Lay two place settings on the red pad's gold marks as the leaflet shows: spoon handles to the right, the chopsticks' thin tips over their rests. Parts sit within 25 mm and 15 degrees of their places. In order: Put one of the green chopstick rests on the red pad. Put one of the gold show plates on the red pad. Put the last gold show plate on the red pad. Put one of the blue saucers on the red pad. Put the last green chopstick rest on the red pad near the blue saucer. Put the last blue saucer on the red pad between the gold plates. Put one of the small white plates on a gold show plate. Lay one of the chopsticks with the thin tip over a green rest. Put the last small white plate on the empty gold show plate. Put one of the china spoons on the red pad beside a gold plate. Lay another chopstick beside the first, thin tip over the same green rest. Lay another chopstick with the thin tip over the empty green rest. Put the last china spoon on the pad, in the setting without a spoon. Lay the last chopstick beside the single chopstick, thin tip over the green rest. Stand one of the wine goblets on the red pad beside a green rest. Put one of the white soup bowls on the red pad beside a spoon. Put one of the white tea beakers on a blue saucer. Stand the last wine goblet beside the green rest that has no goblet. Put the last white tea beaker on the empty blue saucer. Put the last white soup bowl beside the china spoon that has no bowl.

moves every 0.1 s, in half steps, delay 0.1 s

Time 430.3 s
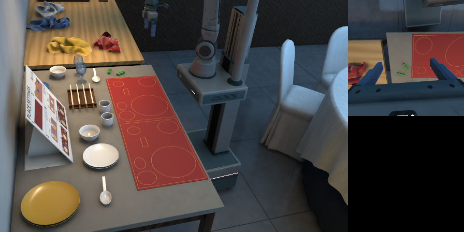C536 R479700723500600499536499407110e557607699

hold
R500496500
R500482500e500482500
R500466500e500464500
R500450500e500452500
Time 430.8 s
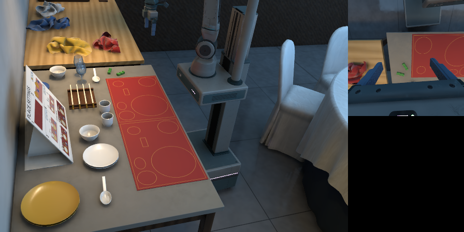C536 R479698723500600499536499407110e557607699

R500444500e503454499
R500448500e503456499
R500454500e500458500
R500458500e500458500
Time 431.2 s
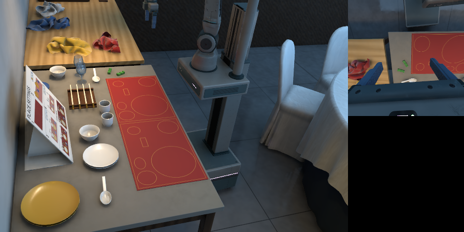C536 R479687723500600499536499407110e558597699

R500460500e500458500
R500462500e497458501
R500470500e495458502
R500484500e496472500
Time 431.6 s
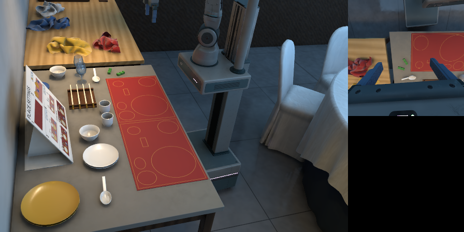C536 R479679723500600499536499407110e557589699

hold
hold
hold
hold
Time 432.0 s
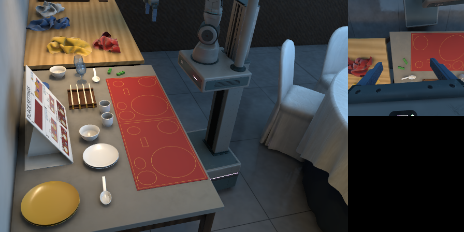C536 R479678723500600499536499407110e557585699

R469500492500492500460
R438504484500482500460
R410516478500476500460
R404530477500476500460
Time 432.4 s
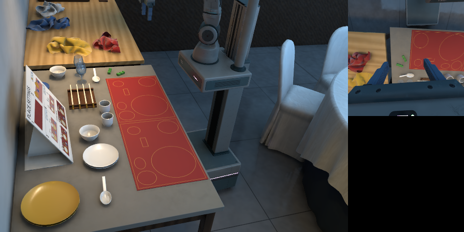C536 R471679721500600499543499410070e552585700

R407548479500478500468
R414564479500480500500
R425578483499482502500
R438586484499484502500
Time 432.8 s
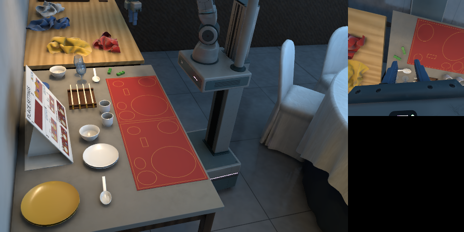C536 R453690717501600499556499417038e532590702

R451596487501486503500
R459600490501488503500
R466604493500488500500
R472606493500490500500
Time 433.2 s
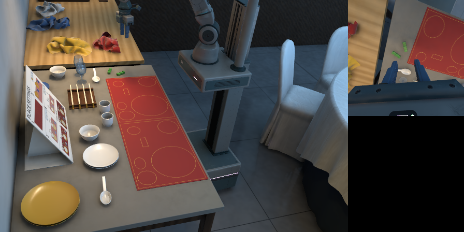C536 R443709714501600499564499423038e516597704

R478608496499490502500
R483608495499492502500
R488608497500492500500
R490608498502492501500
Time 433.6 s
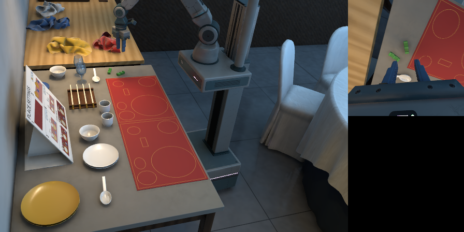C536 R439731713501600499569499427038e501607706

R494600498501492503500
R496590499499494502500
R497572501
R497554501500498500500
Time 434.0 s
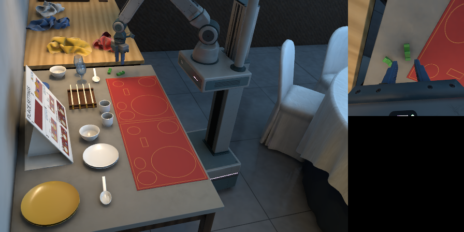C536 R438751713501600499572499431038e490619708

R500530500
hold
hold
hold
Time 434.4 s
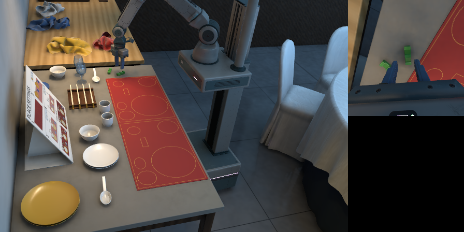C536 R438757713501600499573499431038e486624709

R506526500
R512552498
R512560498500498500500
R504546500
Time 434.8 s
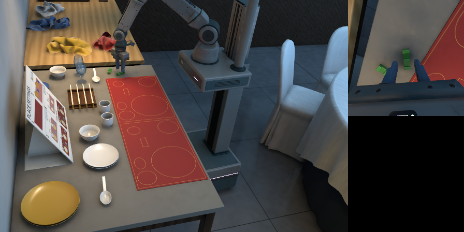C536 R439763713501600500573499431038e484627709

R502526501
hold
hold
R500498500500500500462
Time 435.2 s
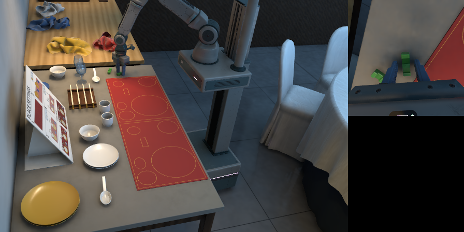C536 R440768713500600500573499432038e481631709

hold
hold
R500500500
R500498500
R500480500
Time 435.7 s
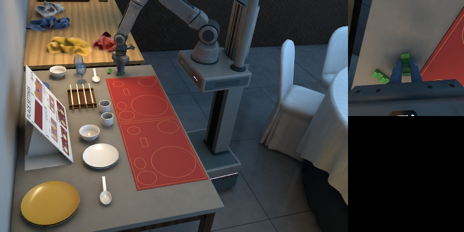C536 R440768713501600500573499432017e481631709

R500460500
R500446500
R500446500
R500464500
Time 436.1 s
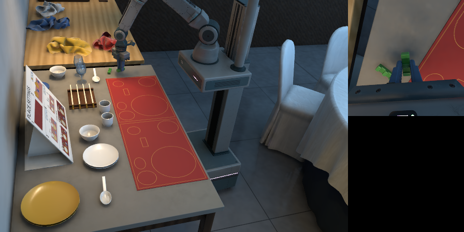C536 R440760713500600500573500432017e484626709

hold
hold
R500500500
R501496498
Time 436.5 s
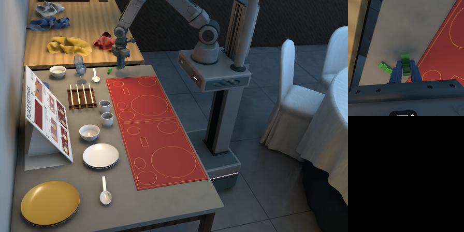C536 R440757713501600500573499432017e486623709

R504484484500490500500
R509474465500480500500
R519468435500474500500
R527472410500472500500
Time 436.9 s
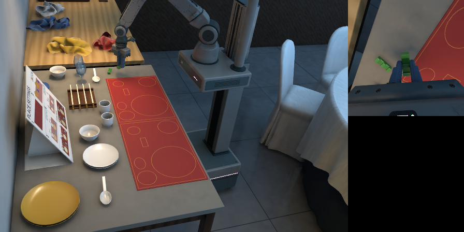C536 R441753708500600499579499439017e488621708

R531476394500474500500
R532482390500478500500
R532486390500482500500
R531490390500484500500
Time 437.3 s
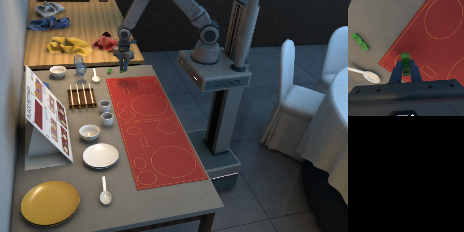C536 R447749687500600500588500453017e492615697

R531492390500484500500
R531492390500484500500
R532494390500484500500
R532496390498484499500e521500431
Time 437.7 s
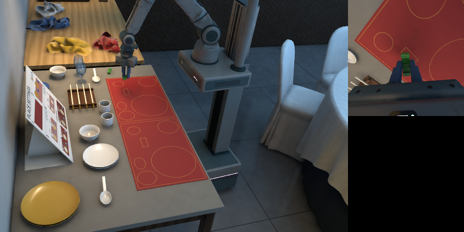C536 R454747665500600500593500463017e496613684

R532498390498486499500e521502431
R533498388500486500500e519504435
R533500388500486500500
R531500390500486500500
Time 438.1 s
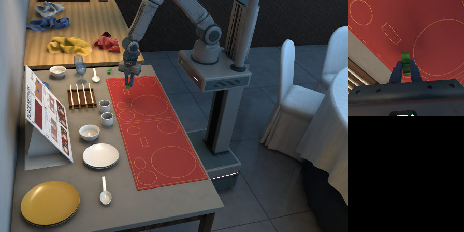C536 R461747643500600500596500473017e500613670

R531500390500486500500
R531502390500486500500
R532504390500486500500
R532504390497486501500
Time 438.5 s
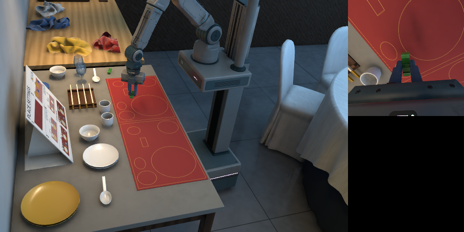C536 R467747620501600500599500483017e504616657

R532506390497486501500
R531506390500486500500
R532508390500484500500
R532510390500484500500
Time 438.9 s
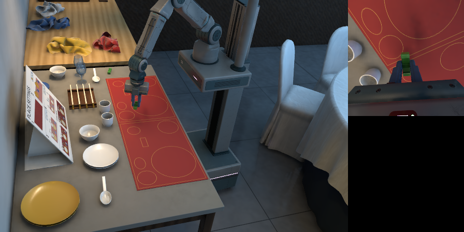C536 R474749598501600500600499493017e507621646

R532512390500484500500
R531516390500482500500
R530520391497480501500
R530524396497478501500
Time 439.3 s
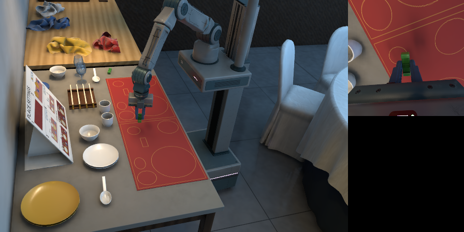C536 R480752575501600501600499506017e510631634

R527532403499474502500
R524542417500472500500
R516550448500478500500
R507550477498486499500
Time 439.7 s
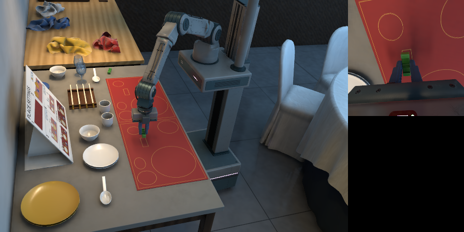C536 R486759557501600501597499524017e512645623

R500544496497492501500
R498534499499498502515
R499520502500500500500
hold
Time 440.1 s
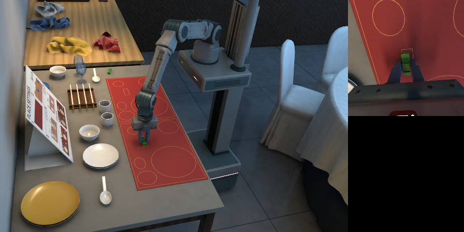C536 R487767555500600500596500528032e512653620

hold
hold
hold
R500480500
R500462500
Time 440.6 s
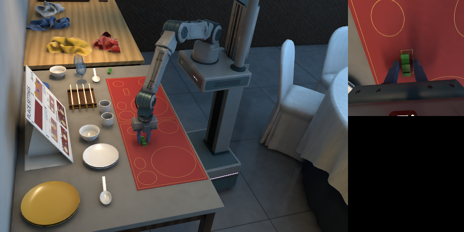C536 R486768556501600500596499528032e512654620

R500452500
R499458502
R500472500
hold
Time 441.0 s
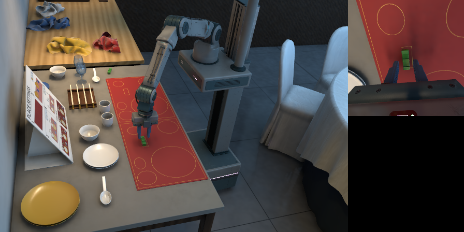C536 R486760556500600500596500528032e512648622

hold
hold
hold
B499500505
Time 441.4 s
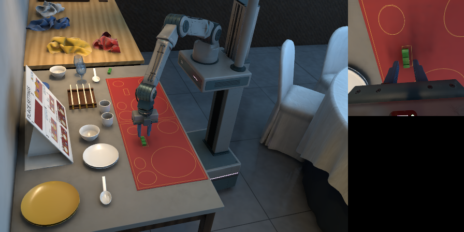C536 R487758556501600500596499528032e513647622

B497500514
B494500526
R503500499 B492500538
R503500499 B490500547
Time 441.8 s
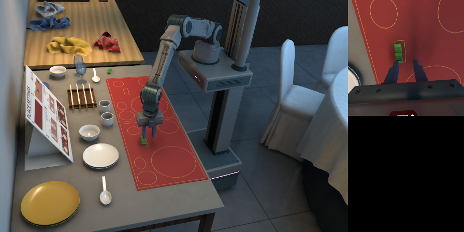C536 R494758552501600500595499532032e516647621

R503500499 B488499556
B487499563
R503498499 B485499571
B484499576
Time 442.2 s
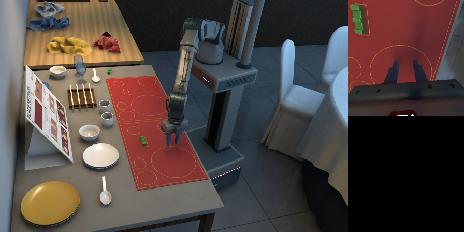C536 R525758543501600500588499547032e533647614

R502500501 B482499581
B482498584
B481498587
R500498500 B481498587
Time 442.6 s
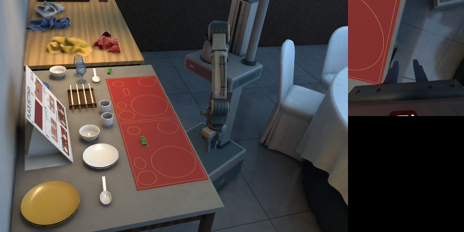C536 R569759539501600500575499566032e560647610

B481498585
B482498583
B483498580
B484499574
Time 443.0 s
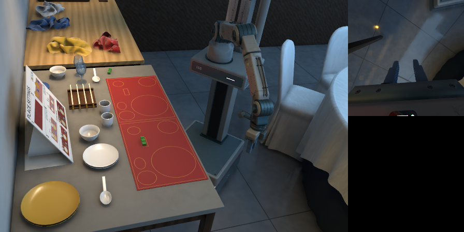C536 R615758546500600500557499582032e590647613

B485499568
B487499560
R497500499 B489499554
R497500499 B491499544
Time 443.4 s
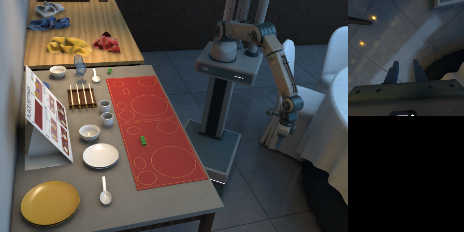C536 R649758558500600500541500591032e613647620

R496500499 B492499534
B495499523
B497499512
R496500499 B501499504
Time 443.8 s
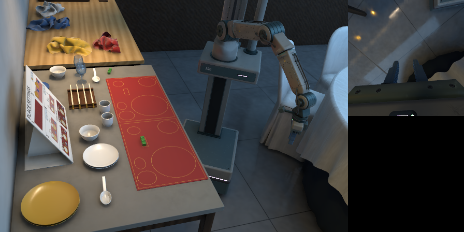C536 R664758567500600500533500595032e624647626

B508499500
B518499500
B528500502
B538500505
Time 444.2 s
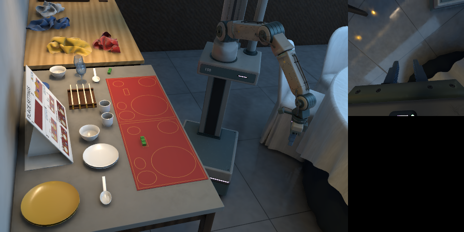C536 R661758562500600500533500594032e623647623

R502500500 B546500506
B553500504
B560500504
B566500504
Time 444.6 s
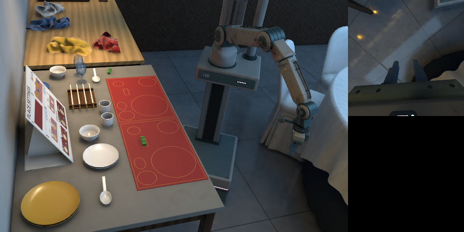C536 R657758544500600500533500595032e619647606

B570501504
B572501504
B574501503
B574501501
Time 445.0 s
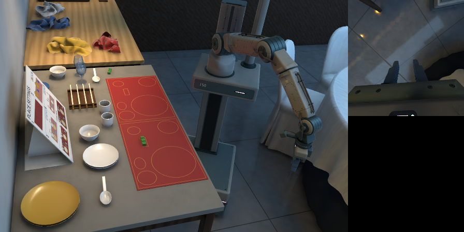C536 R652758516500600500532499595032e613647579

B573501501
B571500500
B567500500
B562500500
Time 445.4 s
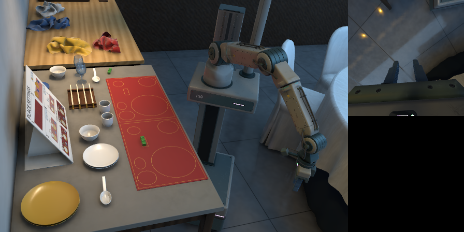C536 R645758488500600501532499595032e606647551

B555500501
B548500501
B540500500
B532500500
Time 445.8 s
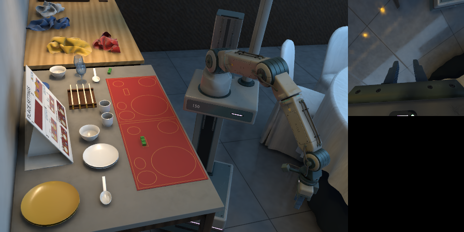C536 R640758467500600501532499595032e601647528

B522500500
B512500500
hold
hold
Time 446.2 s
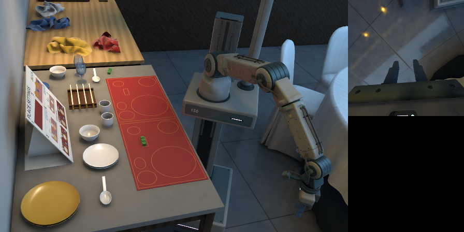C536 R639758459500600501531499595032e599647518

hold
hold
R490492494499488502484 B500500500
R478484487497478507500
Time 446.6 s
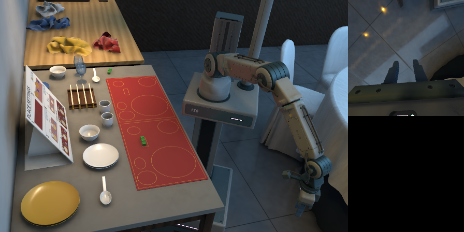C536 R639758459500600500531499595032e599647518

R458476477494468510500
R439476469493466514500
R417476462493464516500
R401478455496466517500
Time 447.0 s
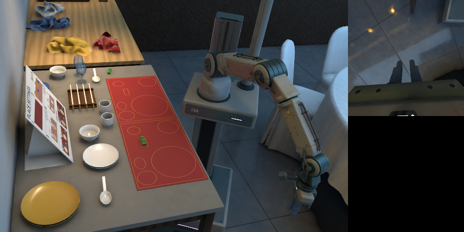C536 R630754454493600496509505599016e596644518

R391480453496468519500
R385482455497472521500
R384486461499474521500
R383488463499476521500
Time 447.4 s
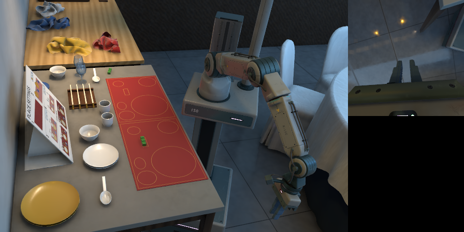C536 R608750445481598491486507599016e589642517

R380490468501478520500
R379490473501480520500
R380492477503482520500
R378492479505482519500
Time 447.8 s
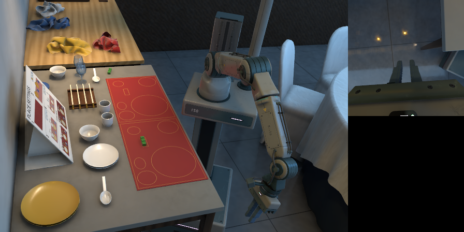C536 R583748438470594487470503595016e581642515

R377494483505482521500
R378494487505482521500
R379496491507482521500
R378496495508484519500
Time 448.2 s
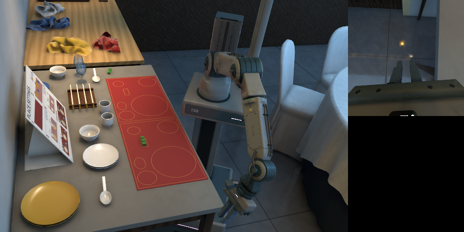C536 R559747435458590486458495591016e573642514

R377496500509484521500
R378496504509484521500
R376498506511484520500
R377498508513484520500
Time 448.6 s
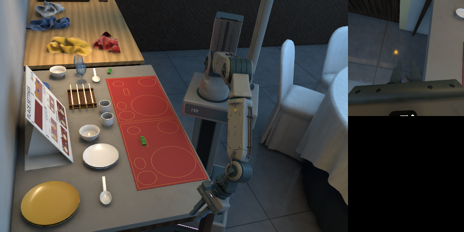C536 R534746435448584486449483584016e565643513

R378498514513484520500
R381500517515484519500
R380502522517484521500
R381502526517484521500
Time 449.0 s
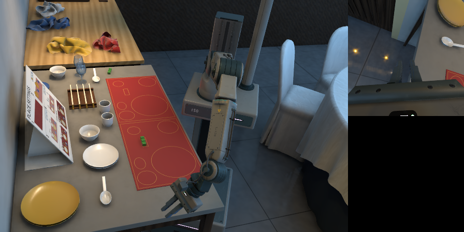C536 R509746437439578488443467575016e557645513

R382502529519484520500
R382502533519484518500
R383506535523484519500
R383506537523482519500
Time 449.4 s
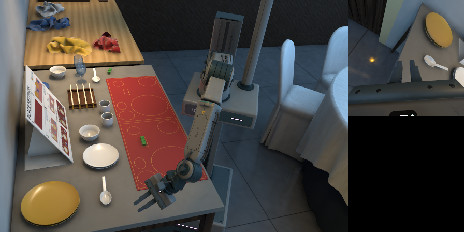C536 R484747443430571490441450563016e549648513

R388508540527480518500
R391510544529480518500
R399512542529480520500
R409516540529480518500
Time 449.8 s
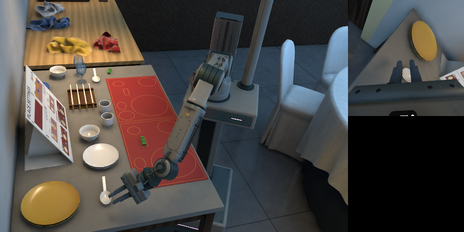C536 R461749451422563492441432543016e541652513

R420518535530478516500
R429518531532478515500
R444520523532478515500
R456522514530478514500
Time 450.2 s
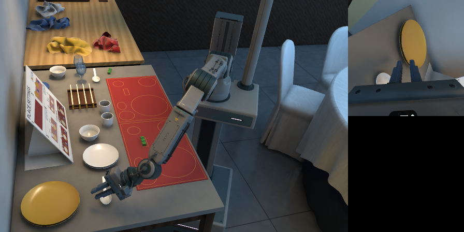C536 R445753458417555493445419518016e535659513

R470522505527478510500
R482520500522482507500
R492512500513490505500
hold
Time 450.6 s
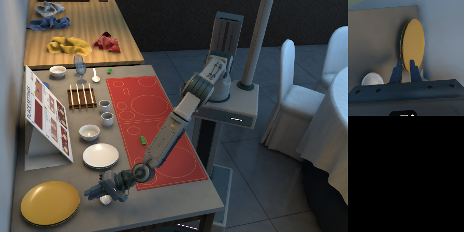C536 R440757459414551490449414495016e533665513

hold
hold
R485518499
R469534497
R461536499500500498500
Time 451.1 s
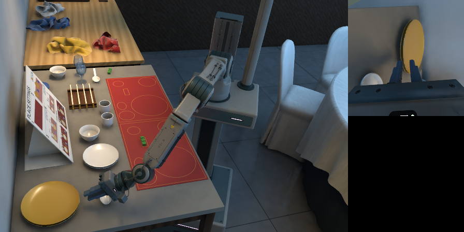C536 R439758459414550490450414495016e532667512

R466518495
R475506498
R479502497
R483496498
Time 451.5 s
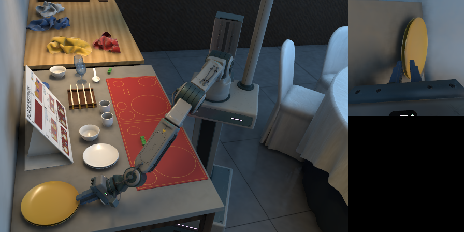C536 R432763459415551490449414495016e526675514

R489492498
hold
R496496499
hold
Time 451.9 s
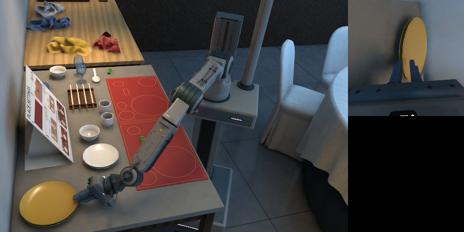C536 R430762458415551490449414495016e524675515

R498500500500500500483
hold
hold
hold
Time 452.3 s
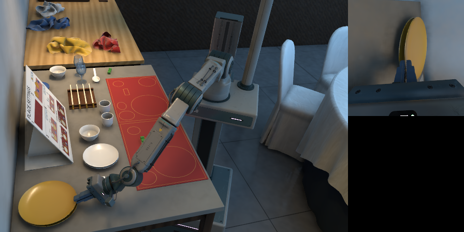C536 R429762458415551490449414495003e524675515

R508492500
R523480503
R542472505
R555478506
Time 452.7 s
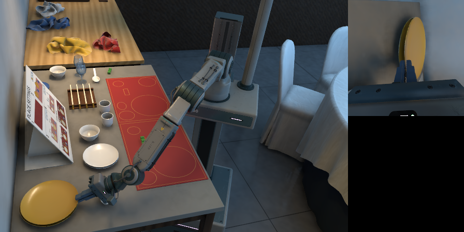C536 R432760459415552490449414495003e526673515

R557488505499500502500
R550494505
R536494504
R517496502
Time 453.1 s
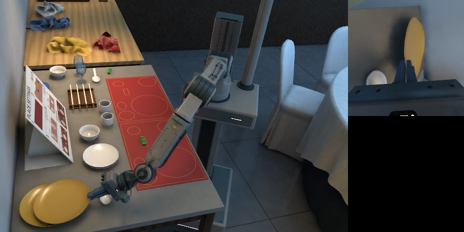C536 R443758460415551490449414495003e535666512

hold
hold
R500500500502498501517
hold
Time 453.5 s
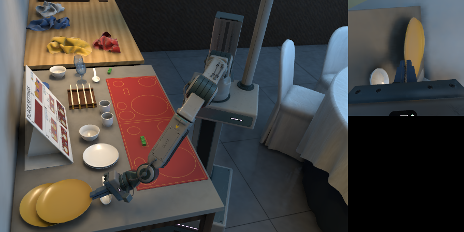C536 R444758460415551490449414496003e536665512

hold
R500502500500500500500
R496506499
R485512499
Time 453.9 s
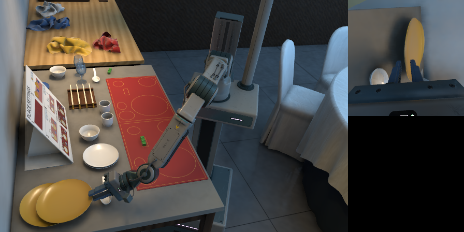C536 R444758460414551490450414495020e536665511

R479518499
R479518499
R487512499
R493504497
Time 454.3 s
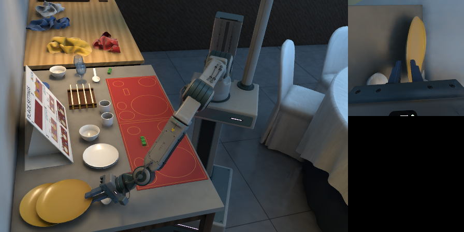C536 R440761460414551490450414495020e533669512

hold
hold
R500500502500500500480
hold
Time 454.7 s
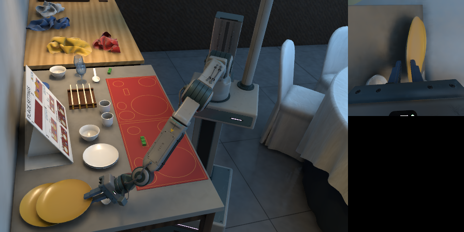C536 R440761460414551490450414495020e533670512

hold
hold
R500486498
R500468498
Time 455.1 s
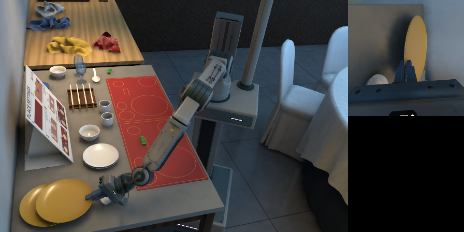C536 R440762460415551490449414495003e533670512

R500448500
R500436502499500504500
R502446500
R500470500
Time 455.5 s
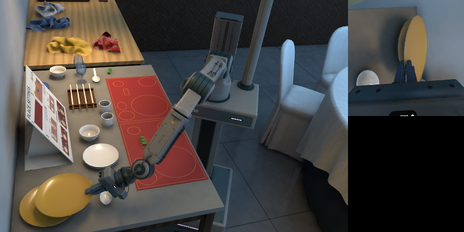C536 R440752460415552490449414494003e533662513

hold
hold
R500496500499500504500
hold
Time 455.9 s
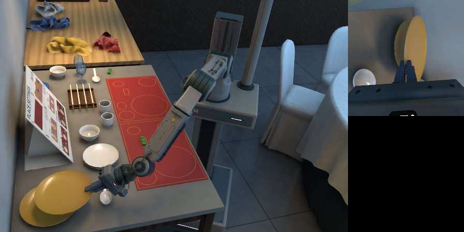C536 R440750460415552490449414494003e534660513

hold
hold
R523474509499506504500
R544450521499512504500
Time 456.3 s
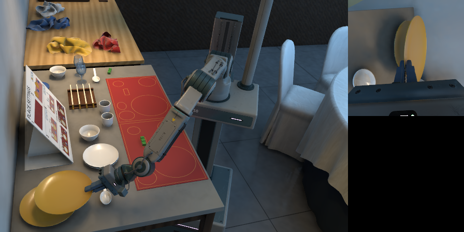C536 R440750460415551490449414495003e534660513

R565442540499520504500
R571456566500528502500
R564476590500534502500
R553486605500534502500
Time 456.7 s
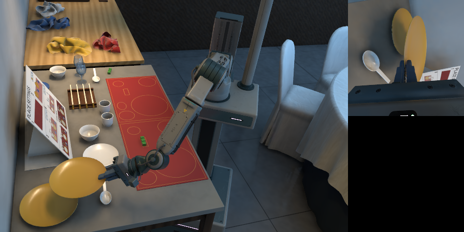C536 R453741470414551504449414503003e542649514

R539494616500534502500
R531496618500534502500
R526498621501534504500
R524498620501532504500
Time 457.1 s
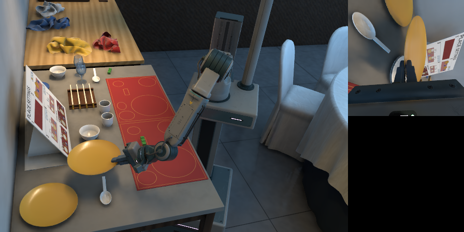C536 R460740493418551524451414515003e546640517

R524496620501532504500
R524498620500532502500
R522498622500532502500
R522498622503530503500
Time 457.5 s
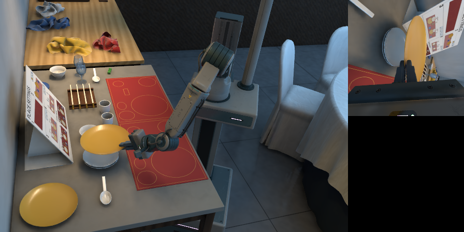C536 R465740516425551542456414526003e546635519

R524496620503530503500
R526498619502530501500
R526498619502530501500
R526498619502530501500
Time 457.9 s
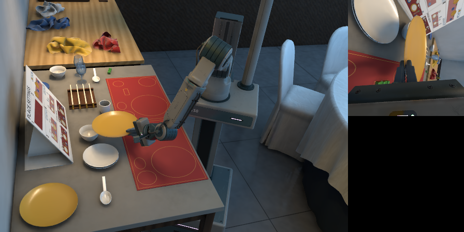C536 R470740540435551556462414534003e544631522

R527498619503530503500
R529498616503530503500
R531498616502530501500
R532498614502530501500
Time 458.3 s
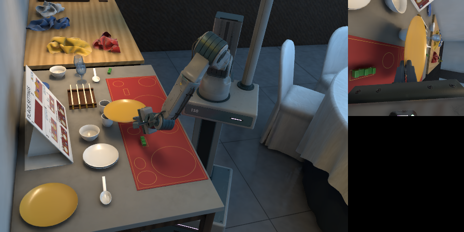C536 R475740564448550569471414541003e540628525

R535500615502530501500
R534502613504530501500
R534506611504528501500e464516504
R535512609502528501500e461528501
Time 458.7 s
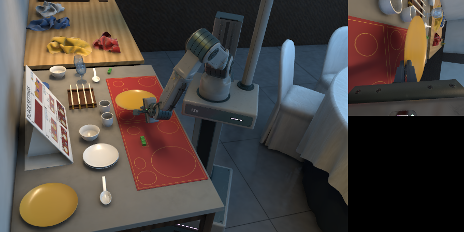C536 R482740587464551578480414547003e533628528

R537520608502530501500e454540496
R536530603504530501500e445554494
R531548589504528501500e439574492
R526564570504524501500e437590492
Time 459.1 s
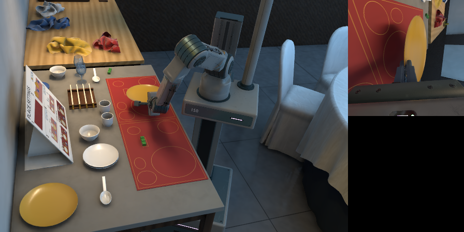C536 R489746609481551584490414550003e524634528

R518570543502516501500e449588491
R508568519502508501500e468580487
R503554503e485566487
R502538500503500497511e491546490
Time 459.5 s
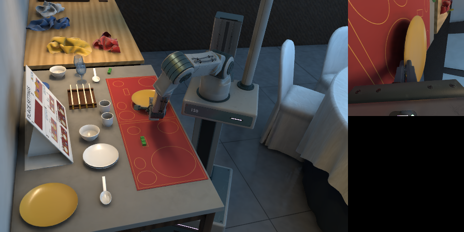C536 R492760617489551586496414550003e513651527

R500518500e497524495
R500506500
hold
R500500500
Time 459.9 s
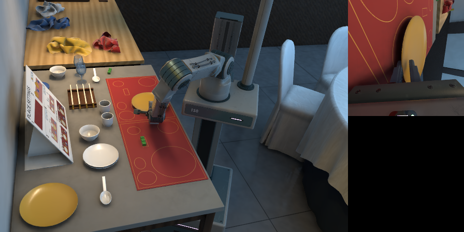C536 R492764617490550586495413549014e512657525

hold
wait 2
R502494475
R505486450
R505466443
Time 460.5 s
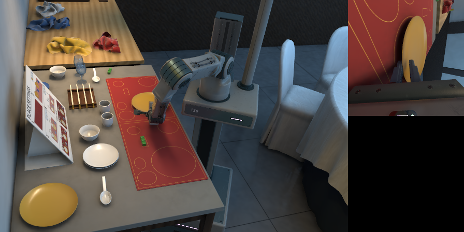C536 R492763614490549586495413549014e512656525

R507450457
R505442478
R502446491
R500466500
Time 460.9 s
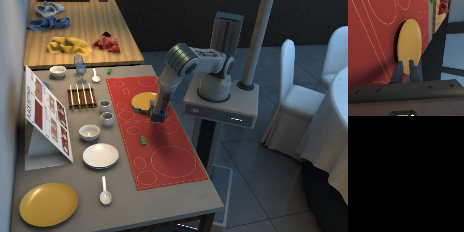C536 R494753606490550586495413549014e516643528

hold
hold
hold
B500500497
B500500488
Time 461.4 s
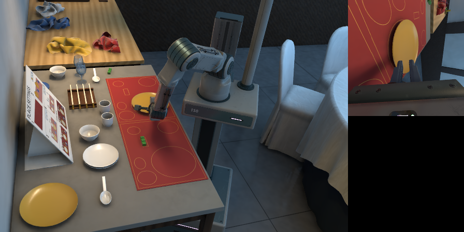C536 R494750606490550586495413549014e517639530

B500500473
B500500458
R499500502500502500500 B500500445
B500500435
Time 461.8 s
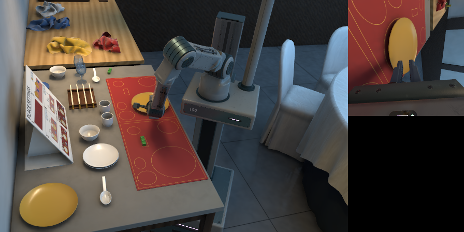C536 R493751611495550587498413549014e512639533

B500500427
B500500422
B500500419
B500500419
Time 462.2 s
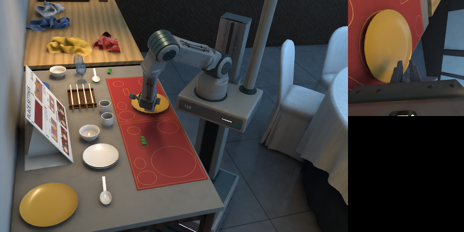C536 R494751626513549586508413549014e497639546

B500500421
B500500427
B500500434
B500500445
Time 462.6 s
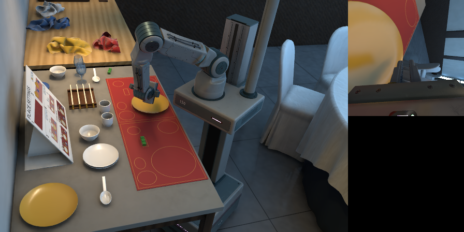C536 R498751642532550581518413546014e483639564

B500500457
B500500471
B500500486
R500498497 B502500492
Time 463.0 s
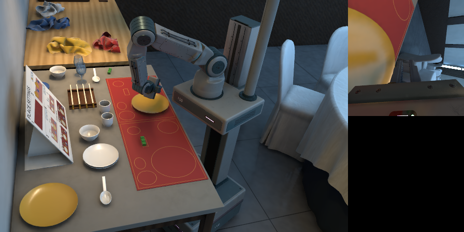C536 R502751651542550576524413543014e477639575

B506500485
R500500500 B512500469
B518499452
B523499440
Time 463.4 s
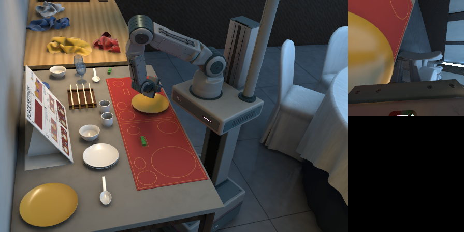C536 R502750652545550574526413542014e474638578

R500500500 B527498430
B529498425
B531498421
B530498422
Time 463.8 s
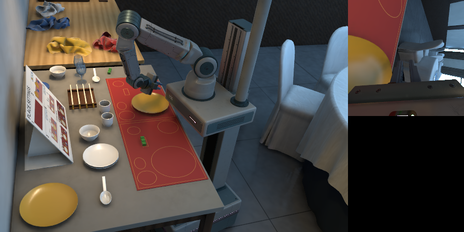C536 R501750658558549564533413536014e460639590

B529498425
B526498431
B523499442
B518499455
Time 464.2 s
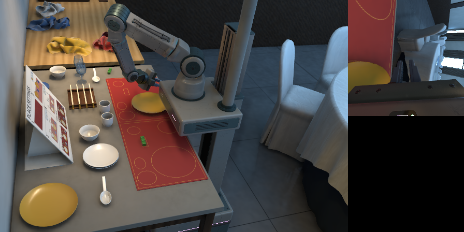C536 R502750665571549551540413529014e447639607

B513499469
B506500484
R500500500
hold
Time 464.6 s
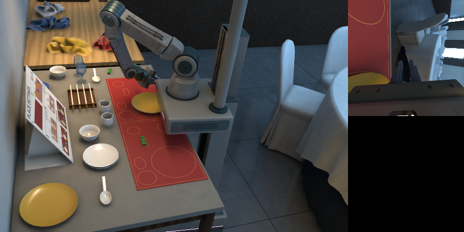C536 R503751668575549543543413524014e442639616

hold
R498500500
hold
hold
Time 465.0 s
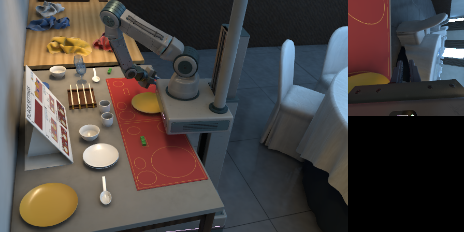C536 R503750667575549544543413525014e443639615

R493496505500488500506
R482490509500476500500
R469486500500466500500
R459486492500462500500
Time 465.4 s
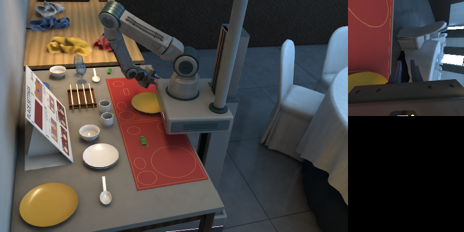C536 R500749668570550551540413529020e442639611

R448486476500460500500
R439486460500460500500
R430488442500460500500
R424490430500460500500
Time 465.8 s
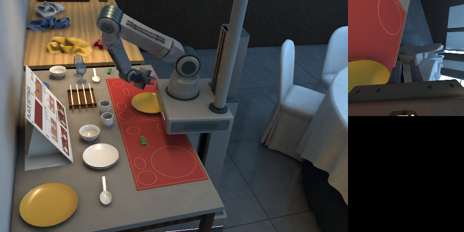C536 R489746663553550568530413539020e442637593

R422490420502462500500
R423492412500464500500
R426494406500468500500e541478422
R431496403500470500500
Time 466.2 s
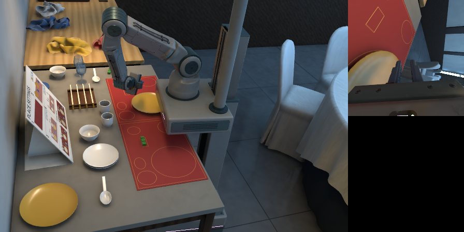C536 R474745646533550580519413546020e449632574

R434498400500472500500
R438498400500474500500
R440498399500474500500
R445498396500474500500
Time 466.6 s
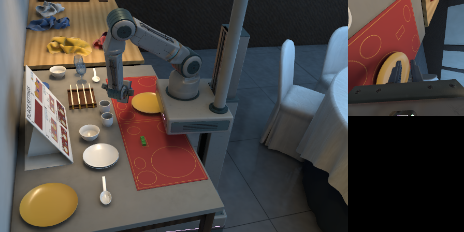C536 R461744626517550585510413549020e457628561

R447498392500476500500
R449500393500476500500
R452500391500476500500
R456500390500478500500
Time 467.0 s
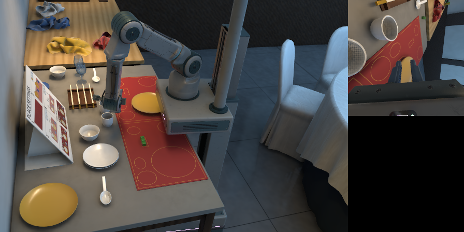C536 R450744604502550587501413550020e463627553

R460500389500478500500
R462502389500478500500
R467502388500478500500
R467502386500478500500
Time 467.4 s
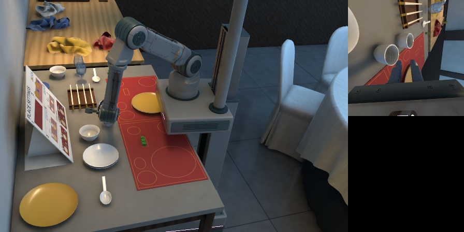C536 R442744581489550586493413549020e468629545

R471504384500478500500
R473504385500478500500e527526456
R478504384500476500500
R480504382500476502500
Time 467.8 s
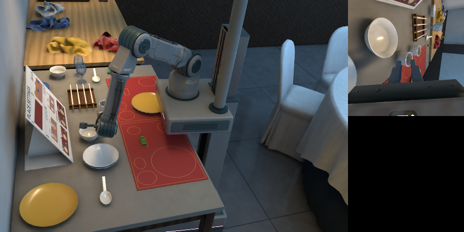C536 R437745557476550583485413548020e473634537

R482504382500478502500
R486506381500478500500
R488506382500476500500
R492506380500474500500
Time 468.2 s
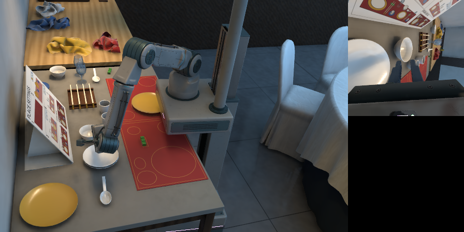C536 R433746533463550578478413545020e478640529

R494506381500474500500
R496508381500476500500
R498508382498474500500
R503510380498472500500
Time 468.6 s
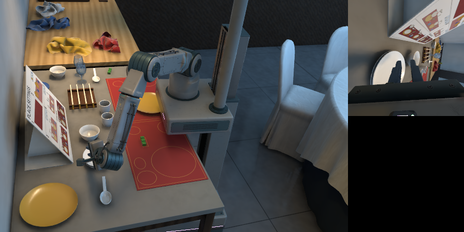C536 R432748508450550571470413540020e483650521

R507510379500470502500
R509514380500470502500
R509514380500468500500
R511516380500466500500
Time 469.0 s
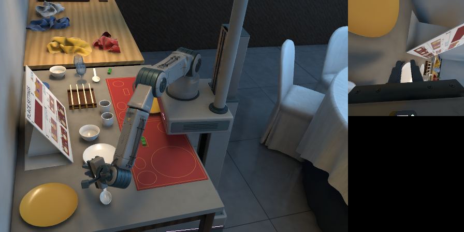C536 R434750484437550559463414534020e490661514

R512520382498462500500
R512522386498460500500
R509524400500458502500
R506526416500458502500
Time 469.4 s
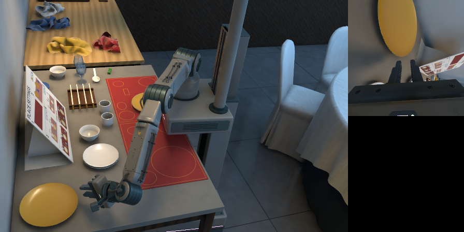C536 R437754460424551541455414523020e497675509

R502526435500462500500
R498520457498468500500
R496512477498480500500
R498504491
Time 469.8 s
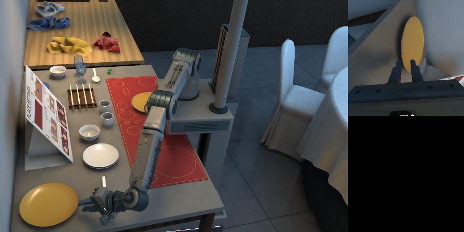C536 R437759449416551522451414512020e501681508

hold
hold
R482518507
R465532512
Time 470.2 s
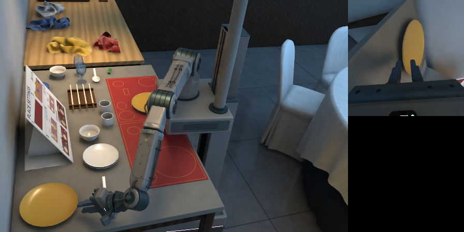C536 R437759448416551520451414512020e501680508

R450536517
R451522513
R457512510
R468508508
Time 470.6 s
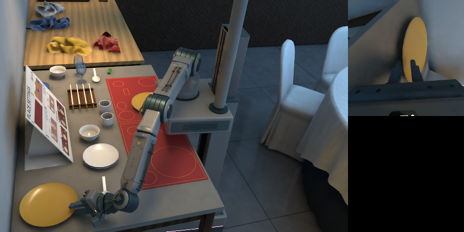C536 R428766451416551520450414512020e497686509

hold
R489504504500500500480
hold
hold
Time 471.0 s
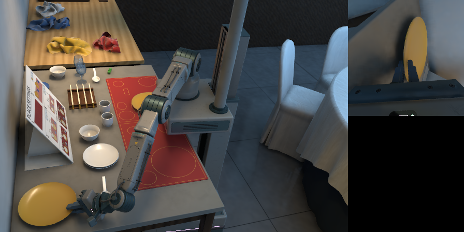C536 R425766451416551520450414512004e496687510

hold
R502490500
R502472500
R502452500
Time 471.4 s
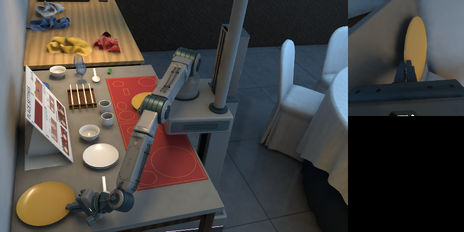C536 R424765452416550520451414512003e495687510

R500436500
R502444500
R502468500
hold
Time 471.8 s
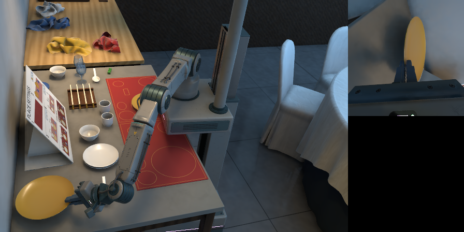C536 R425755451417552520449415512003e495676510

hold
R498496500501498504500
R498496502
R500496502501500506500
hold
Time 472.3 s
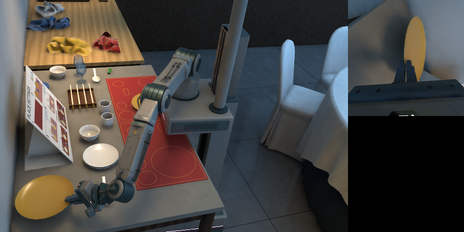C536 R425755451417552519449415511003e495675510

hold
R511482508502510502500
R525468517502522502500
R553458531499530504500
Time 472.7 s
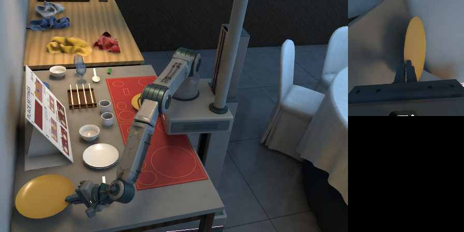C536 R425754452417551522450414512003e495676510

R577462545499532504500
R595466555501532504500
R603474558502528502500
R605482557502524502500
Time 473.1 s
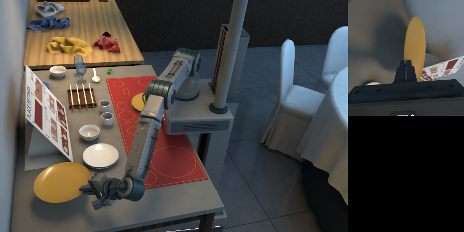C536 R439747460423551540455414523003e500669509

R605486557502522502500
R605490559502522502500e526458503
R607492559502522502500e524464503
R607494559504522503500e528470503
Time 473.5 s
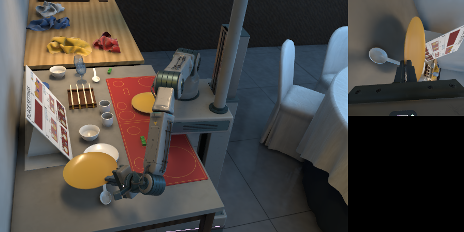C536 R460744471431551552459414531003e506658510

R607496557504522503500e534474503
R607500557504520503500e534476502
R605502557502520502500e534478502
R607506557502520502500e533486500
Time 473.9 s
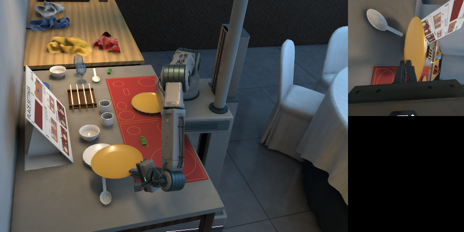C536 R481744483440550562465414536003e512652510

R607508557504522503500e533490500
R607512557504522501500e533496498
R607516557504524501500e529502497
R607520557504526503500e527510495
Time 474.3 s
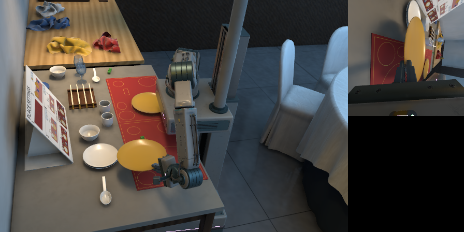C536 R502746494450550570471414541003e518649510

R603528557504530503500e523516494
R591538548504532501500e516528491
R572546538504532501500e506538489
R544550525504524501500e498542489
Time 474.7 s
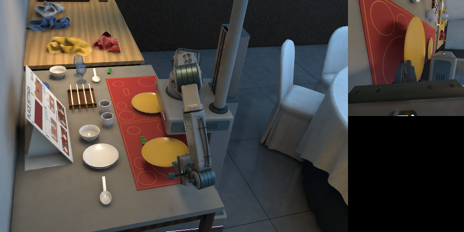C536 R523751505465550579480413546003e522652509

R522550514502516500500e502544488
R507542505
R502534502502502498511
R500520502
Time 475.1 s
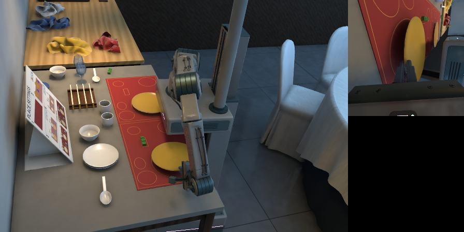C536 R529761508475550583486413548003e522659507

hold
hold
hold
hold
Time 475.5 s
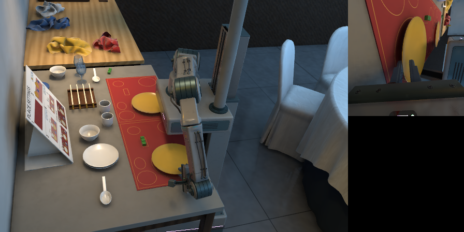C536 R529764508476549584486413547015e522662506

R510492467
R518480438
R515446442498500500500
R497418465496502497540
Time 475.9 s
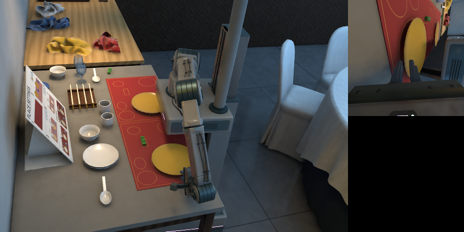C536 R531761500476549584486413547014e524665506

R464408477491508494540
R433426477485514493540
R407448476483520495540
R396466478481522494535
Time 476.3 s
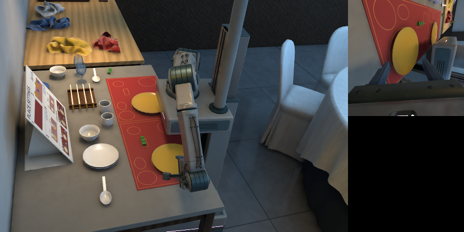C536 R522745495483557581486418555089e518652509

R391480483478522496500
R390486489478522498500
R388492499478522500500
R387494505480522500500e438470535
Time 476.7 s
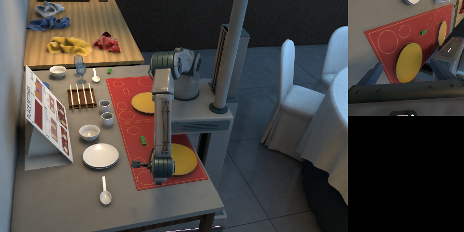C536 R500741491497568573494427568110e502644515

R386498513479520502500
R388500519479520504500
R389500528480518506500
R391500536480518506500
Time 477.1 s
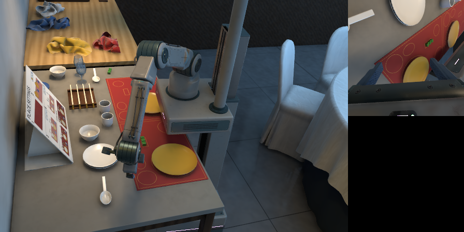C536 R477741494506578562506438578110e489638523

R394502543480518506500
R396502551482518507500
R401500558484516509500
R406500565484516509500
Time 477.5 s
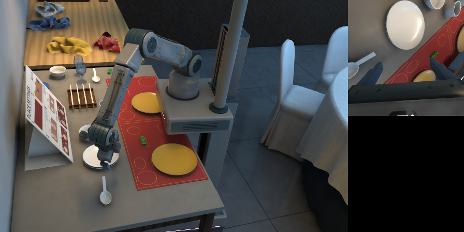C536 R456741503509586551519449584110e478633533

R411500572486516511500
R415502581488514512500
R423502585488514512500
R428502590488514512500
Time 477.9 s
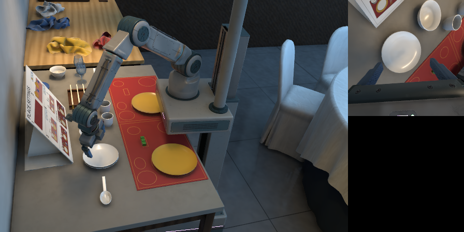C536 R438741518508591541531459586110e471627544

R431500595489514512500
R436500598491512513500e490472551
R442500601491510513500e493474549
R446500602491510513500
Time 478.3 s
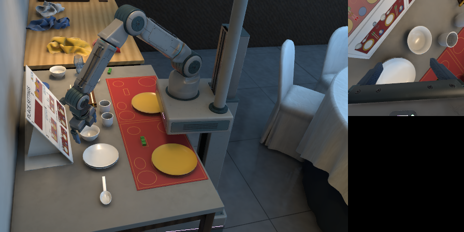C536 R424742537503594533543469585110e466621556

R449498606493512513500
R455500609495512513500
R459500608495510513500
R462500611495508513500
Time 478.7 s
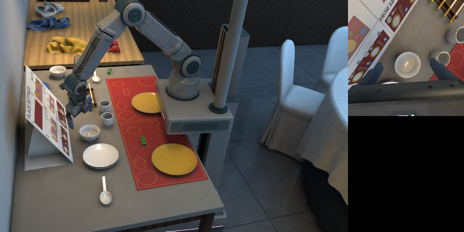C536 R414742558497596529552477582110e465616567

R466498614495508513500
R470498614497510514500
R474500615498510512500
R474500615500508512500
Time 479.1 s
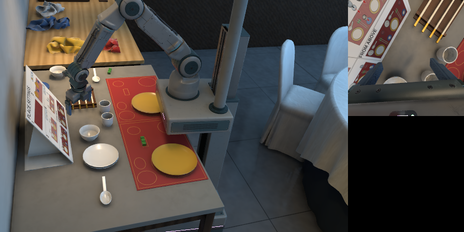C536 R407741581490596526559484579110e463613577

R476500615500508512500
R480498616500508512500e493498537
R480498616500508512500e492500539
R480498616502508513500e490502543
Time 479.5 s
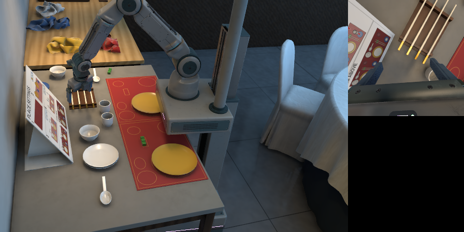C536 R402741605483595527564490576110e462612587

R481500619502508513500e489506549
R479500618502506513500
R473498617504506513500
R466498614504506513500
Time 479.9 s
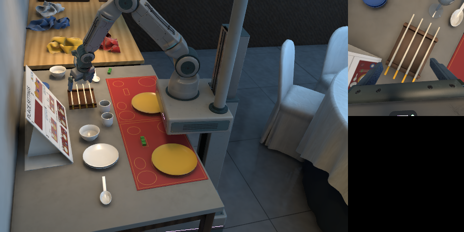C536 R397741629476593528569495573110e459613597

R453500607504506511500
R440502600504504511500
R419504580504502511500
R404508557504500509500
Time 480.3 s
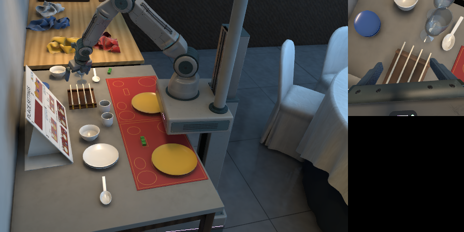C536 R387742650470590532571499570110e455618609

R391516528505500507500
R385520506505498505500
R384526488503498505500
R386528480501496504500
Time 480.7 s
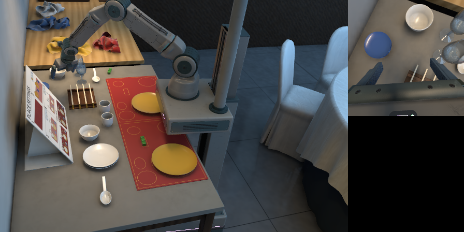C536 R365745655467588534571500571110e447631616

R395532474
R406532472502496502500
R424528473
R443522479
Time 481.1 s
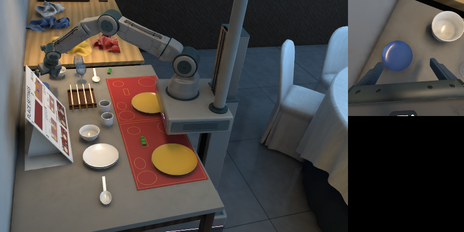C536 R344752650465587533569500572110e439649618

R468512488
hold
hold
hold
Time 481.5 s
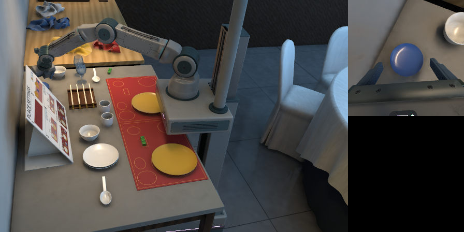C536 R339754648464587533569501572110e436659617

R492526509
R485550515502498500500
R482558519
R483540515
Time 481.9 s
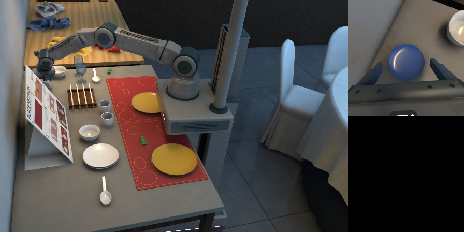C536 R337761650464587534569500573110e435665618

R492520509500500502500
R497508504
hold
R500500500500500500460
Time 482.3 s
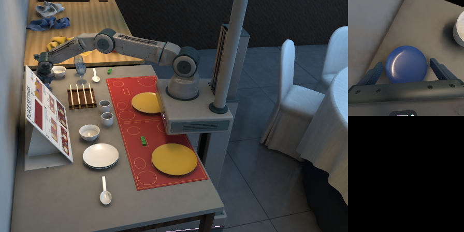C536 R335764652463587534568501573110e434672619

R500500500500500500460
R500500500500500500460
R500500500500500500490
R500496500500500500490
R500480500500500500490
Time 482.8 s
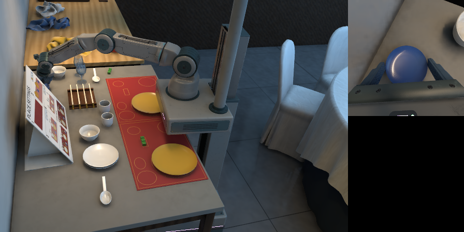C536 R335764652464587534568501573099e434672619

R500460500
R500444500
R500444500
R500462500
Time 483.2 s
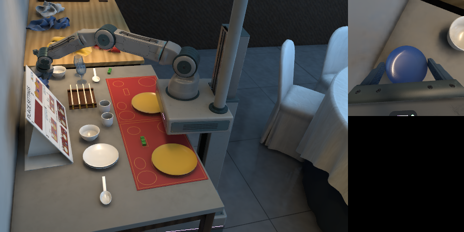C536 R335756652463587534568501573099e435667620

hold
hold
R500500500
R502494500500502500500
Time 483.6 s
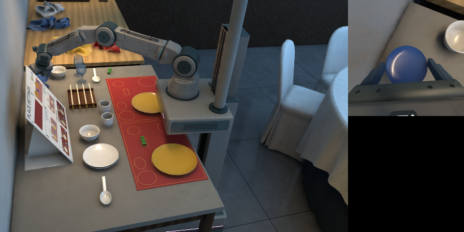C536 R335753652464587534568501573099e435664620

R511468504500510500500
R525440509500522500500
R550420516500530500500
R575422523500532500500
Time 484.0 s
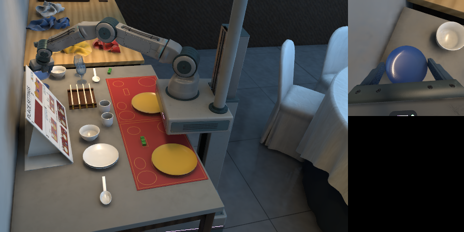C536 R338746653467587537575501566099e436658619

R592432530500532500500e537392477
R603444534500530498500
R609458535500528498500
R612466534500526498500
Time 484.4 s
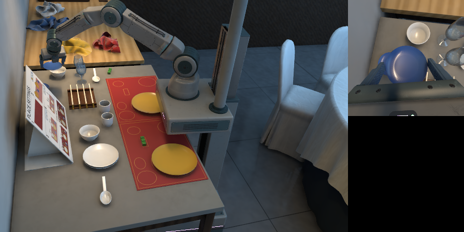C536 R357732659475587543588501548099e443637614

R614472534500524498500
R614476534500522498500
R615482536500522500500
R615486536498522500500
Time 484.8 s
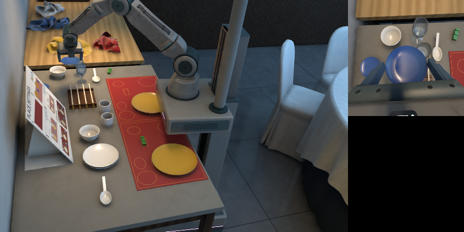C536 R380727667483587547594501533099e452622612

R616490534498520498500
R615492536500520498500
R616496534500520498500
R616500534500520500500e530472492
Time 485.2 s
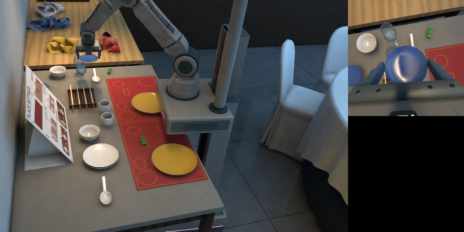C536 R403725674490587549598501519099e461612611

R616504534500520500500
R614506534500520500500
R614508534500520498500
R614512534500520498500
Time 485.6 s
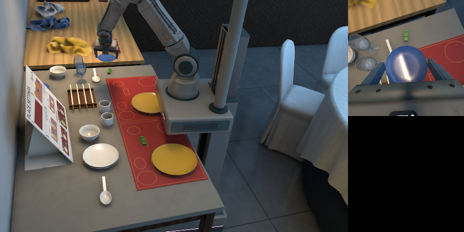C536 R426725681497587550600501505099e467607610

R614516534500522500500
R614518534500522500500
R614524534500524498500
R610530533498524498500
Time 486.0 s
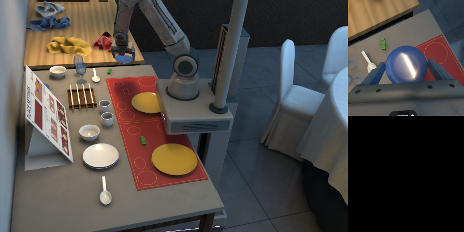C536 R450728689504587550599501490099e469606612

R608540531500526500500
R606548531500528500500
R597560527500532500500
R581572524500534500500
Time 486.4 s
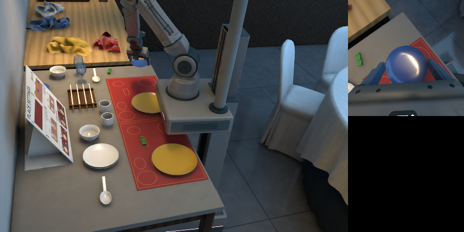C536 R471737695514587548596501471099e464611618

R556580515500530500500
R531578506500524498500
R512576500500514500500
R504572501
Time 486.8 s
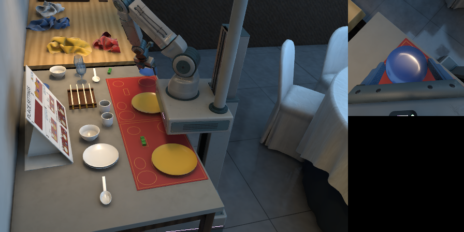C536 R482753698524586544588500453099e454625627

R500558500500500500500
R498542498500500500511
R498522498
hold
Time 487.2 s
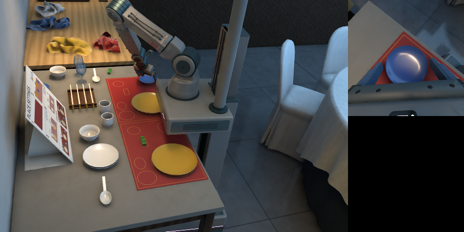C536 R482764698524587544588500452110e447638630

hold
hold
R494476491498498500500
R487456485496494499460
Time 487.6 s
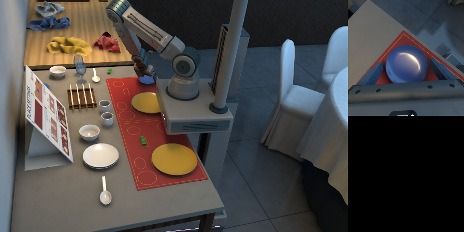C536 R482764698524587544588500452110e447639630

R471448492488486500460
R458458506482478499460
R432464528478474498461e596426573
R410470536478472500500e596450586
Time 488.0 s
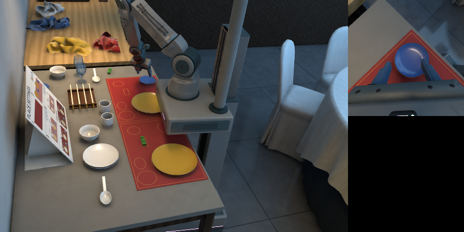C536 R475755697520590538593496462054e457625633

R394476541477474502500e585476588
R392484542479476502500
R390492544479478504500
R390498542479478504500
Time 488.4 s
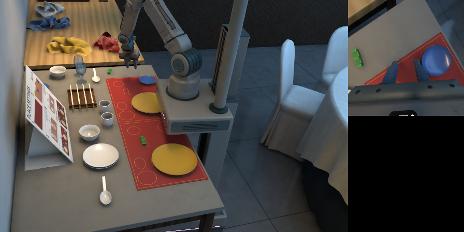C536 R454751705514595527598491481038e473619649

R392504542478478506500
R395510539478476506500
R404516534478476508500
R419522529478476508500
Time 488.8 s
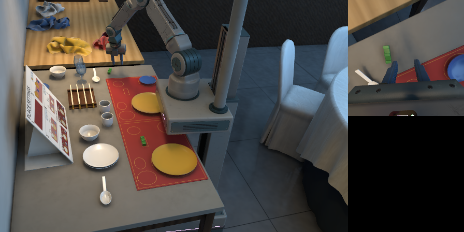C536 R432752713507599513600493498038e477630663

R443524520480478510500
R466524510482482509500
R485516503489490506500
hold
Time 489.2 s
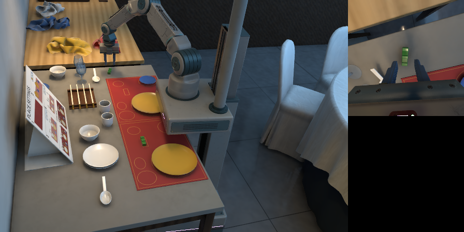C536 R421756716501600500599499513038e478644673

hold
hold
R500510500502510500500
R498522500500522500500
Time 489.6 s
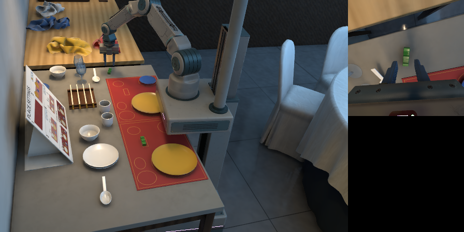C536 R421757716500600499599500513038e479645674

R498534498500524500500
R500540500500518500500
R500544500502510500500
R500540500
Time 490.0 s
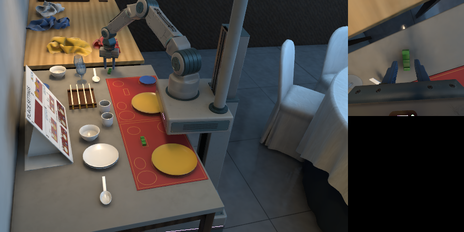C536 R421764716500600499600500498038e476649674

R500526498
hold
hold
R500500500500500500462
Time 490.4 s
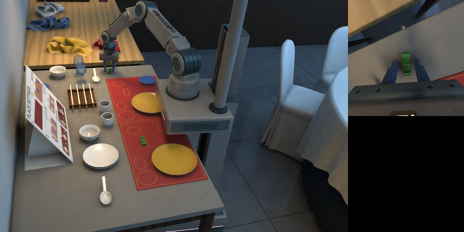C536 R421768716500600500600500497038e475652675

hold
hold
hold
R500498500
R500480500
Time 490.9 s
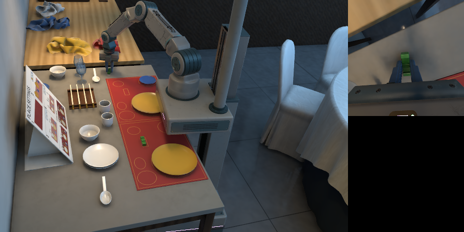C536 R421768716500600500600500497017e475652675

R500460500
R500444500
R500444500
R500464500
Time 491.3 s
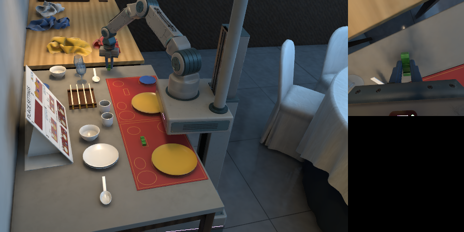C536 R421760716500600500600500497017e476648674

R500486498498500500500
hold
hold
R514484478500494500500
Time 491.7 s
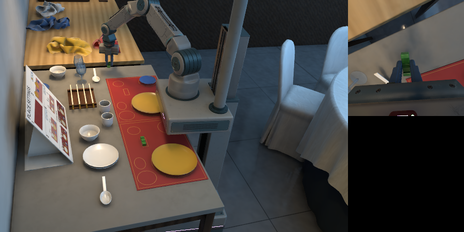C536 R421757716500600499600500497017e477645673

R527468454500486500500
R542466429500484500500
R551478414500486500500
R557488407500488500500
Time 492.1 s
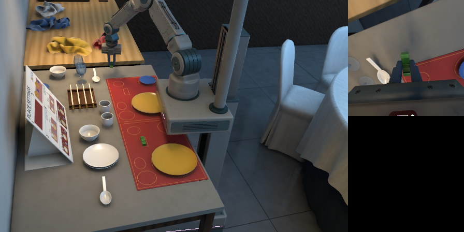C536 R427752706500600500600501506017e481635670

R557492403500488500500
R557500403498488498500
R557506403498488498500
R557512405498490500500
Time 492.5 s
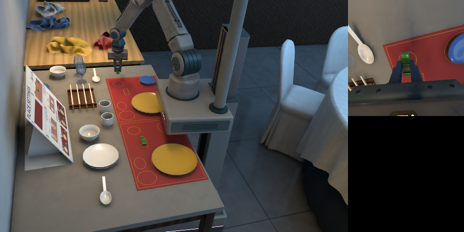C536 R439751687500600500599500514017e485622663

R555516405500488500500
R552528410500486500500
R546540421498486498500
R533552447498488498500
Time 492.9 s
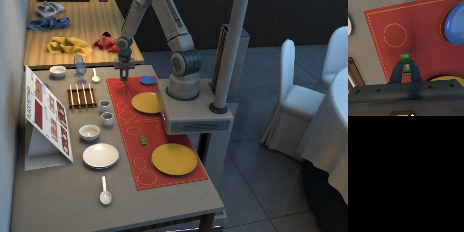C536 R450755668500600500597500523017e484615655

R515556472500490500500
R504550491
R500538498500498500515
R500520502
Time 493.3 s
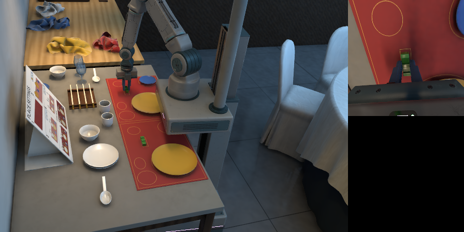C536 R453766663500600500596500528017e476621654

hold
hold
hold
hold
R500474500
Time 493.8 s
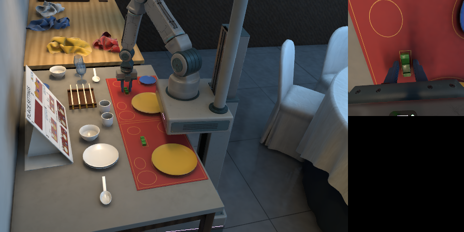C536 R453767663500600500596500528032e474623655

R492448498504496503540
R466434498509490508540
R436440492512484512540
R409454489512482512539
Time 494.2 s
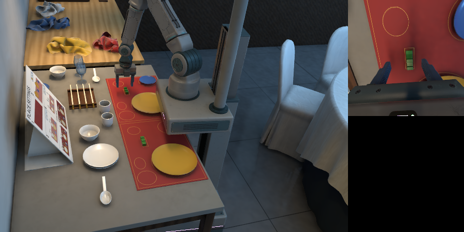C536 R449758663497600503595502533081e478616651

R394464488510484510500
R389474487511486508500
R387480484511488508500e455508457
R387484484509488508500e453516460
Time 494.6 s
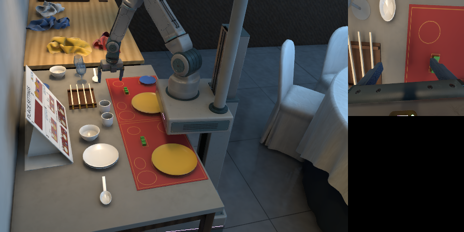C536 R428751660489599510590506543110e474613642

R385488484509490506500e453522469
R387492486509490506500e454528473
R385494484509490508500e454532475
R385494484509490508500
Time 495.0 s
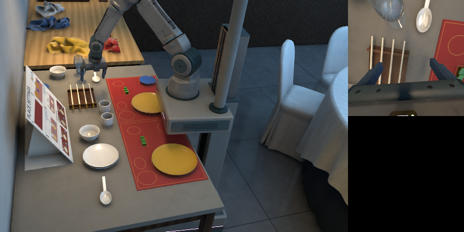C536 R405749657484598515586507550110e464618636

R387496484509490506500
R387500486511490506500
R385502486511490506500
R385504484511490506500
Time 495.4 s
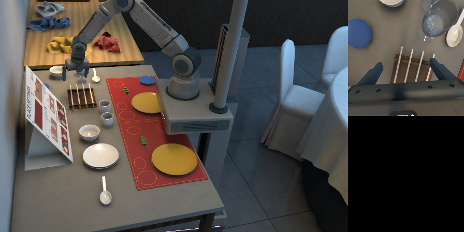C536 R381749653479596520582506557110e455626631

R385506484511490508500
R387510484511488508500
R389514487513488509500
R396520488515486507500
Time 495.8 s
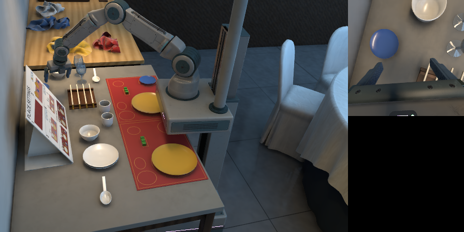C536 R358750650473593525577505563110e445639627

R409524489515486507500
R430528493515486507500
R454530497515488509500
R478520498511492506500
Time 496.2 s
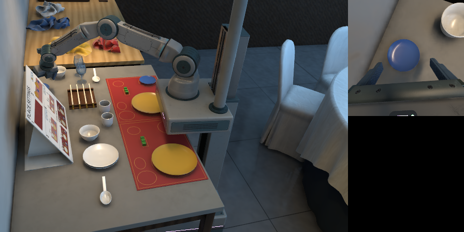C536 R341756648467589531571502571110e437657622

R492508498
hold
hold
R492524511
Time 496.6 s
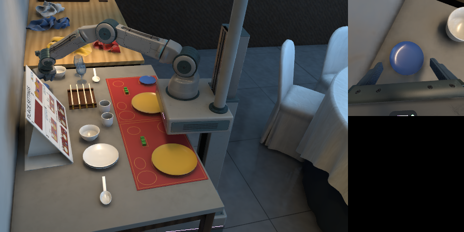C536 R339757648464587533569501572110e436660620

R484546521500498500500
R481556525
R484540519
R492520509
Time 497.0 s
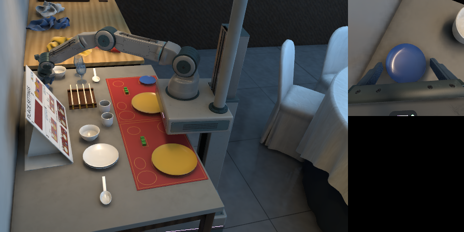C536 R336766651464587533568501573110e435670622

R497508504
hold
R500500500500500500460
R500498500500500500460
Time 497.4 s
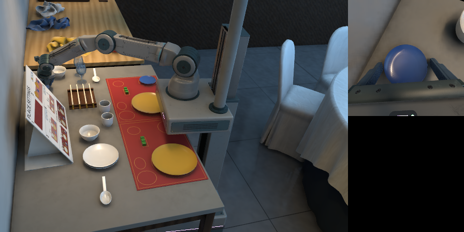C536 R336768652464587533568501573110e434675622

R500500500500500500460
R500500500500500500490
R500496500500500500490
R500476500500500500490
R500450500
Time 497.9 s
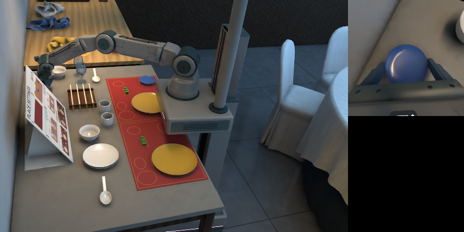C536 R336767652464587533568501573099e434675622

R500422500
R500406498
R500396498
R500398498
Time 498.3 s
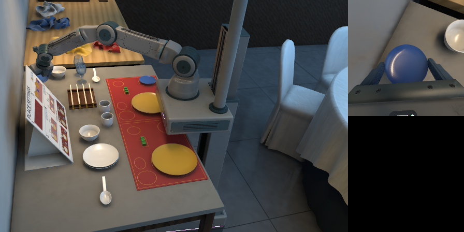C536 R335751652464587533568501573099e436664623

R500410500
R500430502
R500458502
R500484500
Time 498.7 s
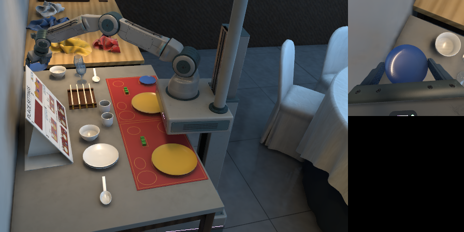C536 R335734652464587533568501573099e439652623

hold
hold
B499500500
B491500500
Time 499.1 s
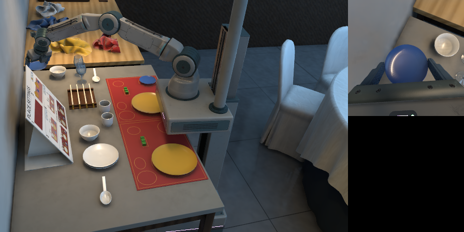C536 R335734652464587533568501573099e439651623

B477500500
R504496501 B461500501
B448500501
B441500502
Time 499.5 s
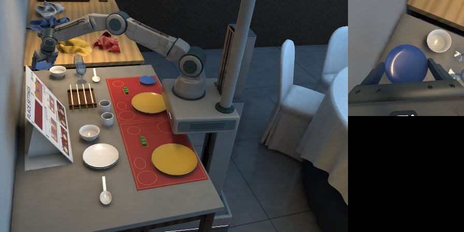C536 R346734654464587533568501573099e447651625

B441500501
B448500501
B459500501
B475500500
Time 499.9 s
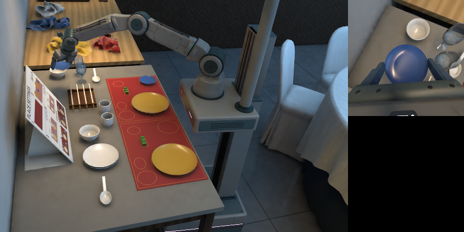C536 R369733658464587533568501573099e470651629

hold
hold
hold
hold
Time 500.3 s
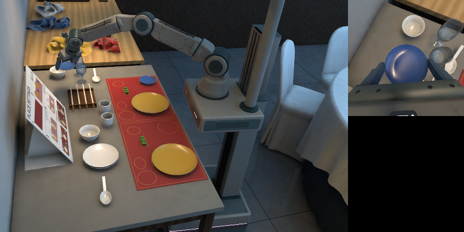C536 R372734658464587533568501573099e476651630

hold
hold
hold
hold
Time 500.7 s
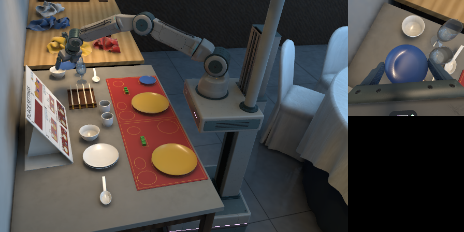C536 R372734659464587533568501573099e476651630

hold
hold
R532500484500510500500
R565500468500522500500
R595496453500528500500
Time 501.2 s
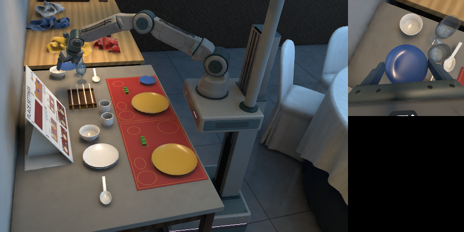C536 R376734657465587534572501570099e476649629

R605498449500530500500
R609502450500532498500
R610502448500532498500
R610502446500530498500
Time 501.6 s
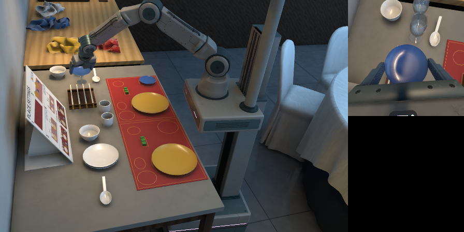C536 R397734647473587541585501553099e483631617

R612502446500528498500
R612502446500528498500
R610504446500528498500
R611504444500526498500
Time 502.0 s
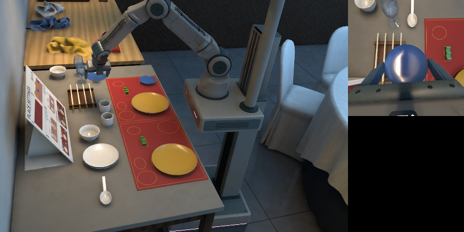C536 R420734637482587546594501535099e490620604

R611506444500526498500
R611506444500526498500
R608508445500528498500
R608510445500528500500
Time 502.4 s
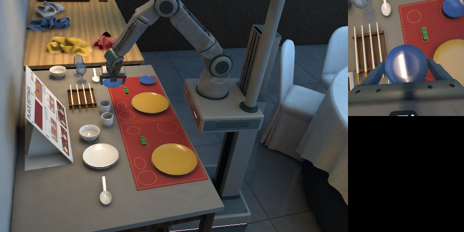C536 R442735626491587549598500518099e498613593

R611510444500528500500
R611512444500528498500
R610514446500528498500
R608516445500528498500e530492459
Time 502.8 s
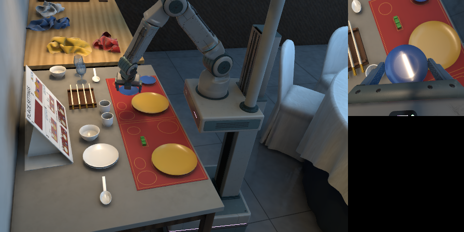C536 R464737615501587550600500498099e505608584

R609518443500530498500e528494459
R609520443498532498500e524498462
R609524443498534498500e517502465
R606530445500534500500e509508465
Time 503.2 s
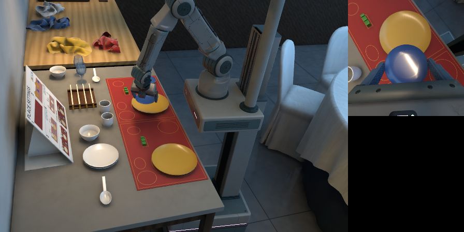C536 R486740604511587549597500477099e511607576

R604536447500538500500e501516465
R595542451498540498500
R582548457498540498500
R562554465498540498500
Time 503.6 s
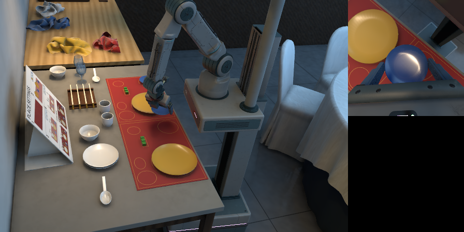C536 R507748594524586544588500452099e512610569

R544556474500538500500
R525556484498530500500
R512554492498518500500
R502548498498510500500
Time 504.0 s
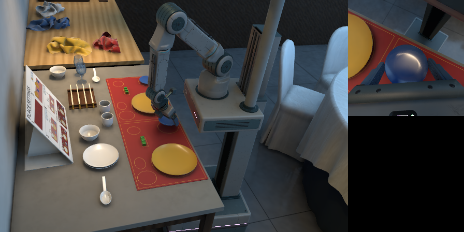C536 R515759590534586538574500433099e505619564

R500538500500504500511
R500520500500500500500
hold
hold
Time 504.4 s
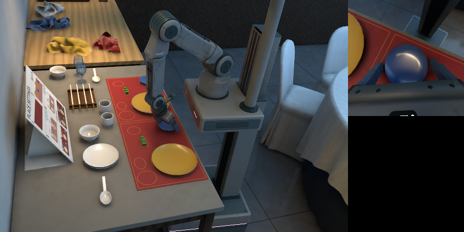C536 R515765590535586537572500431110e499626562

R500500500
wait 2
R493476495502502500500
R482450486506502501460
R462434476513500507460
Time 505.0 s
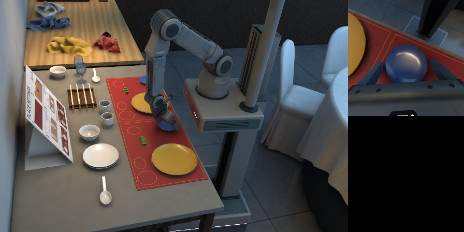C536 R514762589535586537572501430109e500625563

R445436467520496510460
R428448450522490514460
R419462436517486516461
R415476423515482519500
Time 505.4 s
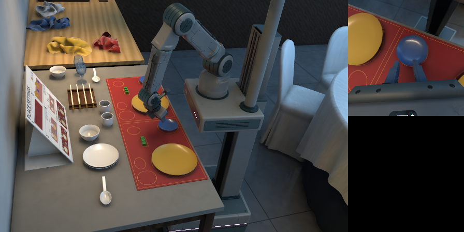C536 R502751581526583549574515435018e511617559

R416484417512480521500
R422490410510478522500
R426492406510480524500
R431496401507480526500
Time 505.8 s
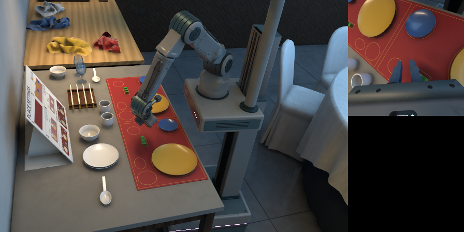C536 R486748563507582557579530447017e518620549

R436498398505482527500
R443502395505482529500
R447504392504484531500
R454506389501486535500
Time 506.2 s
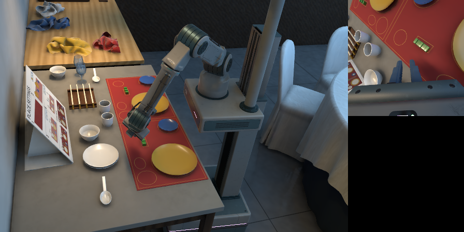C536 R473748543484578560577548458017e524628537

R458510388499488536500
R464514391497488538500
R469518394497490538500
R475524408494496540500
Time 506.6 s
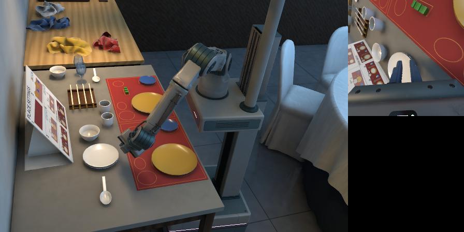C536 R465750520461572558566566464017e533640526

R478530423492500539500
R481534450493502535500
R485532473494504529500
R492520490497504518500
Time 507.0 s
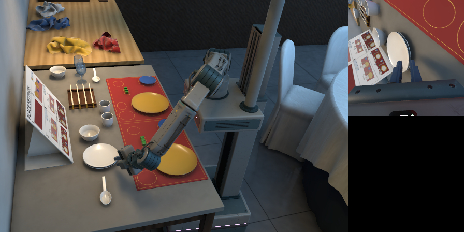C536 R461756506444561555548579461017e540656517

R496508497e511518494
hold
hold
R487516516
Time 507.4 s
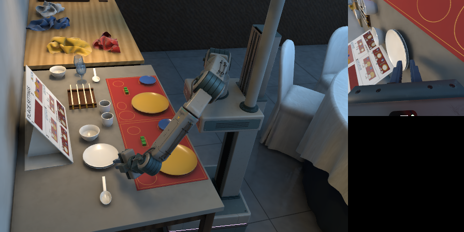C536 R461758505441559555543581460017e543662516

R475530526
R470530531
R475518524
R480508521
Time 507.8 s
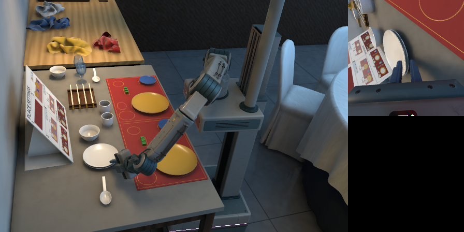C536 R456762510441559556543581460017e540665516

R483502515
R488496512
R492494509
hold
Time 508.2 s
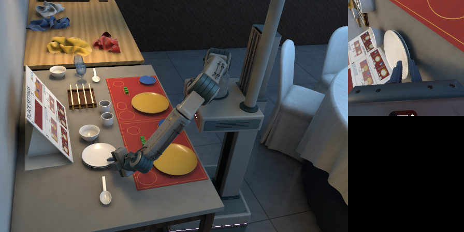C536 R453763513441559556543581460017e538665516

hold
hold
R500498500500500500484
hold
hold
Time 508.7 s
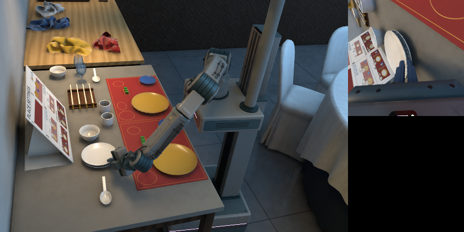C536 R453762513441559556543581460002e538665516

hold
R505492497
R512476488
R525468476
R535474466
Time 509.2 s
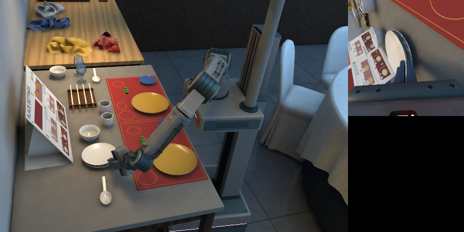C536 R454760512442559555543580459003e538663517

R540486463
R537492466
R527494477
hold
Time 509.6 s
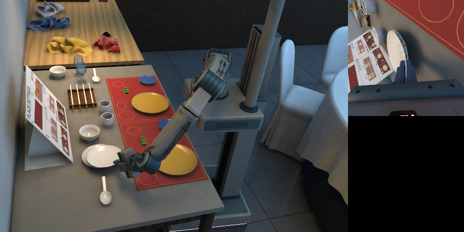C536 R461757505442560555543580459003e543661516

R502500498
hold
hold
R500498500500500500517
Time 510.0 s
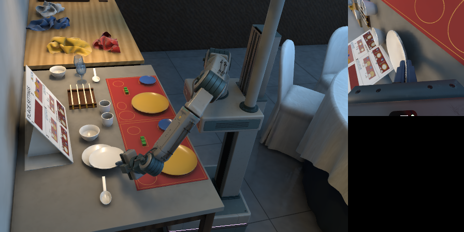C536 R463757504442559555543580459003e544661516

hold
hold
hold
R497506504
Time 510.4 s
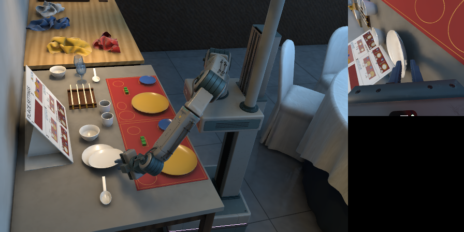C536 R463757503442560555544580459020e543661516

R490514510
R485520513
R485518513
R490512510
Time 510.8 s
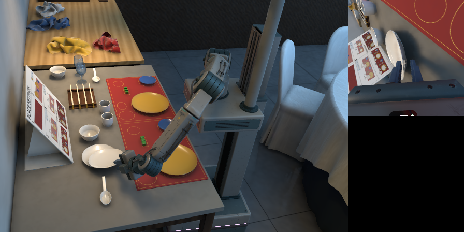C536 R461759505442559555543580459020e542663516

hold
R500502502
R500500500500500500480
hold
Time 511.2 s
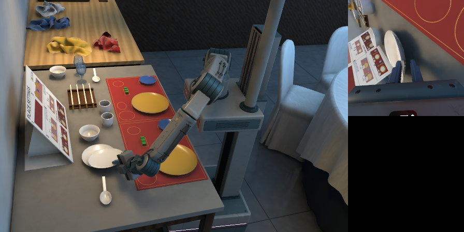C536 R460761506442559555543580459020e541664516

R500500500
hold
R500494500
R500478500
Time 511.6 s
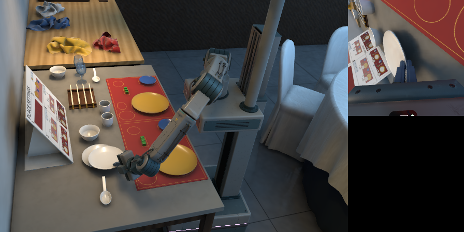C536 R460761506442560555544580459003e541664516

R500460500
R502444500
R502442500
R500460502
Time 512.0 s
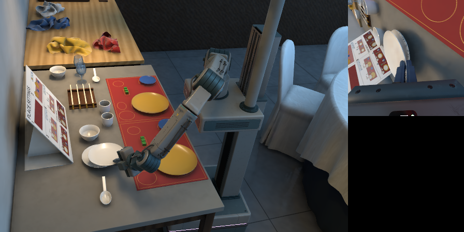C536 R460754506442560555544580459003e542659516

hold
hold
R500500500502500502500
hold
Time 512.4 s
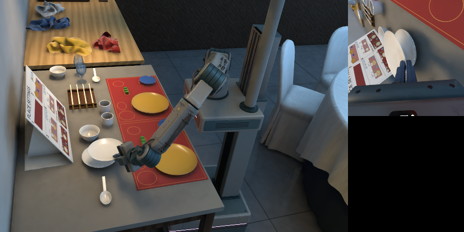C536 R460750506442560555544580459003e543655517

R502498502502502502500
R504488509500510500500
R506478522500520500500
R511470549500530500500
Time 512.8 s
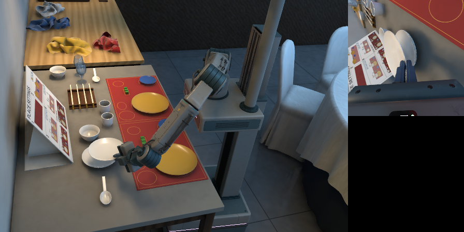C536 R460749507443559557542581458003e543655517

R516472576502536500500
R520474598502536502500
R522480608502532502500
R523484612502530500500
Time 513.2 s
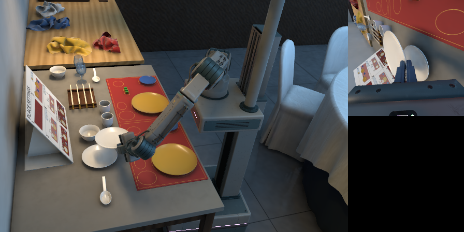C536 R463744520457559568531581450003e540649520

R523488612502528500500
R523492612502526500500
R523494612502524500500
R523496612502524500500
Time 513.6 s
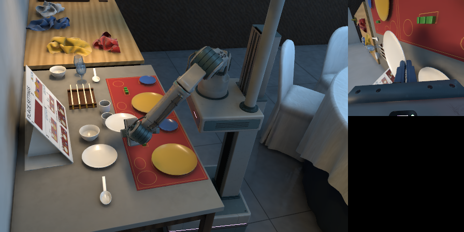C536 R467741543471559576521581445003e538641524

R522498610502522500500
R522498610502522500500
R524500610502522500500
R524502610502524500500e473494515
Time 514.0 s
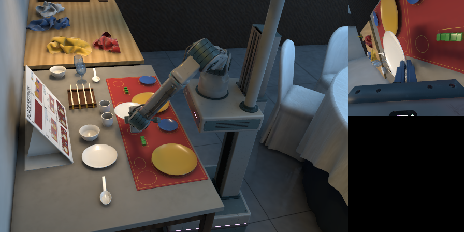C536 R472741565484559579511581442003e534636528

R522506608502524500500e466498516
R522508608502524500500e460502517
R522510610500524500500e453506520
R524514608500526500500e447512520
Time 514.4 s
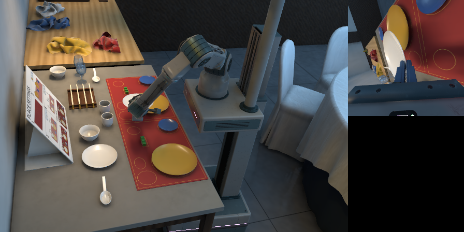C536 R476742588497558581501581442003e527635531

R524518606502528500500e438518525
R523524604502530500500e429526531
R522530598502534498500e422534536
R520536577502534498500
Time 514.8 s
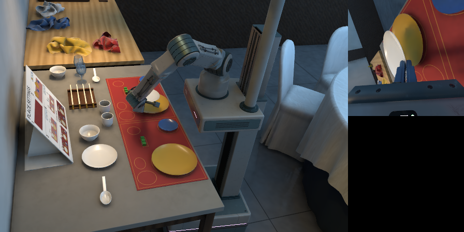C536 R481746610513559580490581442003e515638537

R516540552502532500500
R509544526500524500500
R504544511500514500500
R502540502
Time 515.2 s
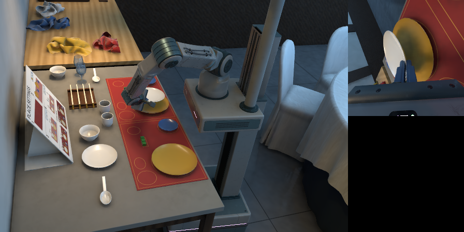C536 R484754622530558575477581446003e501646544

R500534500500502500511
R500520500
hold
hold
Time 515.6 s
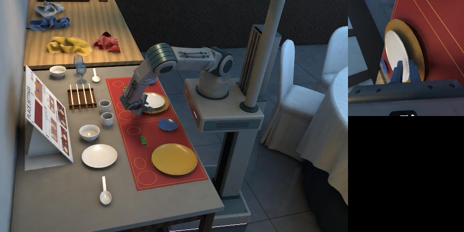C536 R484761622533558574476581447014e497652544

hold
hold
R489488471
R478476447
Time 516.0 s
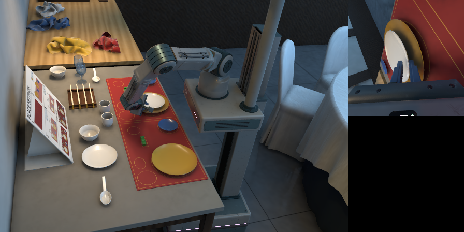C536 R484761622532558574476581447014e497652544

R476470446497506506500
R481470472494512511503
R476470495491520517500
R468470508488526520500
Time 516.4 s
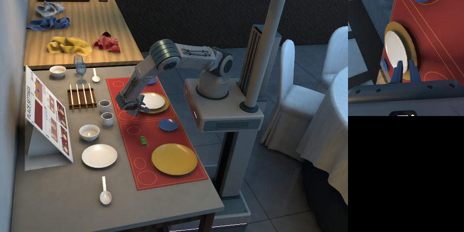C536 R480756613533561572471579446015e501646544

R454472518484528521500
R442474526482528521500
R429480531482526521500
R418484535482526521500
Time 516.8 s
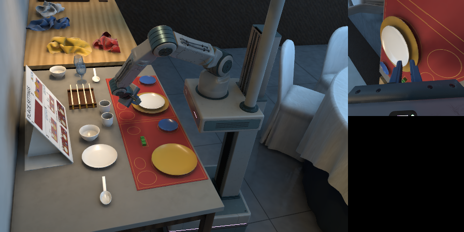C536 R471750616536573559451568446017e496637555

R411488538480526519500
R407490541478526518500
R402494542478526518500
R398496542476524518500
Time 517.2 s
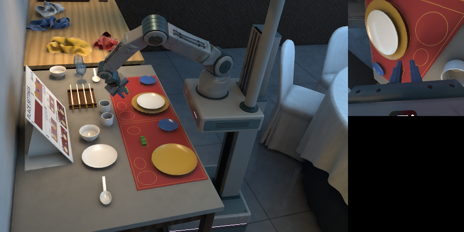C536 R454748623534584541432553448017e488634572

R398500542476524518500
R400502542474524517500
R405506539474522517500
R410508536472522517500
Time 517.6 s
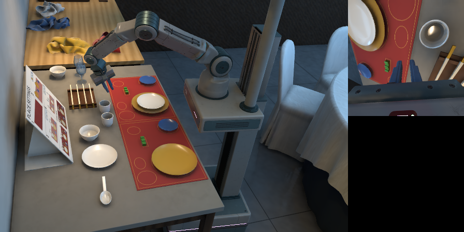C536 R433748631529593521419536454017e480638591

R419512529470520517500
R426514526470520517500
R439516519470520517500
R451518513469518514500
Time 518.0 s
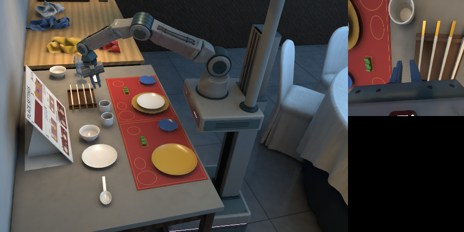C536 R416750638520598498409518462017e474647609

R466516506471516513500
R479514502475512512500
R493508497486508508500
R498504498
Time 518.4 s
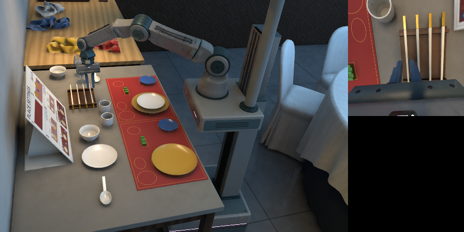C536 R408753640510597477404503470017e474653622

hold
hold
R503528494498500502500
R507552487
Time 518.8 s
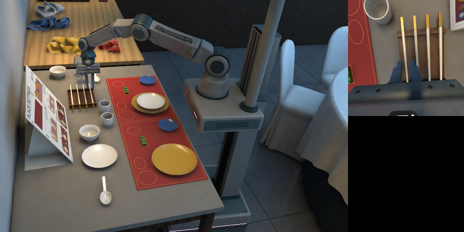C536 R408753640508596475404501472017e474653623

R509560485
R504544489
R503524494
R500510498
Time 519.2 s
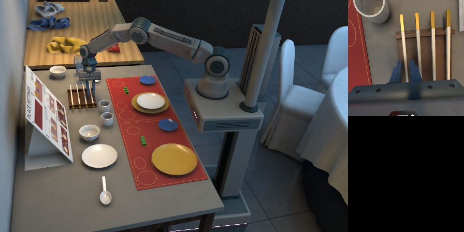C536 R409763637508596474404500472017e472658623

hold
R500498500500500500483
hold
R500500500
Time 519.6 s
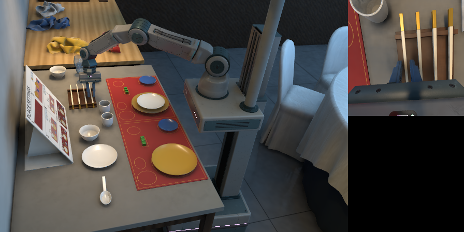C536 R409764637508596474404500472009e472659623

hold
R500496500
R500480500
R500460500
R502446500
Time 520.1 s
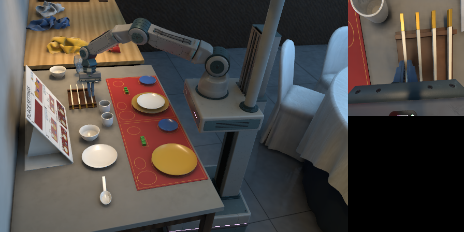C536 R409763637508596474404500472005e472658623

R502446500
R500464498
hold
hold
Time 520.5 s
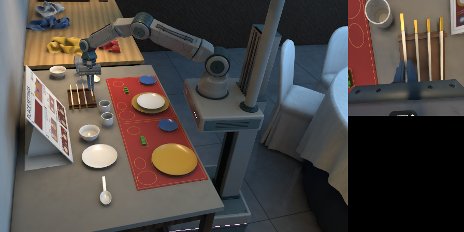C536 R409753637507596474404500472005e474651622

hold
R500474500500498500500
R502454498500494500500
R509454494500484502500
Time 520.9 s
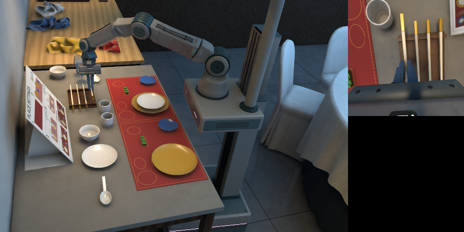C536 R409752637508596474404500472005e474650622

R521474486500472500500
R536484472500466500500
R553488457500462500500
R572488445500462502500e527436456
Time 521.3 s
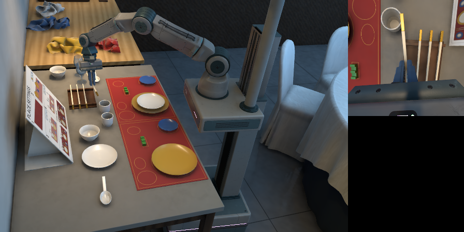C536 R413745634511596475410499456005e477643619

R581492436500462502500
R587494431500464500500
R589496429500466500500
R589498428500470500500
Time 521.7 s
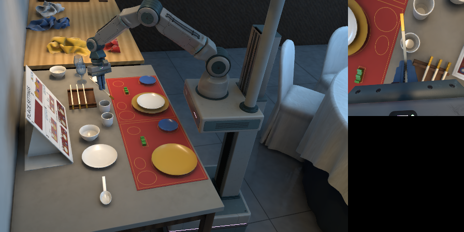C536 R429743622516596479425498434005e483630611

R589500428500472500500
R587502427500472500500
R587504429502472500500
R587504429502474500500
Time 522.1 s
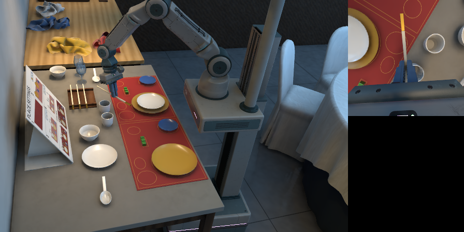C536 R447743607519597483440497420005e491619603

R589504428500474500500
R589506429500474500500
R587508429500474500500
R587512429500472500500
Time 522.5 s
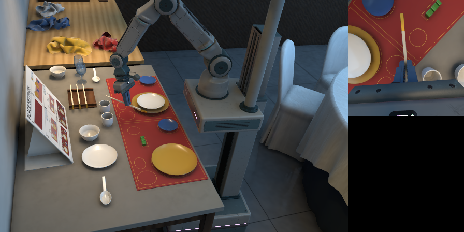C536 R465744593521597487456498410005e499611596

R587512429500472500500
R587514429502472500500
R587516429502470502500
R587520431502468502500
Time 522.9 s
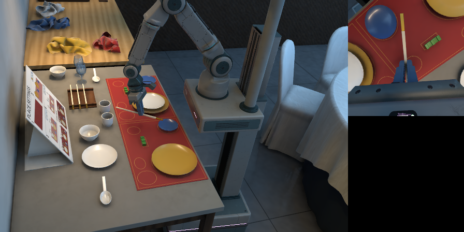C536 R483746579523597492474498403005e504608588

R584524433500466500500
R577528437500464500500
R567532446502462502500
R550536461502462502500
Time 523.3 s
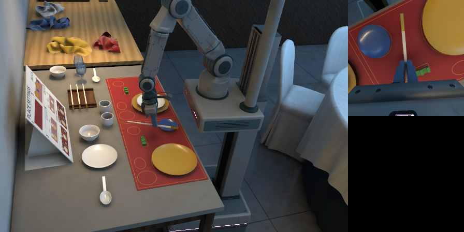C536 R500751565523597499498499400005e508609577

R536538472502464502500
R517542485500474500500
R507544493500484500500
R500540500
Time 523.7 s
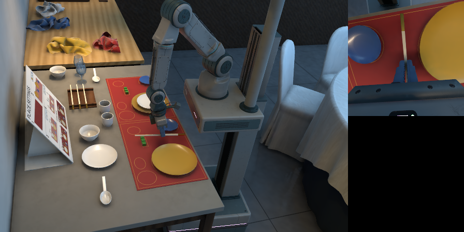C536 R508759559521598505522500403005e508614567

R500532502500498500510
R500518500500500500509
R500508500
hold
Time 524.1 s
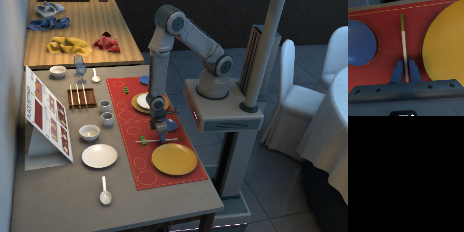C536 R508766559521598506525500403015e503620564

hold
hold
R498474502
R494448499503500496506
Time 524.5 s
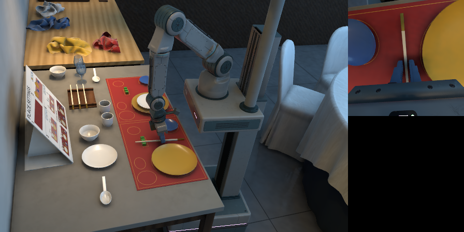C536 R508766559521598506525500403014e503621564

R489436486510492492500
R478444467514484489500
R458456445518476491500
R441468436519470496500
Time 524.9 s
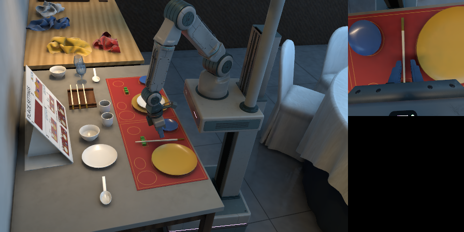C536 R505754555526596514532505405020e512614563

R430480430522468502500
R426488429521470508500
R426492429520470512500
R426494431519472516500
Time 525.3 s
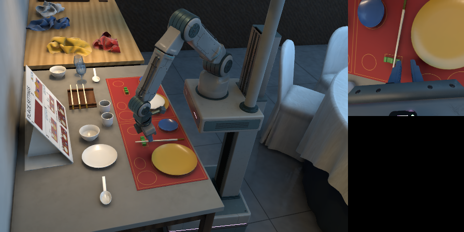C536 R491750540519593532551519416020e517619551

R428498429521474520500
R430502430520478524500
R434504430519480526500
R437506433519482528500
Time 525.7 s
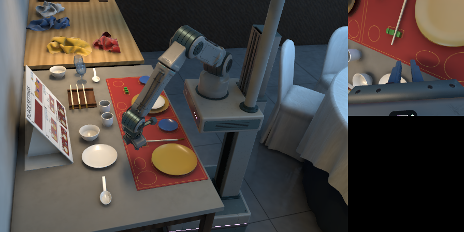C536 R476750526499588547561537430020e521630538

R443508434519484530500e534574439
R447512437516486532500e535578444
R452514442516488534500
R457518449514492535500
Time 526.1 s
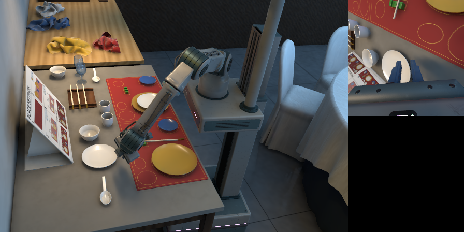C536 R465752512476579556558558443020e526645527

R462522456514494535500
R466526465512498535500
R473528481510500532500
R481526494509502526500
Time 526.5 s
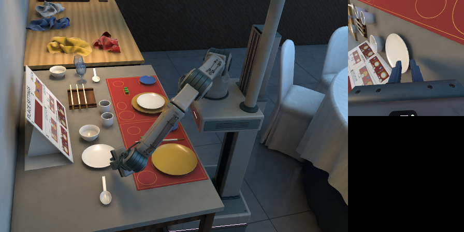C536 R458756504457566562543575450020e531662519

R489516502505502515500
hold
R498500500500500502500
hold
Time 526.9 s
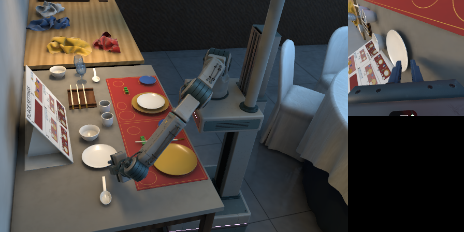C536 R456759504452559565535581452020e533671517

hold
R489516514
R480530529500500498500
R472532539
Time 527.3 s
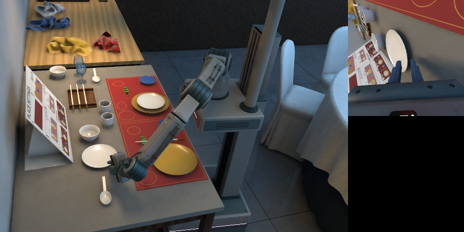C536 R454761505452559565535581452020e532672517

R472522537
R478512532
R483508523
R489504514
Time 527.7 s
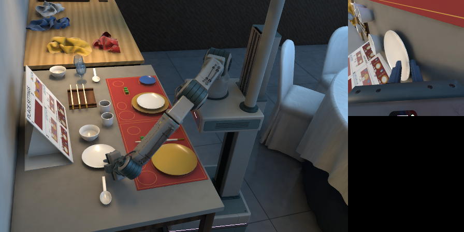C536 R449765512452559565536581453020e529674518

hold
hold
R497500504500500500480
hold
hold
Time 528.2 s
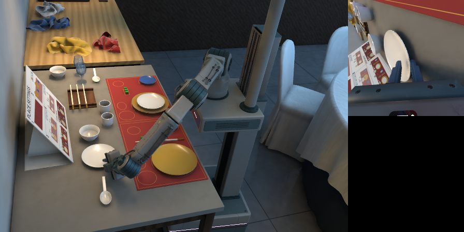C536 R449766513452560565536580452020e528674519

hold
R500498500
R500480500
R500460500
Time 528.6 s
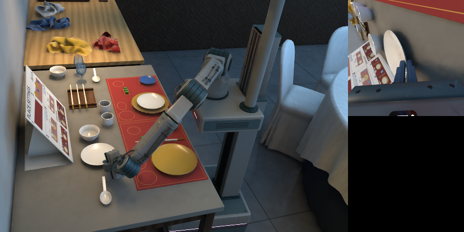C536 R448766514452559565536581453004e528674519

R500444500
R502444500
R502462500
hold
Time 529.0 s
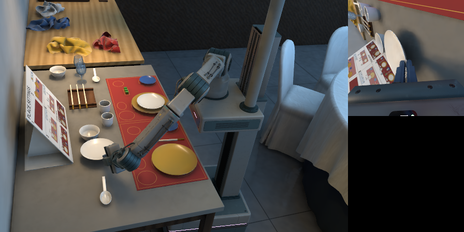C536 R448757514452560564536580452004e529666519

R500496500
hold
R500498500
hold
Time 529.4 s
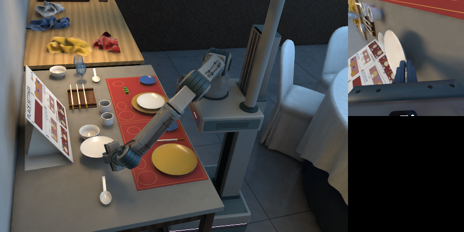C536 R448754513452560564536580452004e530664519

R506492501502506500500
R518476501502516500500
R542464502502528502500
R573460500502534502500
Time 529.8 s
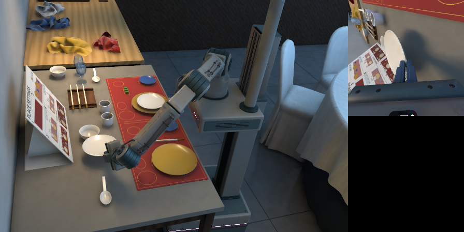C536 R451752513457560568532580450004e529664519

R600468499502536500500
R615474498502536500500
R620484499502534500500
R625492497502532500500
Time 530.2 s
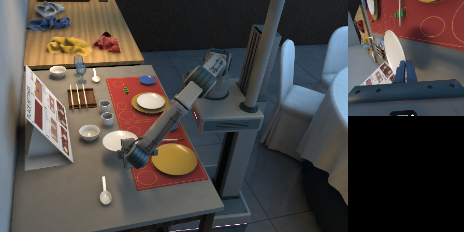C536 R471746513475559577518581444004e534659519

R625498497502530500500
R623502497502530500500
R623510497502532500500
R623520497502534498500
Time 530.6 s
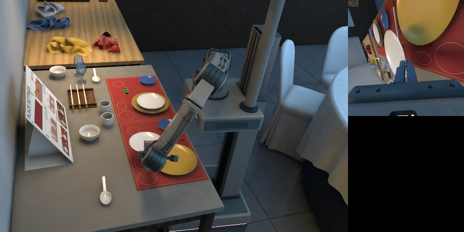C536 R495745513492559581506581442004e543655517

R611528497502536498500
R593536495500538500500
R564544498500534500500
R533550500502522500500
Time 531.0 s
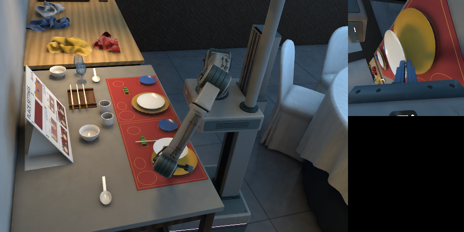C536 R516751512513558580491581442004e547655516

R512548500502512500500
R504542501
R502528502500502498510
R500514502
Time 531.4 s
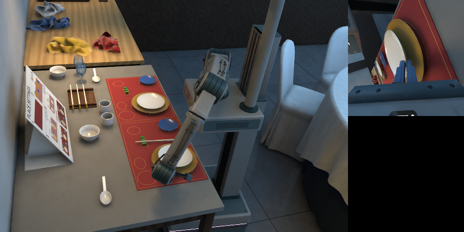C536 R519761512519558579486581444004e545663515

hold
hold
hold
hold
R492488470
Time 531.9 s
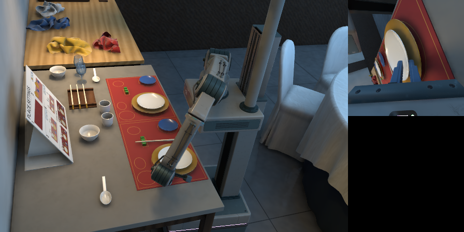C536 R519762512519558579487582444014e544664515

R485474442500500502500
R481468441497504507500
R479468463495510515518
R470468476490516522500
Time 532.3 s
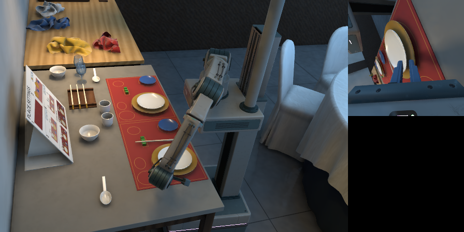C536 R516757502519559578483581443014e543667515

R460470476483518525500e499468504
R452476474479520524500
R448482472477522522500
R442488473476524520500
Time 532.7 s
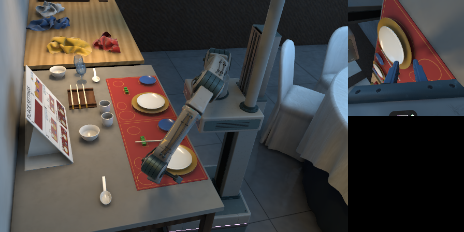C536 R508751497518571568463569438032e542662516

R439490470474524519500
R436492471474524519500
R436496471474524517500
R434500473475526516500
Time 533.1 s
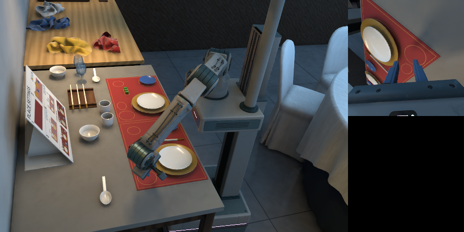C536 R495750491517584552443551436032e536657519

R430500472475526516500
R430500474474526517500
R427500478474526517500
R426502480475528516500
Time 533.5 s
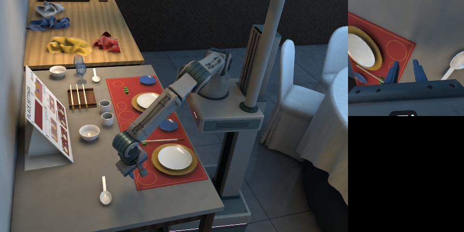C536 R481750485515593533427533440032e529656522

R426504482477528516500
R428508484477528516500
R430508484479530516500
R431508487479530514500
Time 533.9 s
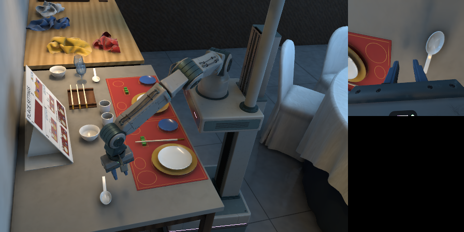C536 R466751481509598515413515452032e522655525

R435512490481530515500
R449514490485528513500
R463514491490526510500
R481508494493516505500
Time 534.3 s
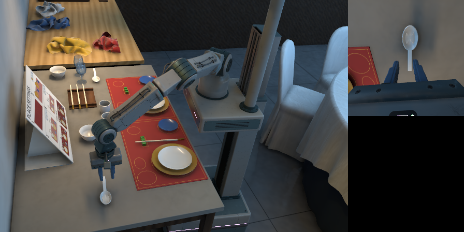C536 R455753479502600502404502471032e517657527

hold
R500498500
hold
R500504500
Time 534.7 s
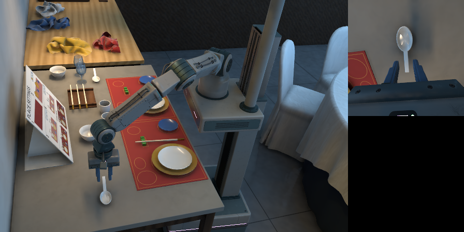C536 R453754479501600500403501475032e516658527

R500530500500502500500
R502556500500504500500
R502564500
R500550500
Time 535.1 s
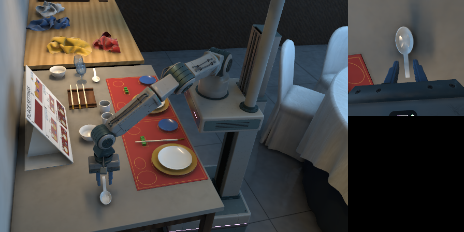C536 R453762478501600500403501477032e515662527

R500526500
hold
hold
R502500502500500500468
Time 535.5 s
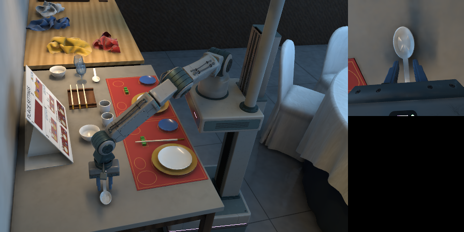C536 R453766478501600500403501477032e514666527

hold
R500500500
hold
R500496500
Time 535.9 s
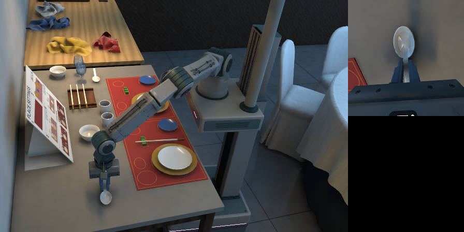C536 R453766478501600500403501477012e514666527

R500480502
R500460500e511476498
R500446500
R500444500
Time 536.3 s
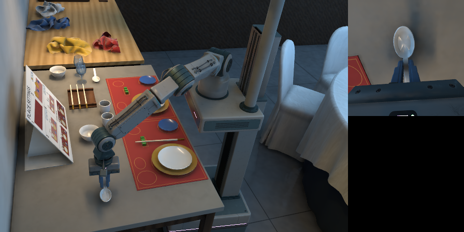C536 R453761478501600500403501477012e515664527

R500464502
R500484500
hold
hold
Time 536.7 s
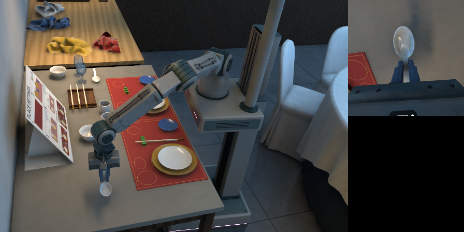C536 R453755478501600500403501477012e516659527

R512484523
R525470548500498500500
R541468571
R549480587502498500500
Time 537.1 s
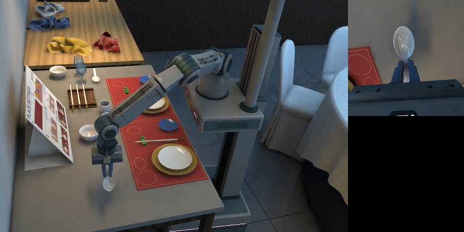C536 R456751484500600499403500476012e519652527

R551490593502498500500
R551494595
R551500595500498498500
R551504595500496498500
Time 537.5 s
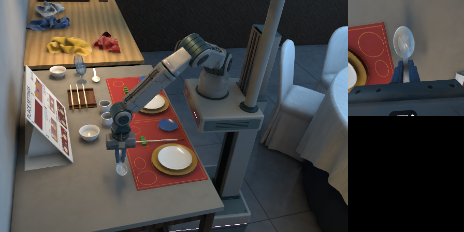C536 R466749503500600500403500475012e526635532

R549510595
R550516591
R547528586502498500500e495474524
R541540575e486490518
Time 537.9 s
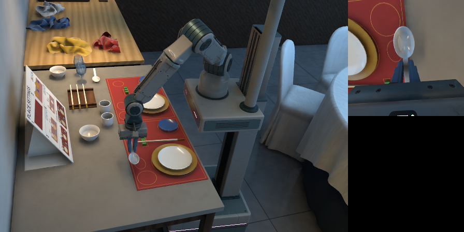C536 R476752522500600500403500474012e528624539

R527552550500498500500e474510507
R514556525e468526498
R505548507e471528492
R502534502500498500515
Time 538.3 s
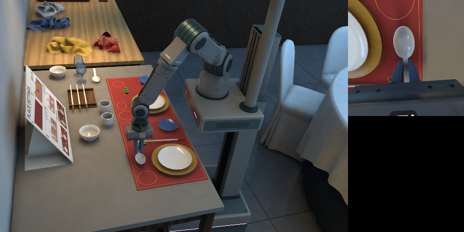C536 R481762532500600501404500473011e523625541

R500518500500500500500
hold
hold
hold
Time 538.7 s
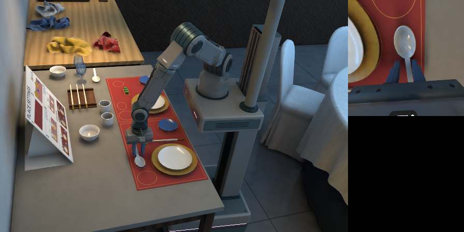C536 R481766531500600501404500473026e520628540

hold
R500466500
R495434505500500500491
R479420526496500499500
R462432552493500497500
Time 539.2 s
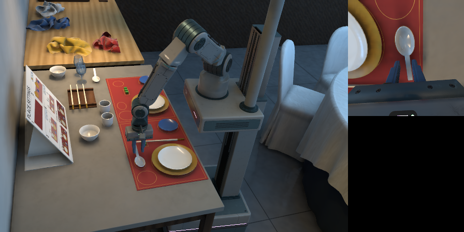C536 R481759532500600500404500473018e524623541

R443450573491500496500
R437464582492500498500
R436476588494500499500
R434482589494500497500
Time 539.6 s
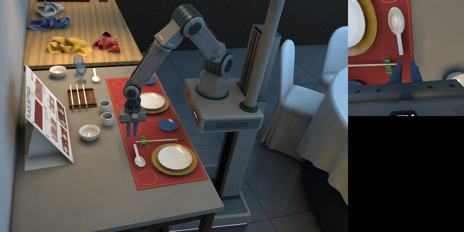C536 R471748544501600495404500472017e518615554

R432486589494500497500
R432488589496500499500
R434490589496500499500
R432492589496500499500
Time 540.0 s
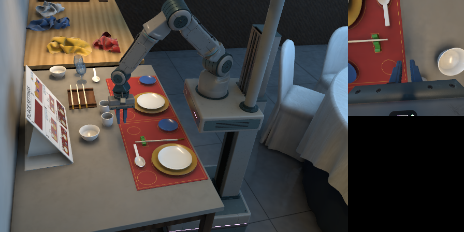C536 R457745562503600491404501472017e507615566

R432494591496500499500
R432496591496500499500
R434496589496500499500
R434498589496500499500
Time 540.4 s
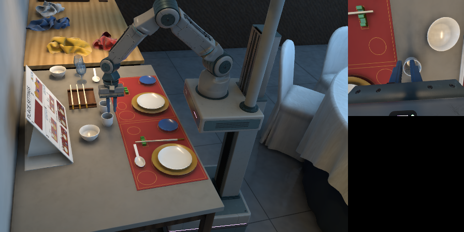C536 R444744580504599488404500472017e498618577

R432500589496500499500
R432502591496500499500
R432504591496500499500
R434506589496500499500
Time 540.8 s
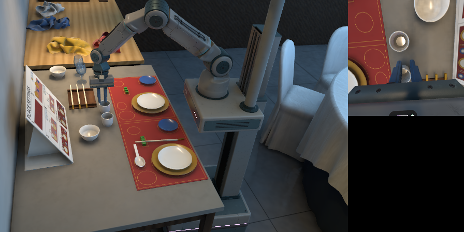C536 R430744598505599485404501472017e488625589

R434508589494500499500
R434508589494500499500
R432512589494500499500
R434516587496500499500
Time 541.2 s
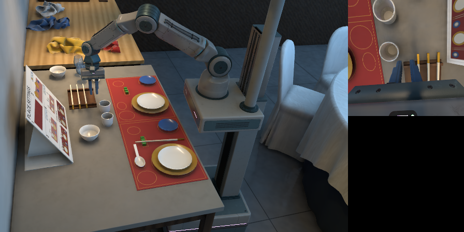C536 R416745616506598481404501472017e479636602

R438522580494500499500
R446524571494502499500
R459528553494502499500
R473530536494500501500
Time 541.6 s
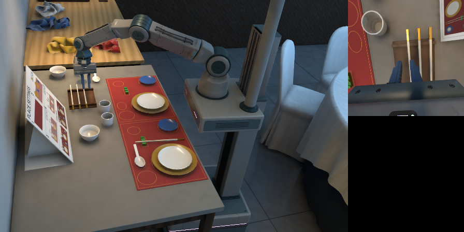C536 R403749632508597477404501472017e473654616

R487520516
R495508505498500502500
hold
hold
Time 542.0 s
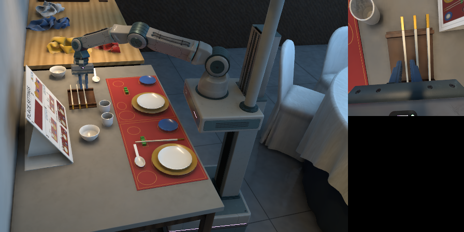C536 R400753637508596474404500472017e471663622

R503528494
R507552487
R509560483500498498500
R504542489
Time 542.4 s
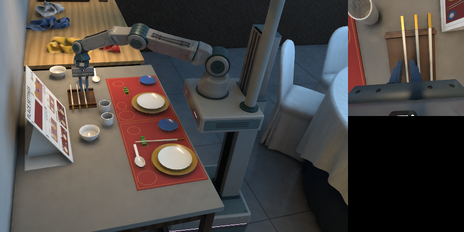C536 R401758636508596474404500472017e471665622

R503524494500500500500
hold
hold
R500500500500500500483
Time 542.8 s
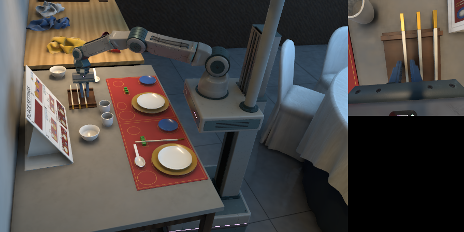C536 R401764634508596474404501472017e470668621

hold
R500500500
hold
R500498500
R500480500
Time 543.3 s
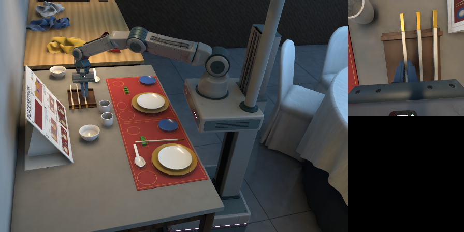C536 R401764634508596474404501471005e470668621

R500460500e504472489
R500444500
R500446500
R500464500
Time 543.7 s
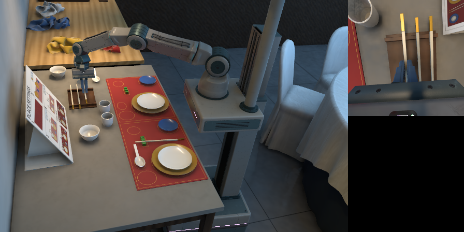C536 R401756634508596474404500472005e471664620

R502486500
hold
hold
R505494497500488500500
R514486490500476502500
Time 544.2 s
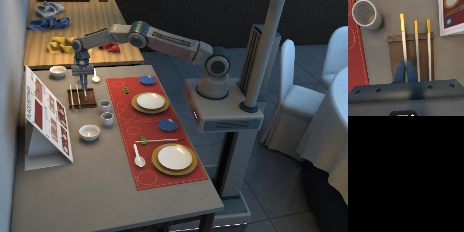C536 R401753634508596474404501471005e471661620

R530478479500468502500
R549476469500464502500
R568478456500460500500
R580482444500460500500
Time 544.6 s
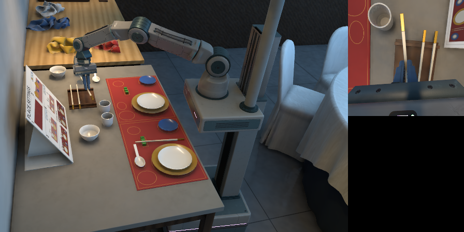C536 R407749631512596476412499453005e473653616

R591486438500462500500
R596488435500464500500
R598492435500468500500
R596494435500470500500
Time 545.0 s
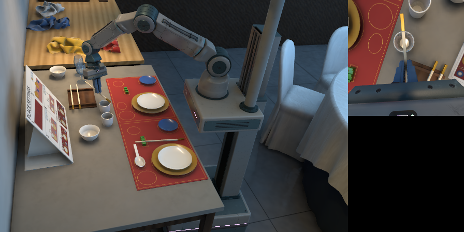C536 R424746619517596480428498431005e480635606

R596496435500470500500
R596496435500470500500e543446455
R596500435502472500500
R596502433502472500500
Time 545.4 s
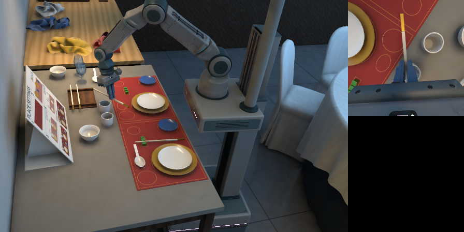C536 R444745606520597484444498417005e489622598

R596502435500472500500
R596504435500472500500
R596506435500472500500
R596508435500472500500
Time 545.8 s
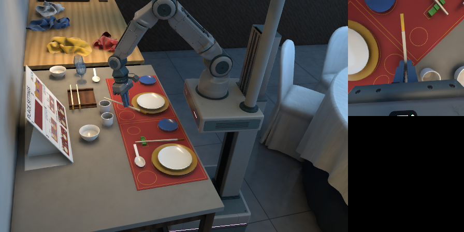C536 R464746593522597489461498408005e497614591

R594510436500470500500
R594514436502468500500
R594518435502466502500
R591522438500466502500
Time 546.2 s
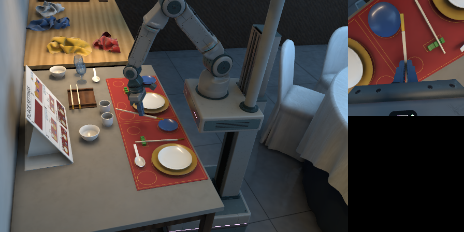C536 R483748580523597494482499402005e504609584

R584526445500464502500
R575530451502462500500
R558534462502460500500
R540536473502464500500
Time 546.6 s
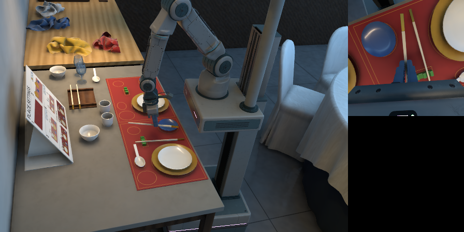C536 R501753569522598501507500400005e508610574

R521540488500472502500
R507544495500484502500
R502542498500492500500
R498534500500498500510
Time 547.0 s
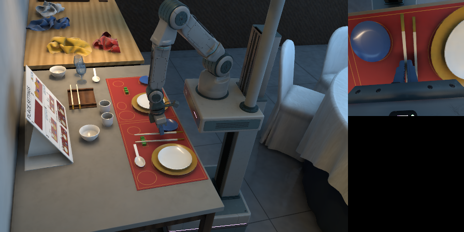C536 R507761565521598506527500404005e506616567

R500520500500500500509
hold
hold
hold
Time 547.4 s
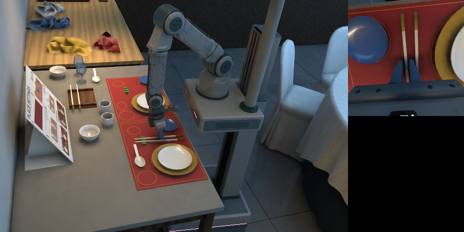C536 R506766565521598507528501404014e502621565

hold
R496478499500502500500
R490456500500506500503
R483448505502516502500
R477458514504526503500
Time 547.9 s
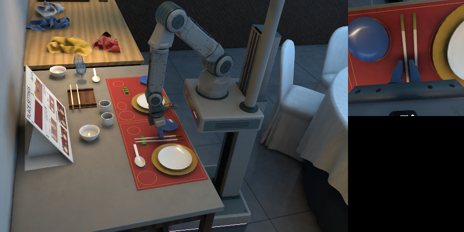C536 R505762565521598506527500404015e505617567

R461466523504534501500
R445468534504538501500
R426470545504538503500
R417474551506536503500
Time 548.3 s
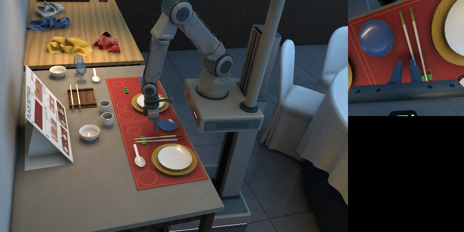C536 R498754569520598504505503400017e508611571

R408478556506534503500
R405482559504532503500
R405486561504530503500e472516521
R405490559504528503500e468520516
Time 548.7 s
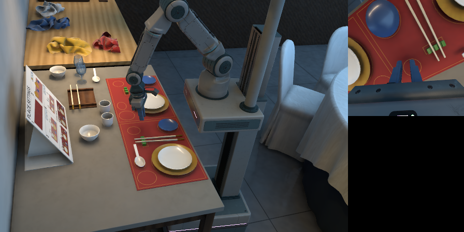C536 R480749580519598502481506402017e505611577

R406492557503528505500e466524518
R405492559503528505500
R405494561503526505500
R405496559503524505500
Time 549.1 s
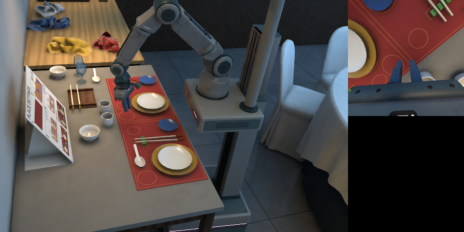C536 R460748592517599500461507408017e498616581

R405498559501526504500
R405498559501526504500
R403500559503526505500
R403500559503526505500
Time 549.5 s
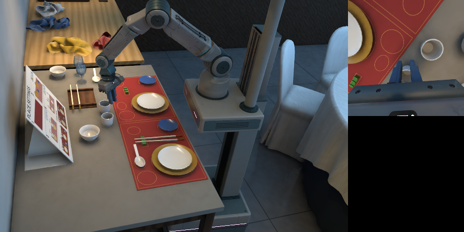C536 R441747604515599499445507417017e490624587

R403502559503528505500
R405504561503528507500
R405506561503530507500
R405508559503532507500
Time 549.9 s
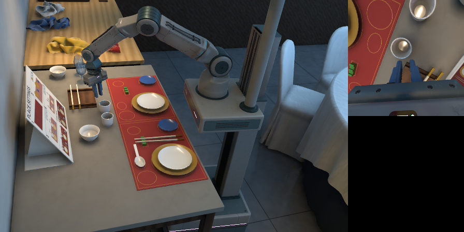C536 R421747615512599499430507429017e481636593

R407512558503534507500
R413514552502536509500
R426516545502538511500
R442518536502538511500
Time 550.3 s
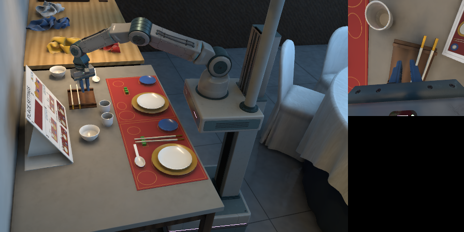C536 R402750627507600498415505447017e473652602

R461518523502532509500
R477516512503526507500
R489510504501516506500
hold
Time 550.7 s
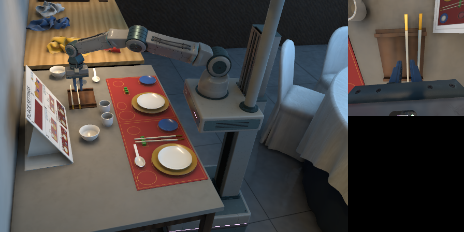C536 R393753632502600499405501468017e470662607

hold
R500498500500500500500
hold
hold
R500528500
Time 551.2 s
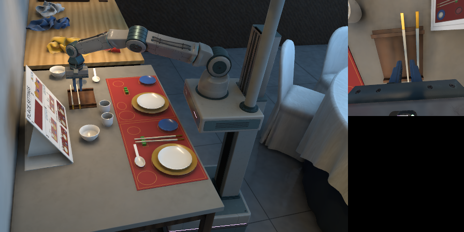C536 R393754632500600499404500471017e470661607

R500554498
R500562498500500498500
R500546500
R500524500
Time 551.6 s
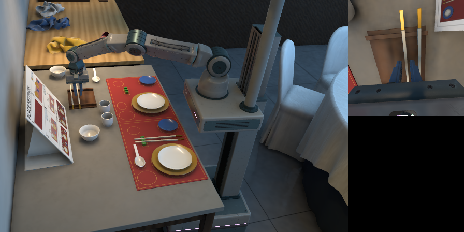C536 R393762632501600499404500471017e469667608

R500510500
hold
R500500500500500500483
hold
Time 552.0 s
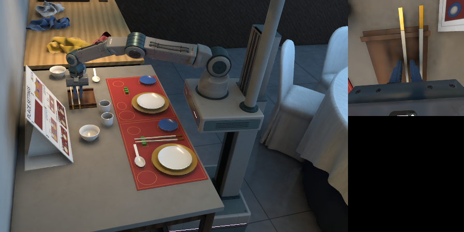C536 R393765632501600499404501471017e469670608

hold
hold
R500496500
R500480500
R500460500
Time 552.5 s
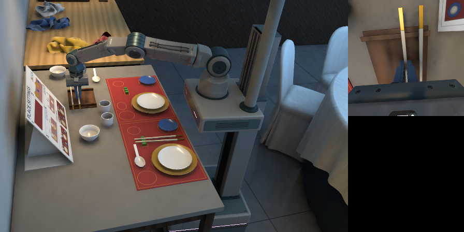C536 R393765632501600499404501471005e469670608

R500446500
R502444500
R502464500
R500484500
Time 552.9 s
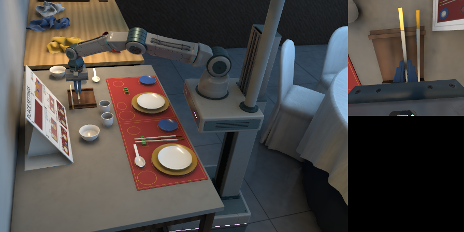C536 R393756632501600499404500471005e470663608

hold
hold
R506492501500490500500
R511486504500476502500
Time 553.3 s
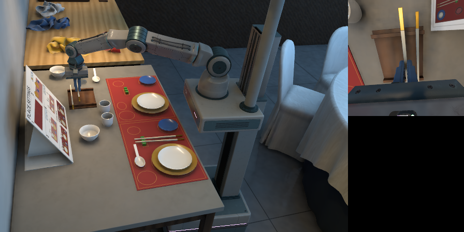C536 R393754632501600499404501471005e470662607

R523478508500466502500e510458488
R538478515500462502500e514446489
R553478522500460502500e521430498
R568482527500460500500e526424505
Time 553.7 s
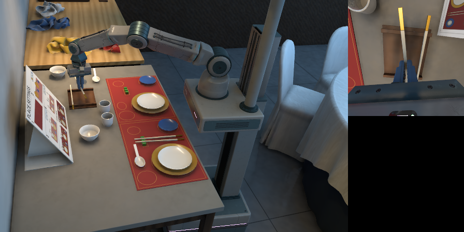C536 R397750634500600499412499452005e472654606

R581486534500460500500
R589490535500460500500
R596490539502460502500
R604494542502460502500
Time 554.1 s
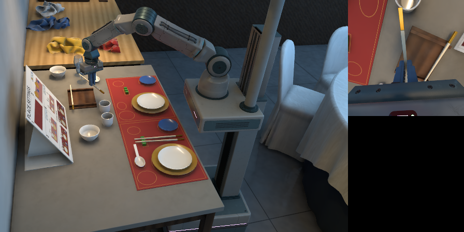C536 R413747640499600499429498429005e478638608

R608498543500460500500
R607502545500460500500
R607504545500460500500
R607506545500460500500
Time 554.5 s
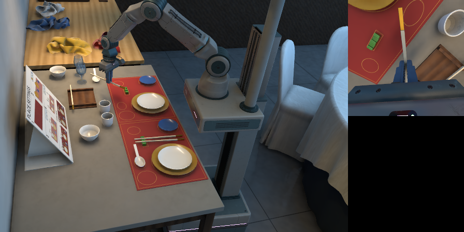C536 R434747649498600499452498412005e487624616

R605510545502460500500
R602516542502460502500
R594520538502460502500
R587522535500460502500
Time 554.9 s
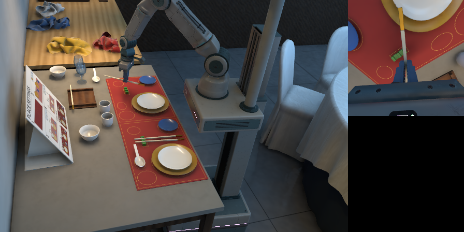C536 R455749658497600499478498402005e496616628

R574526530500460500500
R562530526502460500500
R547534519502460502500
R534538513502464502500
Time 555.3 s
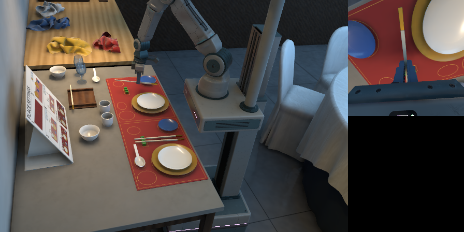C536 R471754665496600498507498400005e503615641

R519542508500472502500
R507546503500482500500
R502542500
R500534500502498500510
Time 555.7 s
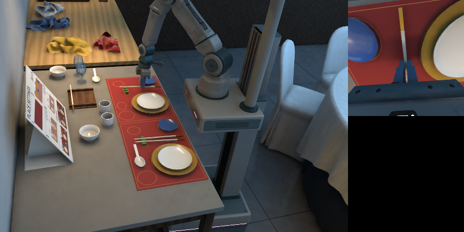C536 R476762667495600497527499404005e504620650

R500520500502500500509
hold
hold
hold
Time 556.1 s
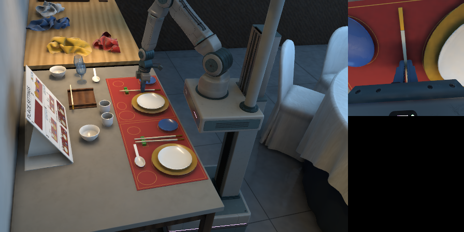C536 R476767667495600498528500404005e501624652

hold
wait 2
R500474500
R502448500
R502434500
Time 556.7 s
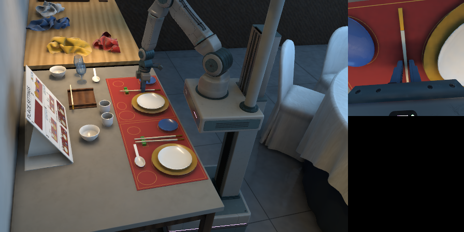C536 R476766667495600498528500404014e502623651

R502442500
R500464500498500500500
hold
hold
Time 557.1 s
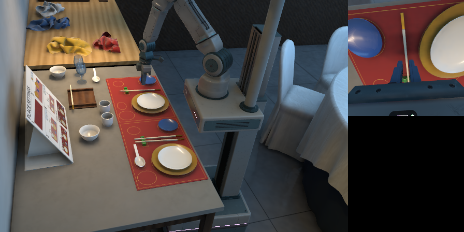C536 R476754667495600498528500404014e507614647

hold
B501500500
B509500500
B523500500
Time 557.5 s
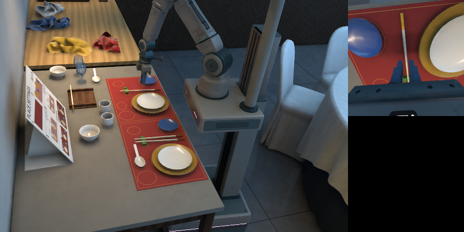C536 R476754667495600498528499404014e507614647

B539500500
B552500499
R498500500 B558500499
B558500499
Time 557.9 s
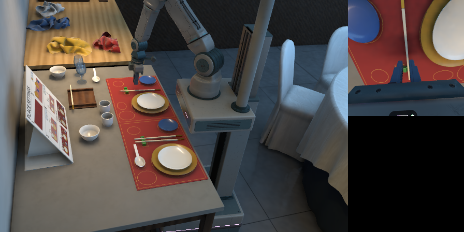C536 R463754664495600498528499404014e494614644

B552500500
B540500500
B524500500
hold
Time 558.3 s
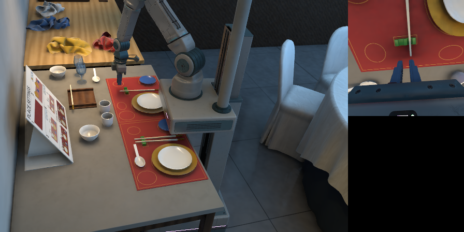C536 R441754660495600498528499404014e473614640

hold
hold
hold
hold
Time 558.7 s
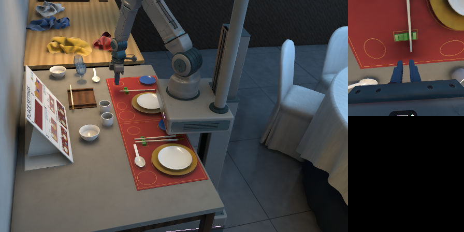C536 R440754660495600498528499404014e471614640

hold
R500486498496510497518
R501472496495522495500
R491462502493530495500
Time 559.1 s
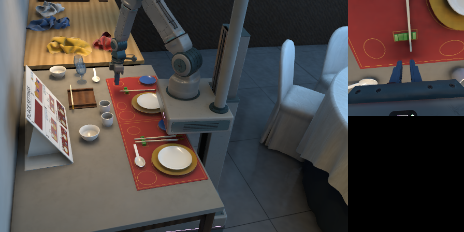C536 R440753660496600497526498403031e471614640

R482460511491534492500
R467464524491536492500
R457468533491538492500
R447472543493538495500
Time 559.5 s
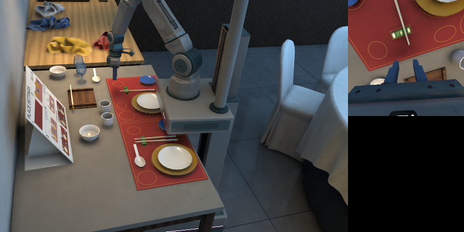C536 R436746662499600492503492400032e471612635

R440474550493538495500
R432480556495538495500
R431484562495538495500
R432490566495538495500
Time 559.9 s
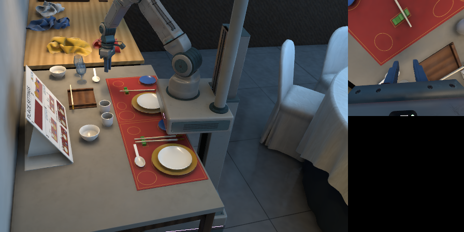C536 R424740672501599487475488404032e466617637

R434494567495538495500
R441500566497538495500
R445504563497538495500
R454508558497538493500
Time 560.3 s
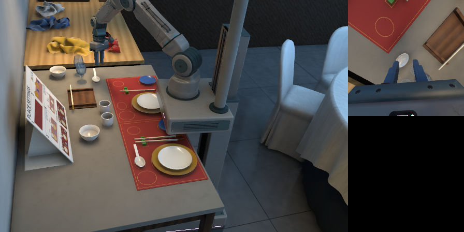C536 R410739685501599484450486414032e459629642

R461512556498538491500
R468518549498538491500
R478522543498538491500
R487526534498536491500
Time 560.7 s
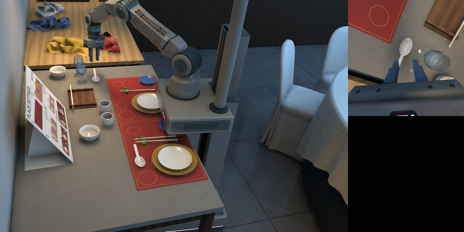C536 R402741696502598481429488431032e454644649

R493530525498536489500
R499536516496536487500
R502538509496536487500
R507536503496532487500
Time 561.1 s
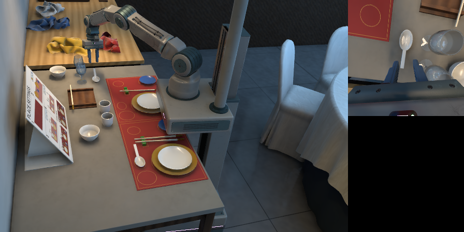C536 R400747701505597478413493452032e452657654

R509530498496526489500
R507520497497514493500
hold
hold
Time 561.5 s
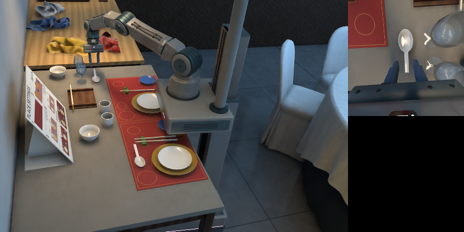C536 R402754702508596474405500469032e452664656

hold
R501520496502504498500
R500538490502506498500
R501548486
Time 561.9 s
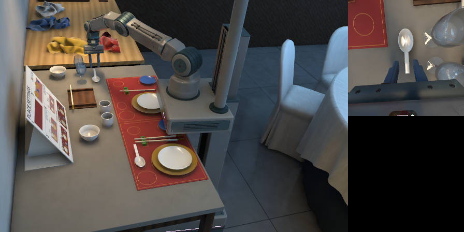C536 R402756701508596475405500470032e452664656

R502544490
R503536493
R503528493
R501514494
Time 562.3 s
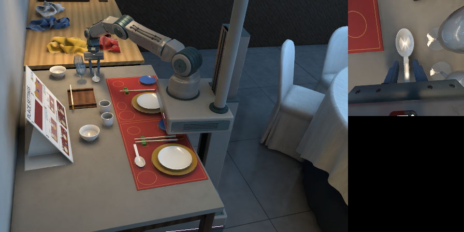C536 R402765699508596475404501471032e451668655

hold
hold
R500500500500500500468
hold
hold
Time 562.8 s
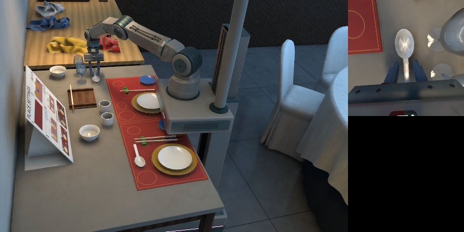C536 R402766699508597475404501471018e450669655

hold
R500496500
R500480500
R500460500
R500444500
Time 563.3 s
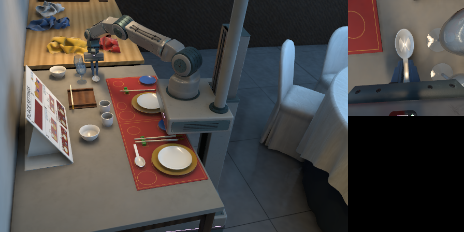C536 R402765699508596475404501471012e450668655

R500444500
R500464500
R500486500
hold
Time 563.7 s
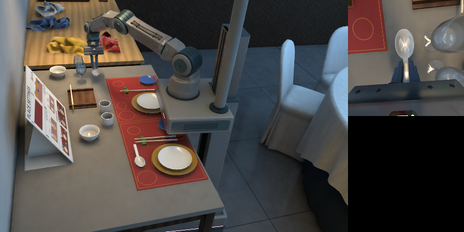C536 R402755699508597475404500471012e451661654

R500500500
R503496496
R514480478
R531464457
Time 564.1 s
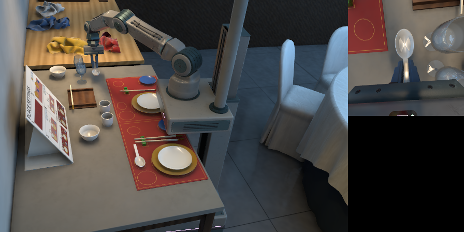C536 R403754698508597475404501471012e451660654

R550460432e503394442
R563470416
R566482409
R567488407498500500500
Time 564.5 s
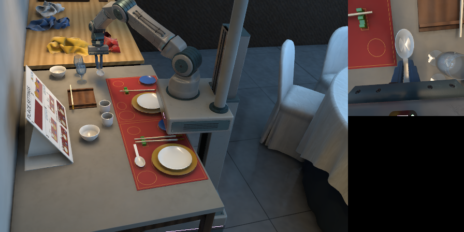C536 R413747684508597476404500471012e452641643

R569494407
R569498407
R569504407
R569508407
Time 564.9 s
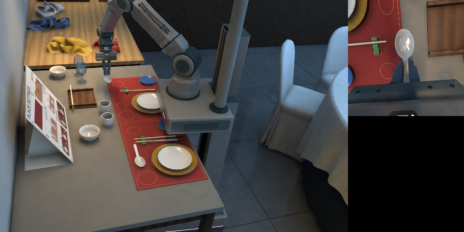C536 R427746666507597475404500472012e457625633

R568514409
R566520411
R563532414
R555544423
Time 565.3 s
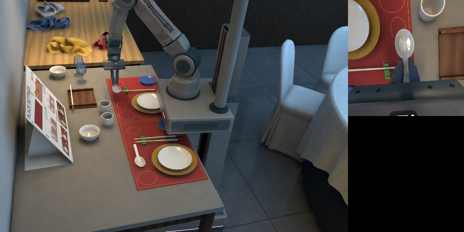C536 R441750647508597475404500472012e461616627

R538556448500502500500
R519562473
R506554491
R502540498500500500515
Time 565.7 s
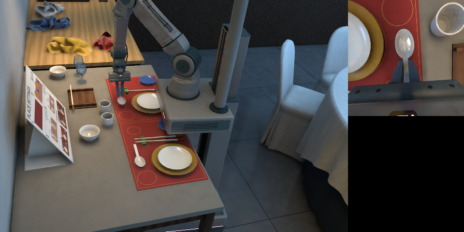C536 R448761638508597475404501472012e460619628

R500520500
hold
hold
hold
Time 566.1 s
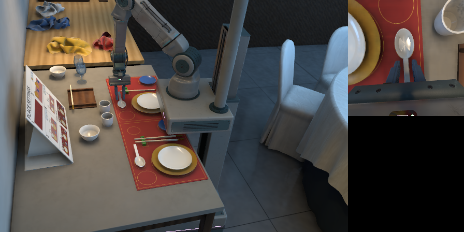C536 R448765638508597476404501472027e457623631

hold
R498470508
R491440513
R470424508506500503500
R443434497509500504491
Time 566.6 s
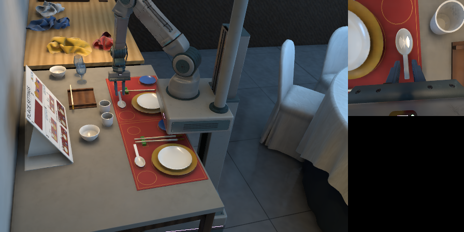C536 R447757640507597476404500473027e460619629

R416450490512500502500
R403468486512498502500
R396482482510498502500
R394490482507500503500
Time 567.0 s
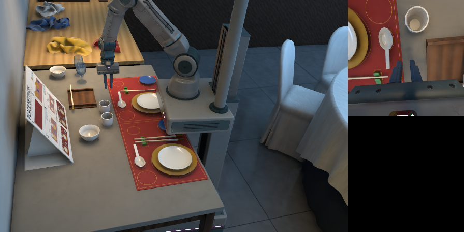C536 R430748638505599484404500472018e460614616

R392494481507500503500
R394498482509500504500e462540454
R394504482510500502500
R396508482509500504500
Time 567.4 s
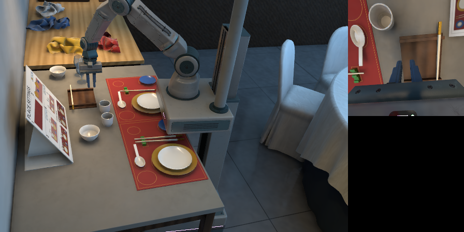C536 R408747634503599489404500472018e453620607

R403514486509500504500
R415518488509500504500
R435524490509500504500
R456528494509500504500
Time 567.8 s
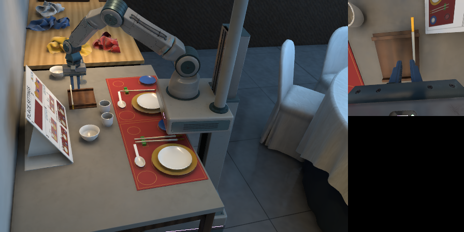C536 R389750630502600496404501472018e446631600

R478520498
hold
hold
hold
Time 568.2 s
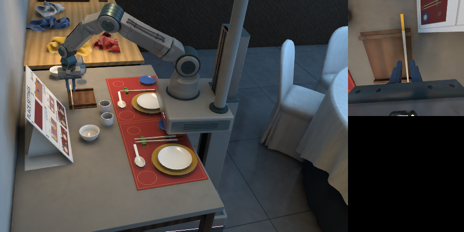C536 R385754630501600499404500472018e443637598

hold
hold
hold
R502498502
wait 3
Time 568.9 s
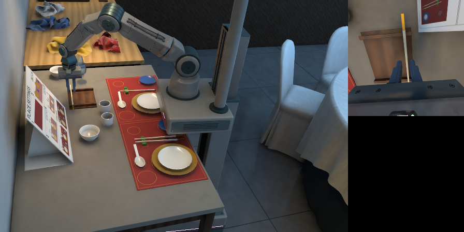C536 R385753630501600499404500472018e443636598

R498528500
R498554500
R498564500
R498548500
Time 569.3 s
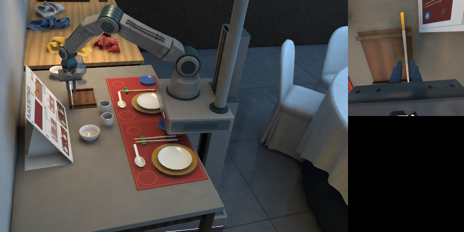C536 R385758630501600499404500472018e441640599

R500526500
hold
hold
R502498500500500500483
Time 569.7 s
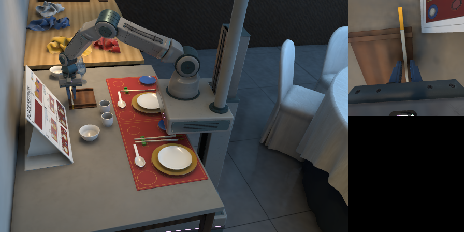C536 R385765630501600499404500472018e439644600

hold
hold
hold
R500496500
R500480500
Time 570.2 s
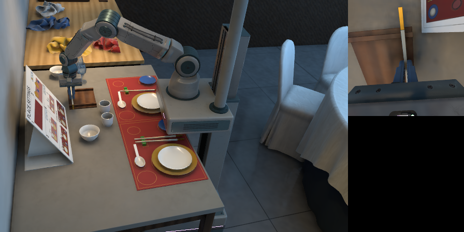C536 R385765630501600499404500472005e439644600

R500460500
R500446500
R500446498
R500464498
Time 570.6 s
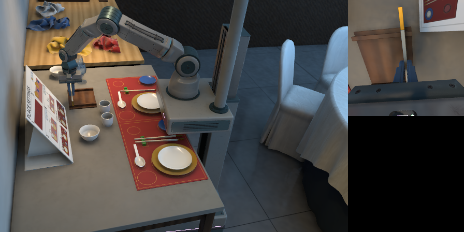C536 R385758630500600499404500472005e441639599

hold
hold
hold
R504492503500490500500
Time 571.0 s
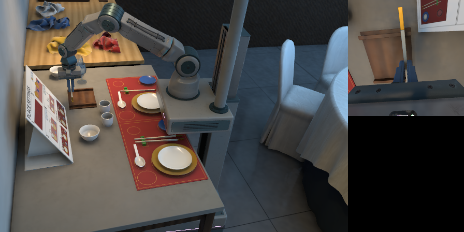C536 R385754630501600499404500471005e443636598

R509486504500478502500
R522480510500468502500
R535480517500464502500
R550480526500462502500
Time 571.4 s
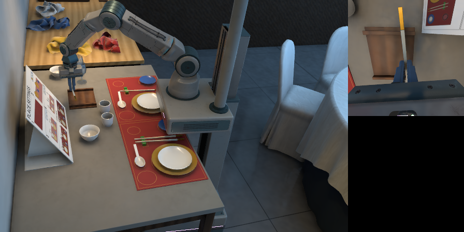C536 R387751631500600499409499459005e444633600

R563482530500462502500
R578484537500462500500
R586488539500462500500
R595492545500460500500
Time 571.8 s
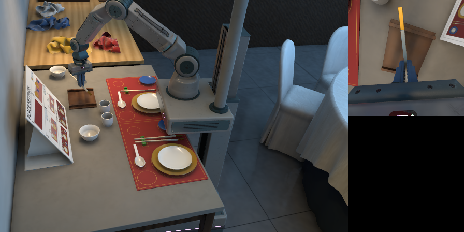C536 R399748637499600499423498436005e451623607

R599494547500462500500
R602496550500464502500
R600498550500464502500
R602502550502464500500
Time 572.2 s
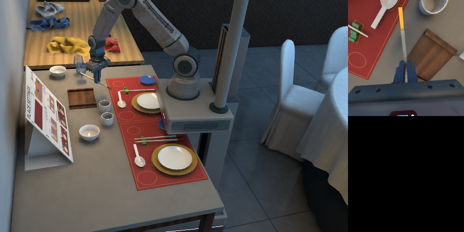C536 R419746647498600498443497418005e461614618

R603504548502464500500
R603508548500464500500
R600508550500464502500
R599514547500464502500
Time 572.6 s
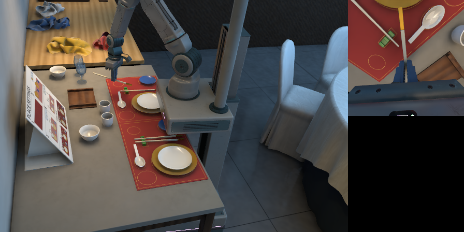C536 R439747657497600498465498406005e471609631

R597516545502462502500
R590520542502462500500
R582522540502462500500
R571526534502462502500
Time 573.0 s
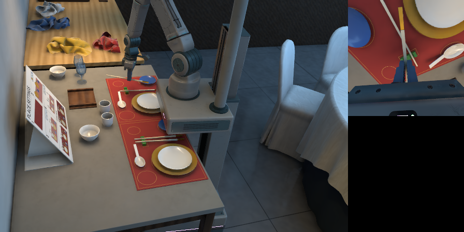C536 R459750666496600498491498400005e483608645

R559530530502462502500
R543534522502462502500
R528536513502466502500
R515540507502474500500
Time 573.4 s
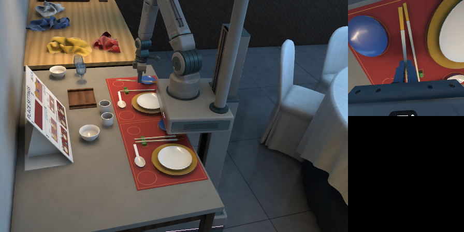C536 R471756672495600498518498402005e492612657

R507542503502484500500
R502542500
R500534500500498500510
R500520500500500500509
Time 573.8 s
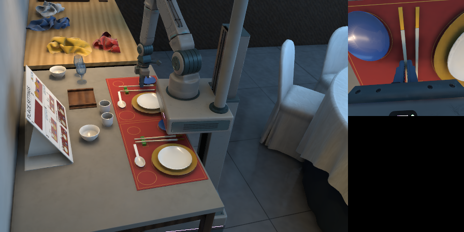C536 R473764673495600498531499405005e490619663

hold
hold
hold
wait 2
R500470500500502500500
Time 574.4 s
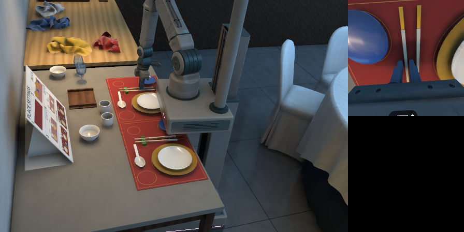C536 R473767673495600498531499405014e489621665

R498438502500506502540
R485412505502518502540
R468408510503528505540
R440410515503532505535
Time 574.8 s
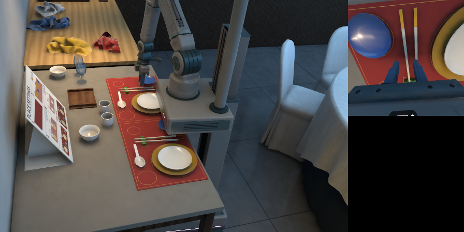C536 R472757674494600498526500403047e494612659

R423418522503532505500e485460430
R408430525503530505500
R399440528503528505500
R397450529501528504500
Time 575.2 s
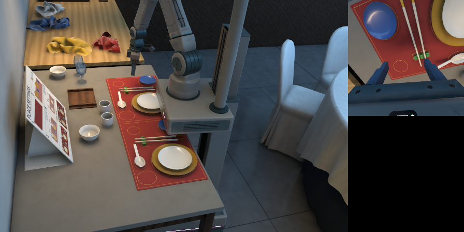C536 R458740678491600503504503400082e492603645

R394456531501526504500
R390464530503526507500
R388470530503524507500
R388474530501524506500
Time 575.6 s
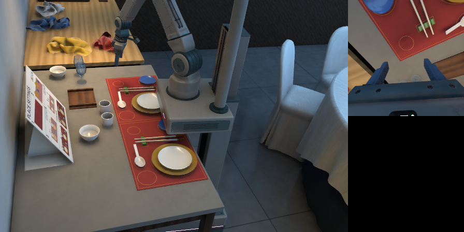C536 R436731683488599506485504401082e483605639

R388478530501526504500
R386480531503526507500
R384484531503526507500
R386488531500528508500
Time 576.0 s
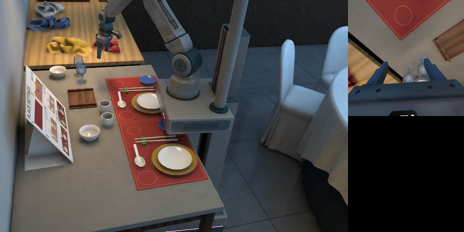C536 R413726689486599509467504406082e472612637

R388494532500532508500
R395500529502536509500
R406506525502536511500
R433512518502534511500
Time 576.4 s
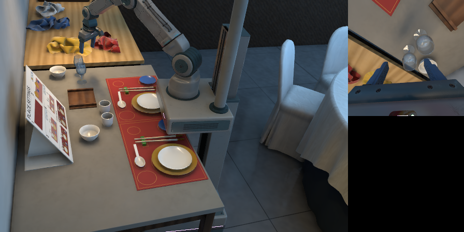C536 R390725695484598513447502415082e459625637

R465520514500528508500
R487534506501518506500
R495544503
R500534502
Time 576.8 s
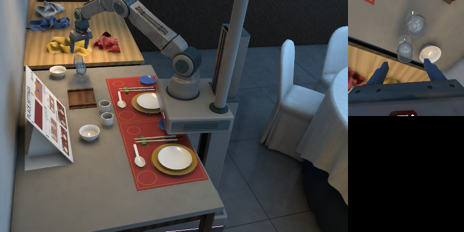C536 R381729698481597517431499427082e453634637

hold
hold
hold
R497528506
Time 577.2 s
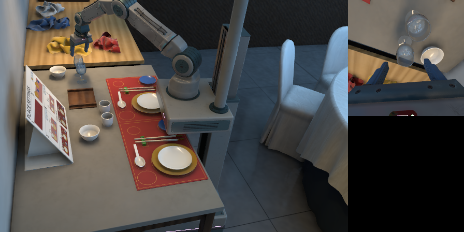C536 R381733698481597517431499428082e452635638

R493556513
R489574514
R487568514
R490554508
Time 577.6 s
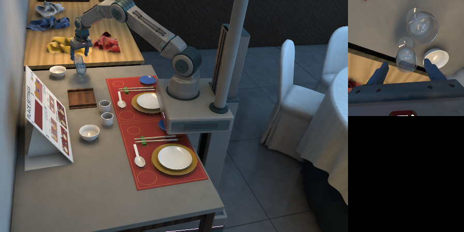C536 R379742700481597517431499428082e450642640

R493540507
R495520503
hold
R500500500
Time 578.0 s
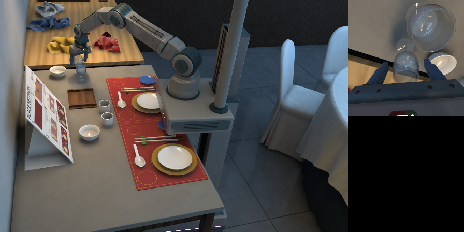C536 R378751702481597517431499428082e448650643

R500500500500500500460
R500500500500500500460
R500500500500500500460
R502500500500500500490
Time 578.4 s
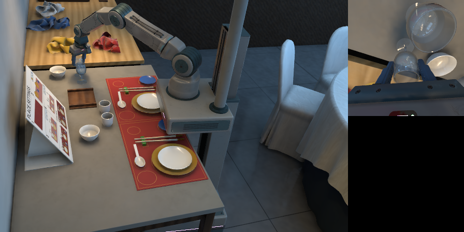C536 R378751702481597517431499428056e448650643

R502496500500500500490
R500480500500500500490
R500460500
R500444500
R500442500
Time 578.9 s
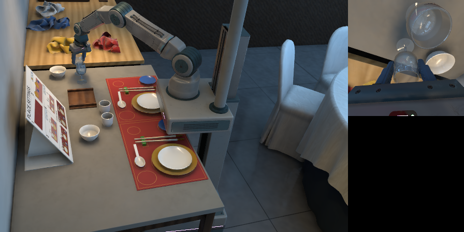C536 R378747702481597517431499428056e448647642

R500462500
hold
hold
hold
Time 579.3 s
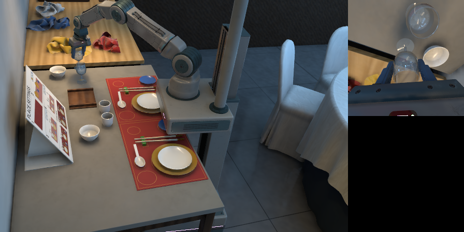C536 R378739702481597517431499428056e450643641

hold
hold
R500464500
R500428500
R500396500
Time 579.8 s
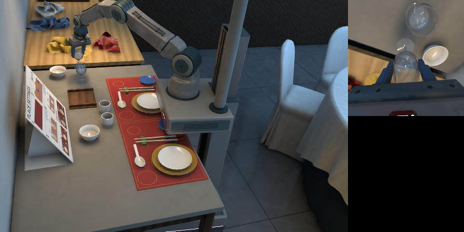C536 R377735702481597517431499428056e450642641

R502392498
R511398496500502500500
R528416491500506500500
R561450481500512500500
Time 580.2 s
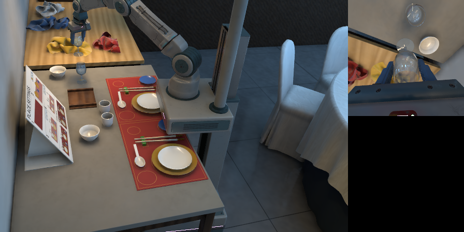C536 R379715701481597517430499428056e454632638

R591482473500514498500
R610506468500512498500
R612516467498510500500
R610526466498510500500
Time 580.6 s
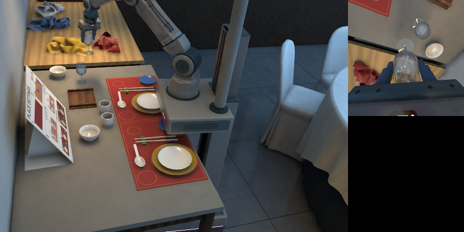C536 R397712696483597519425500434056e463617631

R608530468500510498500
R606538467500508498500
R601546471498508498500
R597560474498510500500
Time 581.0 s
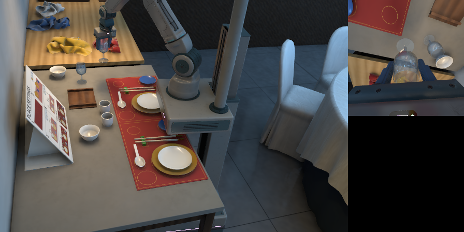C536 R419718690484597520420500439056e473606627

R586572476500510500500
R569584479500510500500
R552592483500508500500
R530588492500506500500
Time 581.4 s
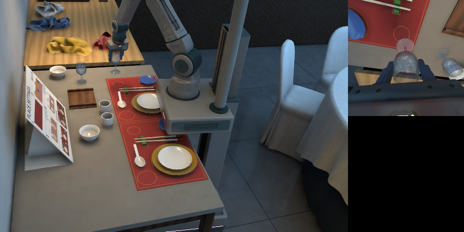C536 R436733685486597521416500445056e476605629

R515578495500504500500
R505558497
R500540498500502500522
R500520500
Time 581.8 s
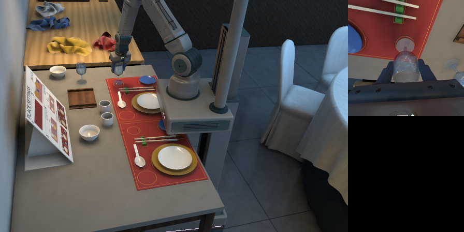C536 R439748684486597522415500447056e472612638

hold
hold
hold
hold
R503466493
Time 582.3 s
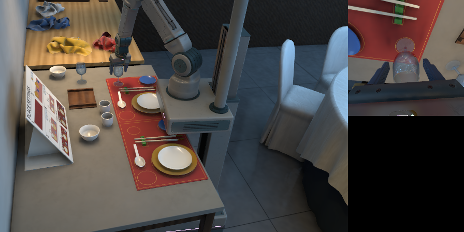C536 R439750684486597522415500448078e471614639

R509430485
R509400483500500500500
R503400486498502500532
R470424498496504499500
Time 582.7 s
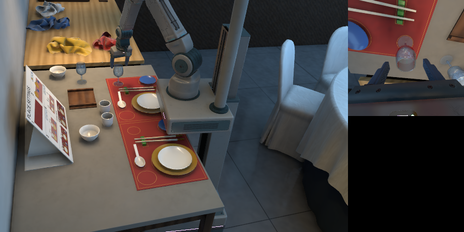C536 R440735682486597522415500448080e476606631

R436458506494504501500
R404484514496500501500
R386496519500496502500
R381502518504492503500
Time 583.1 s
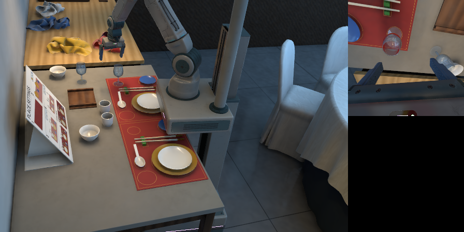C536 R426727683486597519414497449110e475605625

R379506514505490505500e438552496
R380508512507488505500e440554497
R380510510507488505500
R380514508509490506500
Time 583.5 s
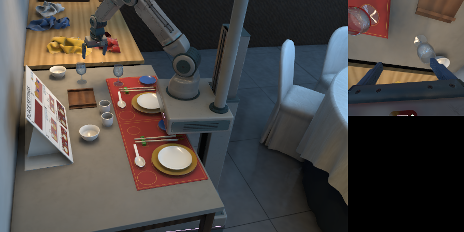C536 R401728686482596521418497443110e462615625

R381518506509492506500
R381522504511494506500
R382526502513494507500
R384534500515498509500
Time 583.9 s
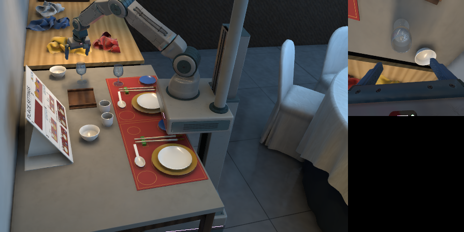C536 R377733687478594526421499438110e451629624

R390544501515502509500
R406556504514508511500
R426564506514512511500
R456562508511516508500
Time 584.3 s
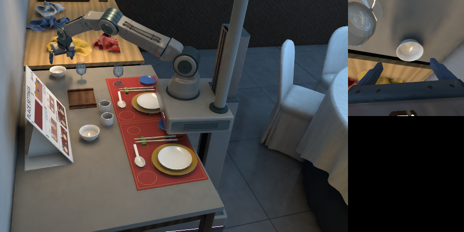C536 R356742687473590535420500440110e440650622

R482554509507516505500
R496532509
R499512504502504502500
hold
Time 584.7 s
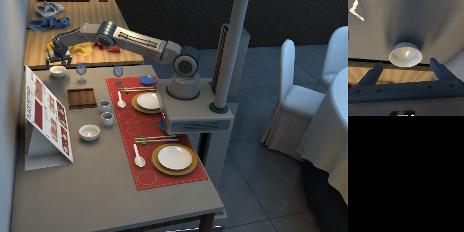C536 R352751688474587541415500447110e436664621

hold
R495524513
R489546524502500502500
R488554528
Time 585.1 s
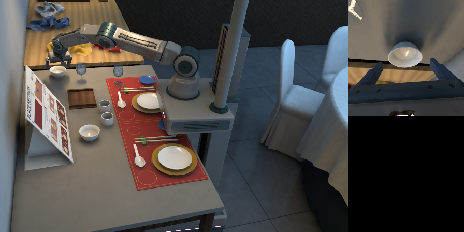C536 R352754689474587542415500447110e436666621

R488538520
R494520509
hold
hold
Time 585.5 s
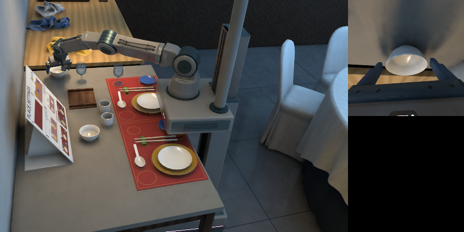C536 R350761693473587542415499448110e436677627

R500500500500500500460
R500500500500500500460
R500500500500500500460
R500500500500500500490
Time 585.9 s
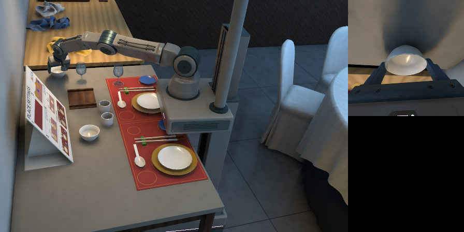C536 R350761693473587542415499448090e436677627

R500498500500500500490
R500480500500500500490
R500460500
R498442500
R500444500
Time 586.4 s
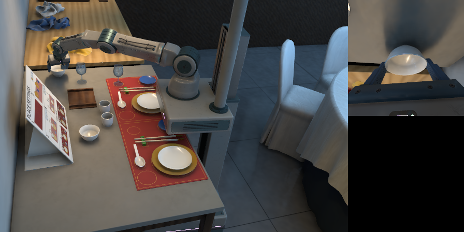C536 R350758693473587542415499447090e436674626

R500462500
hold
R500498500
hold
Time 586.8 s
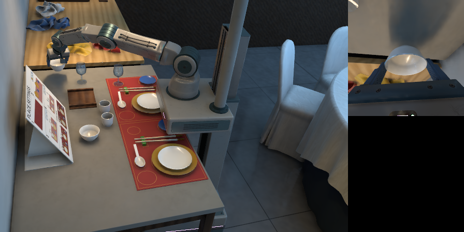C536 R350750693473587542415499447090e436669625

hold
R502470500500502500500
R507440495500506500500
R523422478500514500500
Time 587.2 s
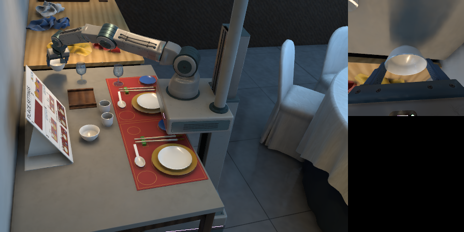C536 R350749693474587542415499448090e436668625

R543430455500522500500
R558444432500524498500
R568456419500522498500
R576468413500518498500
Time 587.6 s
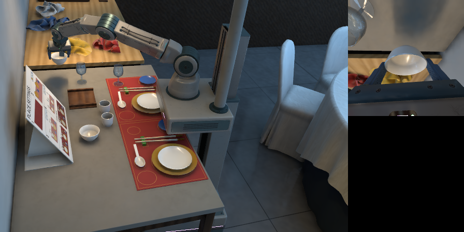C536 R357734685479587545409499459090e438651613

R578476411500518500500e528432395
R580482411500516500500e532442398
R582486414500516498500
R585488417500514498500
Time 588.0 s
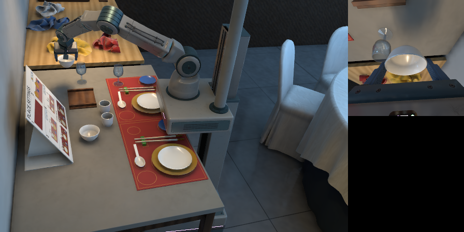C536 R372729668484586548405499470090e443636593

R587492417500514498500
R589494419500514498500
R588496421500514498500
R592500424500514500500
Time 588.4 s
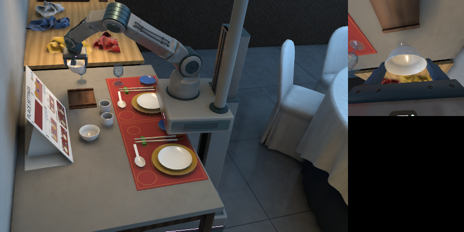C536 R390727652489586549402500479090e452627575

R594502424500514500500
R595504427500514498500
R597506431500514498500
R598510433500514498500
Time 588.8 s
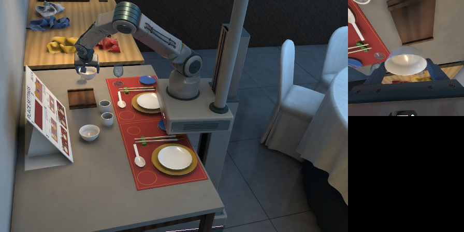C536 R408727637494586550401500489090e463621561

R600514436500514500500
R599518438500514500500
R601520442500514498500
R602524444498516498500
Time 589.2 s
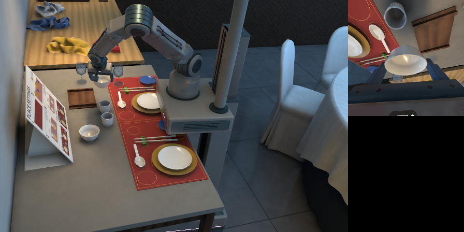C536 R429729624498586551400499498090e476619549

R602530448500518500500
R600542454500520500500
R593554459500522498500
R573566469498522498500
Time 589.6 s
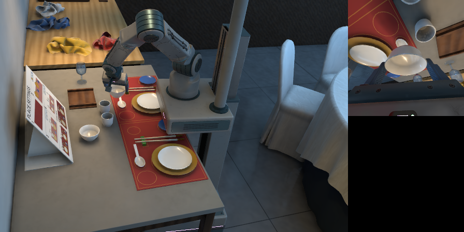C536 R449735613504586551401499510090e486619539

R551576479498520500500
R526578491498512500500
R509574498
R500558500
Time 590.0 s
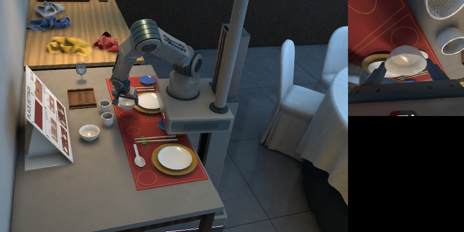C536 R461750609511586550403499523090e480628536

R500542500500500500521
R500520498
hold
R500500500
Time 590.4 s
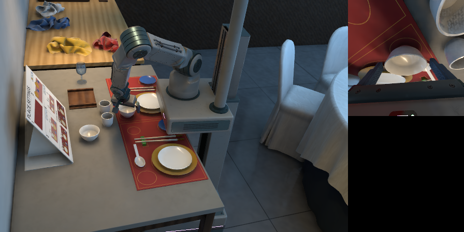C536 R461759609512586550403500524110e473635536

hold
hold
hold
R496468487
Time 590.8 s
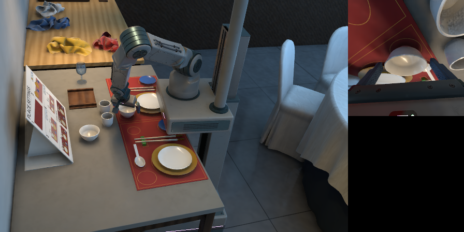C536 R461759609512586549403500524110e473634536

R492438476498500500470
R492428478494498501500
R489442492488494500500
R466462506478488500500
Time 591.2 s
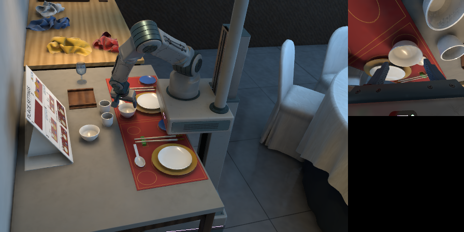C536 R460748605511588547403500523080e482627535

R444476514469484500500
R420490523465484501500
R407498527463484503500
R406508525463482503500
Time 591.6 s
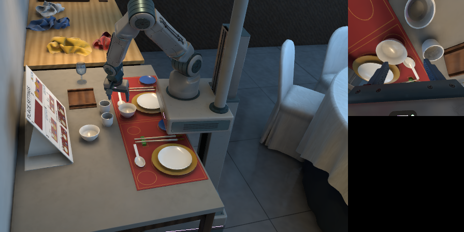C536 R447744608507596528401504512080e476613555

R417514521464482505500
R440520513468486506500
R462522505472490507500
R484514501483492505500
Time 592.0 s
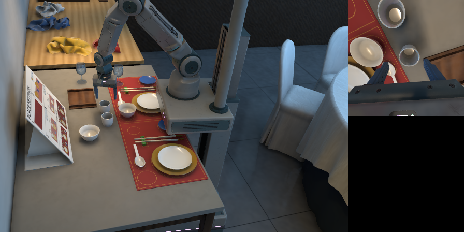C536 R433748612502600506400502500080e465610582

hold
R501500496
hold
hold
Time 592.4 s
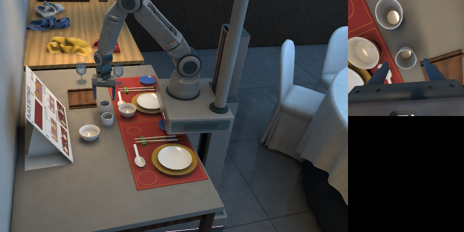C536 R431749611501600500400501497080e463610590

hold
R500528500
R502556502500502500500
R501564504
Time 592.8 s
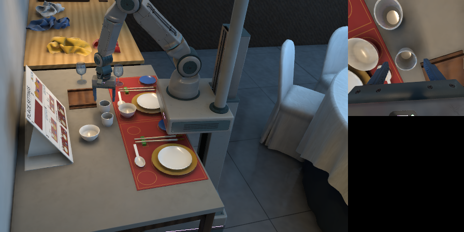C536 R432753611501600500400501497080e462611591

R500548502
R500524500500500502500
hold
hold
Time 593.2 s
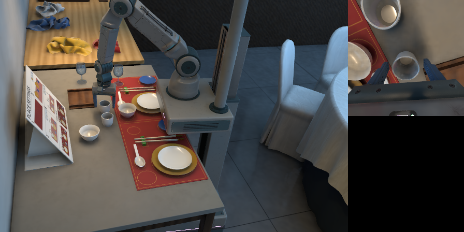C536 R431761612500600500400500498080e455618596

R502500498500500500460
R500500498500500500460
R500500500500500500460
R500500500500500500490
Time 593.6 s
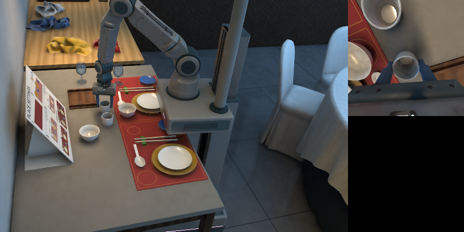C536 R432761612500600500400500498056e455618596

R500498500500500500490
R500480500498500500490
R500460500
R500446500500500500500
R502446500
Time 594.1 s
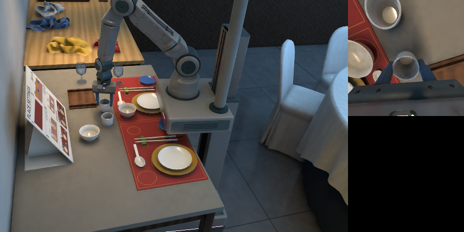C536 R431757612500600499400500498056e457615595

R500464500
R500484502
hold
hold
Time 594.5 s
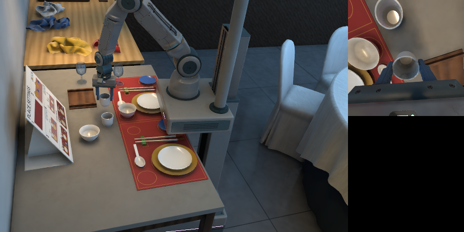C536 R432750612500600500400500498056e463611591

R511476518
R525452541
R540444569
R551456587
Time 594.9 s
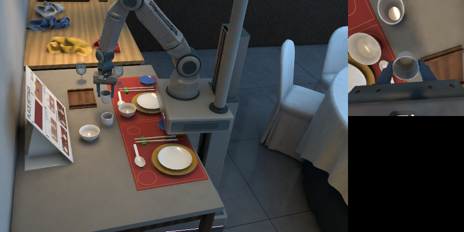C536 R434745615500600500400500498056e466607593

R557472598
R558480599
R560486601
R560488601
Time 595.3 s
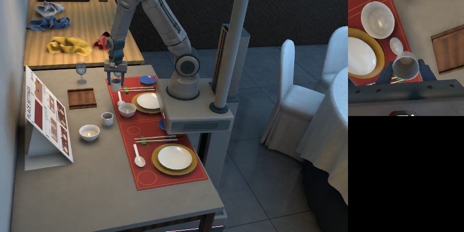C536 R444738634500600499400500498056e473601604

R560494603
R560496601
R560502601
R558504601502498500500
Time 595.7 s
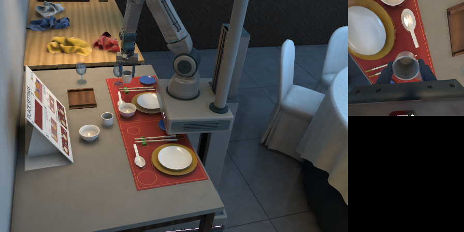C536 R456737655500600499400500498056e478601618

R558508603
R558512601
R558518601
R557526598
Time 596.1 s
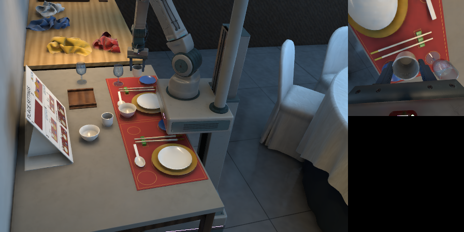C536 R468738675500600500400500497056e481603632

R554540592
R548552580
R531564551
R514568523
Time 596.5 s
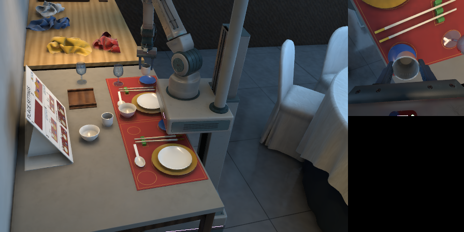C536 R479746694500600499400500497056e483611649

R501558504
R498540500500500500520
R500520500
hold
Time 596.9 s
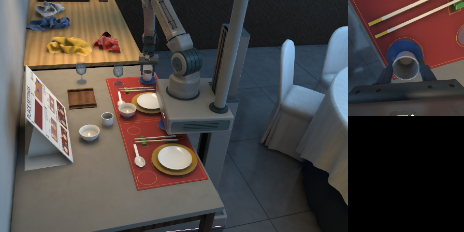C536 R481758697500600500400500497058e483619659

hold
hold
hold
R500468500
R500438500
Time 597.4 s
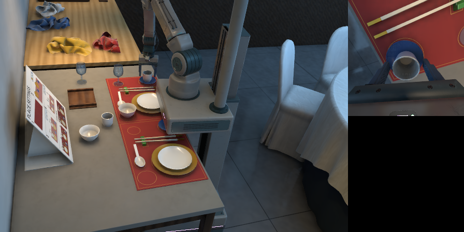C536 R481759697500600499400500497076e483620659

R498422498
R500432498
R500458500
hold
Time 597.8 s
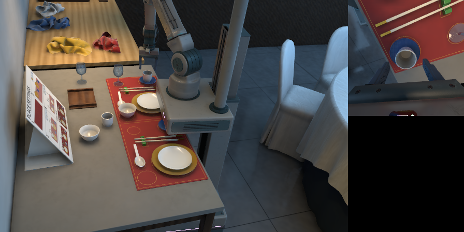C536 R480746697500600500400500497076e484611651

hold
hold
hold
B499500500
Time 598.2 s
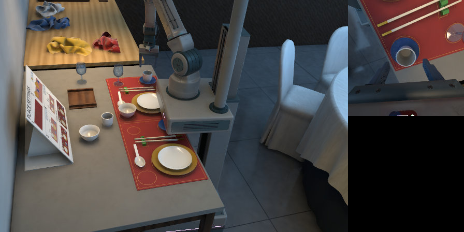C536 R481744697500600500400500497076e484610649

B492500500
B479500500
B464500500
B451500499
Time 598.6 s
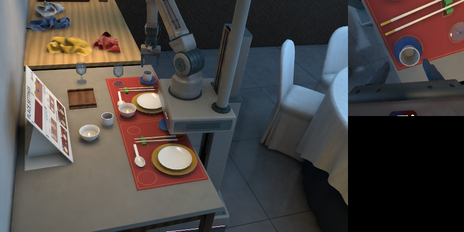C536 R485744698500600500400500497076e488610650

B442500499
B437500500
B436500500
B440500500
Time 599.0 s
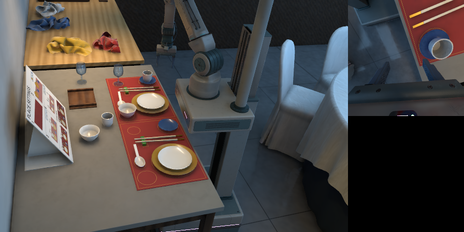C536 R509744702500600500400500497076e509610654

B448500500
B460500501
B474500501
hold
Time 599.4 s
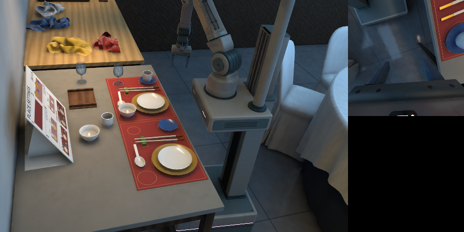C536 R528744706500600499400500497076e531610658

hold
hold
hold
hold
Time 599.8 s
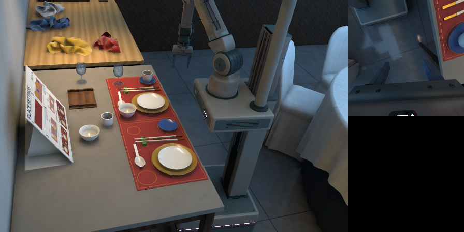C536 R529744706500600500400500497076e533610658

hold
R496496501500498500506
R480478508502488500500
R458458516504478501500
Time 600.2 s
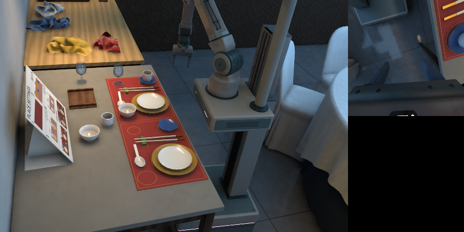C536 R529743706500600500400500496082e533610658

R428452525508470502500
R405460529509466504500
R389472527509464504500
R386478523509464506500
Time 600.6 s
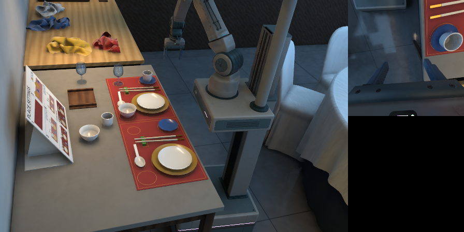C536 R513734711498600505403499475082e531609653

R381482516511466508500
R382484512511468508500
R379488503509470508500
R380492497509470508500
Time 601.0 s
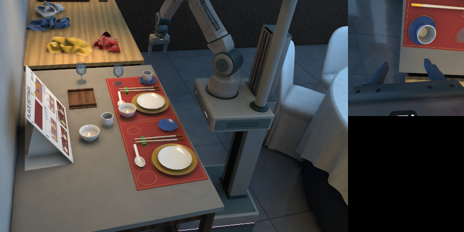C536 R489731714491599510412497452082e525611651

R380492491508470510500
R380492487510472510500
R379492481510472510500
R383496475508472510500
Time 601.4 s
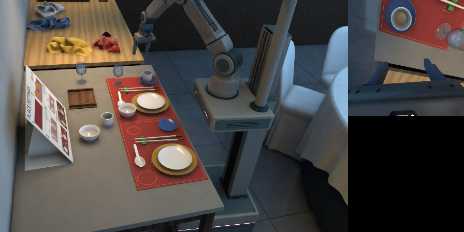C536 R464730712483598513424496435082e518616650

R384496469508472512500
R384496465508474512500
R386498460508474512500
R386500456508474512500
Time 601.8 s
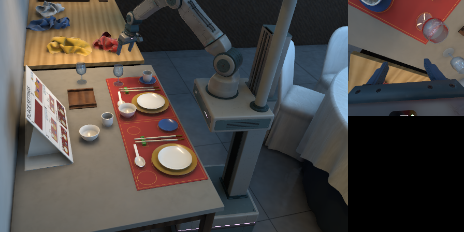C536 R441729705473595514438494422082e511622648

R389500450508474514500
R392500447508474514500
R395502443508474514500
R397506441508474512500
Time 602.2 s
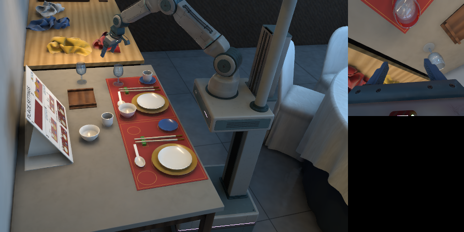C536 R418729695463592513454494411082e505629646

R403508441508476512500
R415510443508478512500
R435514455508480510500
R455516469509482506500
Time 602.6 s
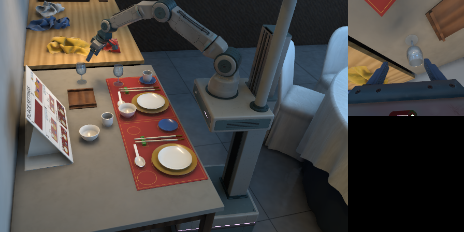C536 R400731683454588511470496405082e498637643

R477512483506488503500
hold
R500498500
hold
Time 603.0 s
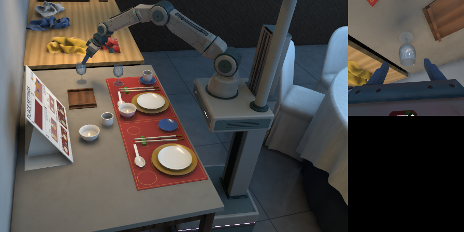C536 R395733680452587511477499403082e496641642

R496504499
R482526501
R465552501
R456568504
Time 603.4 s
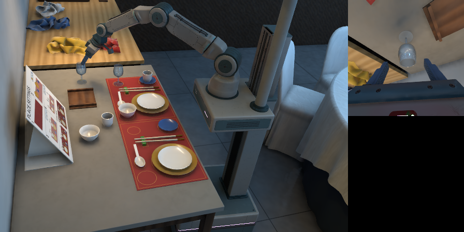C536 R393736680452587510477499403082e495643642

R460568509502502502500
R470554508
R478540506
R487520504500500500500
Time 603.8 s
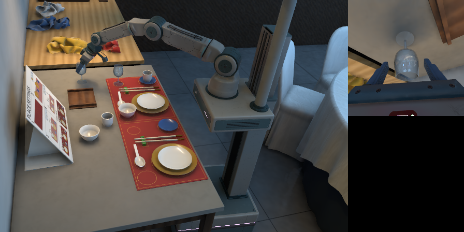C536 R386749681451587511476499403082e489661643

hold
hold
R500498500500500500460
R500500500500500500460
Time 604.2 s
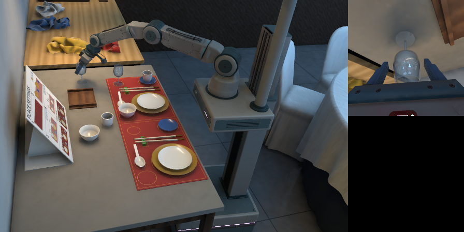C536 R385751682451587511476499403082e488666643

R500500500500500500460
R500500498500500500460
R500498498500500500490
R500482500500500500490
R500460500500500500490
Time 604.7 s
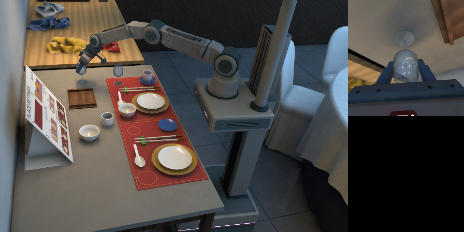C536 R385750681452587511476499403055e488666643

R500442502
R500444500
R500462500
hold
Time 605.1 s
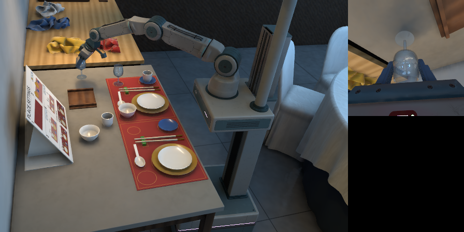C536 R384741682451587511476499403055e489660643

hold
hold
hold
R514478482
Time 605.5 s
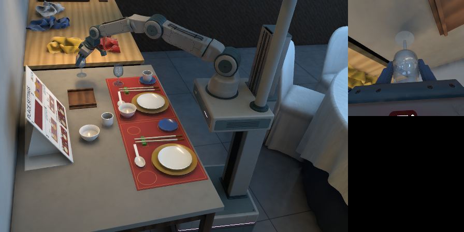C536 R384739682452587511476499403055e490658642

R530456461
R549446436
R562460422
R567474417
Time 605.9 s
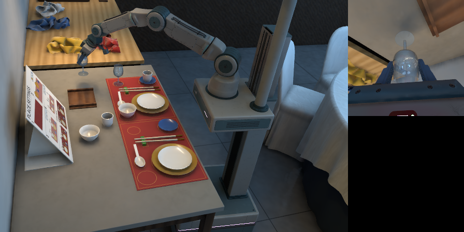C536 R390733675451586511476499403055e493644638

R570478414
R572482412
R572486414
R570490414
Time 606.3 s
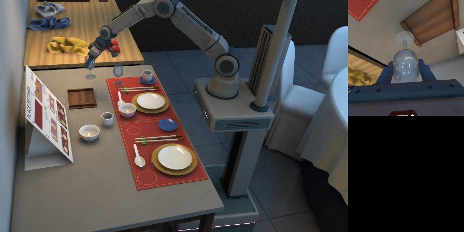C536 R404728658451586512476499403055e501625628

R570492414
R570494412
R570496412
R570496414
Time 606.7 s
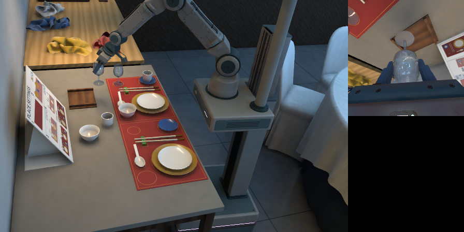C536 R418726640451587512476500403055e509613617

R572498414
R572500414500498500500
R570502412
R570502414
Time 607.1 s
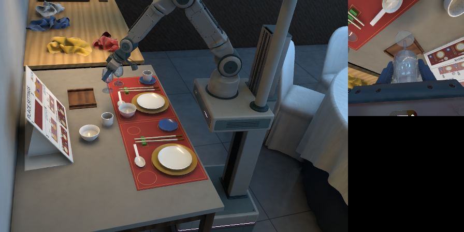C536 R433725623451587512476500403055e517606605

R570504412
R572506412
R570508414
R570512414
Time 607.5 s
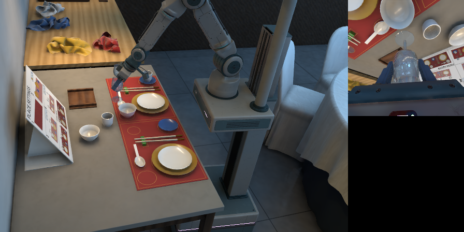C536 R447726605451586512477500403055e525602591

R570516414
R570520414
R567528419
R556546431e508520449
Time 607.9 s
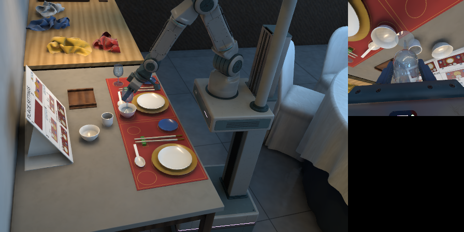C536 R462729588451586512477500403055e534601576

R542564449e477532463
R521572474
R508570489
R502554498
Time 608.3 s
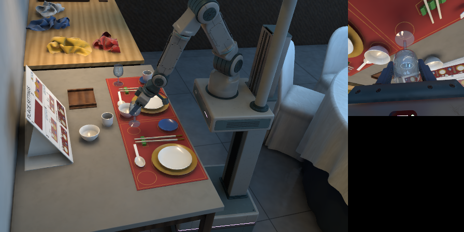C536 R471740577451586513477501403055e532607566

R500538500498500500523
R500518500
hold
R500500500
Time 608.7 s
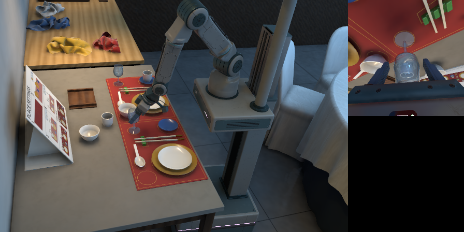C536 R471749577451586512476500403078e524613566

hold
hold
hold
hold
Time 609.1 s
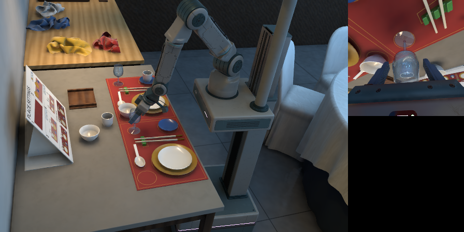C536 R471749577451586512476500403078e523613566

hold
R498500500
hold
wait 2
R517470495
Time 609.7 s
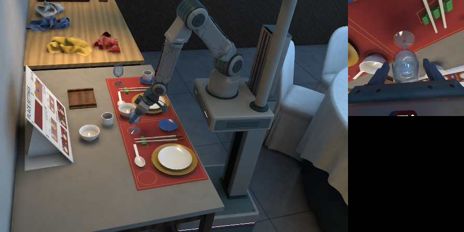C536 R471749577451586512477500403078e523613566

R532440492
R540412491
R536408495500500498503
R517430495502498490500
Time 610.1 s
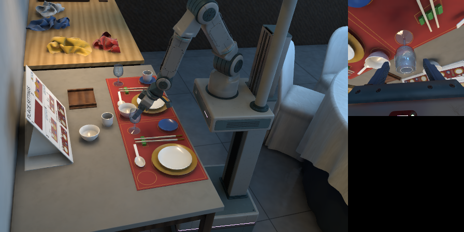C536 R476739576451586512477500403078e535605567

R500460500501494482500
R471484505501492474500
R449494513500490467503e467524479
R429504519499488463503e434540481
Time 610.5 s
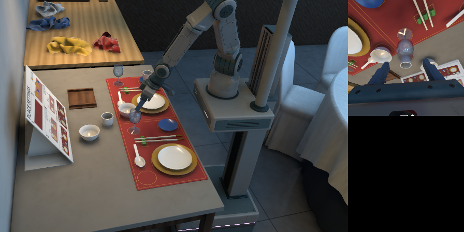C536 R476728575460591510480502402078e547601564

R416512523499488463500
R405520527497488463500
R404526524497490465500
R406536525495490464500
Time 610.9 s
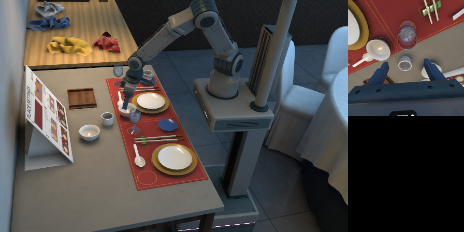C536 R460730579484599507490506401081e531611562

R410544521495490464500
R423552520495490464500
R442558515494490466500
R466558508494492470500
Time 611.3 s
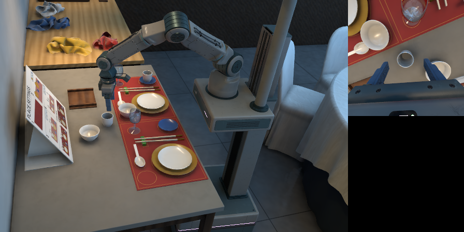C536 R442739583510599504498504400081e507630566

R485550503494494477500
R496530501
hold
hold
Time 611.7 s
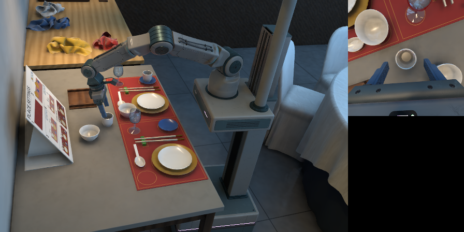C536 R437749584527596501503500400081e496645572

R500498500500500500500
R500500500
hold
R502504500
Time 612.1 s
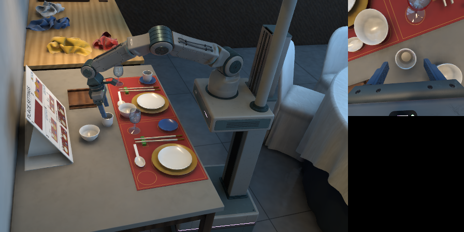C536 R437749584526596501503500400081e496645572

R506528501e497514493
R512552500e493526493
R514558501e493528493
R512544500e494520497
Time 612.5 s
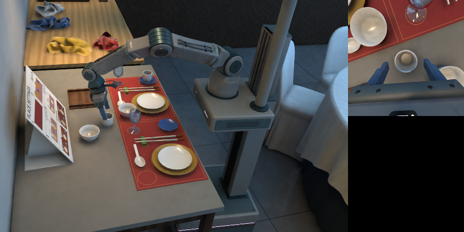C536 R439755584526596501503500400081e495648571

R506524499e496510499
Re498504500
hold
R500500502498502500460
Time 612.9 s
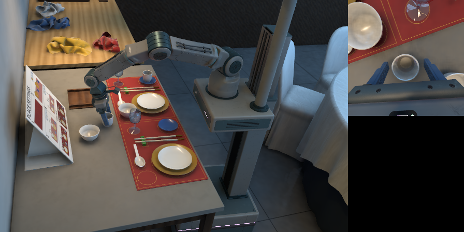C536 R440761584526596501503500400081e494651571

R502500502498502500460
R500500502500500500460
R500500500500500500490
R500496500500500500490
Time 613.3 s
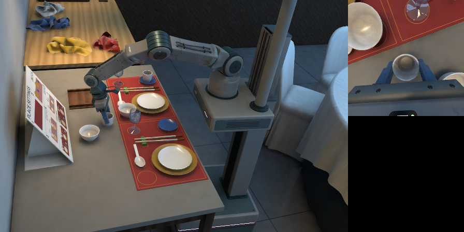C536 R440761585527596500502500400055e494651571

R500480500500500500490
R500460500
R500444500
R502444500
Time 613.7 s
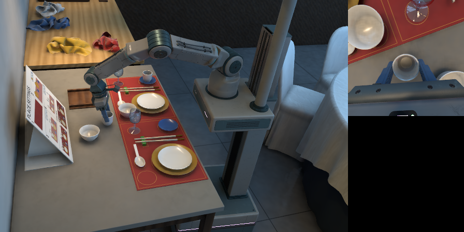C536 R440757585526596500502500400055e495648571

R500462500
hold
hold
hold
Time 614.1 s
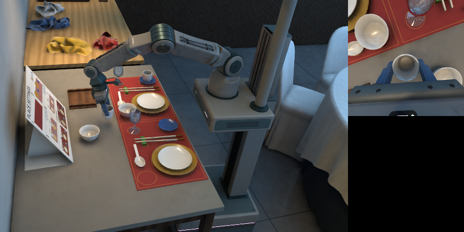C536 R440749585526596500502500400055e497643572

R500466500500498500500e511482496
R506432499500496500500e524460492
R524406501500488502500
R548406503500482500500
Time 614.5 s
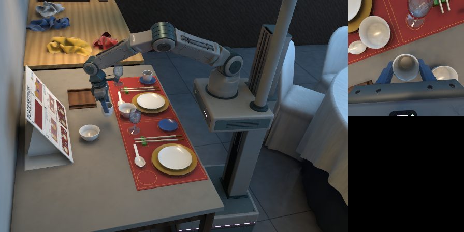C536 R440743584526596501504500400055e499640571

R572418506500480500500
R593436506500480498500
R607456506500482498500e581418493
R613468507500482498500e580426495
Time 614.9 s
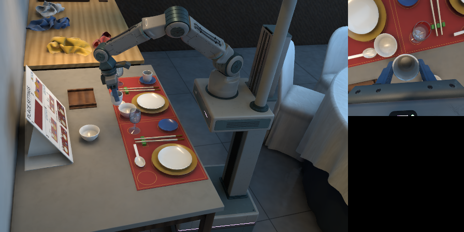C536 R453727585525597504516500401055e512622570

R617484508502484498500
R617494506502484500500
R617506506500484500500
R615516508500484498500
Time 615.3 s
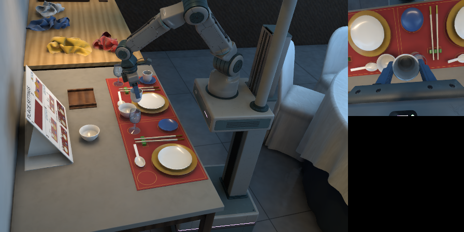C536 R476722587524597507528500404055e528608570

R611528507500484498500e549472508
R607540506500484498500e538482501
R599554505500482500500e517494495
R589570505500482500500e494508487
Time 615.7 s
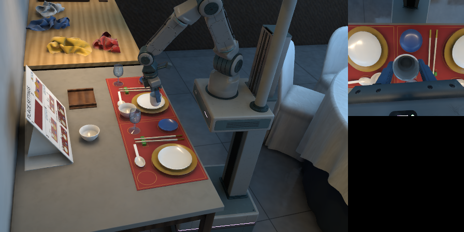C536 R499727589524597510538500408055e538601572

R566586505500482500500
R546594505500484500500
R524588503500488500500
R510578500
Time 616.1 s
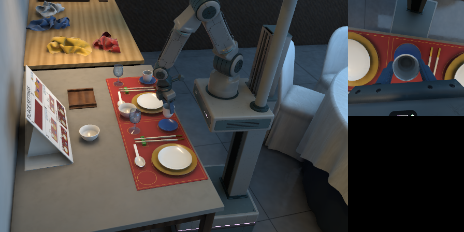C536 R514744590522597514550501413055e532606569

R500558498
R498540500500500500521
R500520500
hold
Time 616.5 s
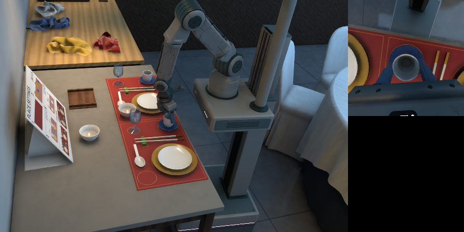C536 R515757590522596515552501415060e521615567

R500500500
hold
hold
R494466497
R487430491498498500534
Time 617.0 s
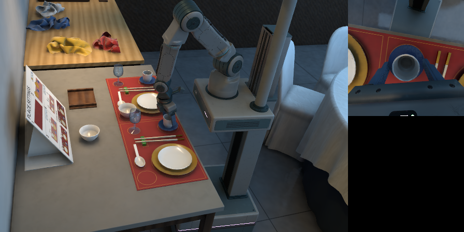C536 R515758590522596515552501415076e520616567

R479402484496490497500
R472398478493484495500e578442517
R449406468491478494500
R430420460489476496500
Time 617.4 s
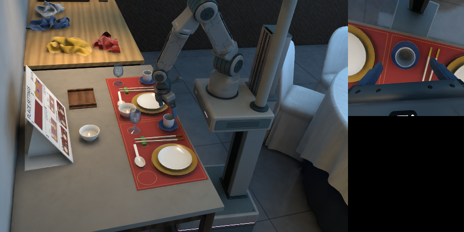C536 R511741587523596513557498418110e534604569

R411438452488476500500
R402452448487476502500
R398462446487476504500
R396470447487476504500
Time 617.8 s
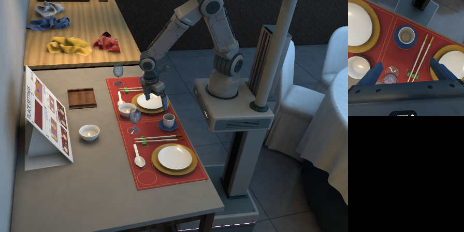C536 R495727577522597508570490429110e537601573

R394480447489476506500
R390488448488478508500e454536485
R389494450488478508500e450542484
R389500454488478510500e445546487
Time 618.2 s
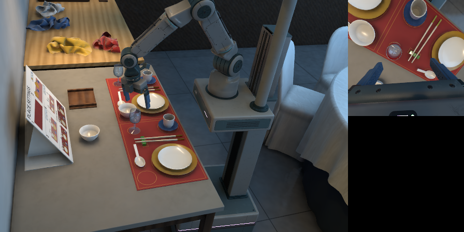C536 R473723566518598503581487443110e529606571

R386508460489480512500
R385516464491480513500
R386526470493480513500
R388538476493482513500
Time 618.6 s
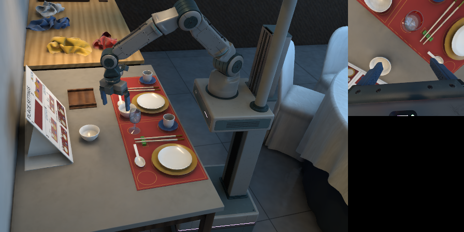C536 R451724557511599499589490456110e517617569

R392552487495482513500
R403566498497482514500
R424580506500484510500
R447584512502488509500
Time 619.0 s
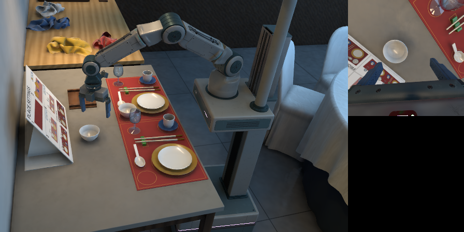C536 R429734554504600497595496469110e503633570

R473576513503490505500e471560494
R490560510504492503500
R499534506
hold
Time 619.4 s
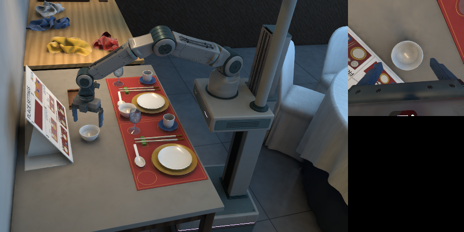C536 R422749556501600499597499476110e497645569

R500502502
hold
R500506500
R504526499
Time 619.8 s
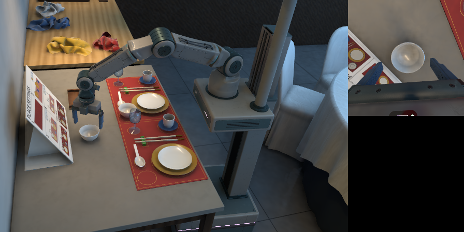C536 R422751557500600499597499477110e496646569

R509550496502500498500
R507558495
R503548496
R500526502
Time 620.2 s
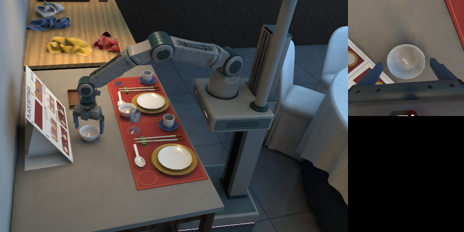C536 R423759556501600500597499477110e495651568

hold
hold
R500498500500500500460
R500498500500502500460
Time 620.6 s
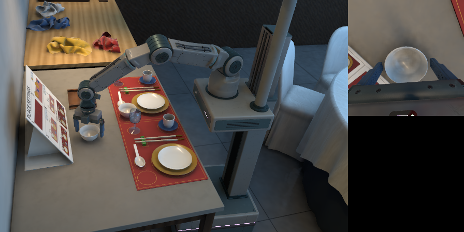C536 R423762556501600500597499477110e494653568

R500500500500502500460
R500500500500500500490
R500496500500498500490
R500480500500500500490
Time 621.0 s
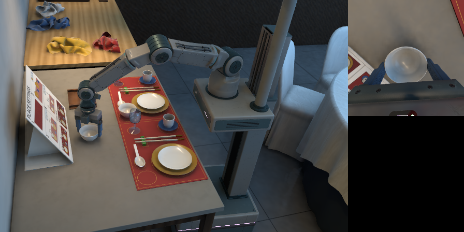C536 R423762556501600500597499476091e494654568

R500460500
R502444500
R502444500
R500462500
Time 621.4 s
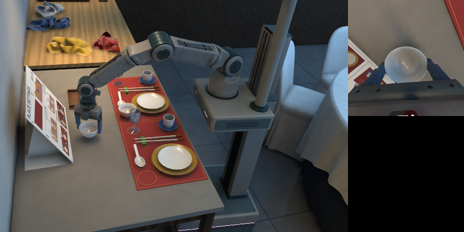C536 R423756556501600500597499476091e496649569

R500484500
hold
hold
R519478483
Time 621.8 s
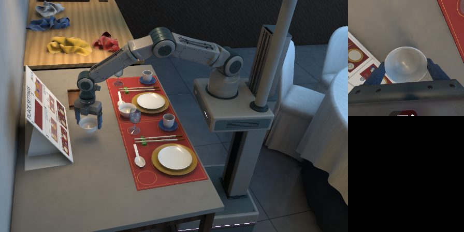C536 R423751556501600500597499476091e497646569

R541456465
R568450444e556436462
R582464434500498500500e561442457
R589478428e564448455
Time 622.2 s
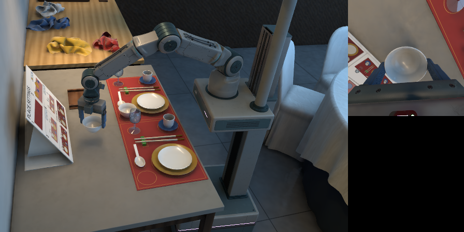C536 R431744550501600500597499476091e503638565

R592484426
R592490426
R592496424
R592500424
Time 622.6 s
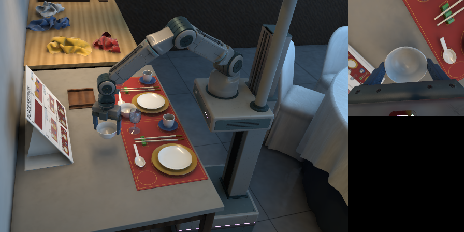C536 R449741535501600500597499477091e516628557

R592502424
R592506426
R592510426e559492460
R592516426e557500458
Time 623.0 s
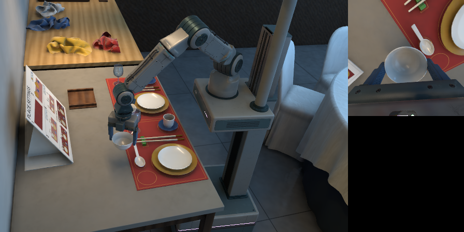C536 R468742520501600500597499477091e527624549

R589522428e555506460
R585536431498500500500
R577548438
R553560457
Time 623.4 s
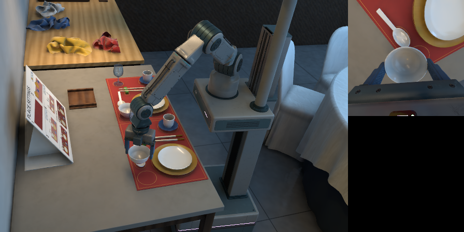C536 R486746505501600500597499477091e538626541

R529564477
R509556494
R502540498500500500519
R498520500
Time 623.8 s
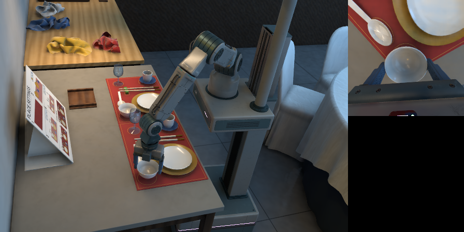C536 R494759499501600500597499477091e539633535

hold
hold
hold
hold
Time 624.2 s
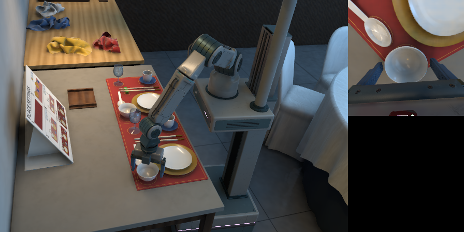C536 R493761499501600500597499477110e538635534

R500466500
R500430500
R500398500e534438527
R502390502e537438530
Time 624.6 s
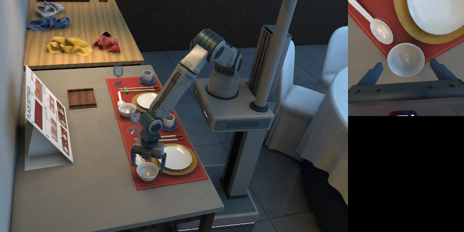C536 R494752499501600500597499477110e540630536

R500388500e534438533
R500392502e530444534
R498404502
R500424500
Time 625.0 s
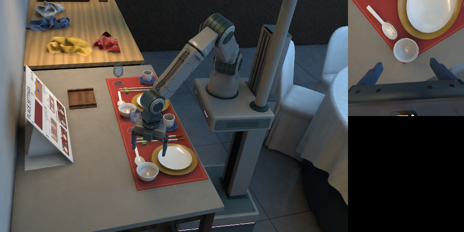C536 R493730499501600500597499477110e546618543

R500456500
R500484500
hold
hold
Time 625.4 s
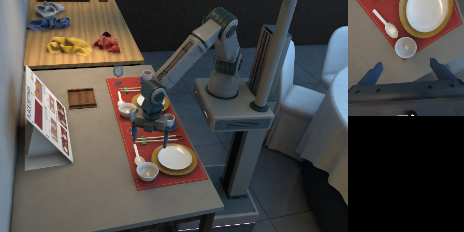C536 R493722499501600500597499477110e549613546

hold
hold
hold
hold
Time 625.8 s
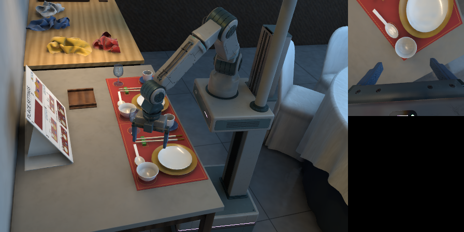C536 R493722499501600500597499477110e549613546

hold
hold
hold
hold
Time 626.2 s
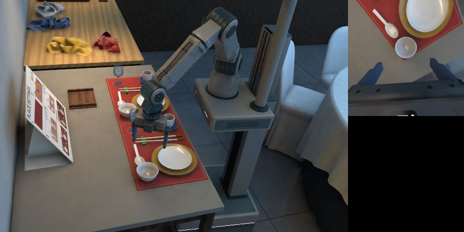C536 R493722499501600500597499477110e549613546

done
